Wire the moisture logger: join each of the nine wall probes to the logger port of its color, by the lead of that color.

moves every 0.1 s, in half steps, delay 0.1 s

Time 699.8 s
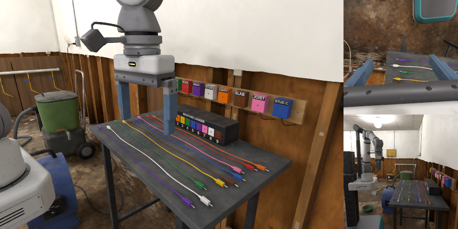C519 R486536344501600499423501564110e400447362

hold
B503500499
B511500497
B522500494
B532500490
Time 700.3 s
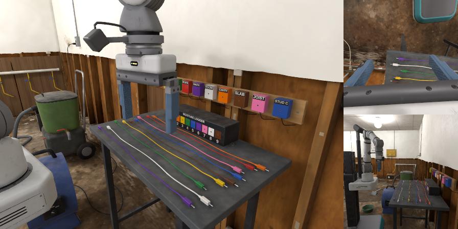C519 R488536347501600500423501564110e403447365

B540499485
B547499481
B551499479
B553499479
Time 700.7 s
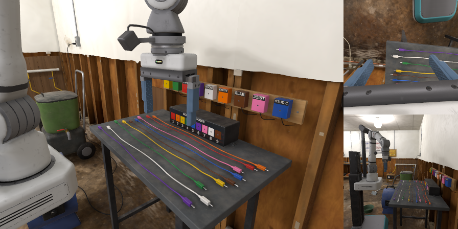C519 R498536356501600499424501565110e411447374

B551499479
R500500498 B546498480
B538498482
R498500498 B529498486
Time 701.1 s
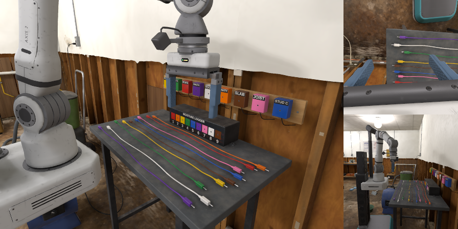C519 R510536366501600499427501569110e425447388

B519497493
hold
hold
hold
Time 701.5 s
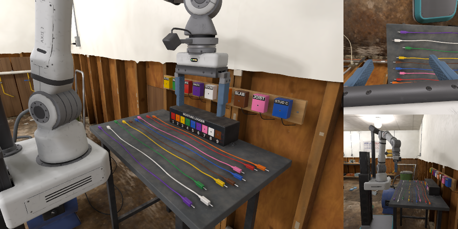C519 R514537368501600499429501570110e431447394

hold
R498522502502520500460 B500500500
R494544501502540498460
R494560501503552496460
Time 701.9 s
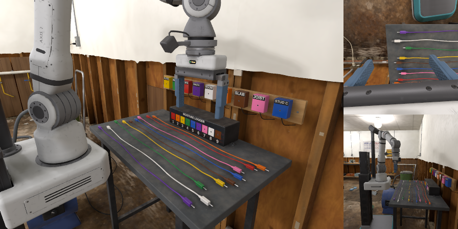C519 R514541368501600500438501579106e432447393

R496562502502554496460
R494564501502556496460
R494564501501556494460
R494562499501556494460
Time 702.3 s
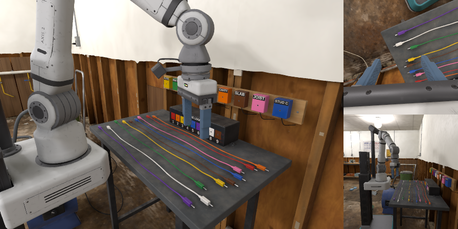C519 R513554369505600501473501596070e434448392

R494562499501556494460
R494562501501556494463
R494562501499556494500
R494562499500554496500
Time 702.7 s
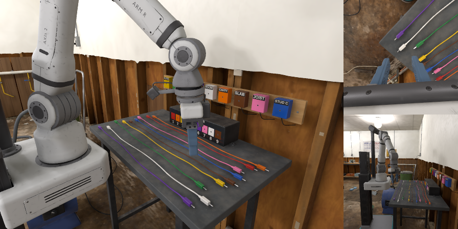C519 R512565369509600499507500600038e437449391

R494564499498554496500
R494564499497556494500
R494562499497556494500
R492562499497556494500
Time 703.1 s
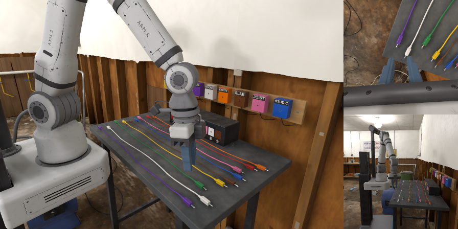C519 R511579368511599493549500587024e446452389

R492560499495554495500
R494554499496548497500
R494544499498540496500
R498526498500524498500
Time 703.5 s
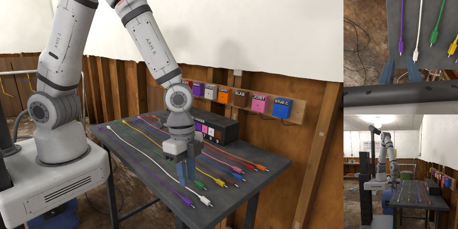C519 R509590368511599488573500569024e452455388

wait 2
R500498500
hold
R500510500500502500500
R502530502
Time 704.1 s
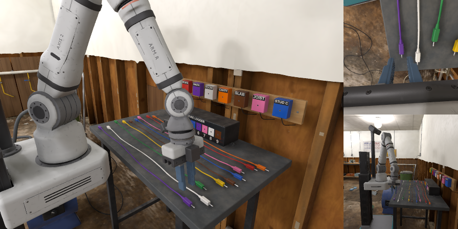C519 R509592368511599487577500563024e455456388

R502544504498502500500
R502550504498502500500
R500544502
R500534500
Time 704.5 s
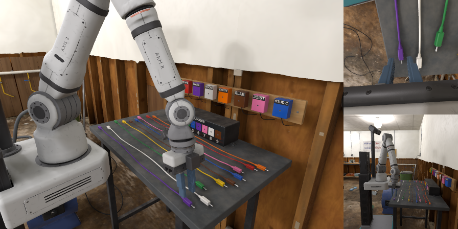C519 R510599368511598486578500562024e461460387

R500520500
R500508500
R500502500
hold
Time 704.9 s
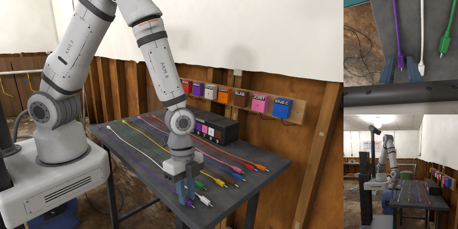C519 R510604368510598486578500562024e466463386

hold
R500502500
R500506500
R500508500
R500510500
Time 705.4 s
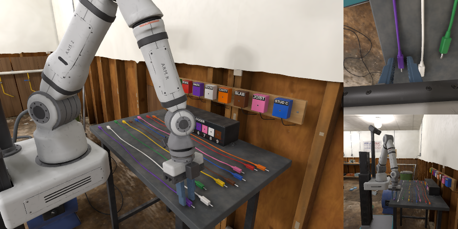C519 R510605368511598486578500562024e467464386

R500510500
R500510500
R500500500
hold
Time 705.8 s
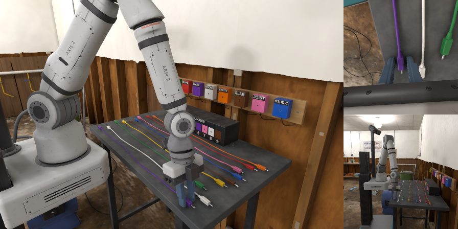C519 R510606368511598486578500562024e467464385

hold
hold
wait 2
R500500498500500500476
hold
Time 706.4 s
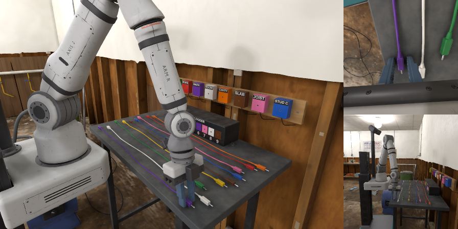C519 R510606368511598486578500562024e467464385

hold
R500500500
hold
hold
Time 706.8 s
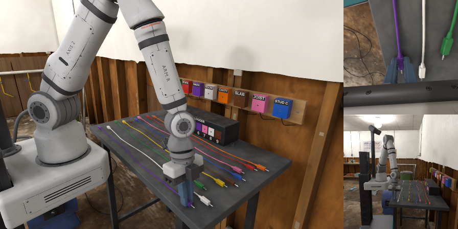C519 R510606368511598486578500562011e467464385

hold
hold
R503472510500496500500
R513446523500490500500
R537434552500476498500
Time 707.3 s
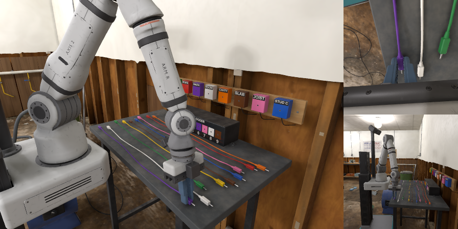C519 R511601370511598486577500564011e463461387

R560442579500460500500
R576450597500452500500
R579454603502450500500
R575456606502450498500
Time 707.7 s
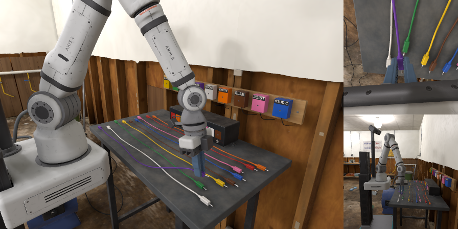C519 R524590388515598490554501584011e460458397

R572458610502448498500
R559462618502448500500
R543468624502450500500
R520478631502450498500
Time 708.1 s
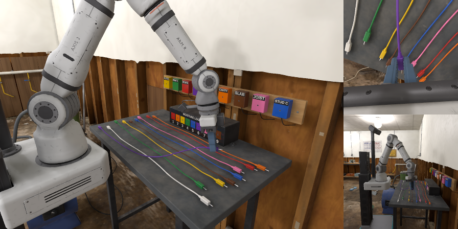C519 R536582412517598496521500598011e461459406

R496488635502450498500
R474498632500450500500
R457506628500450500500
R443512624502448500500
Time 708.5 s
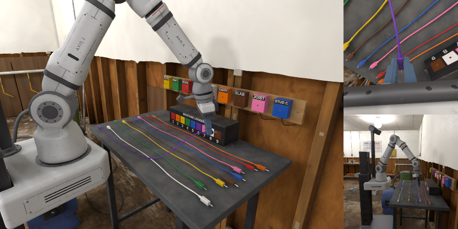C519 R532581439518598502486501599011e459459416

R438518620502450500500
R444528618502452500500
R457538612502452500500
R475548596502458500500
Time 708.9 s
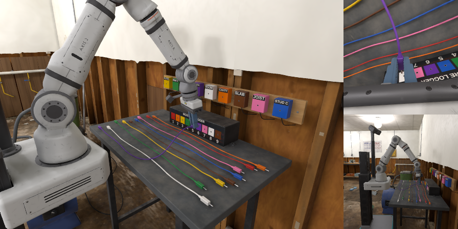C519 R521586463517598509453500588011e457460427

R495550575502466500500
R506546550502480500500
R510534529500490500500
R505518511
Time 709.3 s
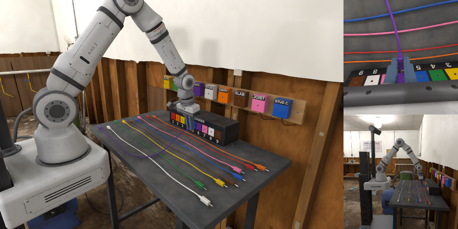C519 R521595475515598512439500579011e462467435

R502506504
hold
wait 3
R504498502
R509498505
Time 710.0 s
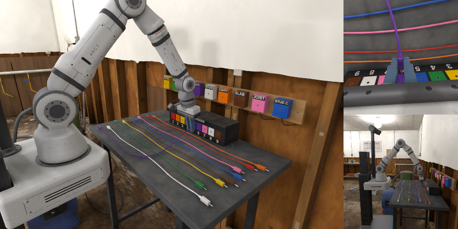C519 R521596475515598512438500579011e463468435

R511498507
R509498507
R509498507
R509498507
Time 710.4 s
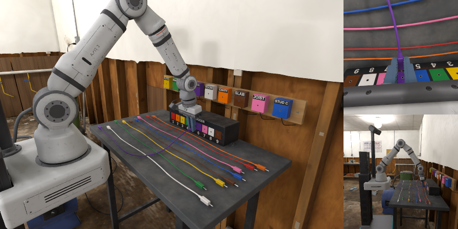C519 R523596476515598512438500579011e464469436

R511498507
R511498507
R509500507
R509500507
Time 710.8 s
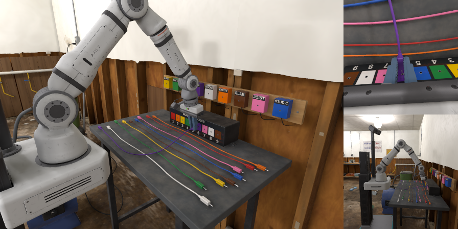C519 R525595478515598512438500579011e465469437

R509500509
R513500508
R513500508
R513500508
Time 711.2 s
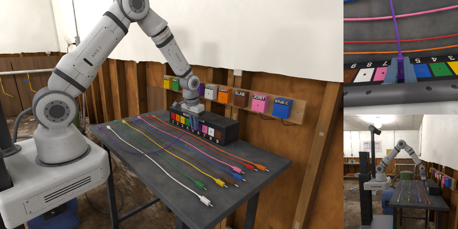C519 R526595479515598512438500579011e466470437

R515500510
R518500512
R520500514
R522500513
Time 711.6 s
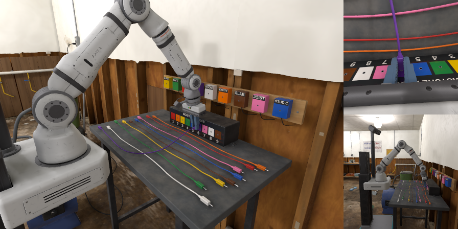C519 R527595480514598511438500579011e466471438

R522500515
R526500519
R504502502502500498500
hold
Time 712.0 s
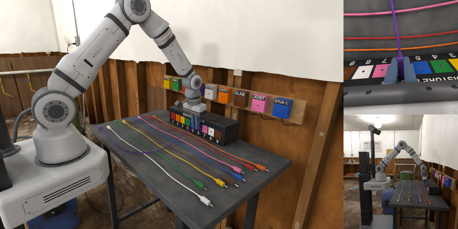C519 R528595480513599510438500578011e467472438

hold
hold
hold
hold
R502500500503502496500
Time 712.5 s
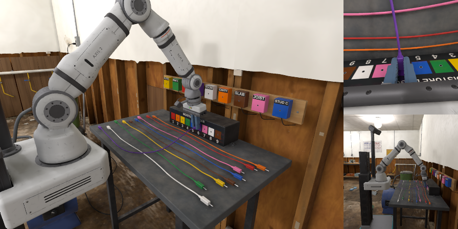C519 R528595480514598511438500578011e467472438

R500500498
R498500498502500498500
hold
hold
R498500498500500500513
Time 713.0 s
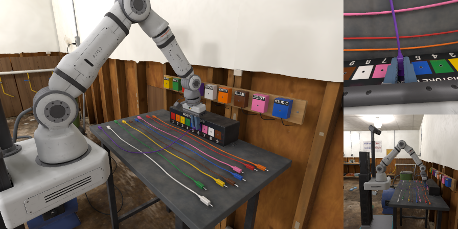C519 R528595480515598512438500579011e466471438

hold
hold
hold
R498494498
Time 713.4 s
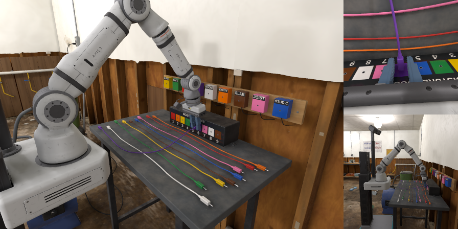C519 R527596480515598512438500579024e466471438

R488476485
R478454468500504500500
R472444433500520500500
R474448402500538502500
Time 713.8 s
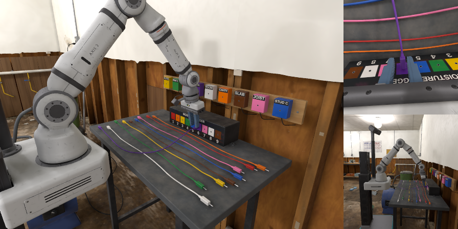C519 R525590476516598512440500580024e463467435

R485468377498550502500
R494488368498554502500
R499502363498556500500
R499504363498556500500
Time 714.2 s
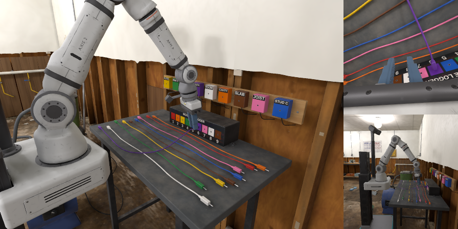C519 R522584448518598505475499597024e455458420

R499504361498556500500
R499504363498556502500
R501504363500556502500
R501504361498556500500
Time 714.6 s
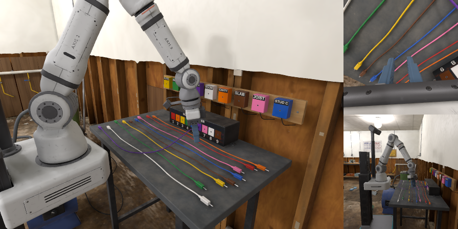C519 R522585420518598498514499599024e455456409

R499508361498558500500
R499514363498558500500
R500522365500556502500
R500528369498554502500
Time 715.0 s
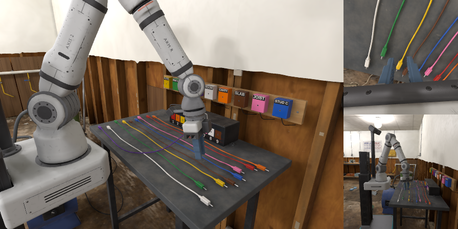C519 R522587396516598492547499588024e456456401

R500530383498548500500
R498530403498542500500
R499526426500532500500
R499520446500524500500
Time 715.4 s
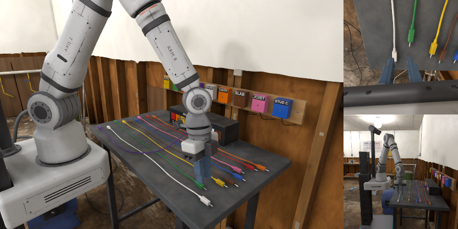C519 R522593374512599488572500569024e462459391

R503510471
R501504490498504500500
hold
hold
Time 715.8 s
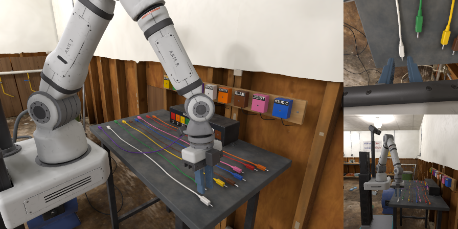C519 R522595369511599487577500563024e464462388

R500518502500502500500
R500536504
R500546504500502500500
R500544502
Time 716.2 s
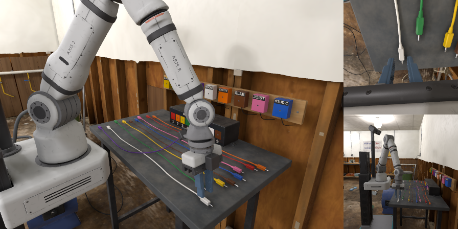C519 R522601369511599487578500563024e468465387

R498534502
R500524500
R500512500
R500504500
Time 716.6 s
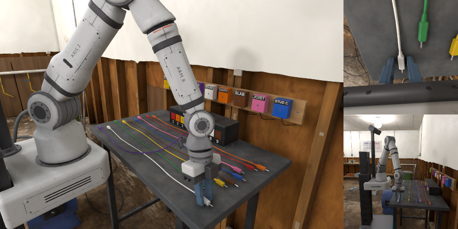C519 R522606369511599487578500562024e472468386

hold
R500500500500502500476
hold
hold
hold
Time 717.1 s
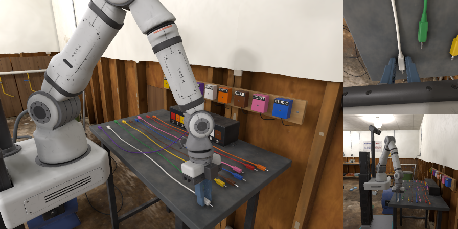C519 R522606369511598487579500562012e472468386

hold
hold
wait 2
R503474508500494500500
R510446519500488500500
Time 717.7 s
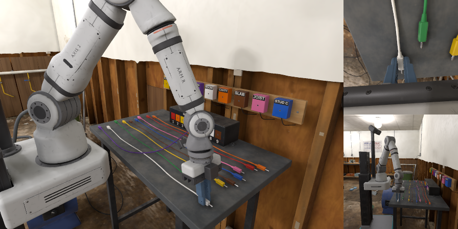C519 R523605370511599487578500563011e471467387

R534432548500472500500
R558436576500456500500
R574444594500444500500
R575446600500442498500
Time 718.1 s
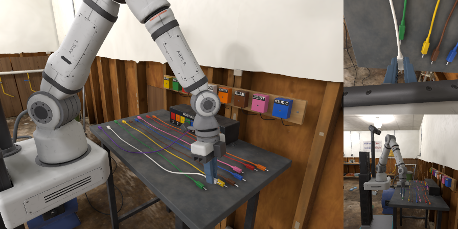C519 R530593380514598489562500578011e466463392

R569450604500442498500
R564454609500444500500
R545464619502444500500
R525474626502442500500
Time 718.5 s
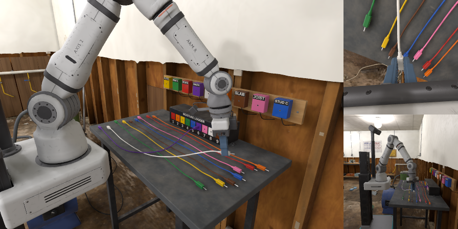C519 R544582405517598496522501598011e466462404

R500486631502442498500
R480496631502442498500
R459508628502444500500
R450516623502444500500
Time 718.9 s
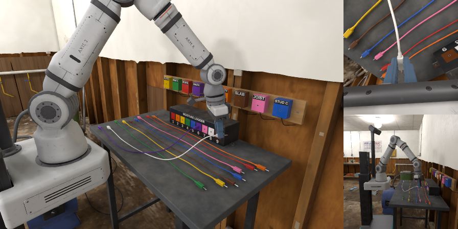C519 R541581432518598503481500598011e464462413

R454528618502444500500
R463538611502446500500
R481548593502454500500
R497550573500462500500
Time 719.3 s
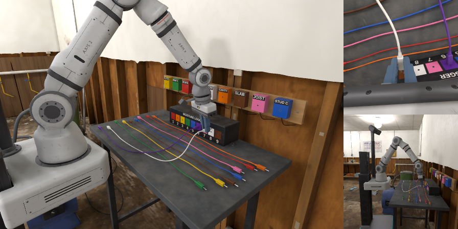C519 R534588454516598510447500585011e465464423

R508544547500476500500
R510534529
R508518513502498500500
hold
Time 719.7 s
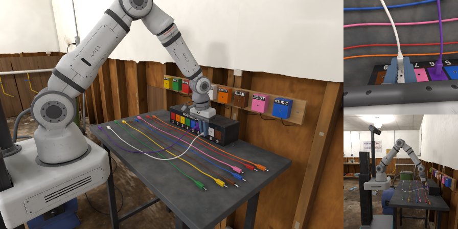C519 R535595461515598511438500578011e469469428

hold
hold
hold
R502498500
R506498499
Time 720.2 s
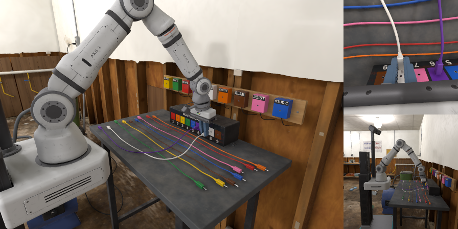C519 R535595462515598512438500578011e470470428

R510498501
R510500503
R511500505
R509500507
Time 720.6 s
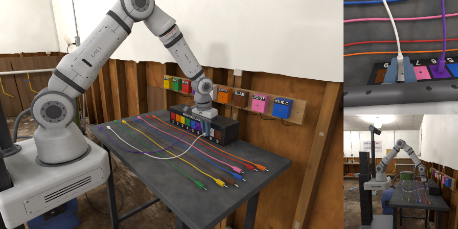C519 R537595462515598512438500578011e471470428

R509500509
R511500509
R513498508
R513498510
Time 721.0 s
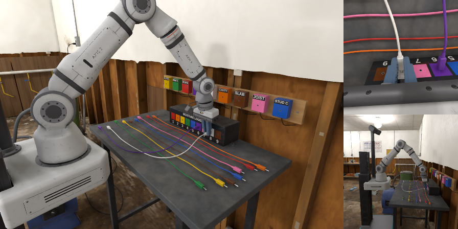C519 R539595463514598512438500578011e472472429

R515498510
R516498512
R520498514
R522500515
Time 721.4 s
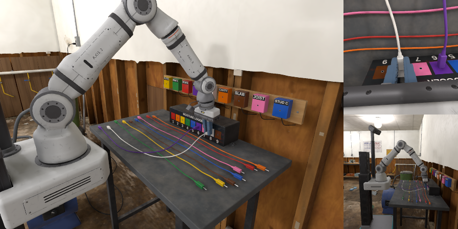C519 R540595464513598511438500578011e473473430

R522500515
R524500517
R502502502500500500500
R504500502502500498500
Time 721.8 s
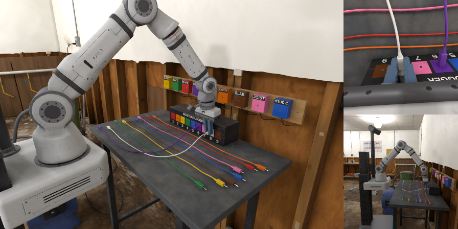C519 R540595465513599511438500578011e473474430

hold
hold
hold
hold
R502498500502500496500
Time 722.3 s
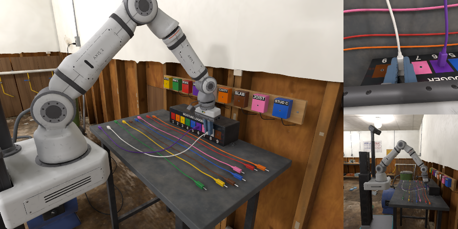C519 R540595465513599511438499578011e473473430

R500498498
R498498498
hold
hold
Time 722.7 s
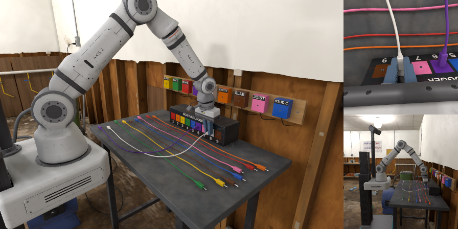C519 R540595465515598512438500578011e473473430

R498498498500500500513
hold
hold
hold
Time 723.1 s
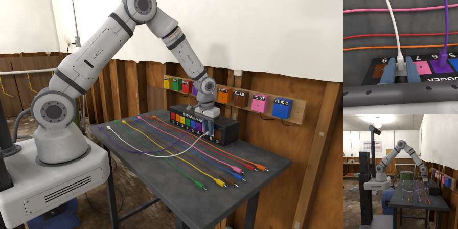C519 R540595464515598512438500578024e472472430

R491488495
R476464489
R449446494502492500500
R417442512502478500500
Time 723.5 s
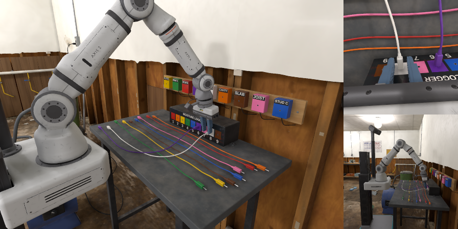C519 R537591463515598512438500578024e470470428

R393458535500464500500
R382478555498456500500
R381496565498456500500
R381502569500456502500
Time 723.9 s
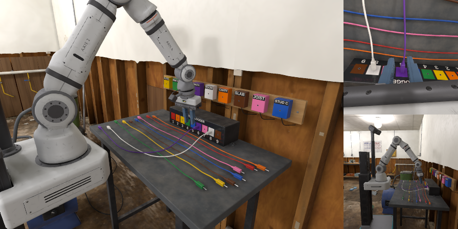C519 R515584470512598515420500560024e456460427

R381502569500456502500
R381502569500454502500
R382502571500454500500
R384502571500454502500
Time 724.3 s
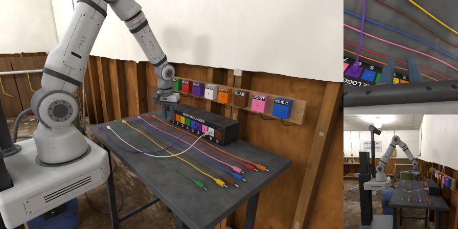C519 R488585486506598518404501529024e443456434

R381502569500456502500
R381504569500456502500
R382504571502456502500
R382504571500454502500
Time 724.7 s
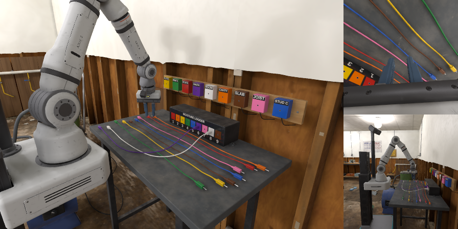C519 R467585498501598518400500502024e436456438

R383506569500454502500
R381510569500454500500
R383516569500456500500
R385522568500456502500
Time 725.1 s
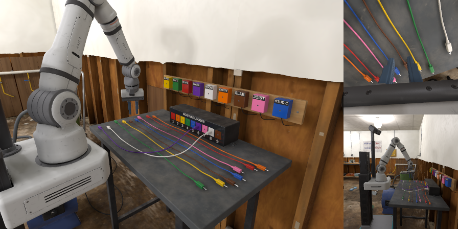C519 R443587511495598517404501471024e428457445

R395528563500458502500
R408530556502464502500
R425528545502472502500
R446522533500478502500
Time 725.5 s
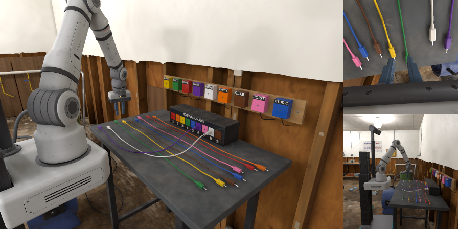C519 R423592523491598515416500446024e420462456

R466514520500486500500
R485506510
hold
R500500500500500502500
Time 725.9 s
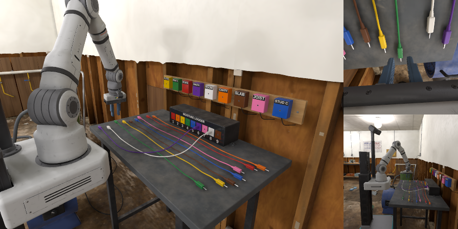C519 R417595527490598514421500439024e417465461

hold
hold
R498524502500502500500
R498548504500506498500
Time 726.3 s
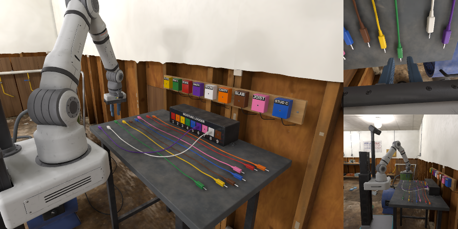C519 R417595527489598514421500439024e417465461

R498556504
R498542500
R500522498
hold
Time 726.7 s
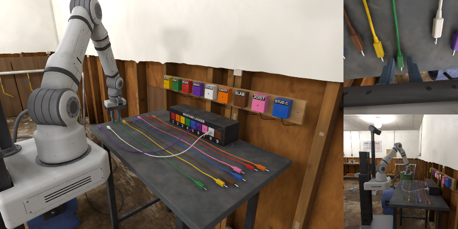C519 R416605527490598514419500441024e417470467

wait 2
R500500500
R500506500
R500508500
R500510500
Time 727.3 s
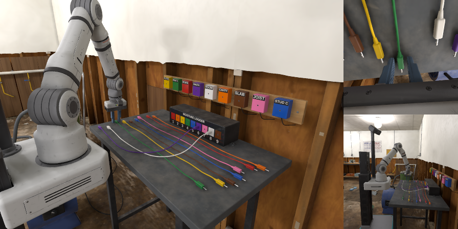C519 R417606527490598514419500441024e417471468

R500508500
R500500500
hold
hold
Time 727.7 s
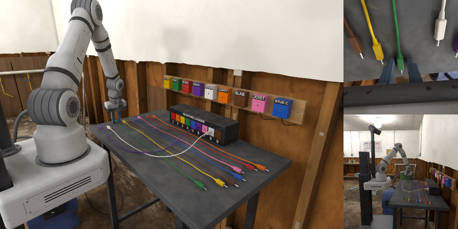C519 R417606527490598514419500441024e417471468

hold
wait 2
R498500498500500500476
hold
hold
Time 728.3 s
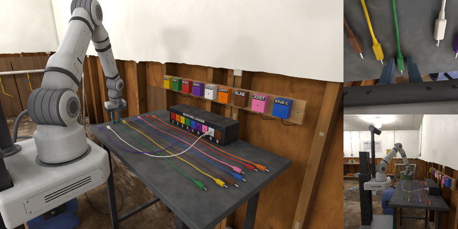C519 R416606527490598515419500441014e417471468

hold
hold
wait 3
R508474501500504500500
R520446502500510502500
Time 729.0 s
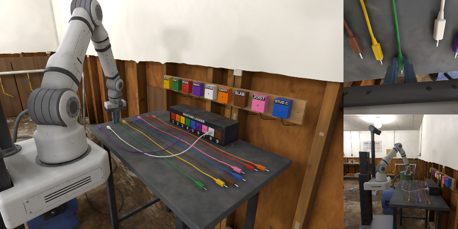C519 R416606527490598514419500441011e417471468

R549430508500524502500
R579432517500538500500
R602436524500548500500
R611440521500550500500
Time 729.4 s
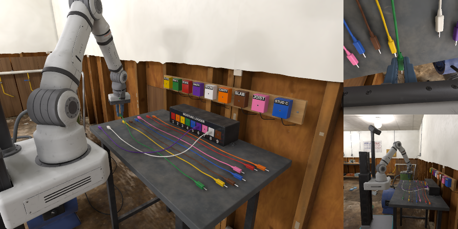C519 R425594529491598516411500454011e420466461

R616446508500550500500
R618456492500550498500
R617468470500550498500
R615478450500550498500
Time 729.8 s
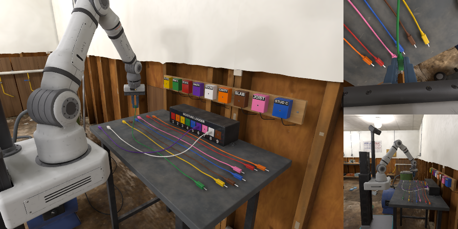C519 R448583531497598518401499488011e428463456

R609490434500550500500
R604498425500550500500
R599506417500550498500
R594510412500550498500
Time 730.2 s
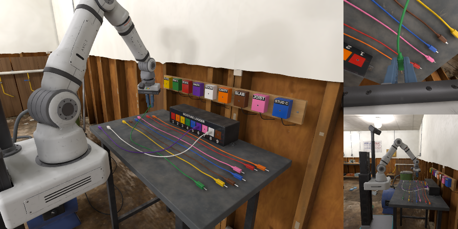C519 R474580517504598518404499527011e438460446

R592514410500550498500
R590516412500548500500
R592526424500548498500
R589536439500546498500
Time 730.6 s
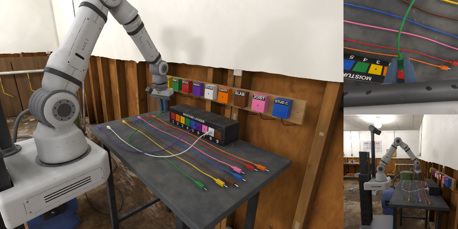C519 R492584499510598516419499558011e446460441

R578546462500540498500
R564548480500532500500
R544542497498518500500
R529530503500508498500
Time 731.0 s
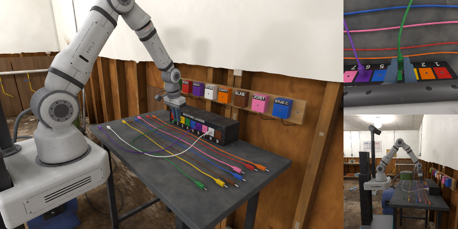C519 R508592492514598513437499578011e456467443

R512516503500502498500
hold
hold
hold
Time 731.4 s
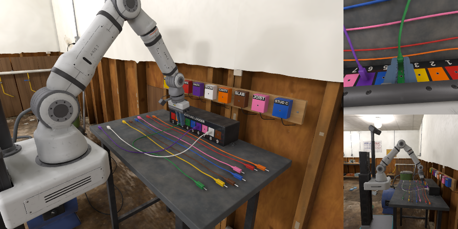C519 R510595493515598512438500579011e457468444

R504500502
R508500503
R513500505
R511500505
R509498507
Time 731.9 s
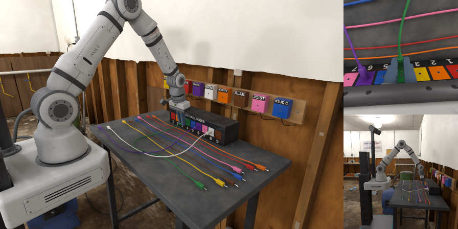C519 R512596493515598512438500579011e458469445

R509498507
R509500509
R511500509
R513500510
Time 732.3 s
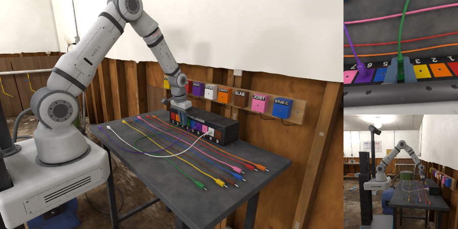C519 R513595494515598512438500579011e459470445

R513500510
R516500512
R518500514
R520500516
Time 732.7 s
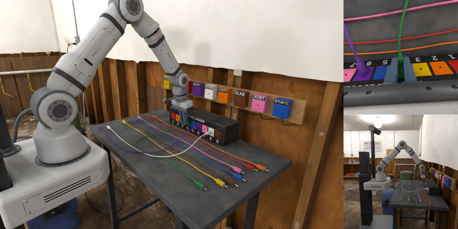C519 R515595495514598511438500579011e460471446

R518500516
R522500517
R502502502500500500500
R502502504502500498500
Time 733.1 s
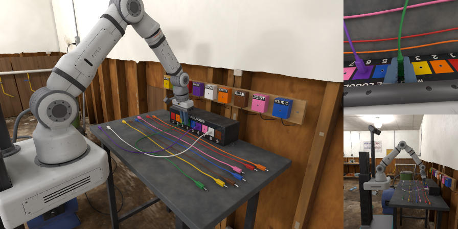C519 R515595496513599511438500578011e460472446

hold
hold
hold
hold
R500500502504500498500
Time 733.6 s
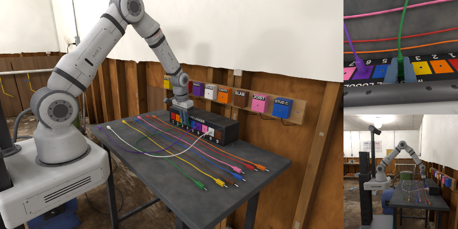C519 R515595496514598511438500579011e460471446

R498500500
R498500498
hold
hold
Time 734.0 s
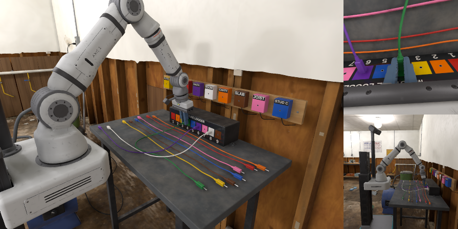C519 R515595496515598513438499578011e460471446

R498500498500500500513
hold
hold
hold
hold
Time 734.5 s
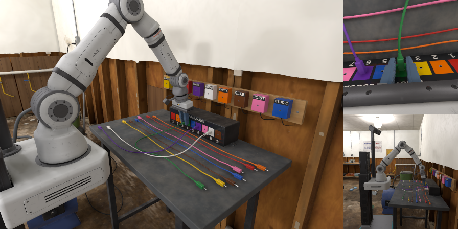C519 R515595496515598513438499578024e460471446

hold
R492488497
R479466491
R456450489500490500500
R431444498500474500500
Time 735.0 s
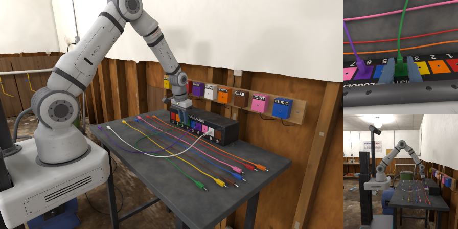C519 R512591495515598513438499578024e455466443

R409458513498458500500
R399476530498448500500
R398494541498444502500
R399502547500444502500
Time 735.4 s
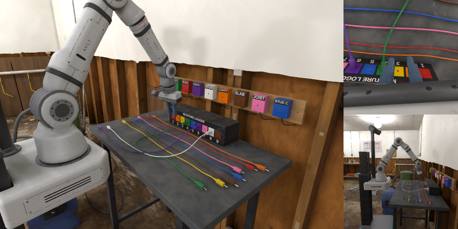C519 R496584497512598515420500560024e446461440

R399504547500444502500
R397502547500444500500
R399504545498442500500
R399506545498444502500
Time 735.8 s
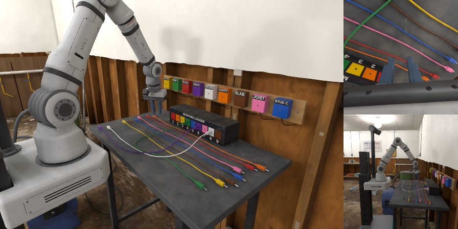C519 R476585506505598518403500525024e439459444

R399508545500444502500
R399512545500444502500
R401518544500444500500
R403522544500444500500
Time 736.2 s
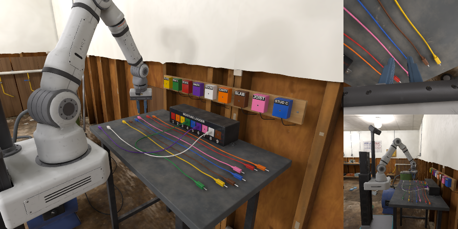C519 R452587516497598517402500480024e430460451

R408526541500446500500
R418526534500452502500
R433524528500460502500
R448520522500470500500
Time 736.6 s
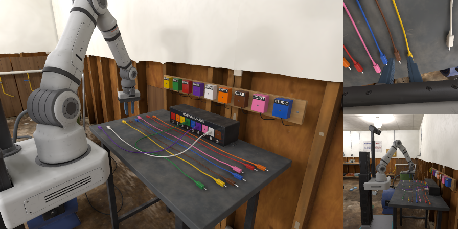C519 R434592524491599515415500447024e424464459

R467514514500482500500
R485506506500492500500
hold
hold
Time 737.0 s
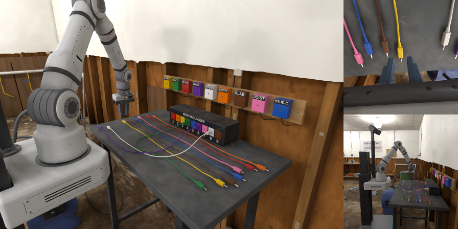C519 R429595526490599513422500437024e423466461

hold
R500518502
R498536502500502502500
R498548502500504502500
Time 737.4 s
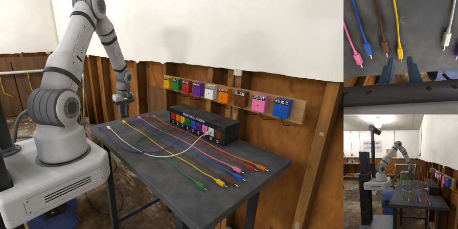C519 R428598526489599513422500437024e423468463

R500544500
R500534498
R500524500
hold
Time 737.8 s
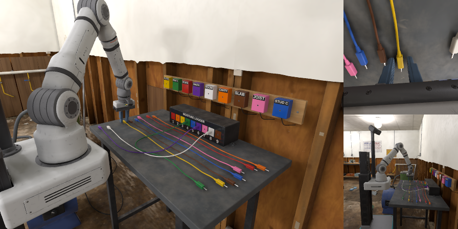C519 R428606526489598514421500439024e424472468

R500504500
R500502500500500500476
hold
hold
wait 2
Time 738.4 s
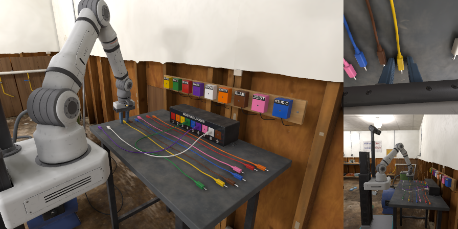C519 R428606527489598514421500439022e424472468

hold
hold
hold
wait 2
R504476500500504500500
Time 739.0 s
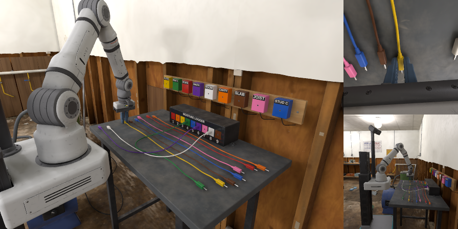C519 R429606527489598514421500439011e424472468

R514448500500512500500
R543426507500528500500
R570426514500544500500
R589430517500554500500
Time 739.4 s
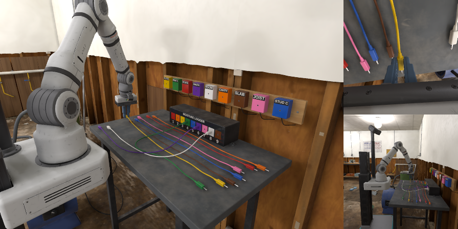C519 R434596527491598515414500449011e425468463

R594436515500556500500
R601444502500558500500
R605456485500558500500
R604472463502556498500
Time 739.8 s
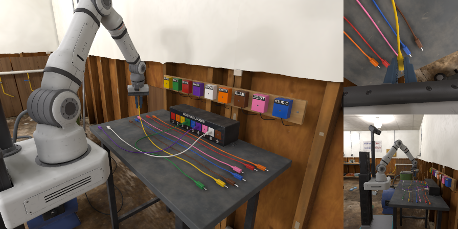C519 R456582529498598518400499492011e432463454

R600484446502556498500
R594498432500556498500
R592506426500556498500
R587514423500556498500
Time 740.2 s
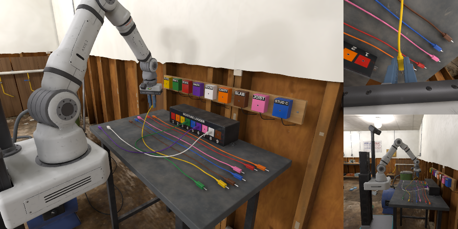C519 R476581516506598518405500531011e438461447

R585520423500558500500
R586530431500556500500
R586538443500554498500
R574546465498546498500
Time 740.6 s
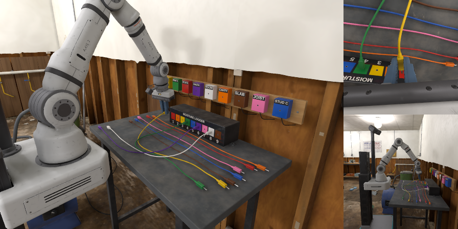C519 R494587502512598515424499565011e446462444

R560546483498538498500
R542540497500524498500
R529528503
R512514503
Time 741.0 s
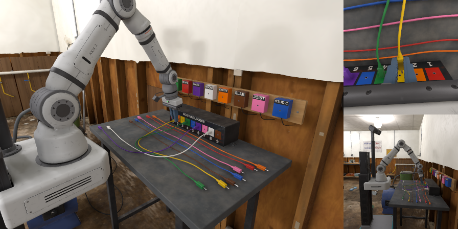C519 R503594500515598512438500578011e452467447

R504506502500500500500
hold
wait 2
R502498500
R506498501
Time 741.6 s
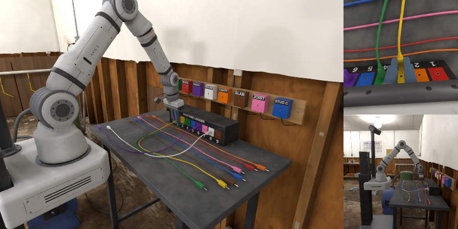C519 R504596501516598512438500579011e454469449

R510498503
R511500505
R509500507
R509500507
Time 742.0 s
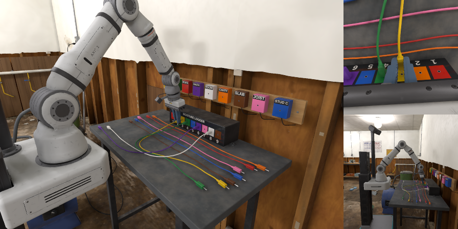C519 R506595502515598512438500578011e455470449

R509498509
R511500511
R511500511
R513500510
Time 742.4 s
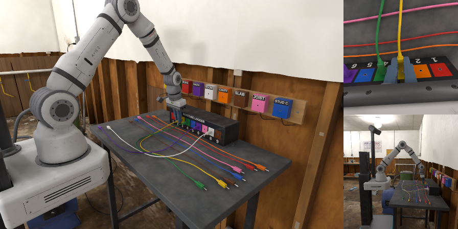C519 R508595503515598511438500579011e456471450

R514500512
R518500514
R520500518
R523500519
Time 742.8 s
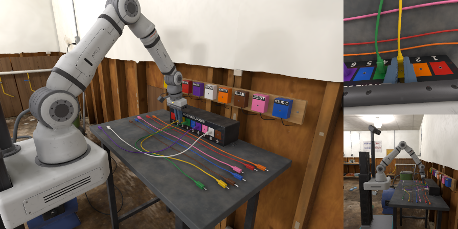C519 R508595503514598511438500579011e457472450

R523500519
R502502502500500500500
R502502502502500498500
hold
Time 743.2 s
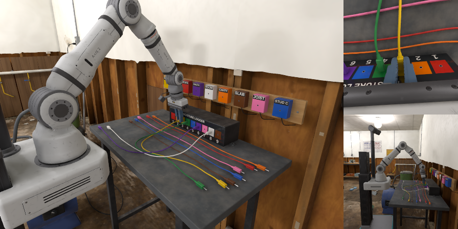C519 R509595504514598510438500579011e457472451

hold
hold
hold
R500500502502500498500
R496500498
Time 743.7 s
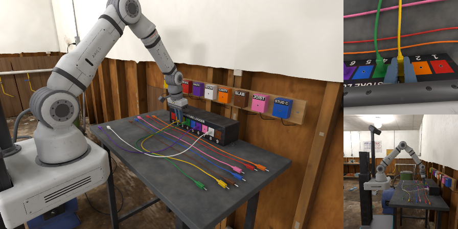C519 R509595504515598511438501579011e457472450

hold
R496500498502500500500
hold
hold
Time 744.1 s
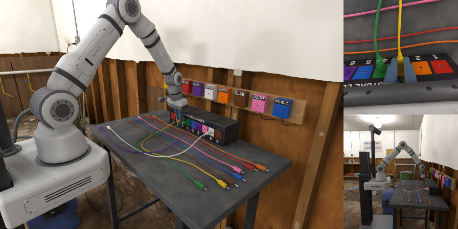C519 R509595504516598512438500579011e456471450

R500500500
hold
hold
hold
R500500500500500500513
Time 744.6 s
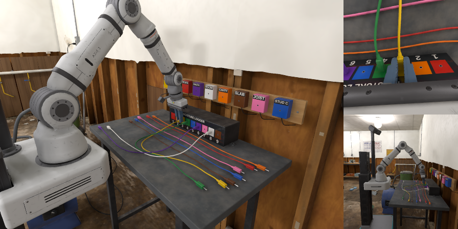C519 R509595504516598512438500579011e456471450

hold
hold
hold
hold
hold
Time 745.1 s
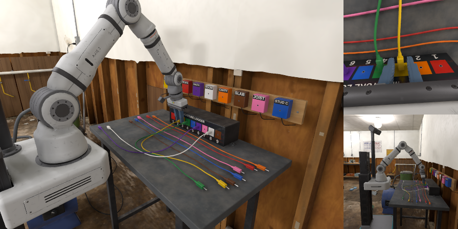C519 R509595504516598512438500579024e456471450

R498498498
R489480489
R479458474
R485444441500514500500
R499446409500530500500
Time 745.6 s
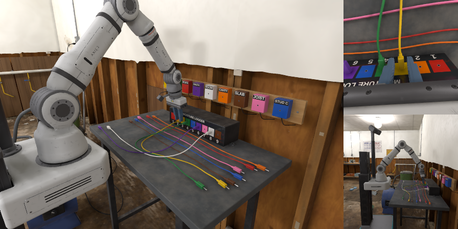C519 R507592502516598512438500579024e454468447

R520464387498544502500
R536484379498548502500
R546498378498550502500
R549502375498550500500
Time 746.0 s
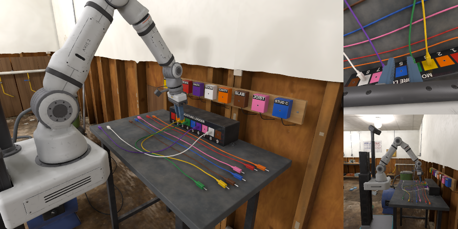C519 R510584481517598508461500592024e451460435

R549502375498550500500
R549504375500550500500
R550504377500550500500
R549504375498550500500
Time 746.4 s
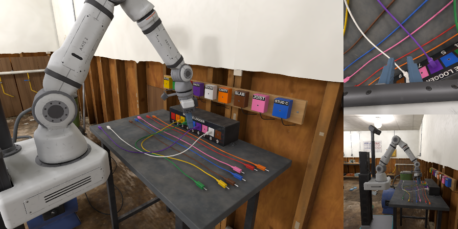C519 R521585453518598501499499600024e456459422

R547504375498552500500
R550504377498552500500
R548506377500550500500
R548512377498550500500
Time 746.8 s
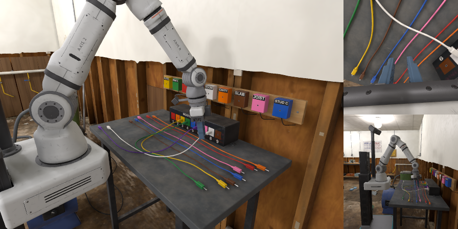C519 R530585431517598495530499595024e460460415

R548520379498550500500
R546526384498548500500
R540528394500544500500
R533528409500538500500
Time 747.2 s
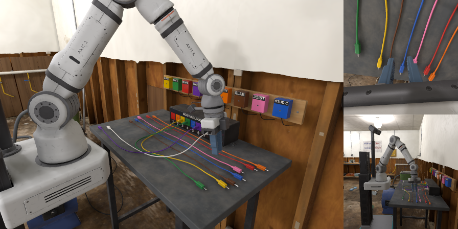C519 R539589406514598490561500579024e469464406

R526526432500530500500
R520520449500522500500
R511512471498512500500
hold
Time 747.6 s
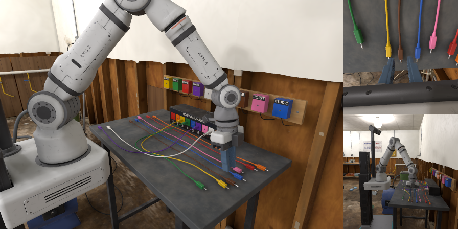C519 R545594390511599487578500563024e476470398

hold
R500500502500500500500
hold
hold
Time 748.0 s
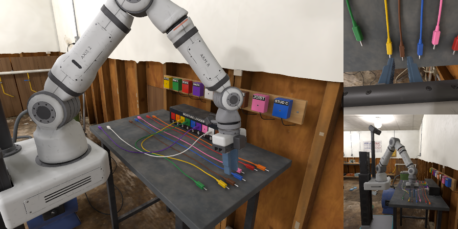C519 R546595390510599487578500562024e476470399

R502518504
R503536508
R503548506
R502544504
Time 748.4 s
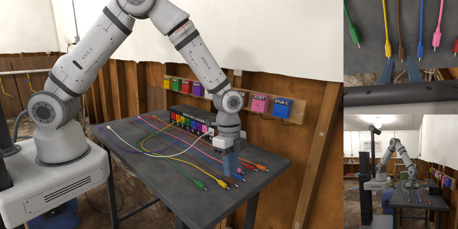C519 R546598390510599487578500562024e478472399

R500534500
R500524500
R500512500
hold
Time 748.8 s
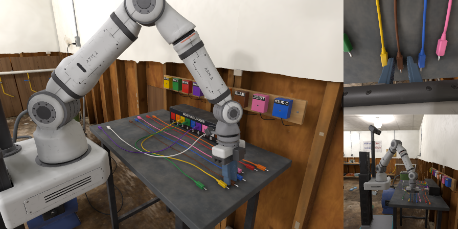C519 R546606391510599487578500562024e483476399

hold
R500502500500500500476
hold
hold
hold
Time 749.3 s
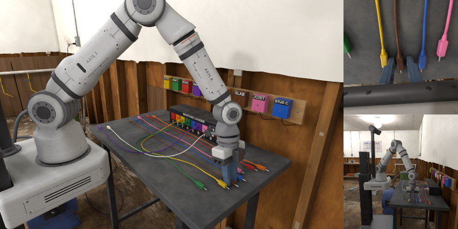C519 R547606391511599487578500562014e483476399

hold
hold
hold
hold
R501472506500492500500
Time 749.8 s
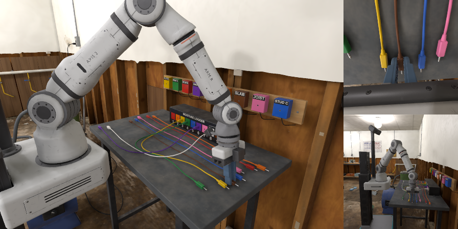C519 R547606391511599487578500562011e483476399

R504444514500484500500
R514422535500466498500
R522424552500450500500
R530428567500440500500
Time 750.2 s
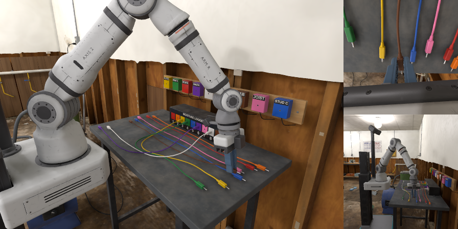C519 R548595396514598489567499574011e478471400

R527434573500438500500
R514446583500438500500
R499458591502438500500
R482478597502438500500
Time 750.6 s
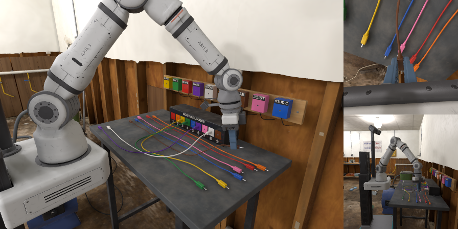C519 R552582411517598494529500596011e472467406

R467492597502438498500
R457506594500438498500
R455516592500438500500
R459528590502438500500
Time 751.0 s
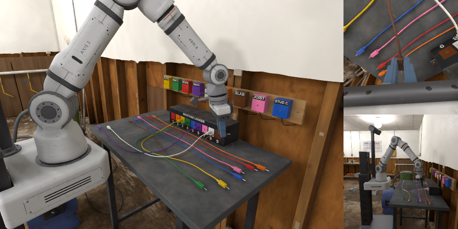C519 R544582433518598503481501598011e466463414

R468538588502440500500
R482546581502442500500
R496550569502448500500
R506544548502466500500
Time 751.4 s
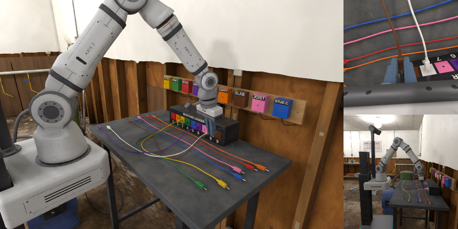C519 R540591449515598511444500583011e470467421

R510534529500484500500
R506518515
R503506506
hold
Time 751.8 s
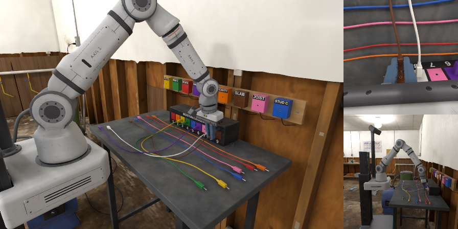C519 R541596454514598512438500578011e473471424

hold
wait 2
R504500500
R510500501
R512500503
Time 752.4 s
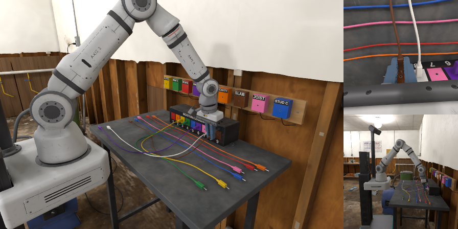C519 R541595453515598512438500578011e473471424

R511500505
R509500505
R511500507
R511500507
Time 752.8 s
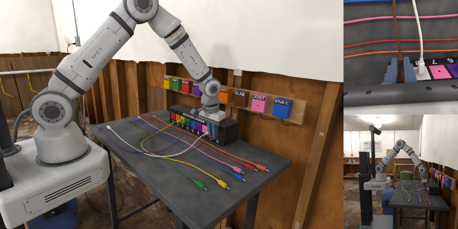C519 R543595454515598512438500578011e474472424

R511498509
R511500509
R513500508
R513500508
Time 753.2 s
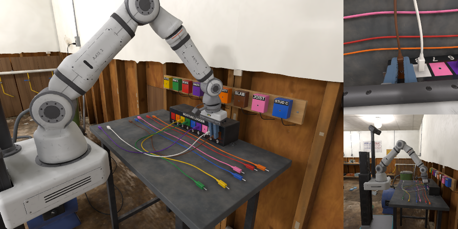C519 R545595456514598511438500579011e476474425

R516500512
R518500514
R518500512
R520500516
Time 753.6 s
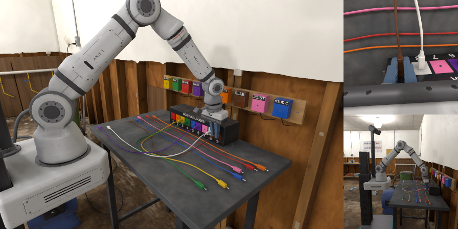C519 R546595456513599511438500578011e476474426

R524500517
R502502502502500498500
hold
hold
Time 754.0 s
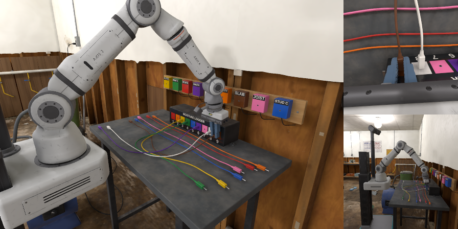C519 R546595456513599511438500578011e476474426

hold
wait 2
R502500500502500498500
R498500498
hold
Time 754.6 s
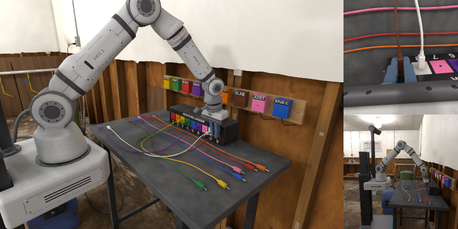C519 R546595456514598511438500578011e476474425

hold
R498500498500500500513
hold
hold
hold
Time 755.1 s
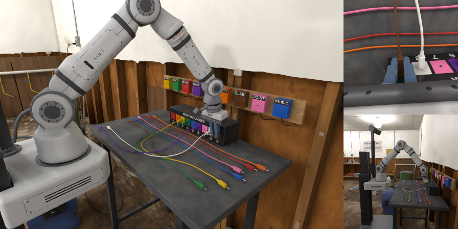C519 R546595456514598512438500578015e476474425

hold
hold
R498494498
R483474494
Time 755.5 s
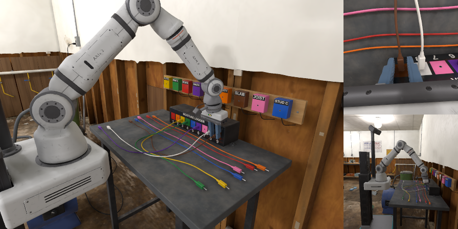C519 R546595456514598512438500578024e476474425

R465452492500496500500
R433442512500482500500
R406448540500464500500
R394470569500454500500
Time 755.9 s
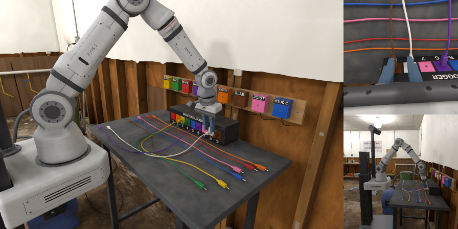C519 R536587457514598513432500573024e469467424

R393490584500450500500
R396502591500450502500
R397504593500448502500
R395502593500448502500
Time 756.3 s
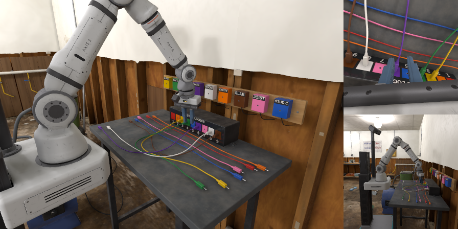C519 R515584474509598516411500546024e457461428

R395502593500450500500
R395502593500450500500
R397502593500450502500
R397504593500450502500
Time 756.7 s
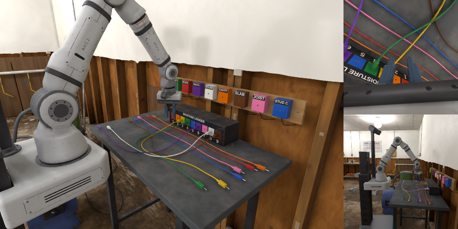C519 R491585495502598518400500507024e446460439

R397504593500450502500
R395506593500448502500
R396512591502448502500
R398520591502450500500
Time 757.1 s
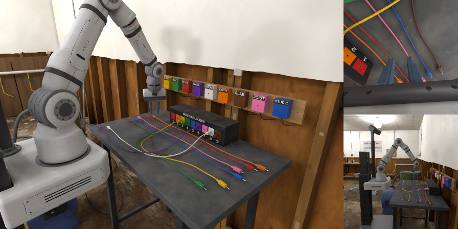C519 R469586513495598517404500472024e439462449

R402526587500452500500
R411530577500456500500
R426530567500462502500
R444526551502470502500
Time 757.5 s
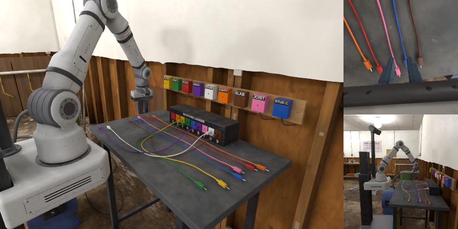C519 R453591527491599514416500446024e434466458

R460520535502480502500
R478510519500490500500
R493502507500496500500
hold
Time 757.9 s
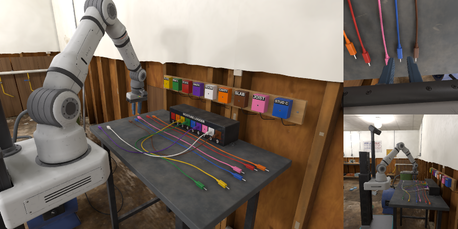C519 R445595534489599513423500436024e432471465

hold
hold
R500518502500502500500
R498538502500504500500
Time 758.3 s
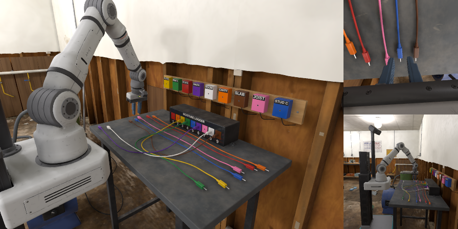C519 R446595534489598514423500436024e432472465

R498548502500504500500
R500544502500504500500
R500534500
R500526500
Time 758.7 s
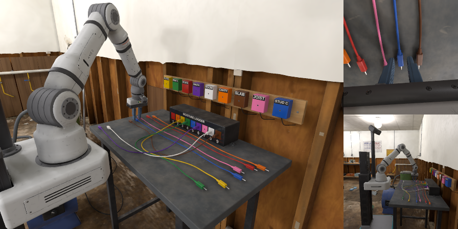C519 R446604534489598514421500438024e433476470

hold
hold
R500502500
R500502500500500500476
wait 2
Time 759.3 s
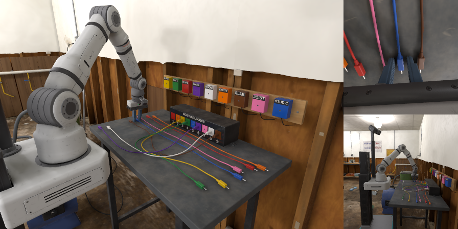C519 R445606534489598514422500438024e433477470

hold
hold
hold
hold
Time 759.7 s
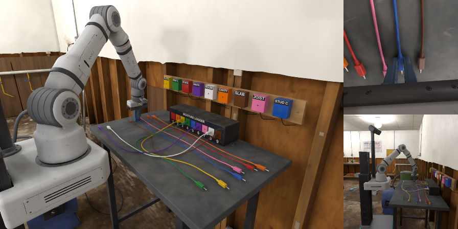C519 R446606534489598514422500438011e433477470

hold
R503476496500504500500
R513446492500510500500
R537418487500528500500
R560412481500544500500
R579416472500554500500
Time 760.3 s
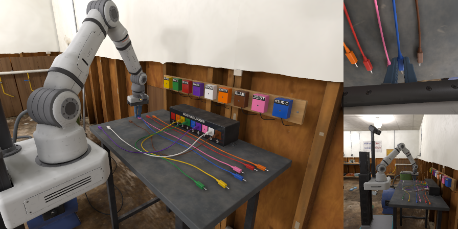C519 R450595532491598515414500449011e434469462

R588426459500558500500
R592448442500558500500
R592468428500558500500
R591488416500556500500
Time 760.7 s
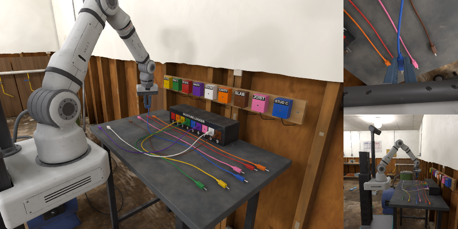C519 R466582525497598518402500482011e437464453

R588496413500556500500
R586504409500558498500
R586508409500558498500
R583514407500558498500
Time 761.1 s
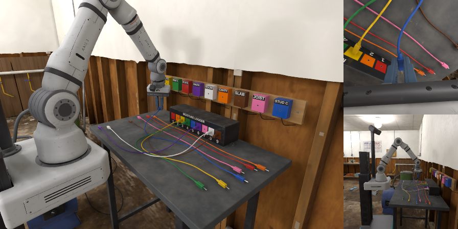C519 R484581508504598519402499522011e442460443

R584518411500556500500
R587526421500556498500
R587536433500554498500
R575546457498546498500
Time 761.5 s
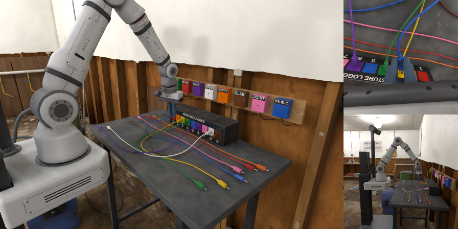C519 R504585488512598516422499562011e451461437

R562548478498536500500
R544542497500522498500
R529530503500510498500
R513516505
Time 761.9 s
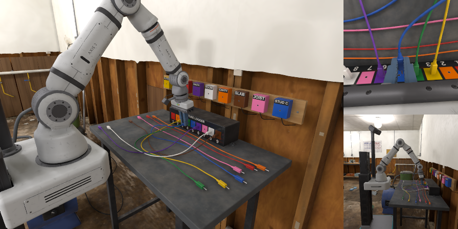C519 R515594484515598512437500578011e460467440

R504504503500500500500
hold
hold
hold
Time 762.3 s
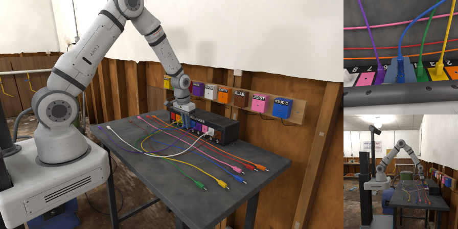C519 R517595485515598512438500578011e460468440

hold
hold
R502500500
R506500501
R510502503
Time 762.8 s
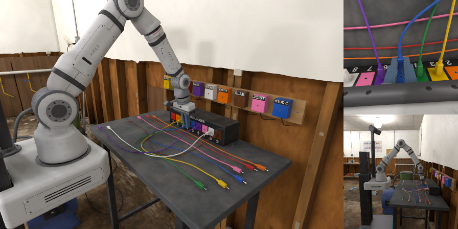C519 R517595485515598512438500578011e461468440

R511502505
R511500505
R509498507
R511498509
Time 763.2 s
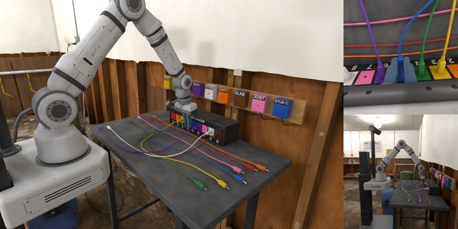C519 R518596486515598512438500578011e462469441

R511500509
R511500509
R511500509
R513502510
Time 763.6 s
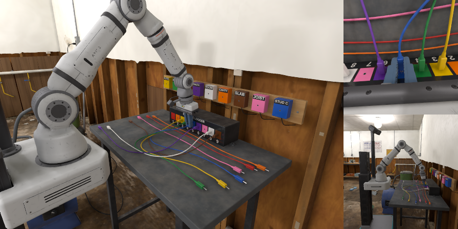C519 R520595487515598512438500578011e462470441

R516502512
R516502512
R518502514
R520502518
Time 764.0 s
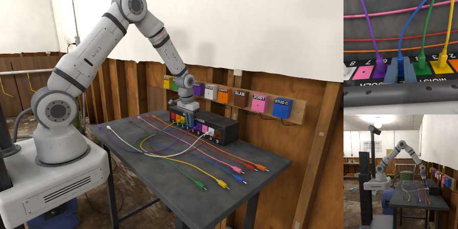C519 R521595488514598511438500578011e463471442

R502502502500500500500
R502502502502500498500
hold
hold
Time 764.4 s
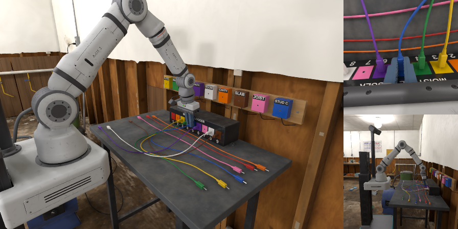C519 R521595488514598511438500578011e463471442

hold
hold
R500502500502500498500
R498502498
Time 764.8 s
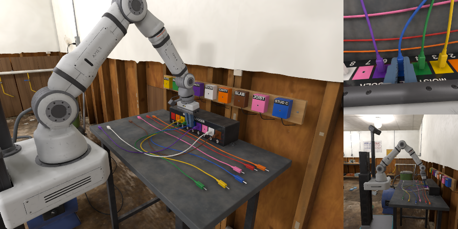C519 R521595488515598512438500578011e463471442

hold
hold
R498500498500500500513
hold
hold
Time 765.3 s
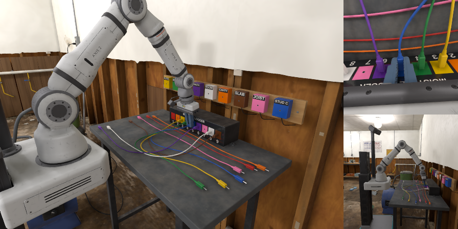C519 R521595488516598512438500578014e463470442

hold
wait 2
R498496498
R490476485
R484452468500504500500
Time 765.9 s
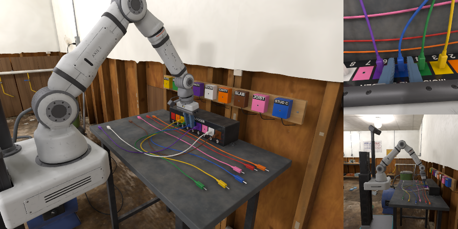C519 R520595487516598512438500578024e462469441

R494442438500522500500
R511450410500542500500
R534472395498556502500
R549490391498560502500
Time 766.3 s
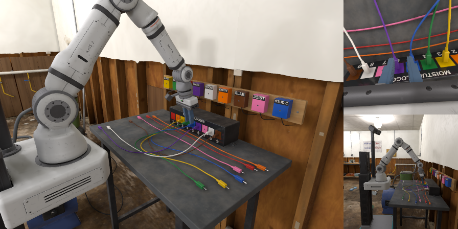C519 R520586476517598510450500586024e457463433

R559502392498562502500
R559504392498562500500
R557504392498562500500
R557506392500562500500
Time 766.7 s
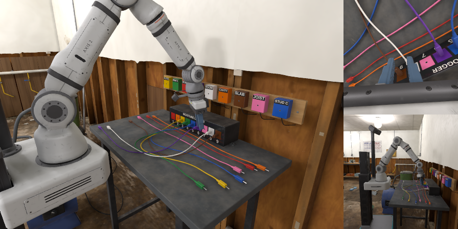C519 R532585452519598501496500600024e463463423

R559510392500562500500
R557512392498562500500
R556518395498560500500
R554524397500560500500
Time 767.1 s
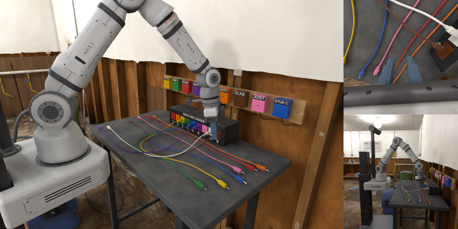C519 R544587430517598493538500592024e471467415

R549530405500556500500
R544530416500550500500
R534526435498540500500
R524518453498528500500
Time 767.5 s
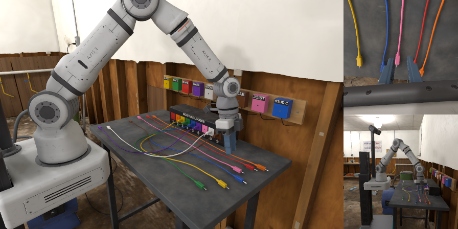C519 R553592413513599489567499574024e478472410

R511510476500516500500
hold
R500500500
hold
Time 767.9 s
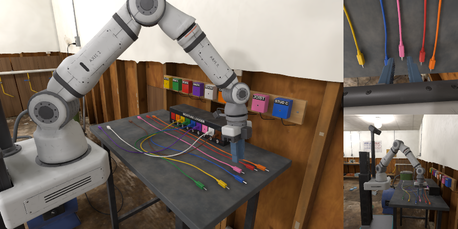C519 R556595407511599487577500564024e482475407

hold
R500518502
R501536506500502500500
R501548506498504500500
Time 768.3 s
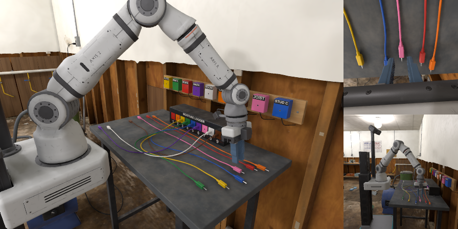C519 R557598407511599487577500564024e483477408

R500544502498504500500
R498534500
R500524500
R500512500
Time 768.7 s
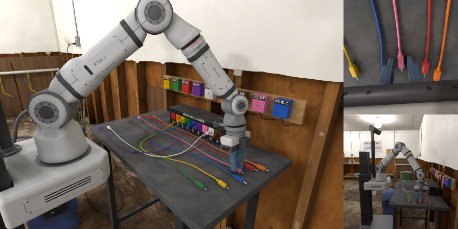C519 R557605408511598486578500562024e487481408

hold
hold
R500502500500500500476
hold
hold
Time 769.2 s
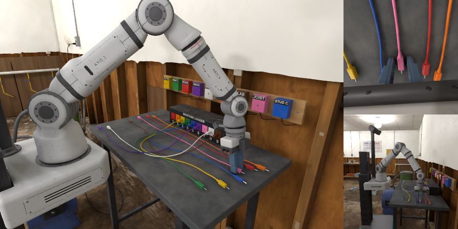C519 R557606408511598486578500562020e487482409

hold
hold
hold
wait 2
R497472504500494500500
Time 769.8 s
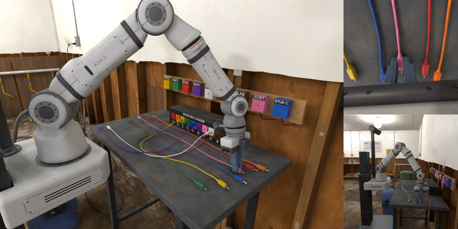C519 R557606408511598486578500562011e487482409

R493440511500484500500
R489412528500466500500
R483408544500450500500
R477416561500440500500
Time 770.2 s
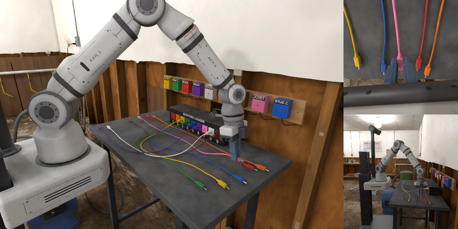C519 R555591413514598489563500578011e478472410

R467430573500438500500
R456454582500436500500
R449474591500438500500
R441492594500438500500
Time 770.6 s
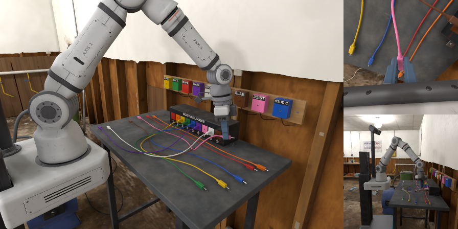C519 R546581429518598495524501597011e467464414

R439502594502438500500
R439510592502438500500
R441516592502438500500
R447526593502438500500
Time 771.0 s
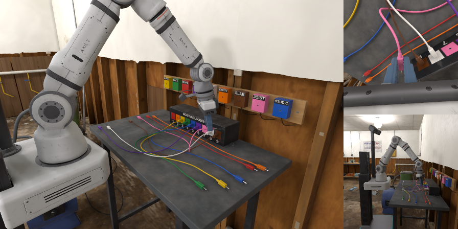C519 R535582446519598502486500599011e462461419

R457534592502438500500
R474546584500442500500
R491550572500450500500
R504546550502468500500
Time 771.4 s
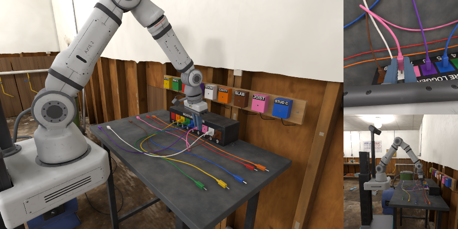C519 R528591465516598510443501582011e463465429

R508534531502484500500
R506518513
hold
hold
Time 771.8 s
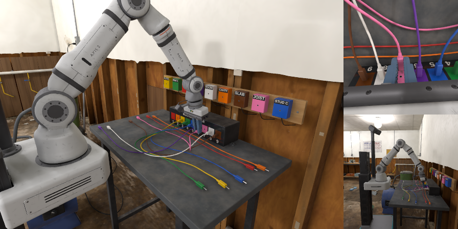C519 R529596469515598512438500578011e467469432

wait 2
R502500500
R506498501
R510498501
R510500503
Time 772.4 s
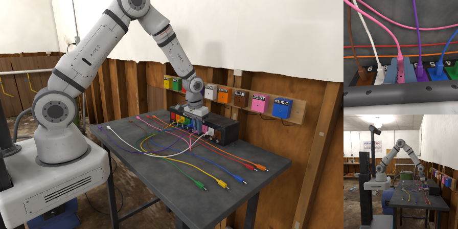C519 R529595469515598512438500578011e467469432

R511500505
R509500507
R509498507
R509500507
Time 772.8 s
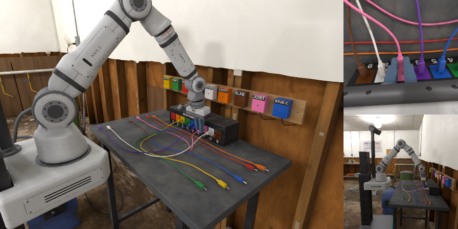C519 R531595470515598512438500578011e468470433

R511500509
R513500510
R513500510
R515500510
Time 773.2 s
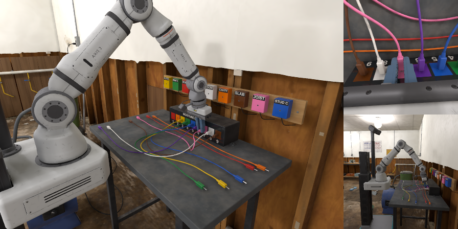C519 R533595471515598512438500578011e469471433

R518500514
R520500516
R522500517
R522500515
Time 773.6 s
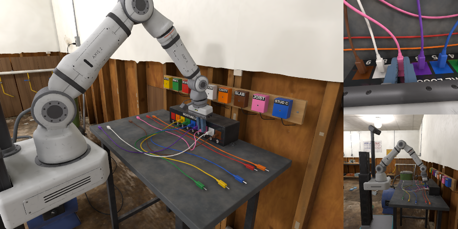C519 R534595472514598511438500578011e470472434

R502502502500500500500
R502502502502500498500
hold
hold
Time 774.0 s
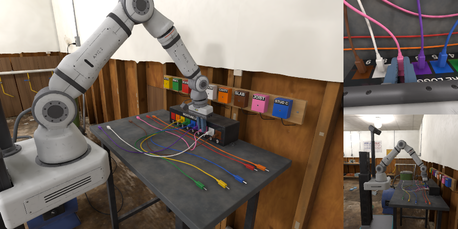C519 R534595472514598511438500578011e470472434

hold
hold
R500500500502500498500
R498500498
hold
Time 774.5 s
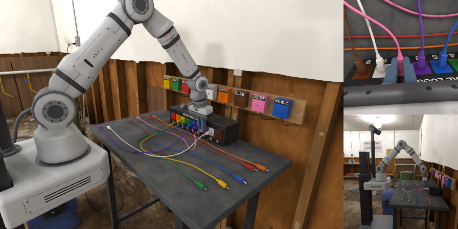C519 R534595472515598512438500578011e469472434

hold
R498500498500500500513
hold
hold
hold
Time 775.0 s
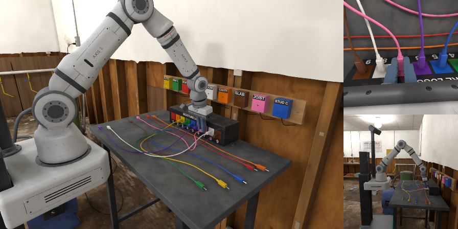C519 R534595472515598512438500578017e469471434

hold
hold
R498494498
R485476494
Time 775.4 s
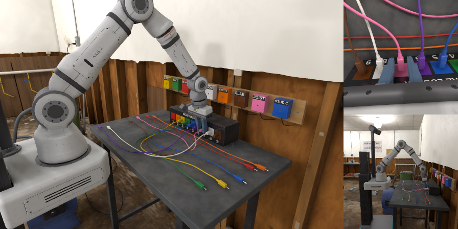C519 R533595472515598512438500578024e469471433

R467454492500496500500
R439442513500480500500
R419444544500462500500
R410466575500448500500
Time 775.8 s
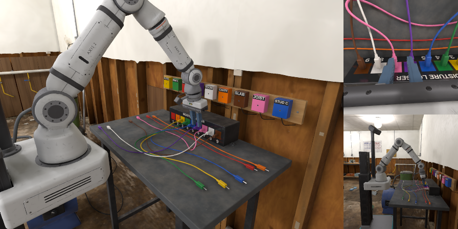C519 R523585475514598514428500570024e459463431

R410484591500444502500
R411498599500442502500
R412498603500444502500
R412498601500444500500
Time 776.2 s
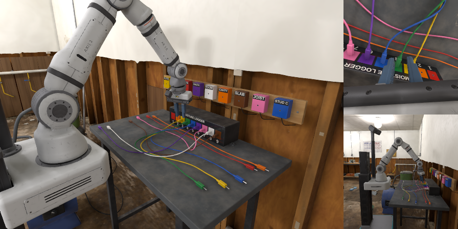C519 R504583494507598518407500536024e451462438

R412498601500442500500
R412502601500442502500
R412504601500442502500
R416508603500444502500
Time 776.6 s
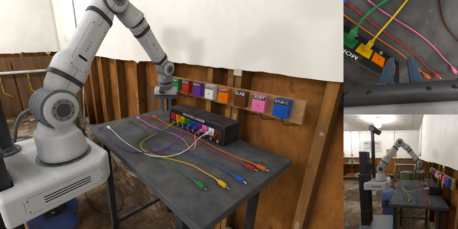C519 R488583512500598518400500502024e447463446

R418514603500444500500
R422524602500444500500
R427532598500446500500
R438536586500450502500
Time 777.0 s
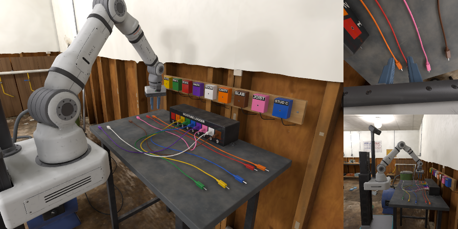C519 R472587532494599516407500463024e442470458

R451536575502458502500
R465530557502468500500
R475522539502478500500
R486512520500488500500
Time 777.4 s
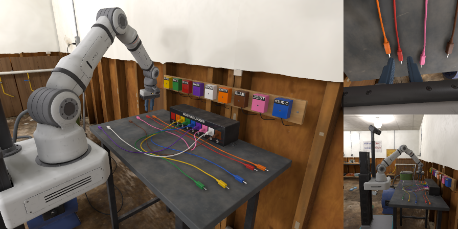C519 R462593546490599514421500439024e440479470

hold
R500500500
hold
hold
R498518500
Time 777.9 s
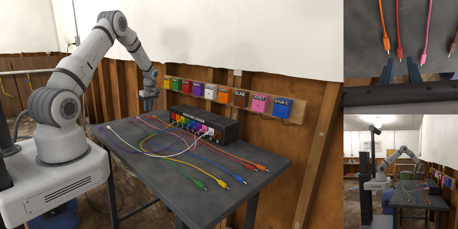C519 R461595548489598513423500436024e440481472

R496536500500502500500
R494548501500504500500
R498544500
R498534500
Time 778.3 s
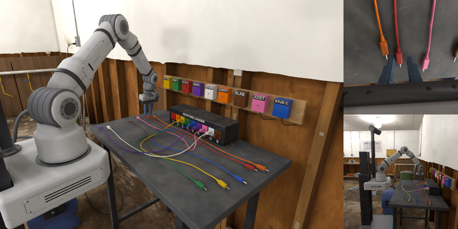C519 R460602548489598514422500438024e440484474

R500524500
R500512500
hold
hold
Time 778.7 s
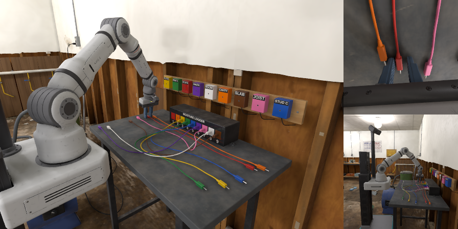C519 R460606548489598514422500438024e441487476

R500502500500502500476
hold
R500502498500500500500
R500502498
hold
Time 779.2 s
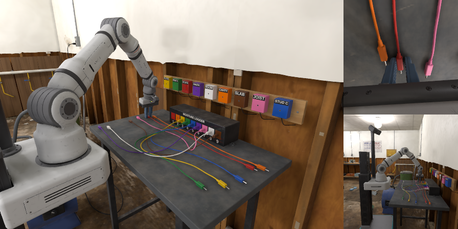C519 R461606548490598514421501438012e441487476

hold
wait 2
R502474496500506500500
R503446492500516500500
R504424483500534500500
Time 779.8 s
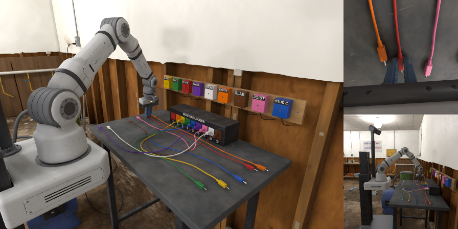C519 R461603548490598514420500440011e440483474

R503422473500550500500
R506424467500558500500
R509428461500560500500
R520444451500560500500
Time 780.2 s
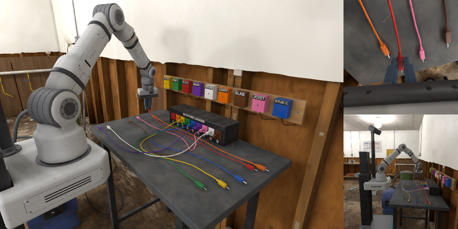C519 R462587542495598518404501471011e436472463

R531460442500562500500
R542480434500562500500
R548494434500560500500
R553510435500560500500
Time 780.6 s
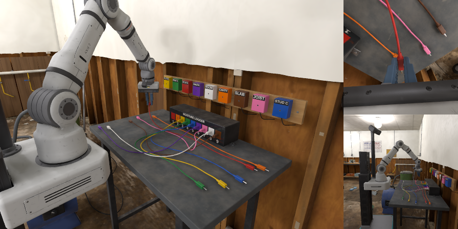C519 R467581532502598519400500508011e436465456

R555518439500562500500
R560528446500562498500
R561536456500560498500
R559546471500558498500
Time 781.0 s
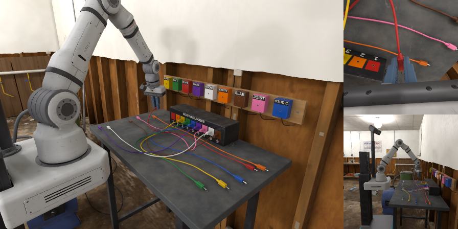C519 R480585519511598516416500554011e441464452

R556550483500554498500
R544544495500538500500
R531532502500520500500
R515516504
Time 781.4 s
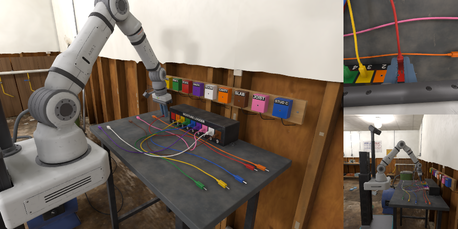C519 R490594516515598512437500577011e447470456

hold
hold
hold
hold
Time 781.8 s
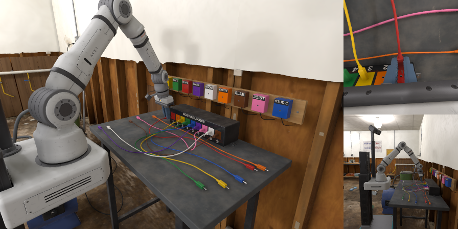C519 R492595516516598512438500578011e447471457

R500500500
R504500500
R508500501
R510498503
R511498505
R511500507
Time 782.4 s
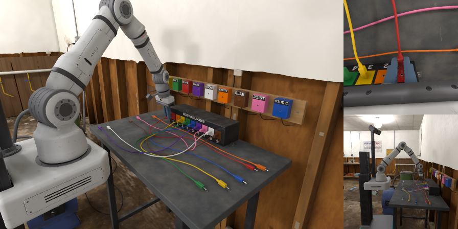C519 R493595517516598512438500578011e448472457

R511500507
R511500509
R511500509
R511500509
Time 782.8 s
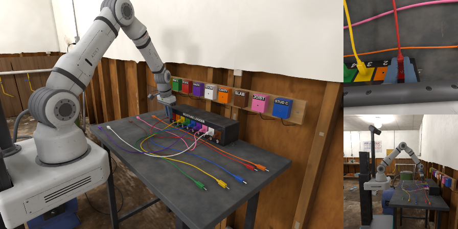C519 R495595518516598512438500578011e449473457

R511500509
R514500512
R516500512
R516500512
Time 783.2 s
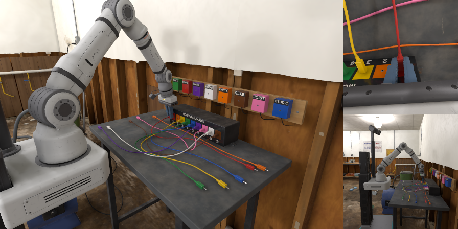C519 R496595519515598511438500578011e450474458

R518500514
R522502517
R502502502500500500500
R504502502502500498500
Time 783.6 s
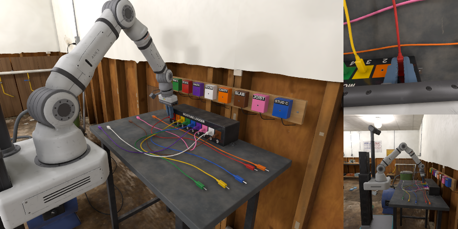C519 R496595519514598510438501578011e451474459

hold
R504502502502500498500
hold
hold
R500500500502500498500
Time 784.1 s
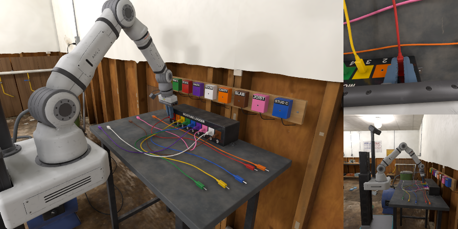C519 R496595519515598511438500578011e450474458

R498500498
R498500498502500498500
hold
hold
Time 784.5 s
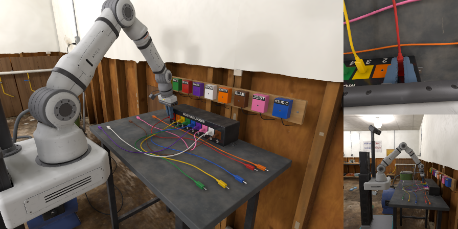C519 R496595519516598512438500578011e450473458

R498500498500500500513
hold
hold
hold
R498496498
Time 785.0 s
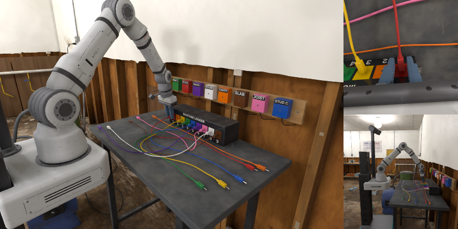C519 R496595519516598512438500578024e450473458

R487476494
R472454487500496500500
R461446493500480500500
R456454503500462502500
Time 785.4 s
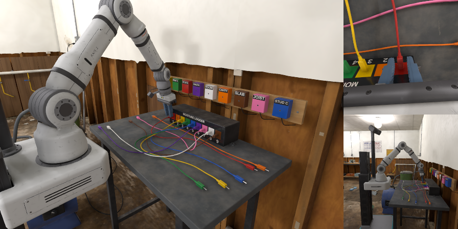C519 R494591518516598513437500578024e447470455

R454470516498448502500
R455480526498444502500
R456488534500442500500
R458496539500442500500
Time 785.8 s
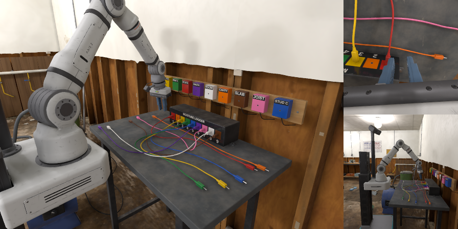C519 R483584521510598516413500550024e441465453

R463504541500442500500
R467510544498442502500
R473516546500440502500
R478520547500440502500
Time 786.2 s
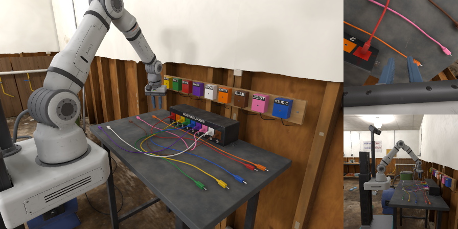C519 R476585530502598518401500511024e441469458

R481522547500442500500
R483522546500442500500
R487526546500442500500
R491528543500442500500
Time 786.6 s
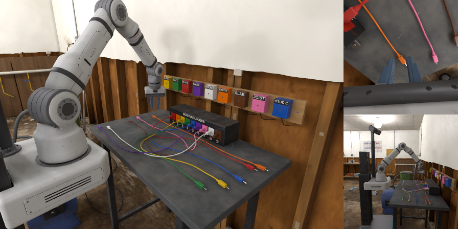C519 R472588538496598517403500475024e442474463

R493526541500446500500
R494522535500454500500
R496514521500472500500
hold
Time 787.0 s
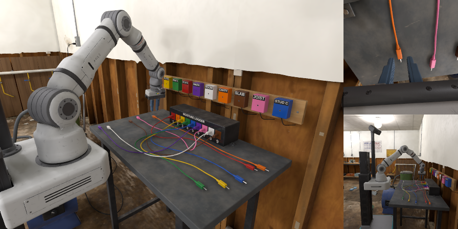C519 R471594547489598514421500439024e444483472

hold
hold
hold
R498518502
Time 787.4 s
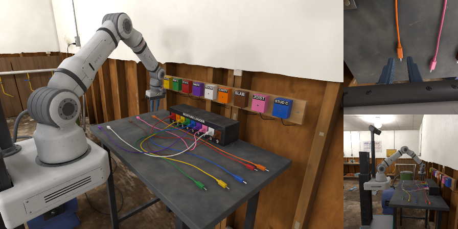C519 R471594547489598513422500438024e444483472

R496536502500502500500
R496548502
R500544500500502500500
R500534500
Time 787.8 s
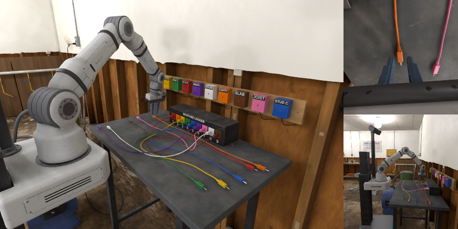C519 R470600548489598513421500438024e445486474

R500524500
R500512500
hold
hold
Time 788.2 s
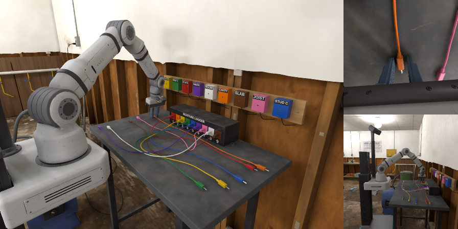C519 R470606548489598514421500439024e446489476

R500502498500502500476
hold
hold
hold
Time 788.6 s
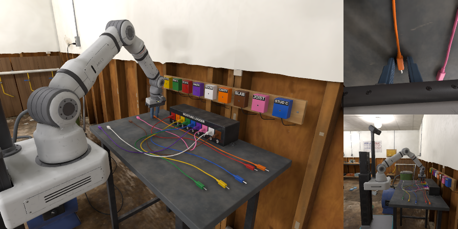C519 R470606548490598514421500439015e446489475

hold
hold
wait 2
R500474496500506500500
R499444488500514500500
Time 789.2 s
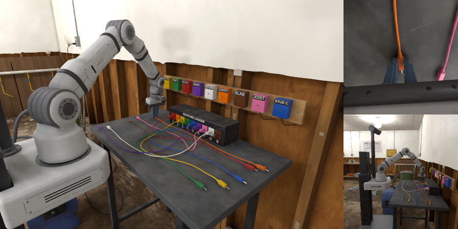C519 R470606548490598514420500439011e446489475

R497422476500532500500
R493422463500550500500
R492426455500560500500
R493430446500560500500
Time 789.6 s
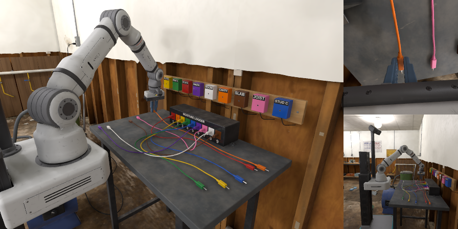C519 R470591542494598517407500462011e441475465

R506444435498560500500
R519460427500560500500
R535478423500562500500
R545494424500562500500
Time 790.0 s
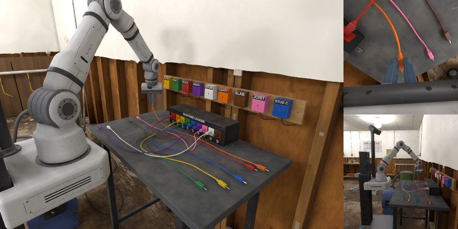C519 R471582531500598518400500498011e438466456

R554508427500560500500
R556518433500560500500
R559526438500560498500
R562536448498560498500
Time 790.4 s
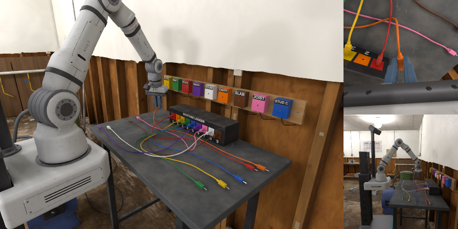C519 R482583514508598517411499545011e442462448

R562546464498558498500
R560552479500554500500
R546546494502536498500
R530534500500518498500
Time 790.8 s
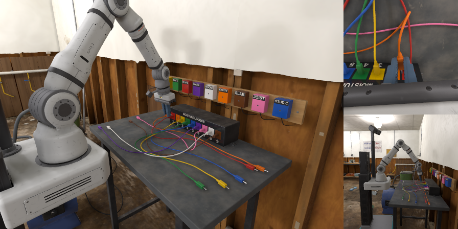C519 R495592508514598513435500576011e449468451

R515516504500506498500
hold
hold
hold
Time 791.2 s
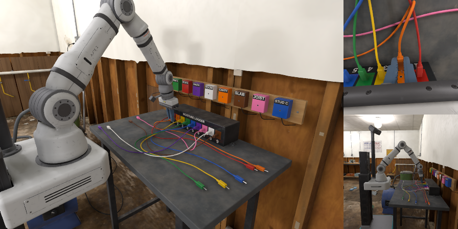C519 R498596509516598512438500579011e451470453

hold
hold
R504498500
R508498501
R512500503
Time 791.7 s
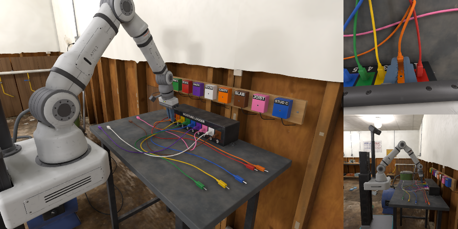C519 R498595509516598512438500578011e451470453

R511500507
R511500507
R509500507
R509500507
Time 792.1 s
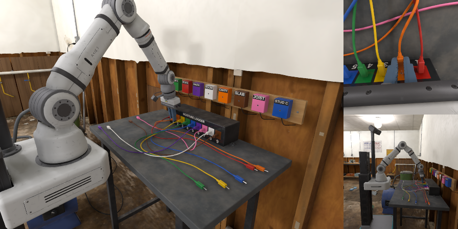C519 R500595510516598512438500578011e452471453

R509500509
R511500511
R513500510
R513500510
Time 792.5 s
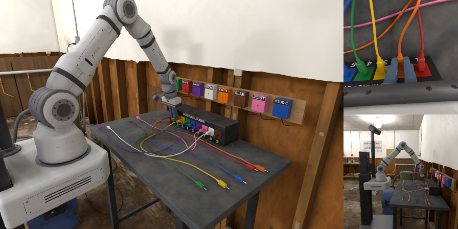C519 R502595511515598511438501578011e453472454

R516500514502500500500
R518500516
R520500516
R520500516
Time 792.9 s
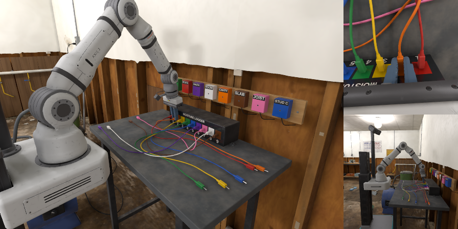C519 R503595512514598511438500579011e454473454

R524500519
R502502502500500500500
R502502504502500498500
hold
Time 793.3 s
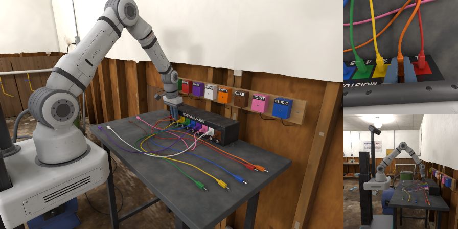C519 R503595512513599510438500578011e454473455

R504502503502500498500
hold
hold
R500500502504500498500
R498500500
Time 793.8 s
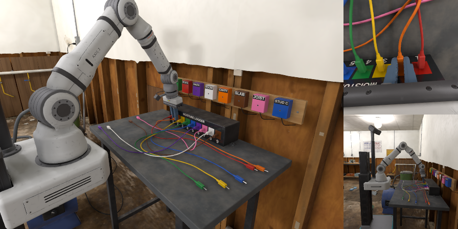C519 R503595512514598511438500579011e453472454

hold
hold
R498500498500500500513
hold
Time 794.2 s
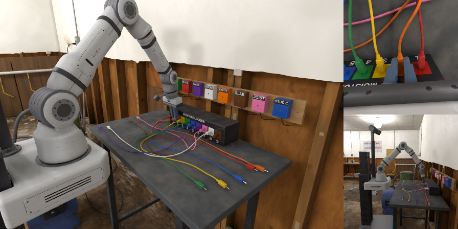C519 R503595512515598512438500579013e453472454

hold
hold
R498494498
R483474492
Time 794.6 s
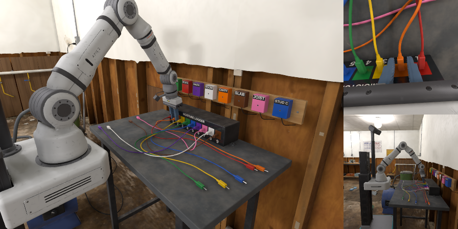C519 R502595511515598512438500579024e453472454

R464454482500496500500
R433444478500476500500
R407452481500456500500
R390470489498442500500
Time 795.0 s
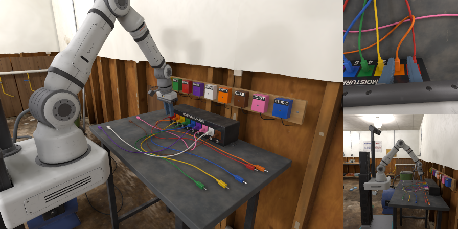C519 R493587508514598514430500572024e447466449

R382488494498438500500
R381500498498438502500
R379504499500438502500
R379504501500438502500
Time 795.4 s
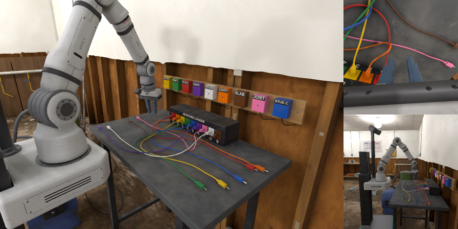C519 R466585507506598518405501531024e433457443

R379506499500438500500
R379508499500438500500
R379514499498438502500
R381520498498438502500
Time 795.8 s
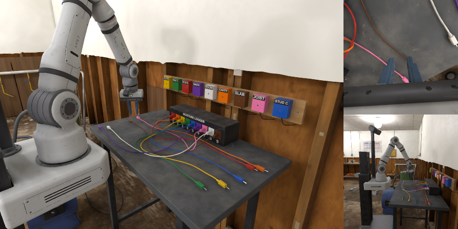C519 R441587506499598518401501488024e424455443

R385524500498438502500
R391528497500442502500
R403528498500448502500
R423526497500458500500
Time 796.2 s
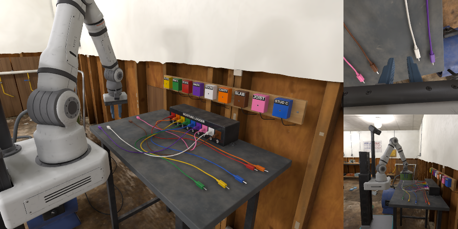C519 R422591506492598516412501453024e419456446

R446520501500470500500
R470512500500484502500
hold
hold
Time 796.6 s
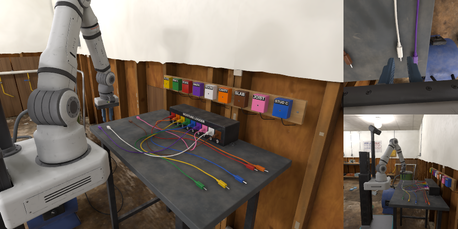C519 R412595505489598514422500438024e414458450

R502498502500500500500
hold
hold
hold
R500518500
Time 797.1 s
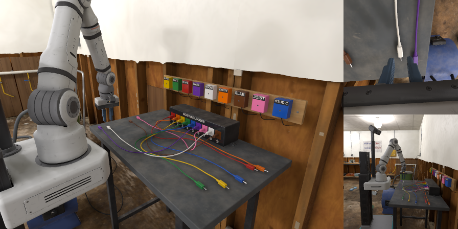C519 R412595505489598514422500438024e414458450

R500538502
R500548502
R500544500500502500500
R500534498
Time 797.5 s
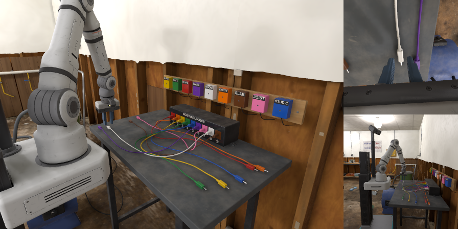C519 R412601506489598514422500438024e415461455

R500524500
R500512500
hold
R500500500500500500476
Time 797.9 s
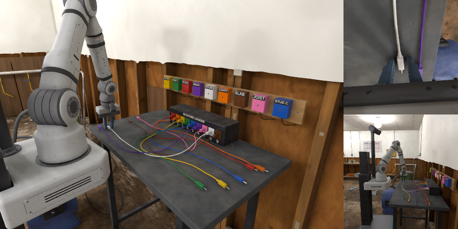C519 R412606506489598514421500438024e415464460

hold
hold
hold
hold
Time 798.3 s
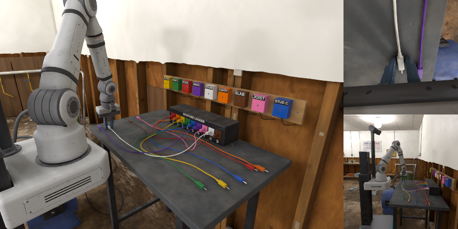C519 R412606506489598514421500438014e415464460

hold
hold
hold
R509476507500502500500
R522448513500508500500
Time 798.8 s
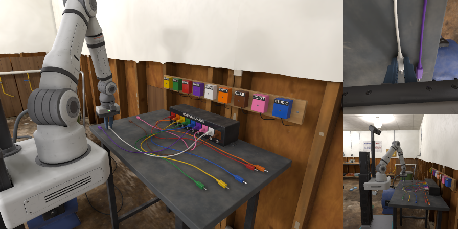C519 R412606506489598514421500438011e415464459

R537416520500520500500
R545400523500532500500
R557392525500538500500
R571394520500540500500
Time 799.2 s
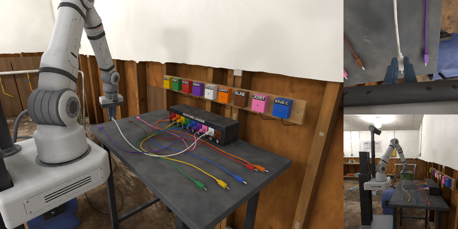C519 R419592509491598515414500449011e417457449

R584404512500542500500
R595416505500542500500
R606432495500542500500
R615446488500542498500
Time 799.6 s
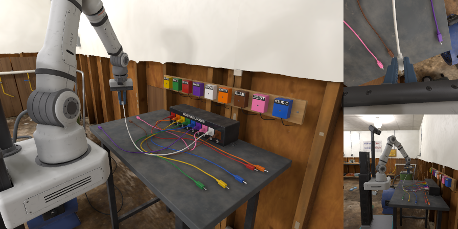C519 R437570512496598518402500479011e421451434

R620462479500542498500
R624474475500542498500
R625482471500540500500
R625484471500540500500
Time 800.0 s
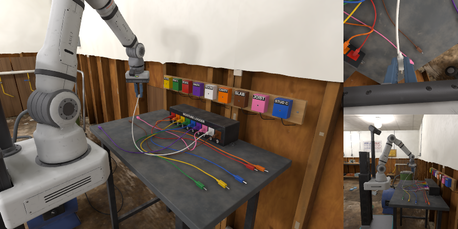C519 R459563508501598518400500505011e425451431

R625486469500542498500
R625486469500542498500
R625486469500542498500
R625486469500542498500
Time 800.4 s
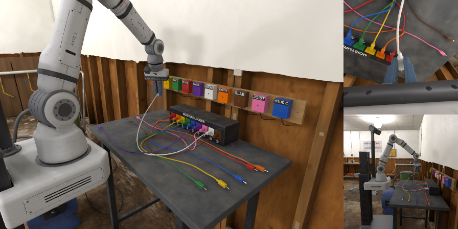C519 R487559502506598517407500537011e436453431

R625486469500542498500
R626490473500540498500
R623496485502538498500
R617504498500538498500
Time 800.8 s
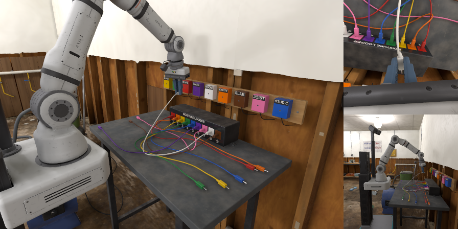C519 R510557496511598515419500559011e444456432

R600512510500534498500
R581516520500526498500
R555516522500516498500
R536512518
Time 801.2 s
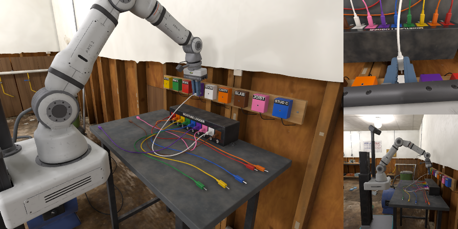C519 R532559498515598512436500577011e458466439

R517506510502502500500
hold
hold
hold
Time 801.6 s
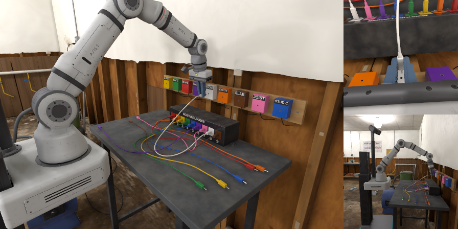C519 R536560500516598512438500578011e460468440

hold
hold
R504498502
R508498503
R511498505
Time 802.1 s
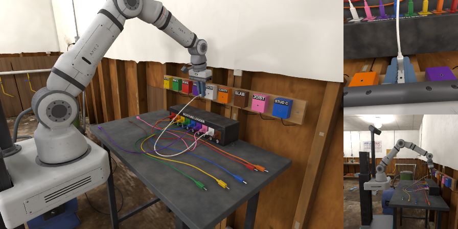C519 R536560500516598512438500578011e460468440

R511498505
R511500505
R511500507
R509500507
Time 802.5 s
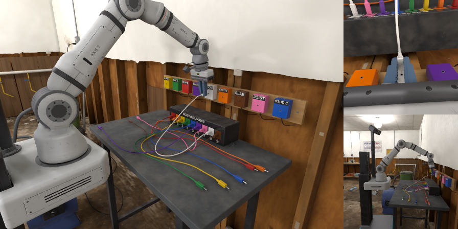C519 R538560502516598512438500578011e462470441

R509498507
R509498507
R511498509
R511500511
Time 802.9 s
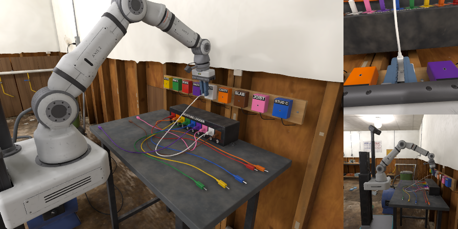C519 R540560503515598512438500578011e463471442

R513500510
R514500512
R518500514
R520500516
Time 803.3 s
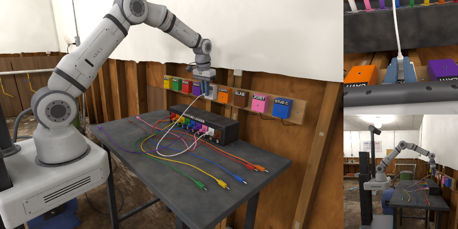C519 R541560503514598511438500578011e465473443

R520500518
R520500518
R504502503500500500500
R504502503502500498500
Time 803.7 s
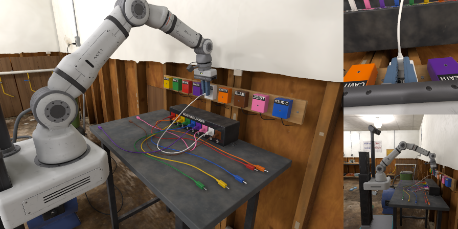C519 R541560504514599511438500578011e465474444

hold
hold
hold
hold
R500500502502500496500
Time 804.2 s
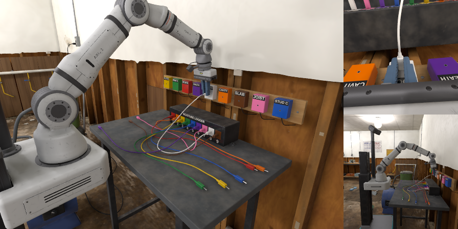C519 R541560504514598511438500579011e465473443

R498500500
hold
hold
R498500500502500500513
hold
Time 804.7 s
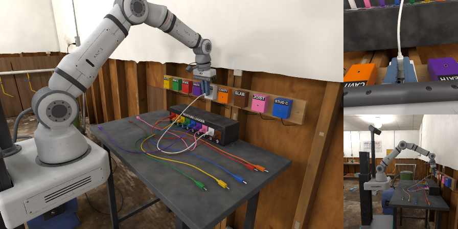C519 R541560504516598512438501579011e464472443

hold
hold
R498496496
R486480486
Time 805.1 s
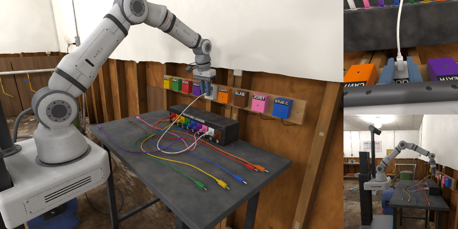C519 R541560504516598512438500578024e464472443

R472460469500502500500
R470444439500514500500
R483444411500528500500
R511464392498538502500
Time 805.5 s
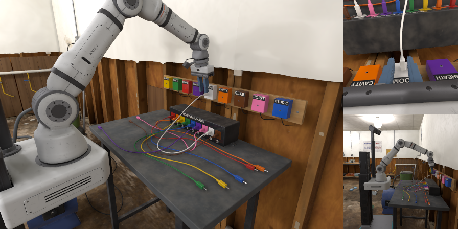C519 R537552495517598512443500582024e457463434

R536486385498542502500
R554504385498544502500
R560508384500544500500
R560510384500544500500
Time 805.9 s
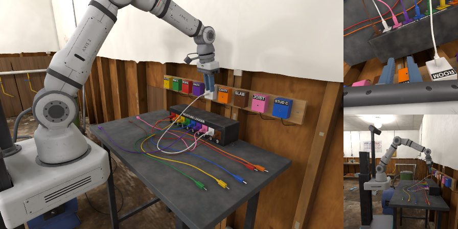C519 R543549475518598507466500594024e457461428

R560510384498542500500
R561510386498542500500
R561510386498544500500
R561512386500544500500
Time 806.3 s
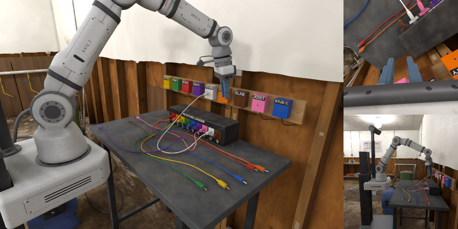C519 R555551452519598501495500600024e463462420

R561518388500544500500
R557534392500544500500
R552550397498544500500
R545574410498542500500
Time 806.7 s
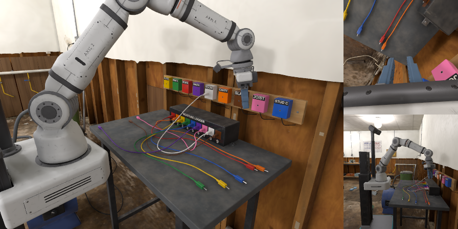C519 R569556427518598495530499595024e475469412

R537590425500542500500
R527606444500542500500
R519610459500542500500
R511604474500538500500
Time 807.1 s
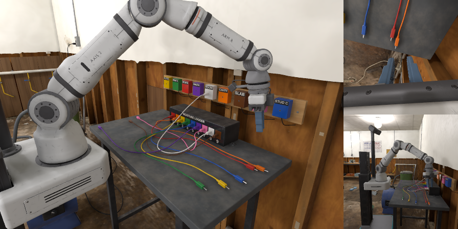C519 R576572414515598491554500584024e483477409

R506590483500532500500
R503568490500524498500
R501550492500516498500
R500526496500508500500
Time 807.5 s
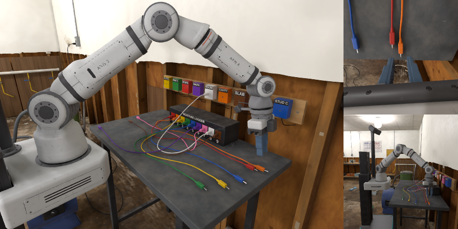C519 R578592409513598488573499569024e492488408

hold
hold
R500498500
hold
R502510502500500500495
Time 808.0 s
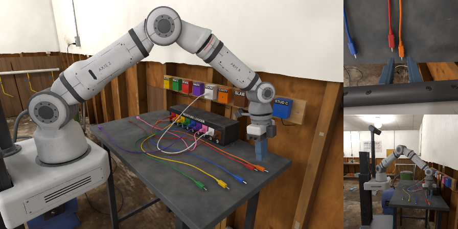C519 R578594409512598488574499567024e492489408

R502528504
R502542504498502500500
R500546502
R500538502
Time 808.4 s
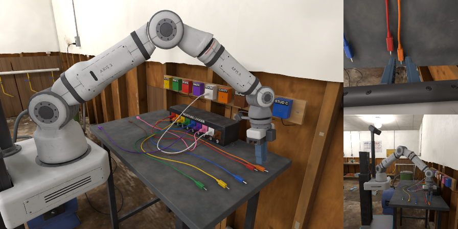C519 R578599410512598487575500567019e494492409

R498530500
R500518500
hold
hold
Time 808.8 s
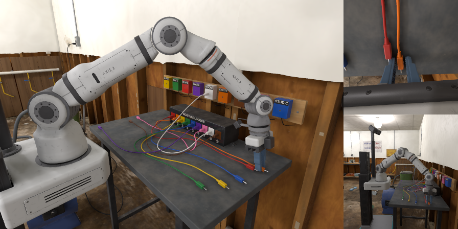C519 R578605410512598487575500566018e496495409

R500502500500500500481
hold
hold
hold
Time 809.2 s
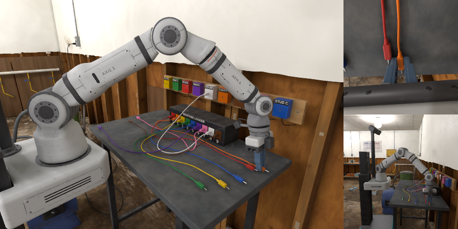C519 R579605410512598487575500566011e496495409

hold
hold
R498472498500496500500
R494440501500488500500
R491400507500472500500
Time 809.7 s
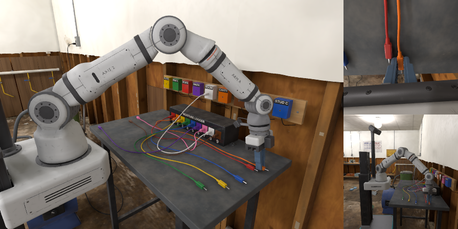C519 R578602410512598487574500568011e496494409

R486384514500458500500
R479376529500448500500
R469382546500444500500
R458396568500444500500
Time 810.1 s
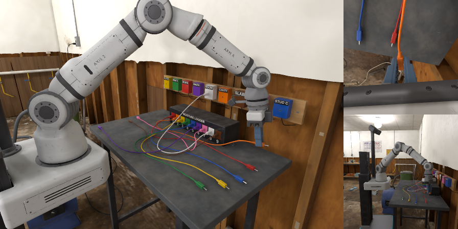C519 R574577415517598492546500589011e483477409

R450414583500446500500
R443434598500446500500
R439452608502444500500
R435466615502444500500
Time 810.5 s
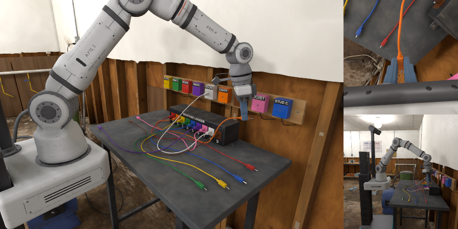C519 R562562434519598498508500600011e470466415

R435474615500446500500
R436476617500446500500
R438480616502446500500
R452486619502446500500
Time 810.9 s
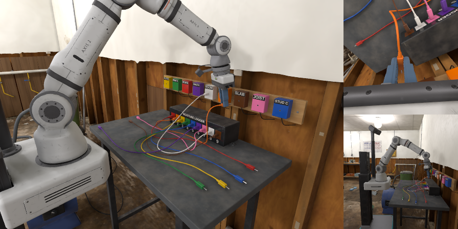C519 R549558458519598506470500595011e461461422

R472494618502448500500
R501506605502454500500
R520514582502464500500
R529516555502478500500
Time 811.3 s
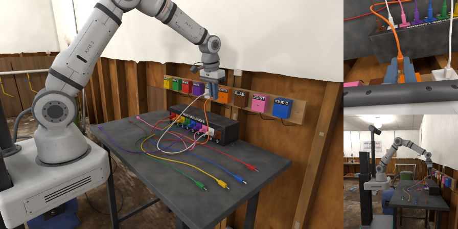C519 R546557477517598511443500583011e461463428

R526512535500490500500
R514506516
R505502505
hold
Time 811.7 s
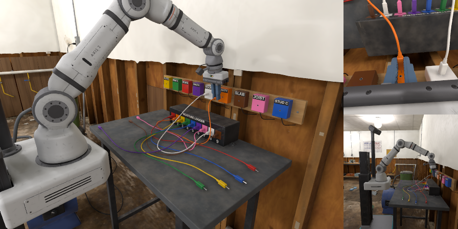C519 R550560483516598512438500578011e467469433

hold
R504498500
R508498499
R510500501
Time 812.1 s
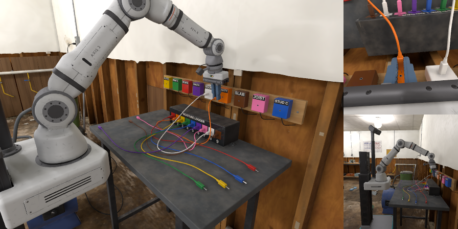C519 R551559483516598512438500578011e467470433

R510500503
R511498505
R509498507
R509500507
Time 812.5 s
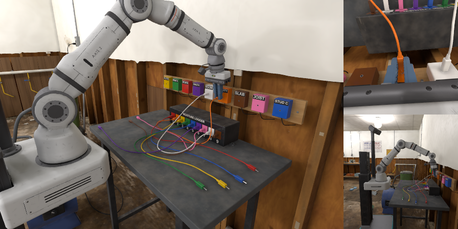C519 R553559484516598512438500578011e469471434

R511500509
R511498509
R511498509
R513498508
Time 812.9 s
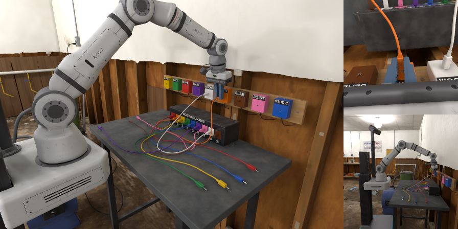C519 R554560486515598512438500578011e470473435

R515498510
R518500512
R518500514
R518500514
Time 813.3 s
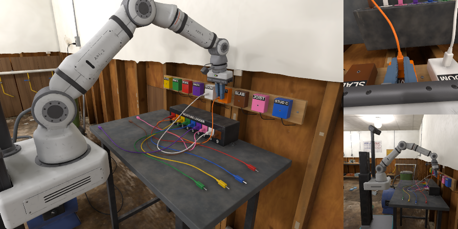C519 R556560486514598511438500578011e472475436

R522500517
R504502503500500500500
R504502503502500498500
hold
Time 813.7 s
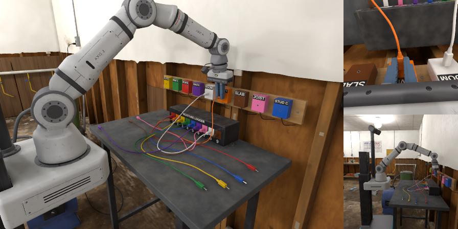C519 R556560486514598511438500578011e471474436

hold
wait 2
R502500502503500496500
R500500498
hold
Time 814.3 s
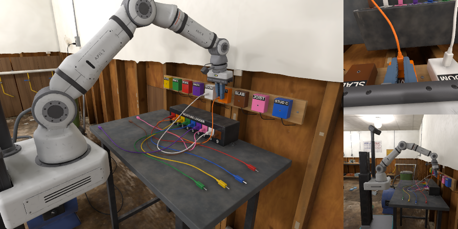C519 R556560486515598512438500578011e471474436

R498498498
hold
hold
R498498498500500500513
hold
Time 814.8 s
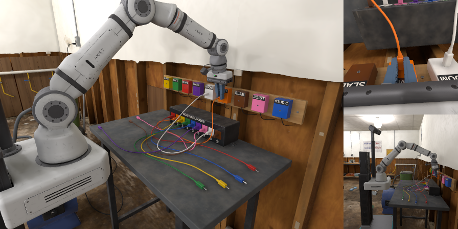C519 R556560486516598513438500578011e470473435

hold
hold
hold
hold
R491490493
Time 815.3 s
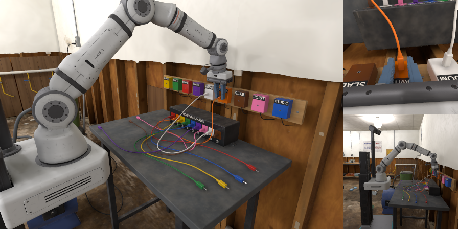C519 R555559486516598513438500578024e470473435

R474470483
R446454474500494500500
R414448472500480500500
R389466483500470502500
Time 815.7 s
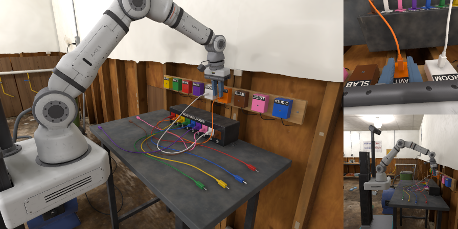C519 R548554482516598513436500576024e461464430

R375490501500464502500
R371516516500462502500
R370528524498462500500
R372530524498464500500
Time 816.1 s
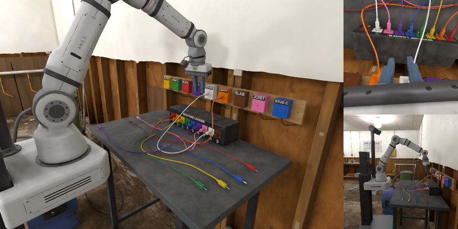C519 R523553483511598517418500558024e446455426

R372530524500462502500
R372530524500462502500
R372532526500462502500
R372532526498464500500
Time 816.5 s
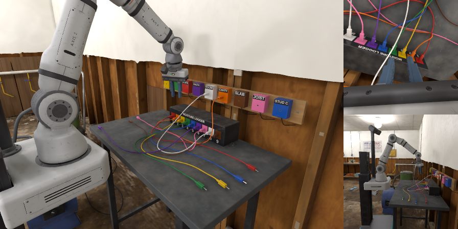C519 R500559487507598518407500538024e438452425

R374532523498464502500
R374530523500462502500
R374530523500462502500
R372530524500462500500
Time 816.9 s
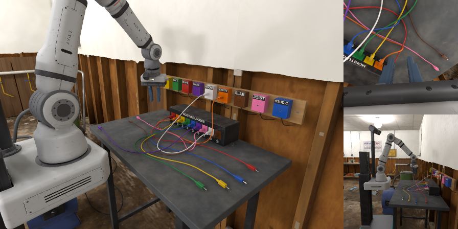C519 R471566492502598519400500509024e427449425

R372530524500462500500
R372532524500462502500
R374534525498464502500
R376538525498464502500
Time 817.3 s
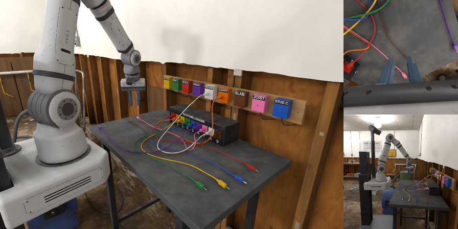C519 R445572497497598518401500483024e421449428

R376544523500462502500
R380550523500462502500
R384556522500464500500
R396558521500466500500
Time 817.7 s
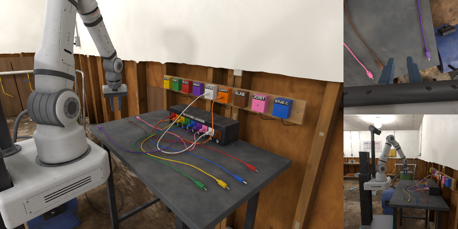C519 R421582501493598516409500458024e415452438

R409556517500470502500
R431548514500476502500
R449538512500482502500
R469524508500488500500
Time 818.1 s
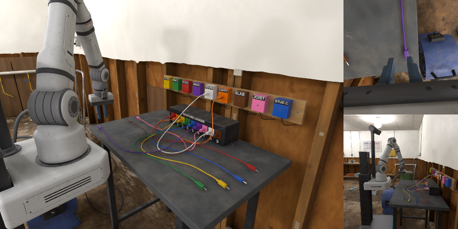C519 R404592504490599514419500441024e409457448

R486512504
R496502502
hold
hold
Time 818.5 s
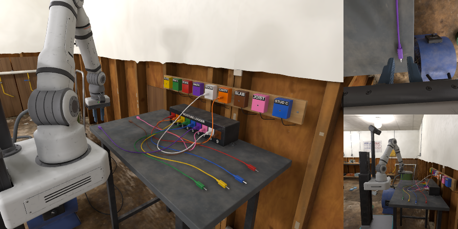C519 R401595505490599513422500438024e408458450

R498518502
R498536504
R498548504
R498544504
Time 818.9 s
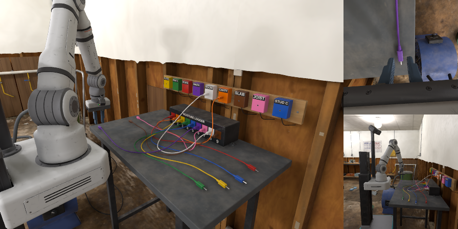C519 R401599505489599513422500438024e408459453

R500536500
R500524500
R500512500
hold
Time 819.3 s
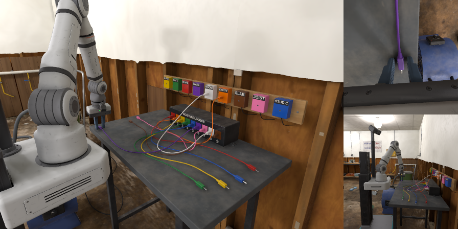C519 R400606506489599513422500438024e408464460

R500500500500502502500
R500500500500502502476
hold
hold
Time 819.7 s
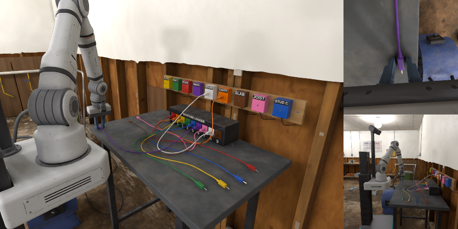C519 R401606506489598514421500439012e408464460

hold
hold
hold
R511474509500502500500
R526444517500508500500
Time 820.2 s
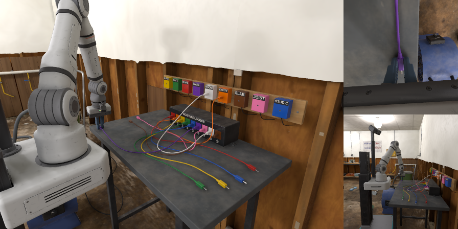C519 R401606506489598514421499439011e409463459

R544412527500524500500
R554396530500536500500
R568388532500544500500
R580394529502544500500
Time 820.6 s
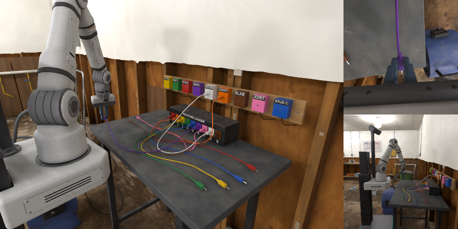C519 R408591510490598515413499451011e412457449

R594404525502546500500
R605416519500546498500
R616432512500546498500
R626448505500544500500
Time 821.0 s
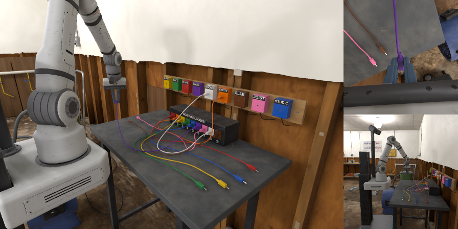C519 R429569516497598518401499484011e418451436

R631462498500544500500
R636474493500544498500
R636480492500546498500
R636484490500546498500
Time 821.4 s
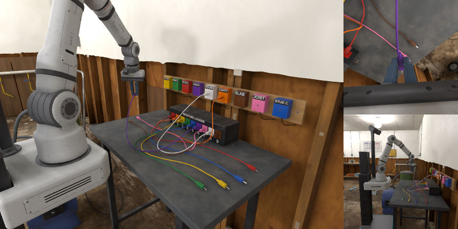C519 R452562515501598519401499512011e423451434

R638484489500544498500
R638484489500544498500
R638484491502544498500
R636486492502544498500
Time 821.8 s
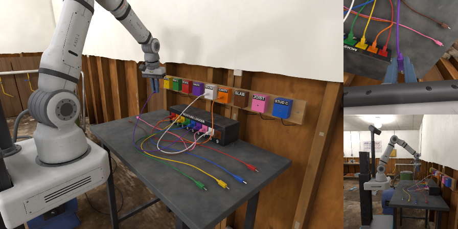C519 R484558513508598517411499546011e436455437

R633494500500544498500
R628502511500544498500
R609512521500538498500
R588516526500530500500
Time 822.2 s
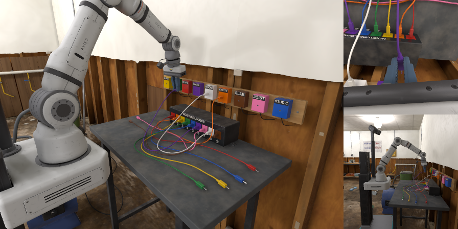C519 R510556514514598514429500571011e448463443

R561516525502518498500
R541514519502508498500
R519508510
R506502503500500500500
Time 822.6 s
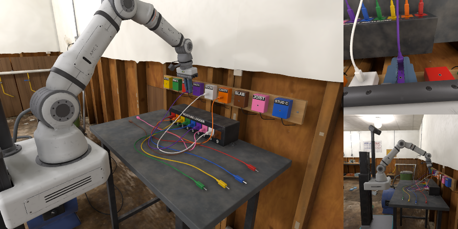C519 R522559518516598513438500578011e454469448

hold
hold
hold
hold
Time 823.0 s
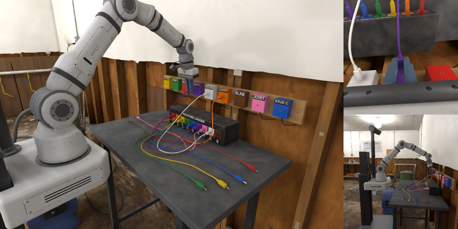C519 R522560518516598513438500578011e455469448

R502500502
R506500501
R510500503
R510500503
R511500505
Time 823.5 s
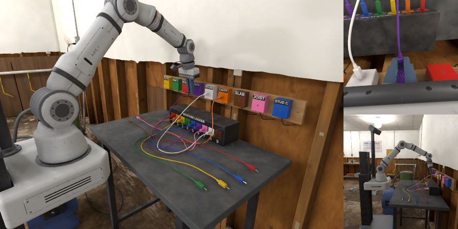C519 R524560519516598513438500578011e456470449

R509500507
R509500507
R509498509
R511498509
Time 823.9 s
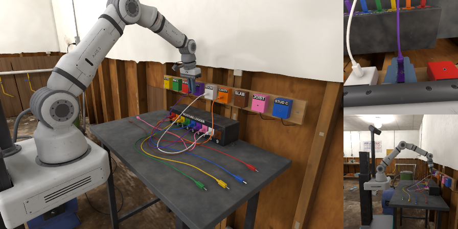C519 R526560520515598512438500578011e457472450

R511498511
R511500511
R514500512
R516500512
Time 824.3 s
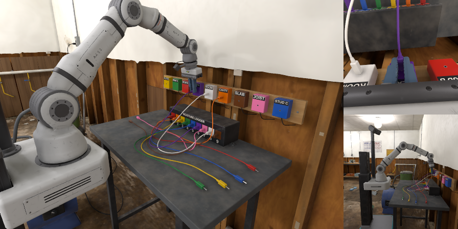C519 R527560521515598512438500578011e458473451

R516500512
R518500516
R502502502500500500500
R504502503502500498500
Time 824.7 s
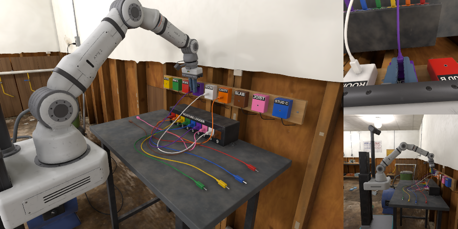C519 R527560521514598511438500579011e459474452

hold
hold
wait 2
R504500503502500498500
R500500502
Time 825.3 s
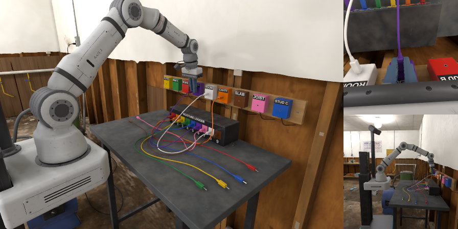C519 R527560521514598511438500579011e459474451

R498500500
R498500498502500498500
hold
hold
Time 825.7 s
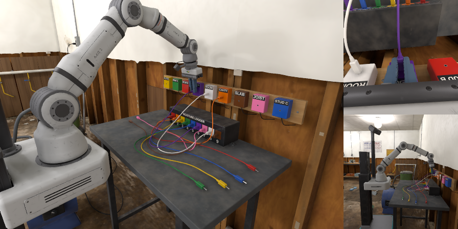C519 R527560521515598512438500579011e458473451

R498498498500500500513
hold
hold
R500500500
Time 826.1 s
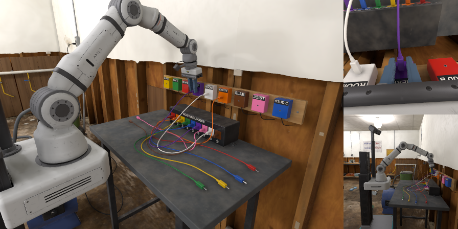C519 R527559521516598513438500579024e458473451

R498498498
R484480486
R472458469500502500500
R470442437500514500500
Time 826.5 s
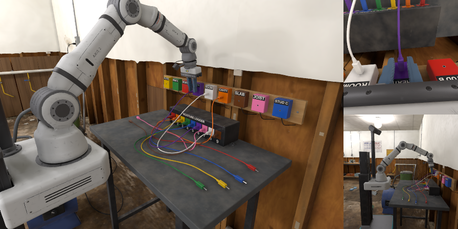C519 R524556519516598512438500579024e455469448

R483444407500530500500
R513464388500540500500
R540486380498544500500
R556504380498544502500
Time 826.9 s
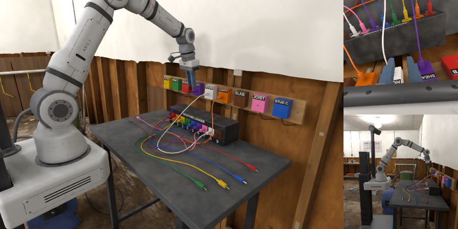C519 R524548501518598510456499590024e450461438

R560508382498546502500
R560506380500546500500
R560508380498544500500
R560508382498544500500
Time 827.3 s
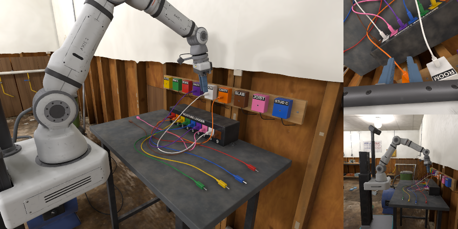C519 R537550477519598503486499599024e453459429

R560508382498546500500
R560508382500546500500
R560508382500544500500
R560510382498544500500
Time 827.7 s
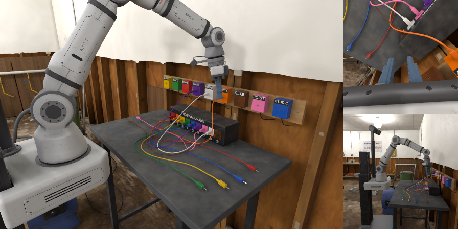C519 R551552450518598497522499598024e460460420

R558516382498544500500
R557528386500544500500
R555544391500544500500
R549568403498546500500
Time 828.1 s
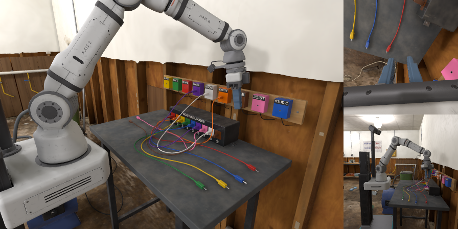C519 R561556429516598492547499588024e467464415

R540590419498546500500
R529606440500544500500
R519612455500542500500
R511608471500538500500
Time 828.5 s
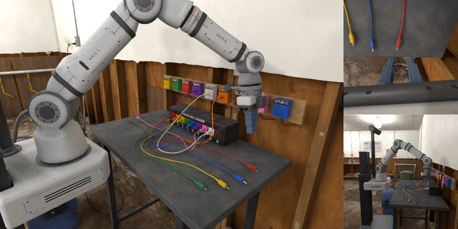C519 R569574414512598488572500569024e479473410

R506594483500532500500
R503572490500526498500
R503550492500518498500
R501526494500510500500
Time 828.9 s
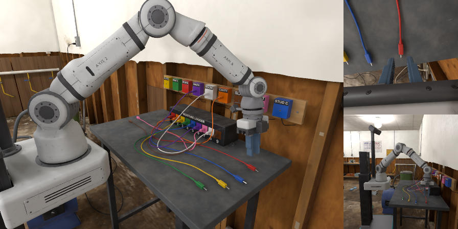C519 R571593410509598485586500551024e489484409

hold
R500500500
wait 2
R500518502
R498536504500502500500
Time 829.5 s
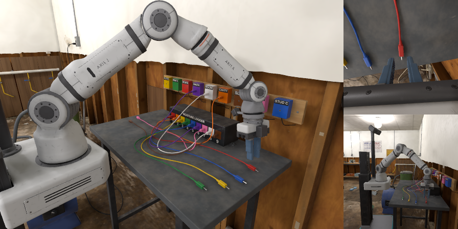C519 R571594410509599485587500549024e490486409

R498548504
R500544502498502500500
R500534500
R500524500
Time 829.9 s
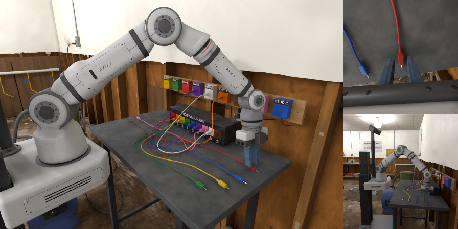C519 R571603411508598484588500548024e493491410

R500512500
hold
R500502500502500500476
hold
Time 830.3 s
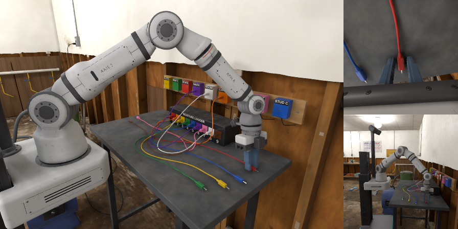C519 R571606411508598484588500548024e494491410

R500502500500500500500
hold
hold
hold
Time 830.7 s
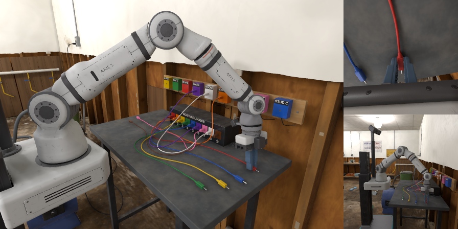C519 R571606411509598485588500548011e494491410

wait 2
R496472500500498500500
R496438500500492500500
R497396504500480500500
R495378507500470500500
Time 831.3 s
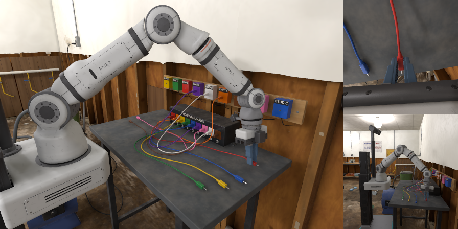C519 R570595411510598485584500554011e489485410

R492370515500464500500
R483372526500462500500
R472382548500462500500
R458396570500462500500
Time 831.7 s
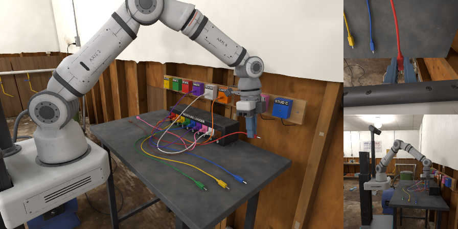C519 R567569416514598488568499573011e477471410

R446420587500460500500
R438442600500460500500
R433466609500462500500
R429480615500462500500
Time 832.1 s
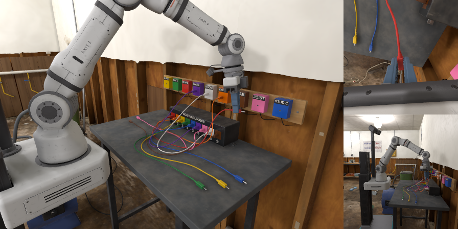C519 R556557433517598491548500588011e467464415

R429490615500462502500
R429492615500462502500
R429492615500462500500
R429490615500462500500
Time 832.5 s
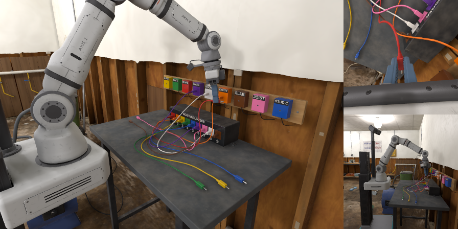C519 R542555456518598495523500597011e457459422

R427490616502462500500
R429492615502462502500
R429492615502462500500
R429492615500460500500
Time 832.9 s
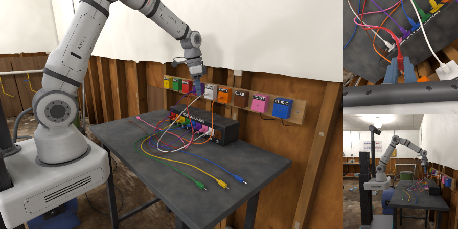C519 R527553480519598500496500600011e449457428

R427490616500460500500
R427492616502462502500
R430492617502462502500
R432496617502462500500
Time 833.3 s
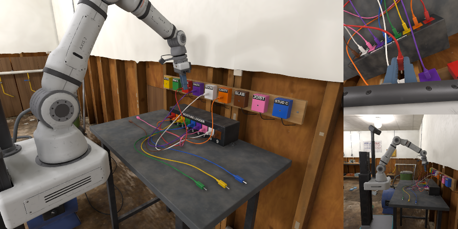C519 R512551503518598506469500595011e444458436

R450506619500462500500
R472520616500464500500
R502534598502468500500
R521540574502474500500
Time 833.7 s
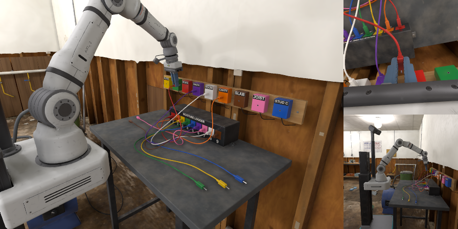C519 R503553527517598510446501584011e444463448

R528532549502484500500
R526524531
R514512514502498500500
hold
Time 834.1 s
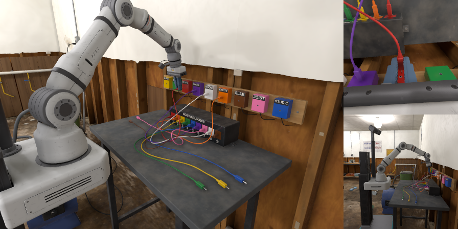C519 R508560536515598512438500578011e450473457

hold
hold
R500500500
R504500500
R508500501
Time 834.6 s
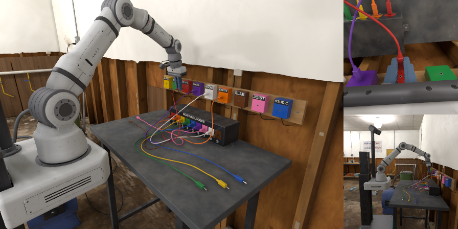C519 R509560536515598512437500578011e450473457

R510500501
R510500503
R511500505
R509500507
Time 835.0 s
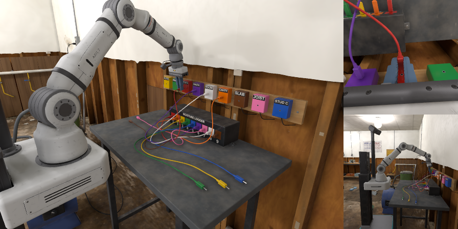C519 R511560537515598512437500578011e451474458

R509498507
R509500507
R511500509
R513500510
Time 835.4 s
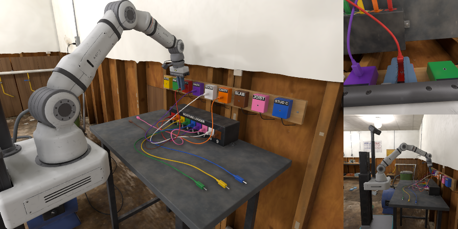C519 R512560538515598512437500578011e452476459

R513500510
R516500512
R518500514
R520502516
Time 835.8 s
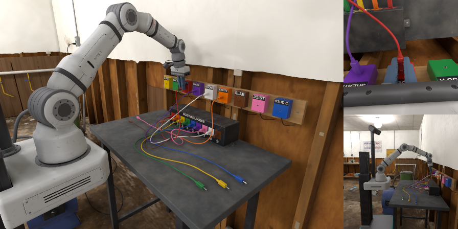C519 R513560539514598511438500578011e453477460

R520502516
R522502517
R504504503500500500500
R504502503502500498500
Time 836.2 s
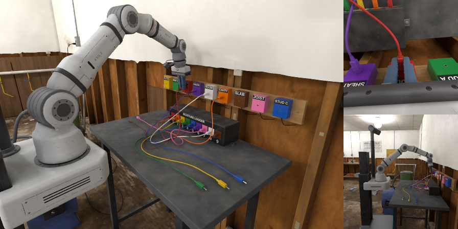C519 R513559539513599510438500578011e454479461

hold
hold
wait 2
R502502502503500496500
R500502500
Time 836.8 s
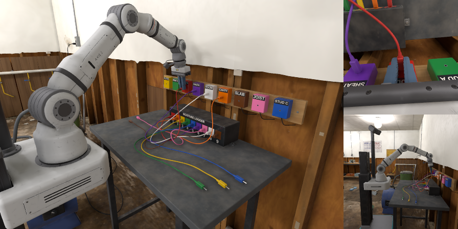C519 R513560539514598511438500578011e454478461

hold
hold
R500500498500500500513
hold
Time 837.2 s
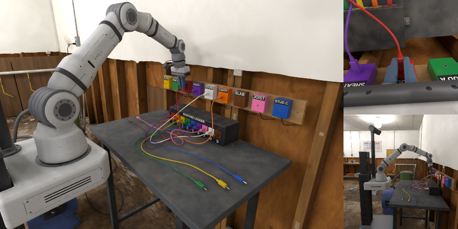C519 R513560539516598512438500578011e453477460

hold
hold
R496496498
R483482490
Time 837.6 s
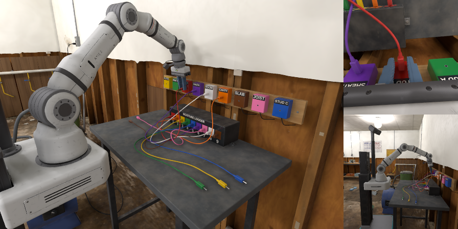C519 R513560539516598512438500578024e453477460

R465464478500496500500
R440452469500482500500
R417456466500464502500
R400476472500450502500
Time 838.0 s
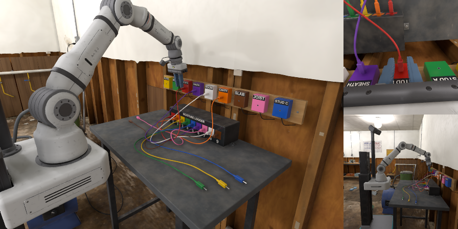C519 R507554535515598513434500575024e448470455

R395500479500446500500
R392520489498444500500
R392530493498444502500
R393534495498444502500
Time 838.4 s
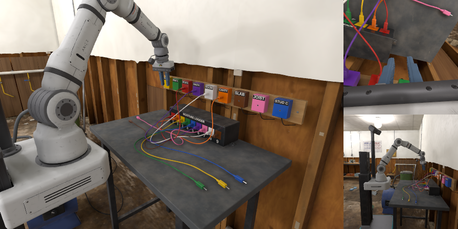C519 R483554530509598517409501542024e435460447

R395538495500444502500
R397546494500444500500
R403554494498444502500
R409564495498444502500
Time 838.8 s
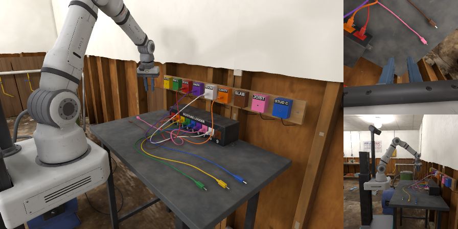C519 R465561529502598519400500509024e430458446

R417574494498442502500
R427584495500444500500
R437588494500444500500
R451586496500450500500
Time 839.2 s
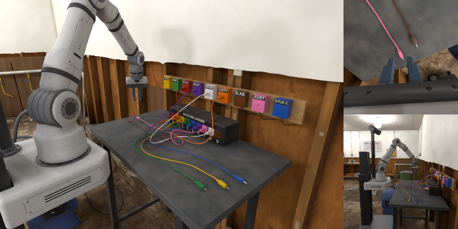C519 R446578528494598517406500465024e427461453

R463578496500456500500
R473562497500466500500
R481544496500474500500
R492524499500486500500
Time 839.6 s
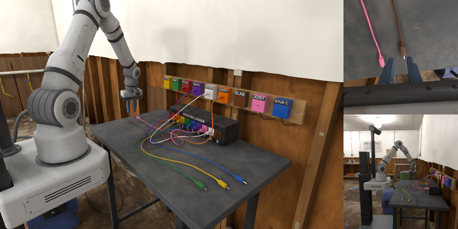C519 R439592528490599514419500441024e427466460

hold
hold
hold
hold
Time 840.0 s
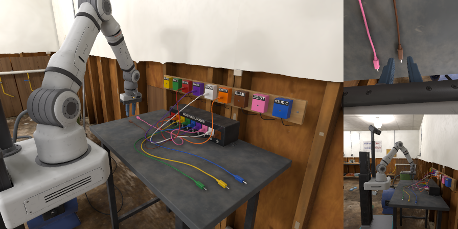C519 R438595527489599513423500437024e428468462

hold
R498518502
R497536506500502500500
R497548506500504500500
R498544502
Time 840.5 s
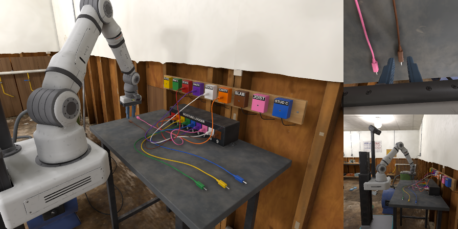C519 R438601529489599513422500438024e428471465

R498534498500502500500
R498522500
R500512500
hold
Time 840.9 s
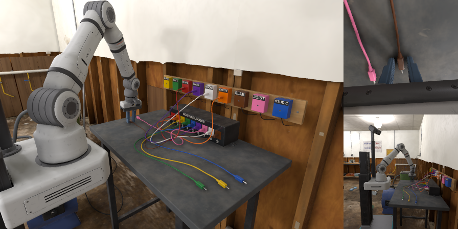C519 R438606529489599513421500438024e429474468

R500502500500500500476
hold
hold
hold
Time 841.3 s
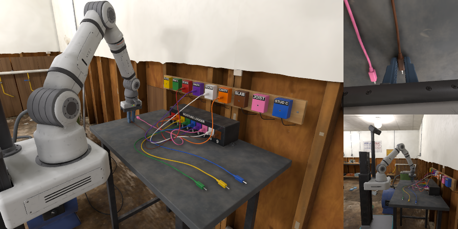C519 R438606529490599514421500438012e429474468

hold
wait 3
R504472502500502502500
R510440503500508502500
R517402508500518500500
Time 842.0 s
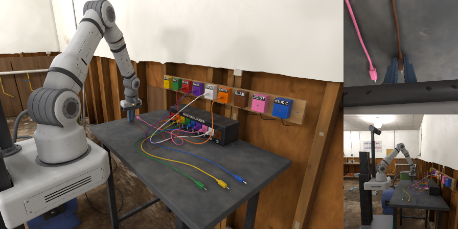C519 R439601529489598514420500440011e429471465

R523384507500526500500
R531372506500532500500
R542374497500534500500
R557382485500534500500
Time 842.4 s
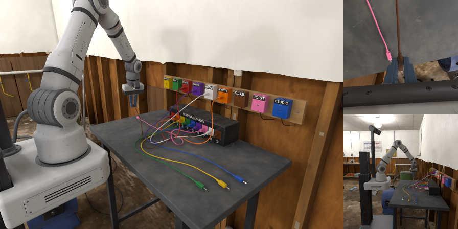C519 R445576530492598516409500458011e427461452

R571396471500534500500
R587418455500536500500
R598440442500536500500
R606462431500534500500
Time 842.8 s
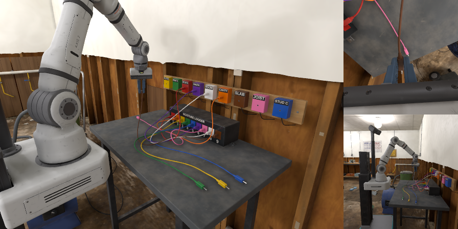C519 R461559521496598518402500482011e429454439

R610476424500534500500
R609486422498534498500
R609492422498534498500
R609492422500534498500
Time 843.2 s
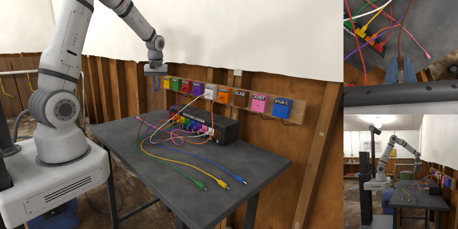C519 R481555508500598518400500503011e433453433

R609492422500534500500
R609490422500534500500
R609492422500534498500
R611492422500536498500
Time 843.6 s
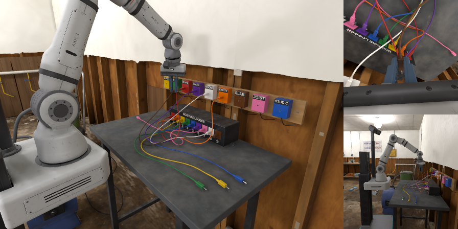C519 R506553490505598518404499529011e441453427

R609492420500536498500
R609494422500534500500
R609492422500534498500
R611494422498534498500
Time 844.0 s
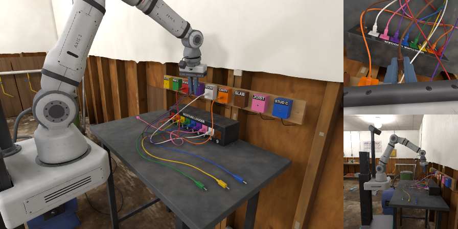C519 R525552477509598517413499549011e447455424

R612496426498534498500
R614508442500534500500
R612522464500532500500
R598534490500528498500
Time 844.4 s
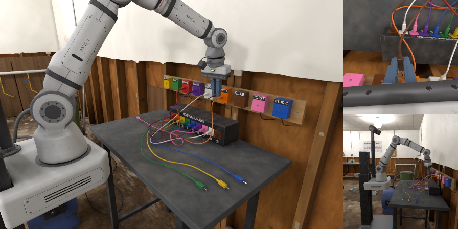C519 R551553463513598514429499570011e464463422

R578538511500524498500
R555532518500514498500
R536524516500506498500
R517512508
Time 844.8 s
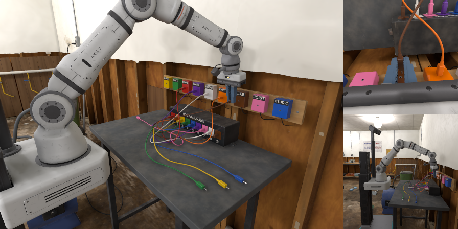C519 R564559465515598512437500578011e474472426

R504502503
hold
hold
hold
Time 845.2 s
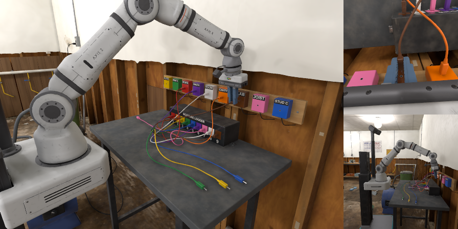C519 R565560466515598512438500578011e475473426

hold
hold
hold
hold
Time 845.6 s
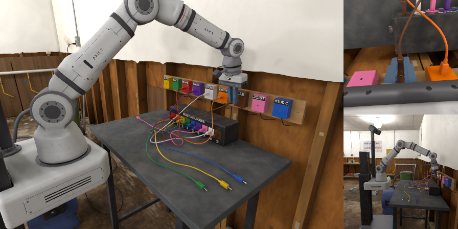C519 R565560466515598512438500578011e475473426

hold
hold
R502500500
R506500499
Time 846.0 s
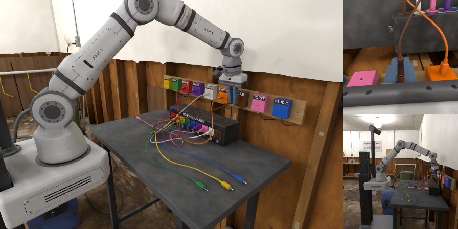C519 R565560466515598512437500578011e475473426

R510500501
R511498505
R509498507
R509498507
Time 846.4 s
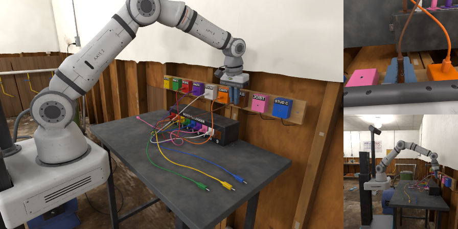C519 R567560466515598512438500578011e476474426

R509500507
R511498509
R513500510
R516500512
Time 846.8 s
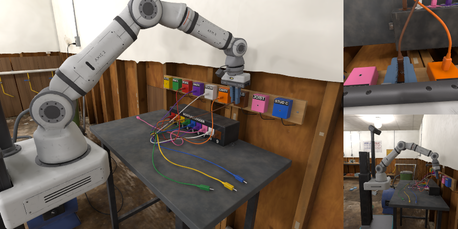C519 R568560467515598512437500578011e477476427

R513500510
R518500512
R520500516
R522500517
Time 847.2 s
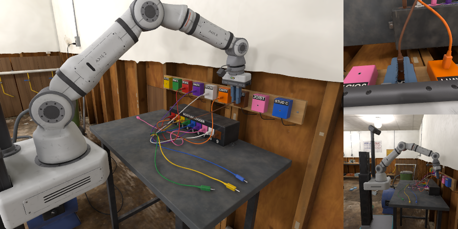C519 R569560468514598511437500578011e479478428

R520500516
R502502502502500498500
hold
hold
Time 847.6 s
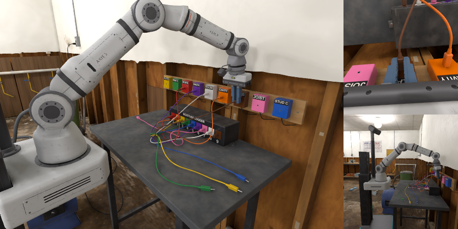C519 R569560468514598511438500578011e479478428

hold
hold
hold
R500500500502500498500
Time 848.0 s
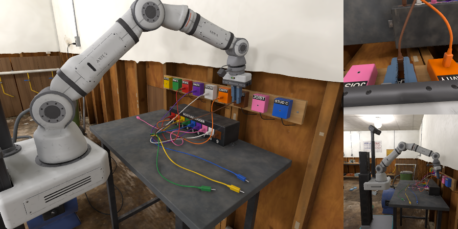C519 R569560468514598511438500578011e479478428

R498500498
hold
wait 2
R498500498500500500513
hold
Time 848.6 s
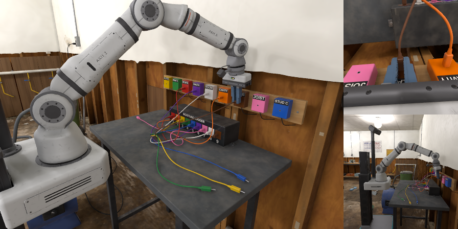C519 R569560468515598512438500578011e478477428

hold
hold
hold
hold
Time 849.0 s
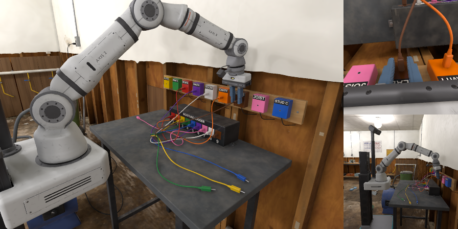C519 R569560468515598512438500578024e478477428

R496496497
R484480486
R470462471500502500500
R459448445500518500500
R456452421500538500500
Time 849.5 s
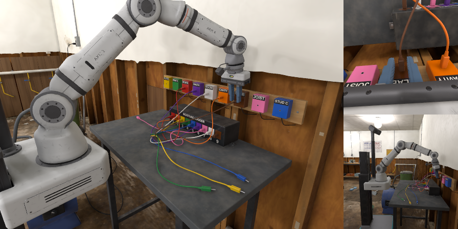C519 R566556466515598512438500578024e475473426

R466472399498550500500
R477494390498556500500
R488512385498558502500
R492518384500558502500
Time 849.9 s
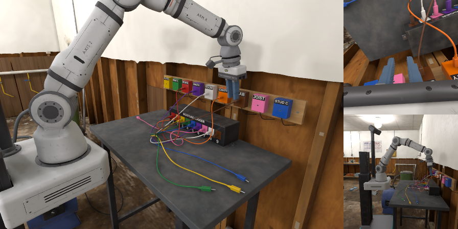C519 R559550447518598507465500594024e465463417

R494526386500556502500
R494530388498556500500
R495542392498556500500
R494554398498558502500
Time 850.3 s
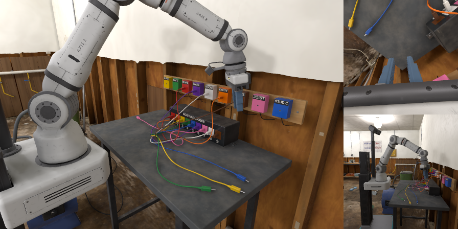C519 R558556421519598499510500600024e464461408

R495570408498558502500
R494582420498556500500
R494594434500556500500
R494600448500556500500
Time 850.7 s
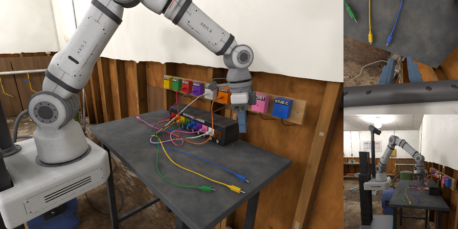C519 R557569405516598492543500590024e469464404

R498596464498552500500
R497586478498544500500
R496566484500534500500
R497548488500524500500
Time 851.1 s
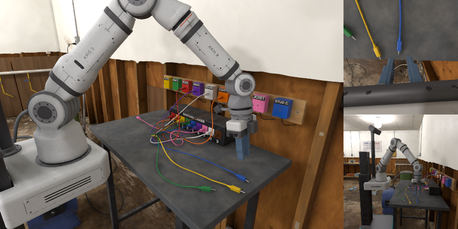C519 R557590396512598487575500567024e480473402

R499524494500514500500
R500508500
hold
hold
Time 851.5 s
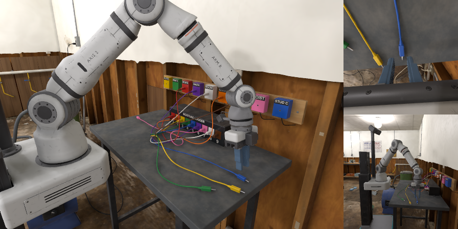C519 R556594395510598486580500560024e482475402

R500518502
R500536504
R500548504
R500544504
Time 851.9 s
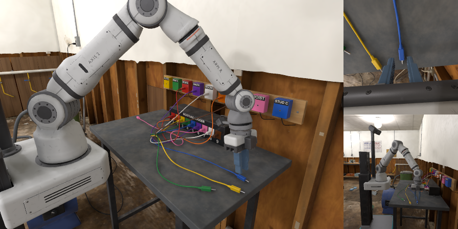C519 R557599396510598486580500560024e483477402

R498534502
R500524500
R500512500
hold
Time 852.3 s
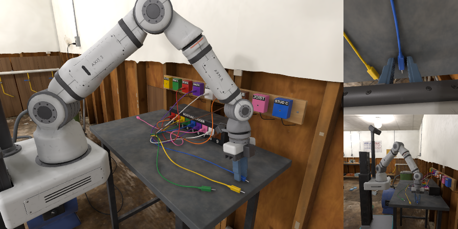C519 R557606396510598486580500560024e487481402

hold
R500500500500500500476
hold
hold
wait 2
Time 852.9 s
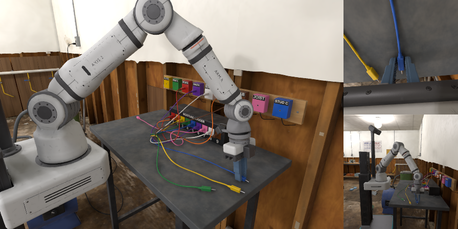C519 R557606396511598486580500560012e487481402

hold
hold
hold
hold
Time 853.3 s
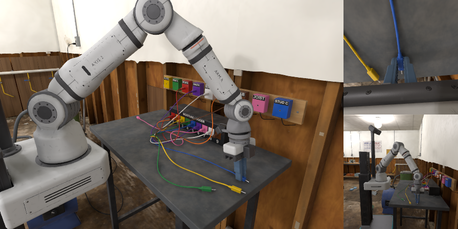C519 R557606396511598486580500560011e487481402

hold
hold
R502474502500496500500
R505448505500490500500
R507422511500472500500
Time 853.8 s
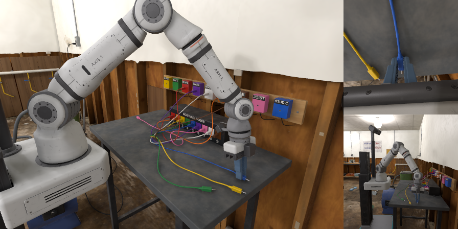C519 R557603396511598486579500562011e486480402

R508416515500454500500
R512412517500444500500
R514414518500444500500
R519416520500444500500
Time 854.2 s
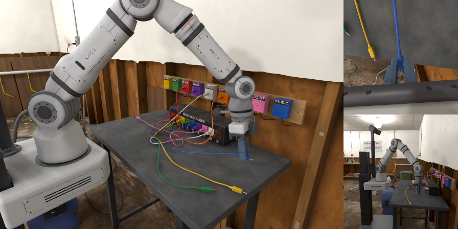C519 R559584400515598490552500585011e477470402

R525418523502444498500
R529420527502444498500
R536424530500444500500
R547434537500442500500
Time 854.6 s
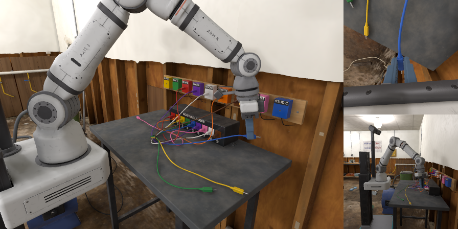C519 R564567405518598497515500599011e472467403

R555446542500442500500
R562460547502444498500
R567470550502444498500
R567484556502444498500
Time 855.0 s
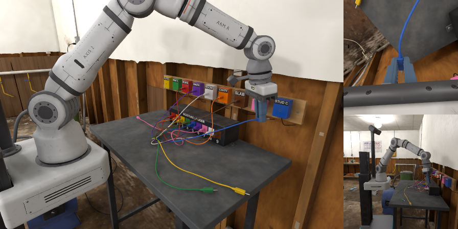C519 R575559413518598504481500598011e476470404

R566494559500444498500
R559502557500448498500
R553508552500454498500
R539512542502470500500
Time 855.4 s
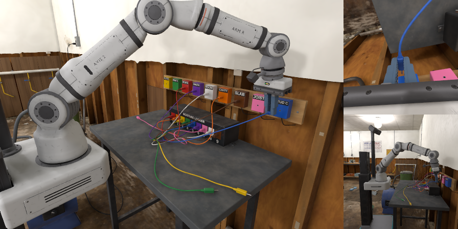C519 R587558425516598510446500584011e486481408

R528512529
R514504512
R504500503
hold
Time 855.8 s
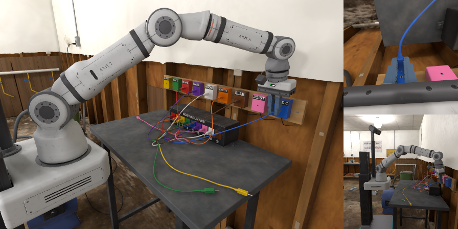C519 R592559430515598512438500579011e493489411

R500500500500498500500
hold
hold
hold
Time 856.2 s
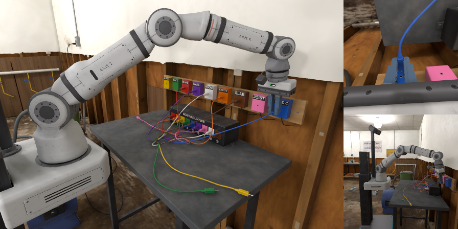C519 R592559430515598512437500578011e493490411

R502500500
R506500501
R510502503
R511502505
R511500507
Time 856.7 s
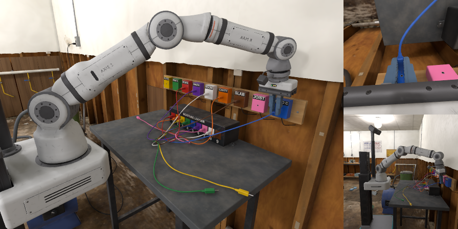C519 R594560430515598512437500578011e494491411

R509498507
R509498507
R509498507
R511500509
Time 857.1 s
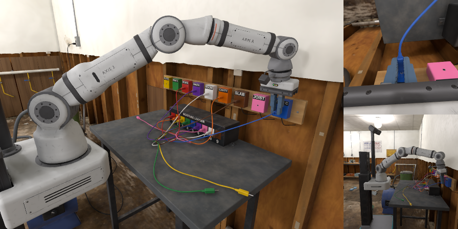C519 R595559432515598512437500578011e496495412

R513500510
R513500510
R513500510
R516500512
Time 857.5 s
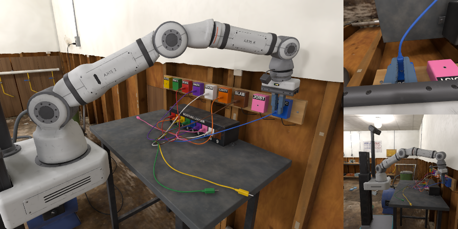C519 R596559433514598512437499578011e497498412

R520502516
R518502514
R520502516
R504504502500500500500
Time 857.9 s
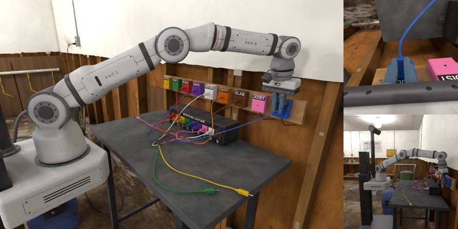C519 R597559433513599511438499578011e499501413

R504502503502500496500
hold
hold
R504502503
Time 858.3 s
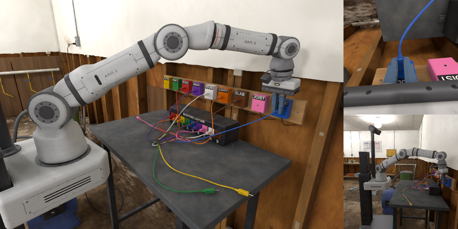C519 R597559433514598512438500578011e498499413

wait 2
R502502502502500498500
R500502500
R498500498
hold
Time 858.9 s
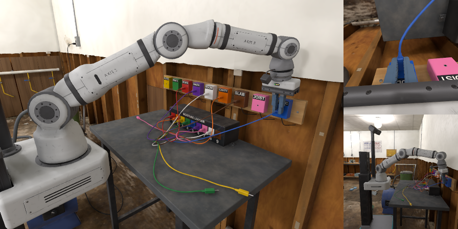C519 R597559433515598512438500578011e497498413

hold
R498500498500500500513
hold
hold
hold
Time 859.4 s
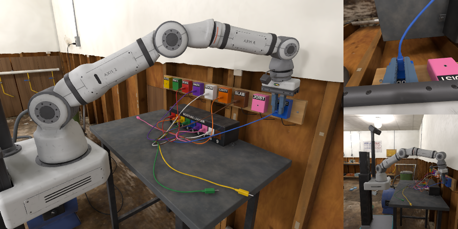C519 R597560433515598512438500578022e497497412

hold
R487484492
R470464482
R438442483500492498500
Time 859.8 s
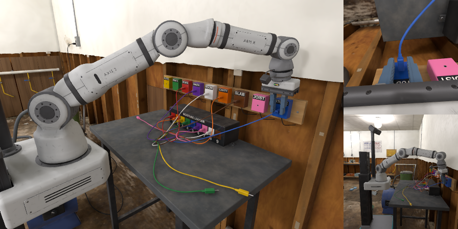C519 R596558432515598512438500578024e494492411

R411440499500484500500
R395456531500478500500
R394480559500474500500
R397498579498472502500
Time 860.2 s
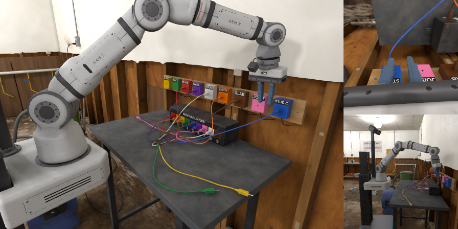C519 R581549432515598514431500572024e482476411

R400502585498474502500
R400504585500474502500
R398504585500474500500
R400506585500472500500
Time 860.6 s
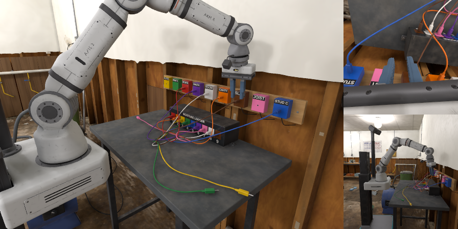C519 R560549449512598515419500558024e468465416

R400506587500474502500
R400506587500474502500
R400504587500474502500
R400504585500472502500
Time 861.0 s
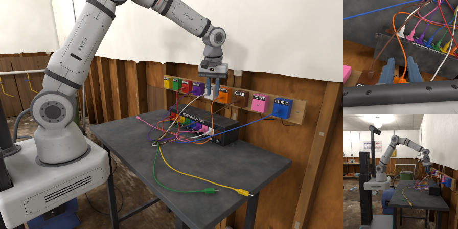C519 R539550466508598517409501542024e456458421

R400506585500474502500
R401506585500474500500
R400506585500474500500
R400506585500472500500
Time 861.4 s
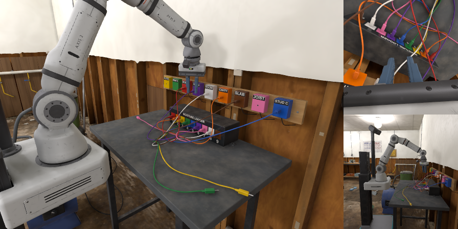C519 R516552485505598518402501522024e445455427

R400506585500474502500
R400506585500474502500
R400506585500474502500
R400506585500472500500
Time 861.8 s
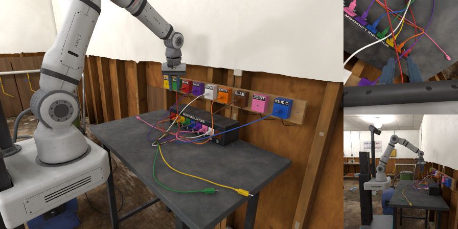C519 R496553503501598518400500504024e438454433

R400506585500474500500
R401506585502474502500
R401510585502474502500
R403522584500474500500
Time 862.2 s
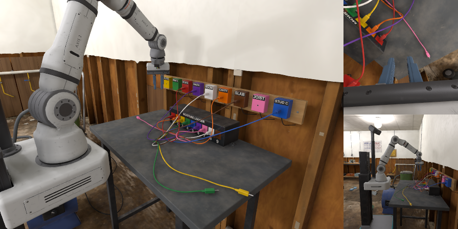C519 R475554519498598518401500485024e433456440

R405536580500474500500
R414558573500474502500
R425578562500472502500
R442600549500474500500
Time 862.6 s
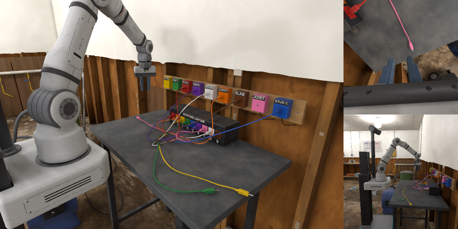C519 R457563535494598516406500467024e430462453

R456610538502474500500
R470608522502478500500
R481596512500480500500
R489576507500484500500
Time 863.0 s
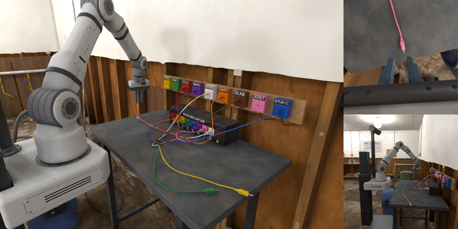C519 R448585542492598515413500451024e431471465

R493554505500488500500
R496530502
hold
R500502500
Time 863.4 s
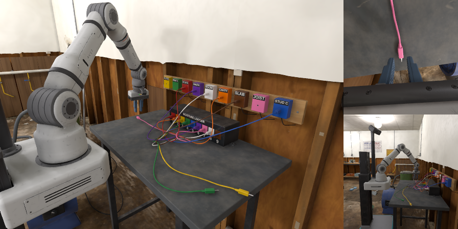C519 R447595543491599514416500445024e432475469

hold
hold
R498518502
R496536502
R496546502500500502500
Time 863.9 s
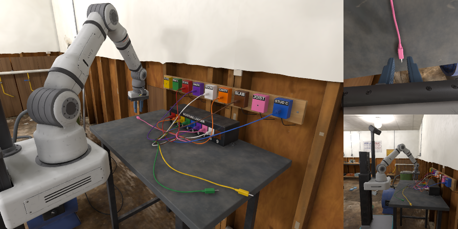C519 R447597543491599515416500445024e432477471

R498544500
R502534500
R500524500
R500510500
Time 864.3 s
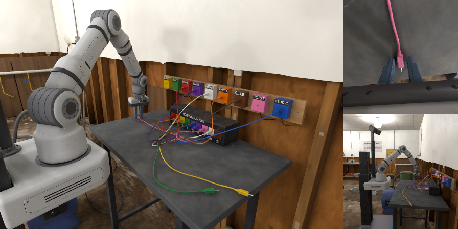C519 R446605544490598515416500445024e433481474

hold
hold
R500502500500502500476
hold
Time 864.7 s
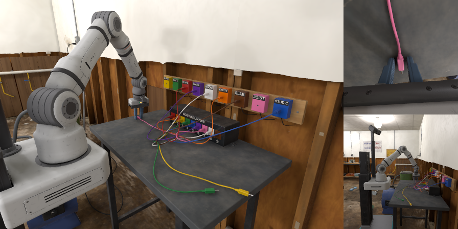C519 R446606544490598515416500445024e433481474

hold
hold
hold
hold
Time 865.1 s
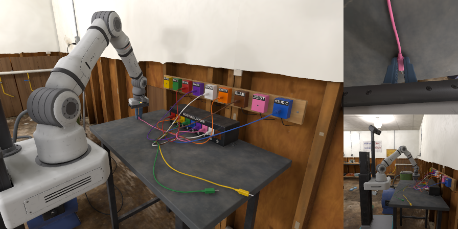C519 R446606544491598515416500446011e433481474

R502472500
R504440500500504500500
R510402501500514500500
R512384501500524500500
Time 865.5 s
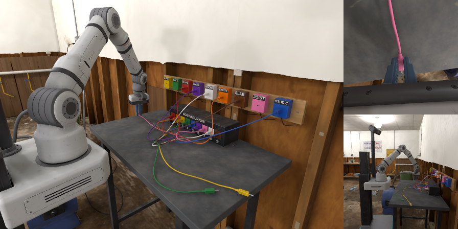C519 R447598544491598515415500448011e433478472

R522374497500528500500
R531374488500528500500
R545382472500528500500
R559394457500528500500
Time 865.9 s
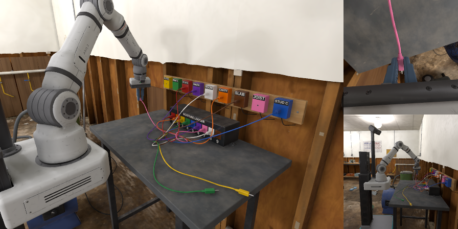C519 R452573542494598517406500465011e430467460

R575418438500528500500
R586440427500528500500
R593464418500528500500
R596478414500528500500
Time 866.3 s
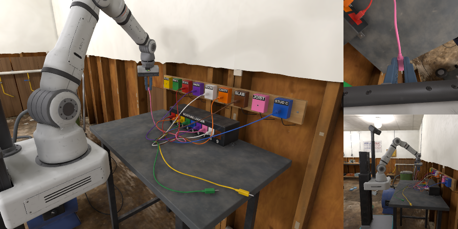C519 R468558529497598519401500484011e432459447

R598488412500528500500
R598492412500528500500
R598494410498528500500
R598492410498528498500
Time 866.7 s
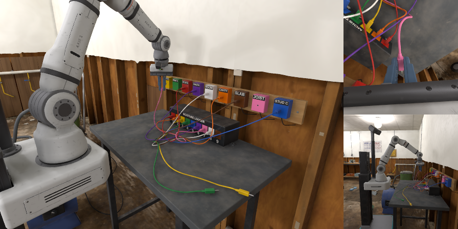C519 R490555509501598519400499507011e438455435

R598492410500528498500
R596494410500528498500
R596494410500528500500
R598494412500528500500
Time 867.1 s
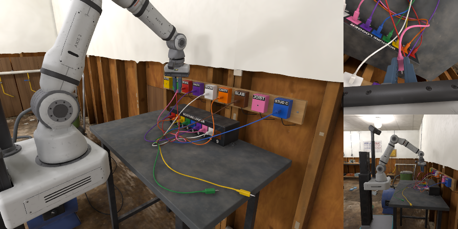C519 R507554493504598519403500524011e442454429

R598492412500528500500
R598492410500528498500
R598492410498528498500
R598492410498528498500
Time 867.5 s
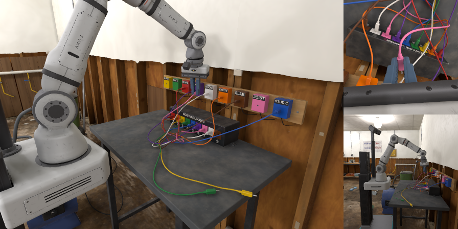C519 R530552473508598518410500544011e451456423

R598494410500528500500
R598494410500528498500
R598494410500528498500
R600496415500528498500
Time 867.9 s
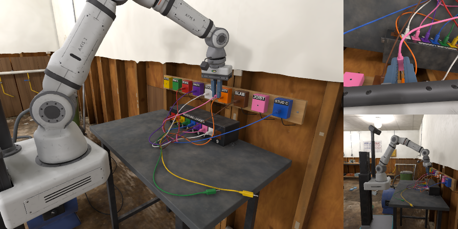C519 R550551455512598516421500561011e461461418

R604508431500528500500
R605524455500526500500
R593536485500522498500
R575538507500518498500
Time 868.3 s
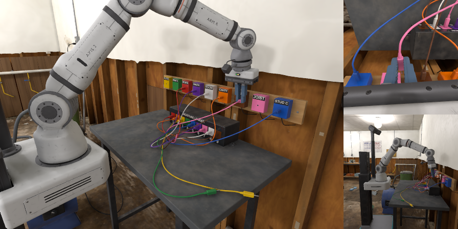C519 R568554445514598514432499573011e472468416

R553532518500512498500
R534524516
R515512508
R504502503
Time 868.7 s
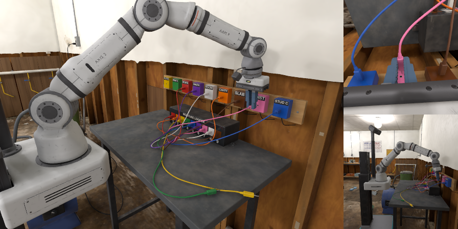C519 R578560448515598513437500578011e482478418

hold
hold
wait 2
R502500500
R506500499
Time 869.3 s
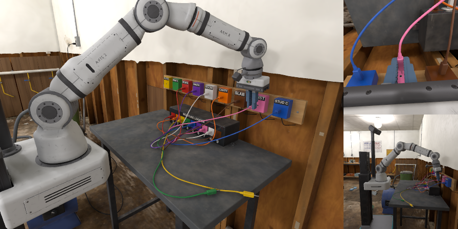C519 R579560448516598513437500578011e483479418

R510500501
R510500503
R511500507
R511500507
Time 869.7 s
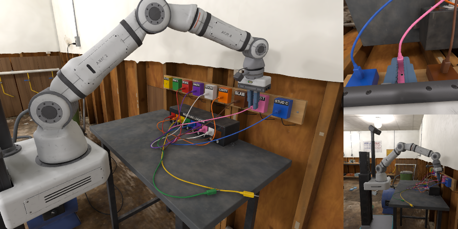C519 R580560449516598513437500578011e485481419

R509500507
R509500509
R511500509
R511500509
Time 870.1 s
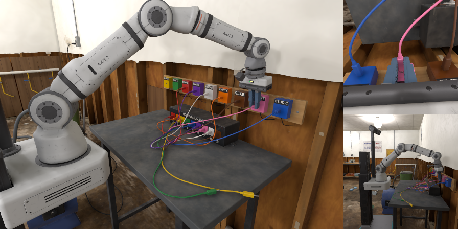C519 R582560450516598513437500578011e486482420

R513500510
R516502512
R516502512
R518502514
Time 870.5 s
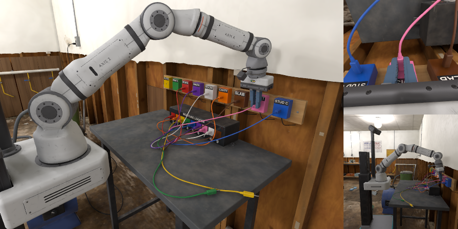C519 R583559451514598512437500578011e488485420

R520502516
R504504502500500500500
R504502503502500496500
hold
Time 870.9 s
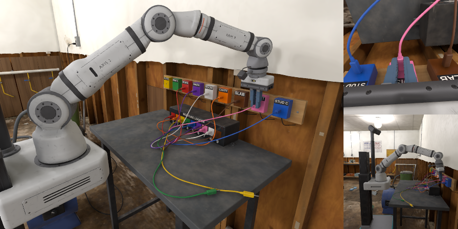C519 R583559451513598512437499578011e487485420

hold
R504502503
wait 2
R502502502502500496500
R500502500
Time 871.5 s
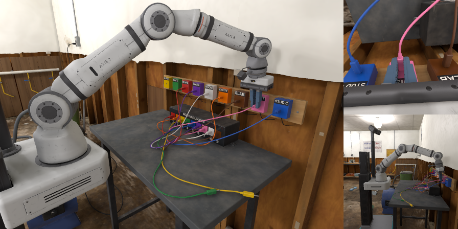C519 R583559451515598512438500578011e487484420

R498502498
hold
hold
R498500498500500502513
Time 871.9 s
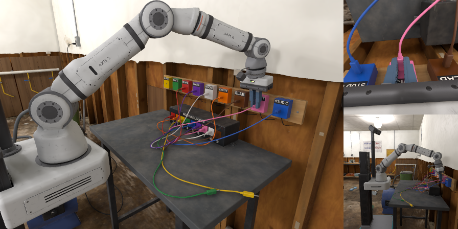C519 R583560451517598513438500578011e486483420

hold
hold
hold
hold
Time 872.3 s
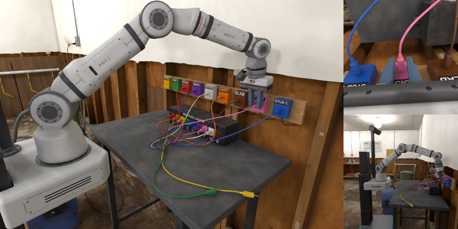C519 R583560451516598513438500578024e486483420

R487484490
R471464473
R453450443500510500500
R441456416498524500500
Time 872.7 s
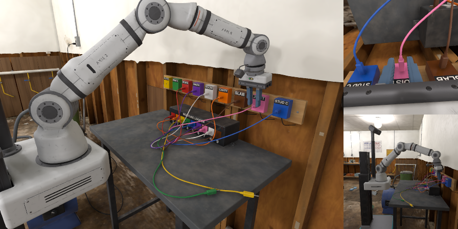C519 R578554445516598513439500580024e481476417

R445480394498534502500
R453508383498538502500
R463532376498538502500
R465540377498538502500
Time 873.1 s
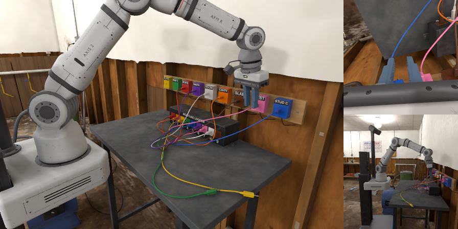C519 R569553426518598508458500591024e473468410

R465544379500538502500
R467550381500540502500
R470562385498540502500
R471572393498538502500
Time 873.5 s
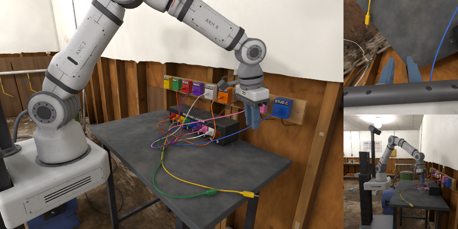C519 R562565398518598503488499599024e470464398

R472586405498538502500
R476594416500538502500
R480594434500534502500
R484586450498528502500
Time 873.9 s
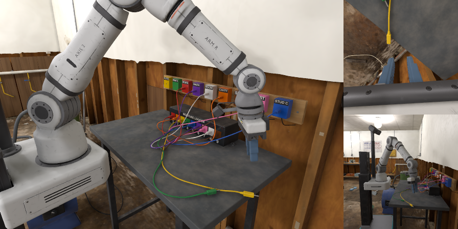C519 R557583381517599499514499599024e475469391

R488570465498522500500
R493552477500518500500
R496530486500510500500
hold
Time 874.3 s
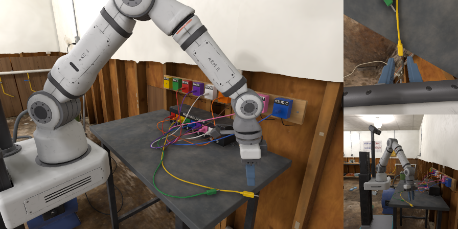C519 R556595375516599496526499597024e480474388

hold
hold
hold
R498518504
R499536506
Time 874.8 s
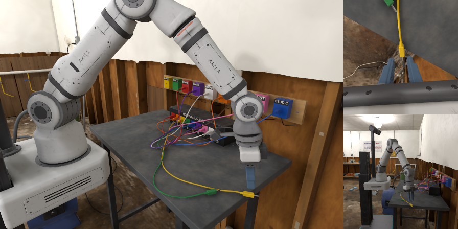C519 R556595375516599496526500597024e480474388

R498548504
R500544502
R498534500
R500524500
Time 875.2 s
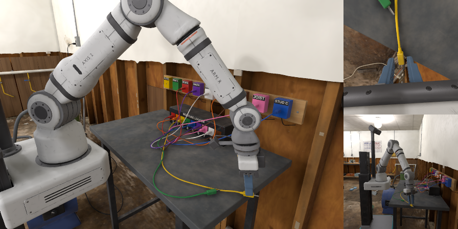C519 R556603376516599496526500597024e483478388

R500512500
hold
R500502500498500500476
hold
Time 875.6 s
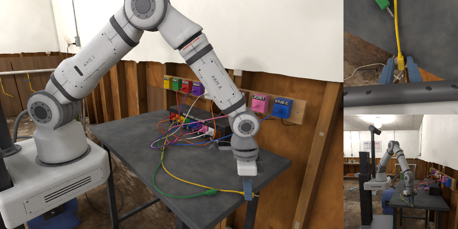C519 R556606376516599496526500597024e485480388

R500502500500500500500
hold
hold
hold
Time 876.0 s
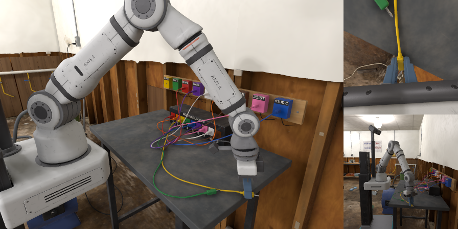C519 R556606376516599496526500597011e485480388

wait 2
R502472504500498500500
R507440509500496500500
R514402516500492500500
R515382522500488500500
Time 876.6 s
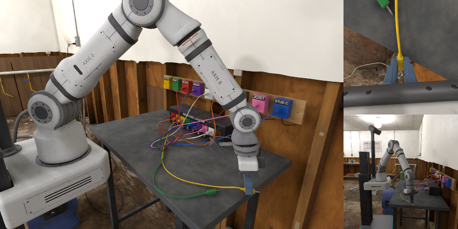C519 R556598377516599496524500597011e481475389

R514372531500486500500
R507374541500486500500
R495384559500486500500
R483396579500484500500
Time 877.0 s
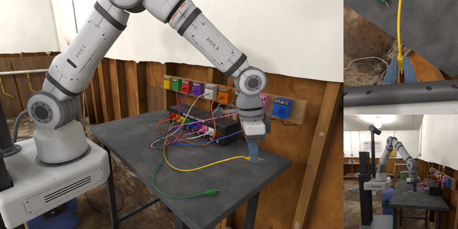C519 R558576383517599497516500599011e472467393

R467418597500484500500
R457442608500486500500
R448466617500486500500
R442482620502484500500
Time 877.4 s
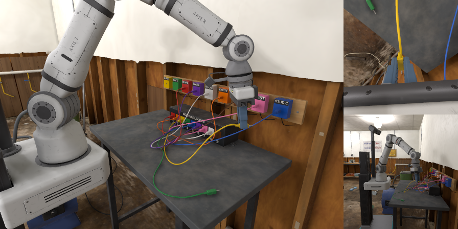C519 R551558404518598499505501600011e458457403

R440490620502484502500
R440494620502486502500
R440494620500486500500
R438494620500486500500
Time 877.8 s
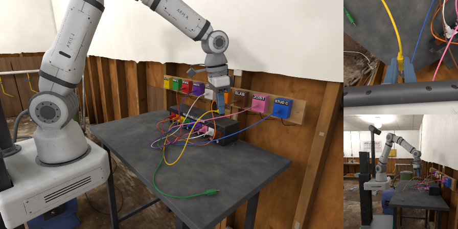C519 R540556425517598501495500600011e451454409

R438494620500484500500
R440494620502484500500
R440496620502486500500
R438494620502486502500
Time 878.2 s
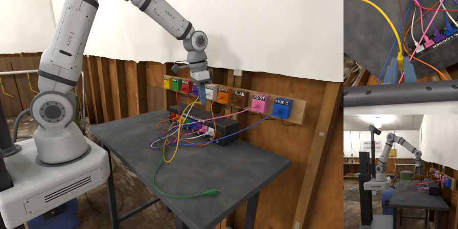C519 R528555450518598502484501599011e444452416

R438494620500486502500
R440494620500484500500
R440496620502484500500
R440496620502484500500
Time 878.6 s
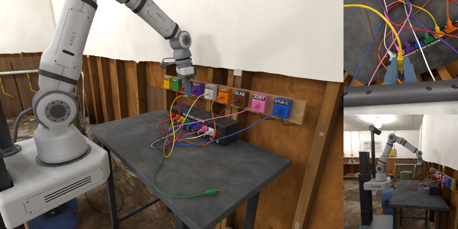C519 R513554477518598504473501596011e439452425

R440494622502486502500
R440494622500486500500
R438496620500486500500
R438496620502484500500
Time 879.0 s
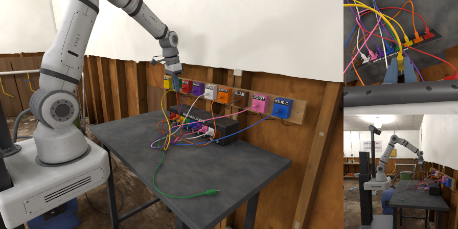C519 R501552501517598506464501593011e438455436

R438494620502484502500
R440494620502486502500
R440494620500486500500
R440496620500484500500
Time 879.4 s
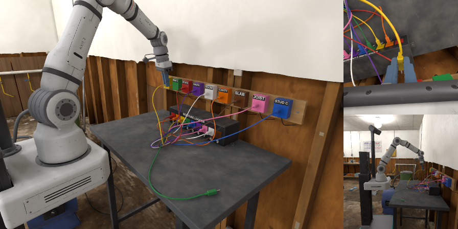C519 R488551526516598508454500589011e436461448

R440496620502484500500
R444500620502486500500
R460510620502486500500
R482524617500486500500
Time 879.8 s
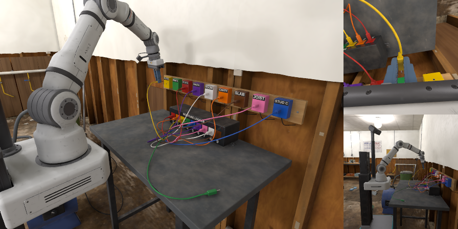C519 R476551550516598510445501584011e434471464

R510536598502488500500
R525540575502490500500
R530532547502494500500
R526522529
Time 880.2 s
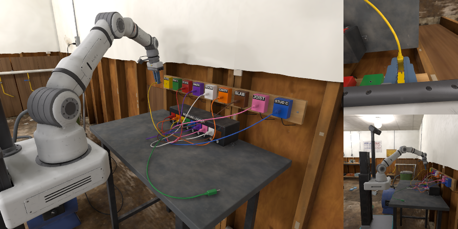C519 R478557569515598511439500579011e438487477

R516512514
hold
hold
hold
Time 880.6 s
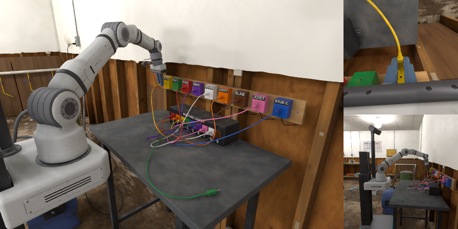C519 R481560572515598511438500579011e440490479

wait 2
R502498500
R506496501
R510496503
R511498505
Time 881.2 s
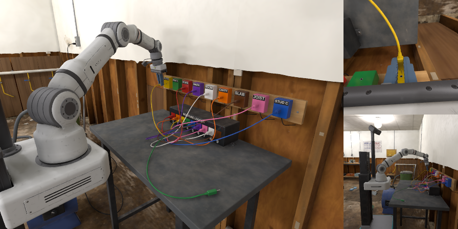C519 R481560572515598511438500579011e440491479

R509500505
R509500507
R511500507
R511500509
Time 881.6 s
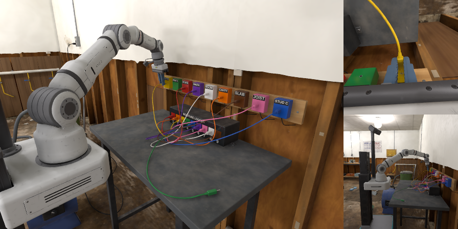C519 R483559573515598511438500579011e441494481

R511500509
R513500510
R513500510
R516500512
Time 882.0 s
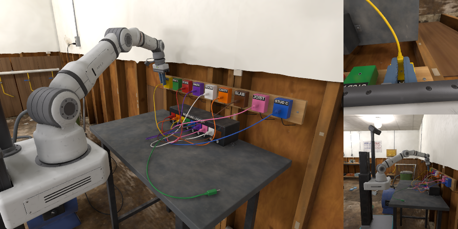C519 R484559574514598510438501579011e443497482

R520500514
R520500516504498498500
R520500516
R502504504500500500500
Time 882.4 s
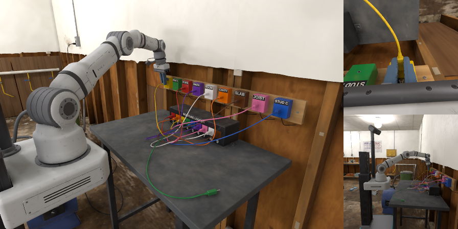C519 R485559574513599510438501578011e444500484

R504502503502500498500
hold
hold
R504502503502500500500
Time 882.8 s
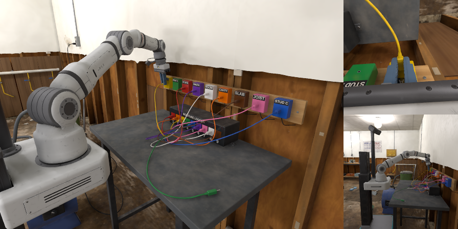C519 R485559574514599510438501578011e443499483

hold
hold
R502500502504500498500
R500500500
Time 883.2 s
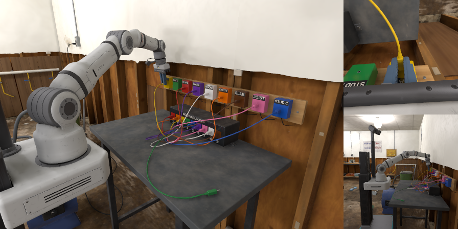C519 R485559574514599510438500578011e443498482

R498500498
R498500498500500500500
hold
hold
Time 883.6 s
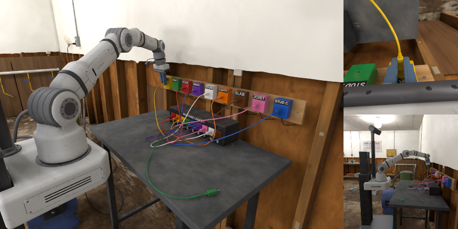C519 R485559574515598512438500578011e442496482

R498500498500500500513
hold
hold
hold
R496494497
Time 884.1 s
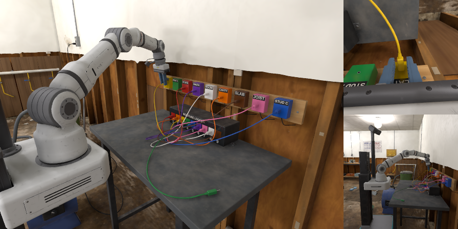C519 R485559574515598512438500578024e442496481

R482476484
R467456464
R465444428500502500500
R473452396498506500500
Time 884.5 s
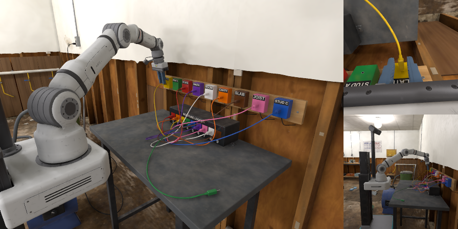C519 R482556571515598512438500578024e440489478

R497476375498508502500
R519502371498508502500
R532518369500508500500
R534522369500506500500
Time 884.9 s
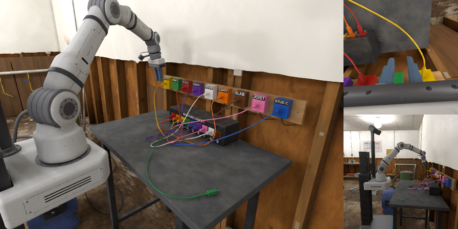C519 R481550548515598511442500581024e436469460

R534522367498506500500
R536522367498508500500
R534524369498508500500
R534522369498508500500
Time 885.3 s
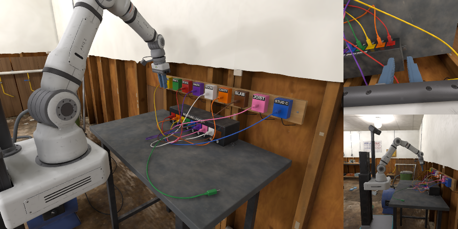C519 R488555522515598510445500584024e436458444

R535522371498508500500
R535522371498508500500
R534522369498508500500
R534522369500508500500
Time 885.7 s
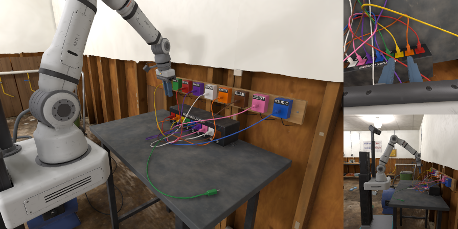C519 R495560495516598509450500587024e436453431

R536522369500506500500
R535522371498506500500
R535522371498508500500
R537524371498508500500
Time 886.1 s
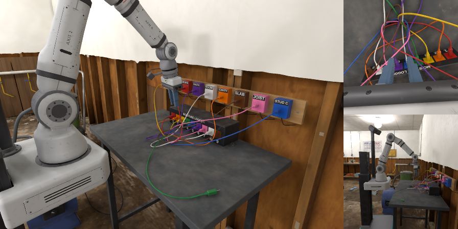C519 R503565466516598508455500589024e436450418

R536524369500508500500
R536522369498508500500
R537522371498508500500
R537524371498506500500
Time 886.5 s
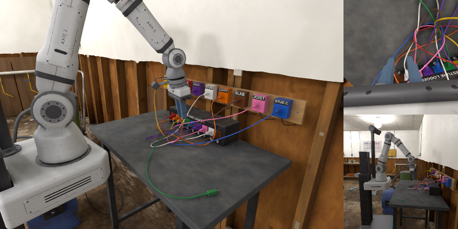C519 R510569442516598508459499591024e438449412

R537526371500506500500
R536528369498508500500
R537534371498508500500
R537540375498508500500
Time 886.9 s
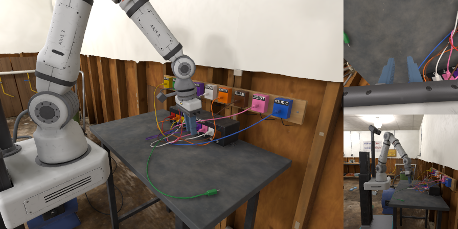C519 R518575413516599506464500593024e447452402

R534550379498508500500
R532558385498506498500
R528560402500506498500
R524556418500506500500
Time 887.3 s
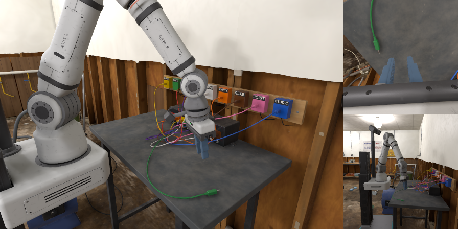C519 R525586389516599506469500595024e459458392

R519546441
R513536460498502500500
R506520479
hold
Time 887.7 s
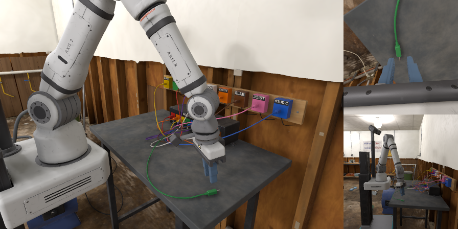C519 R528594379516599505471499596024e465462387

hold
hold
R502518502500498500500
R502536502500496498500
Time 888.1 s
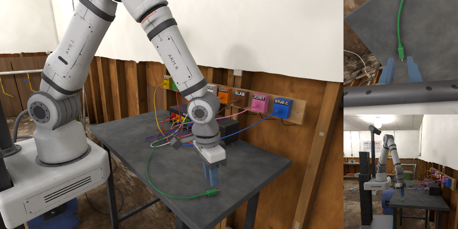C519 R528595378516599505471500596024e466463387

R502548502500494498500
R500544502
R500534500500498500500
R500524500
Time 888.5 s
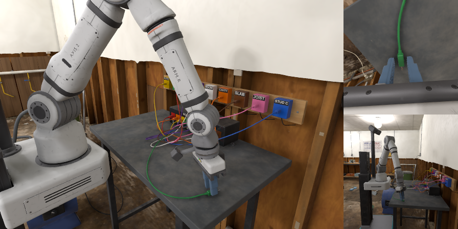C519 R528605378517598505468500595024e472468385

hold
hold
R500500500500500500476
hold
hold
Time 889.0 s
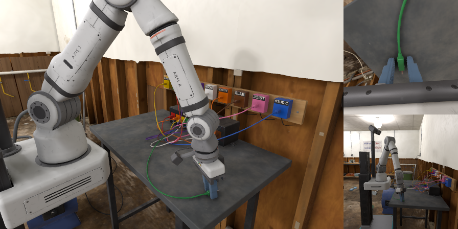C519 R528606378516598505468500595024e473469385

hold
hold
hold
hold
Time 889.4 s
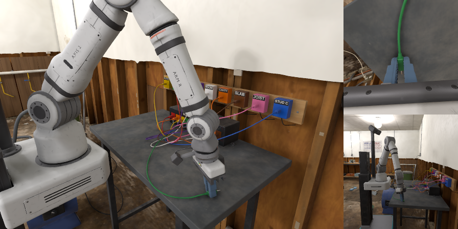C519 R528606378516598505468500595011e473469385

hold
R507472507
R514442514500498500500
R521408524500496500500
R526390529500494500500
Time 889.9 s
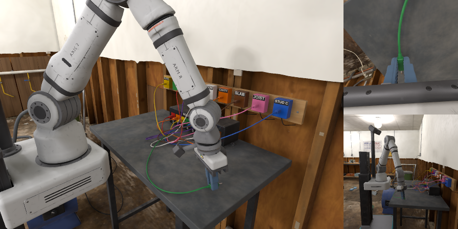C519 R530599380516598505467500594011e470466387

R526380535500494500500
R523380543500494500500
R515386561502494500500
R505396576502494500500
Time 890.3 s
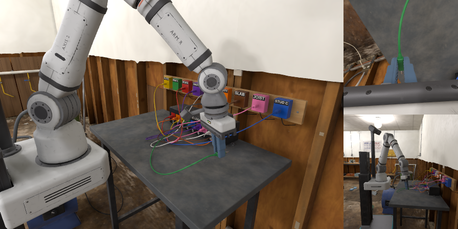C519 R535572390517598506463501593011e455455394

R491414594500494500500
R481434607500494500500
R472456618500494500500
R465474623502494500500
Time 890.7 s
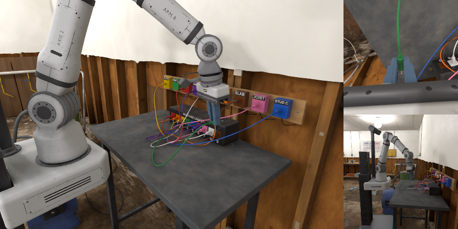C519 R532558407517598506460501592011e446451400

R459486624502492500500
R457492624
R457494624502494502500
R457494626500494502500
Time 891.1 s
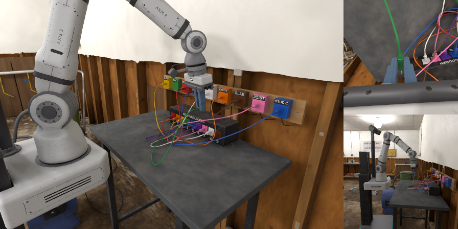C519 R524555432517598507456501590011e439449407

R457494626500492500500
R455494626502492500500
R455494624502494500500
R457494624502494500500
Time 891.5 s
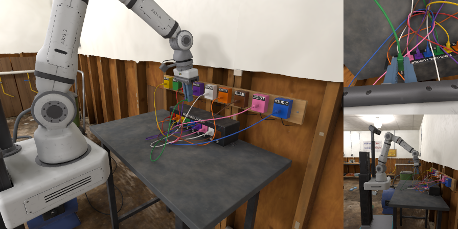C519 R514554461516598508451501587011e436449416

R457496624502494500500
R457496624502494502500
R457494626500494502500
R457494626500494500500
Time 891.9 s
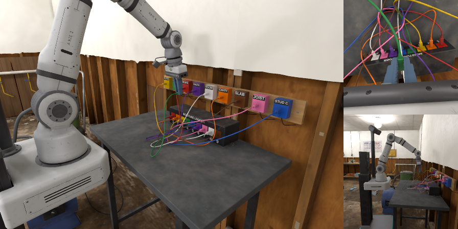C519 R506553483516598509448500586011e436450422

R457494626502492500500
R457494624502492500500
R459494624502494500500
R457496624500494500500
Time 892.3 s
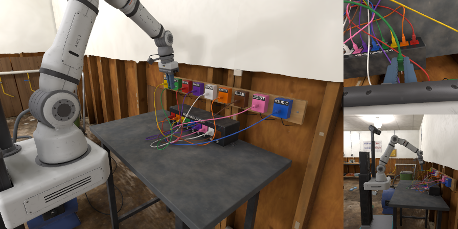C519 R496551511516598510444501583011e437456437

R457496624502494500500
R463498625502494500500
R481510621502494500500
R498524615500494500500
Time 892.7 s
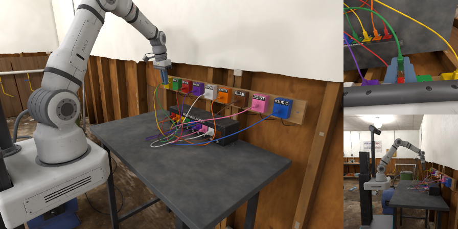C519 R488551536516598511441501580011e438464453

R520536594502494500500
R531538571502496500500
R532532545
R525522527
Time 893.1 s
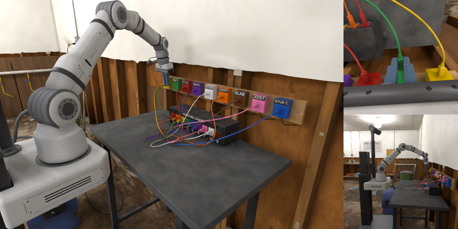C519 R492557551515598511438501579011e442474464

R514512512
hold
hold
hold
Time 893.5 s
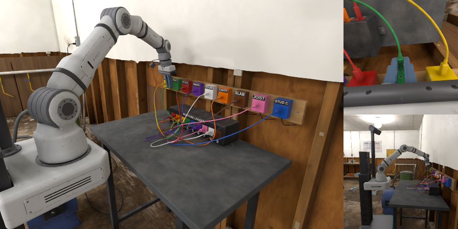C519 R494560554515598512438500579011e445479468

hold
R500498500
hold
hold
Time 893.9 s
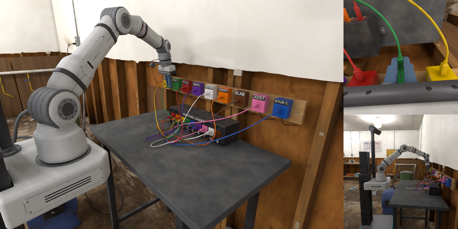C519 R494559554515598512438500579011e445479467

hold
R504500500
R508500501
R510500503
R511500505
R511498507
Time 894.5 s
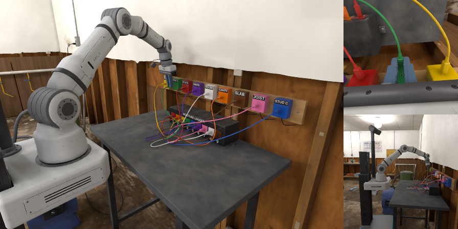C519 R496560554515598511438500579011e446480468

R509498507
R509498507
R511498509
R513498510
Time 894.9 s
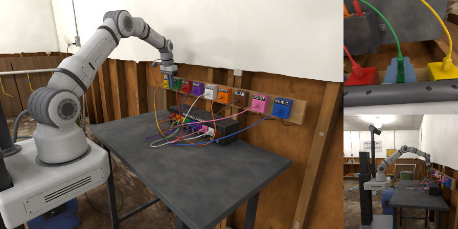C519 R497559555515598511438500579011e447482469

R513498510
R514500512
R518500514
R518500516
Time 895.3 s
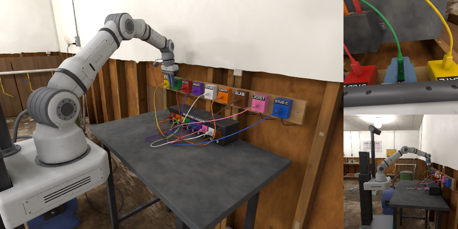C519 R499559556514598510439501579011e448485471

R518500514
R522500517
R502502504502500500500
R504502503504500498500
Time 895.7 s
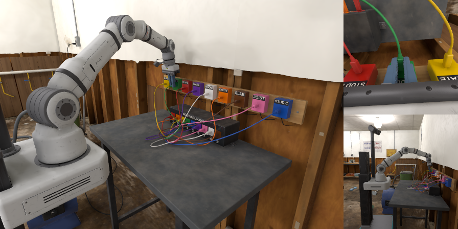C519 R499559557514599509438501579011e449486472

hold
hold
hold
hold
R502500502502500498500
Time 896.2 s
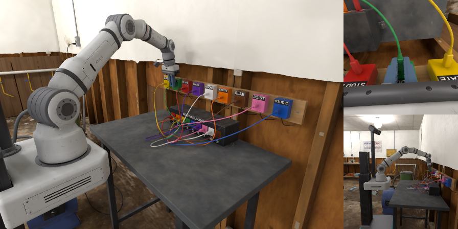C519 R499559557514598510438500579011e448485471

R498500500
hold
hold
R498498498502500500513
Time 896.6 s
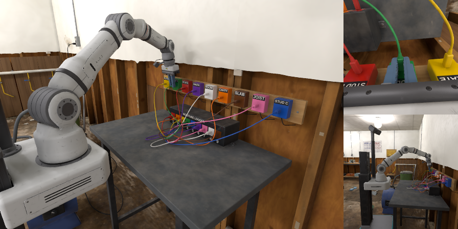C519 R499559557515598511438501579011e448484470

hold
R498498498500500500500
hold
R500500500
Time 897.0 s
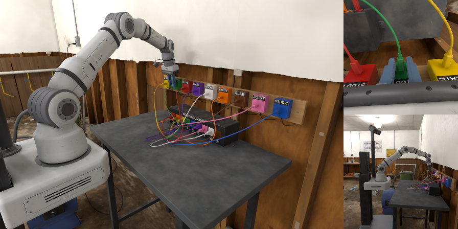C519 R499559556515598512438500579024e447483470

hold
R498496498
R489478491
R477456481
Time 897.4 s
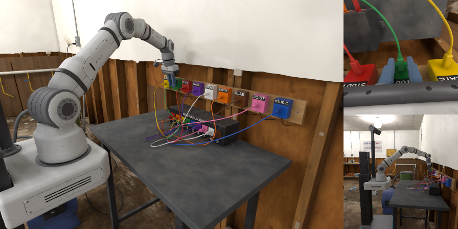C519 R499559556515598511438500579024e447483470

R463434460498500502500
R451426442495500507500
R442430424493500511500
R441440412491500511540
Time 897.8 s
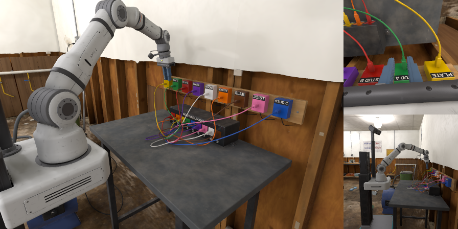C519 R491546547512599510438500579024e442473463

R440450407491500511540
R442456408491500511540
R450462417491500511540
R459468430491500511539
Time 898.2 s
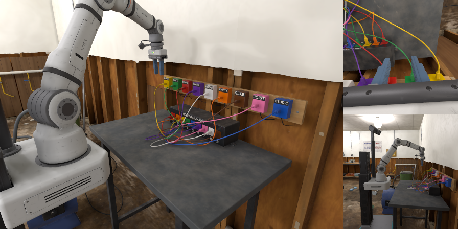C519 R478536527504600504438500579050e433458445

R469476447
R477482460497500504500
R485490480
R495496493498500502500
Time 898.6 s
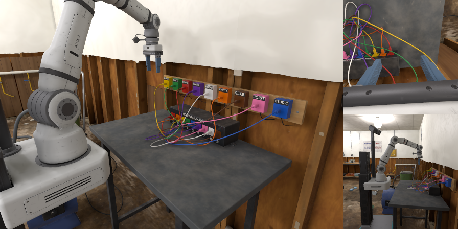C519 R473532519501600501438500578080e430455439

hold
hold
hold
hold
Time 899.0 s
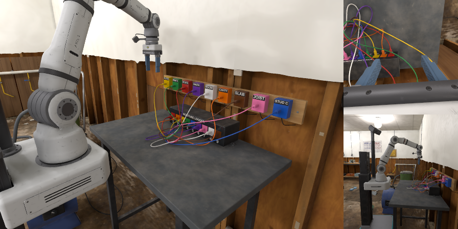C519 R473532518500600501438500578080e430454439

hold
hold
hold
hold
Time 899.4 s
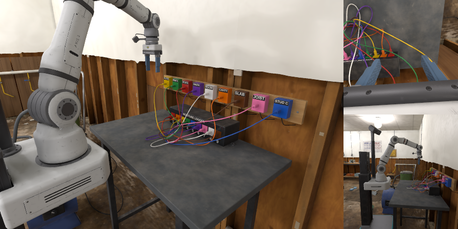C519 R473532518500600501438500578080e430454439

hold
hold
hold
hold
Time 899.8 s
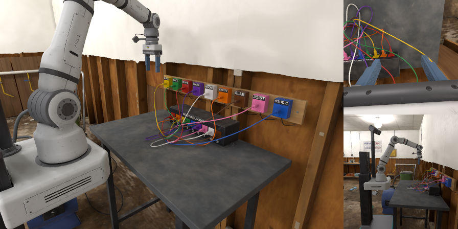C519 R473532519500600501438500578080e430454439

done
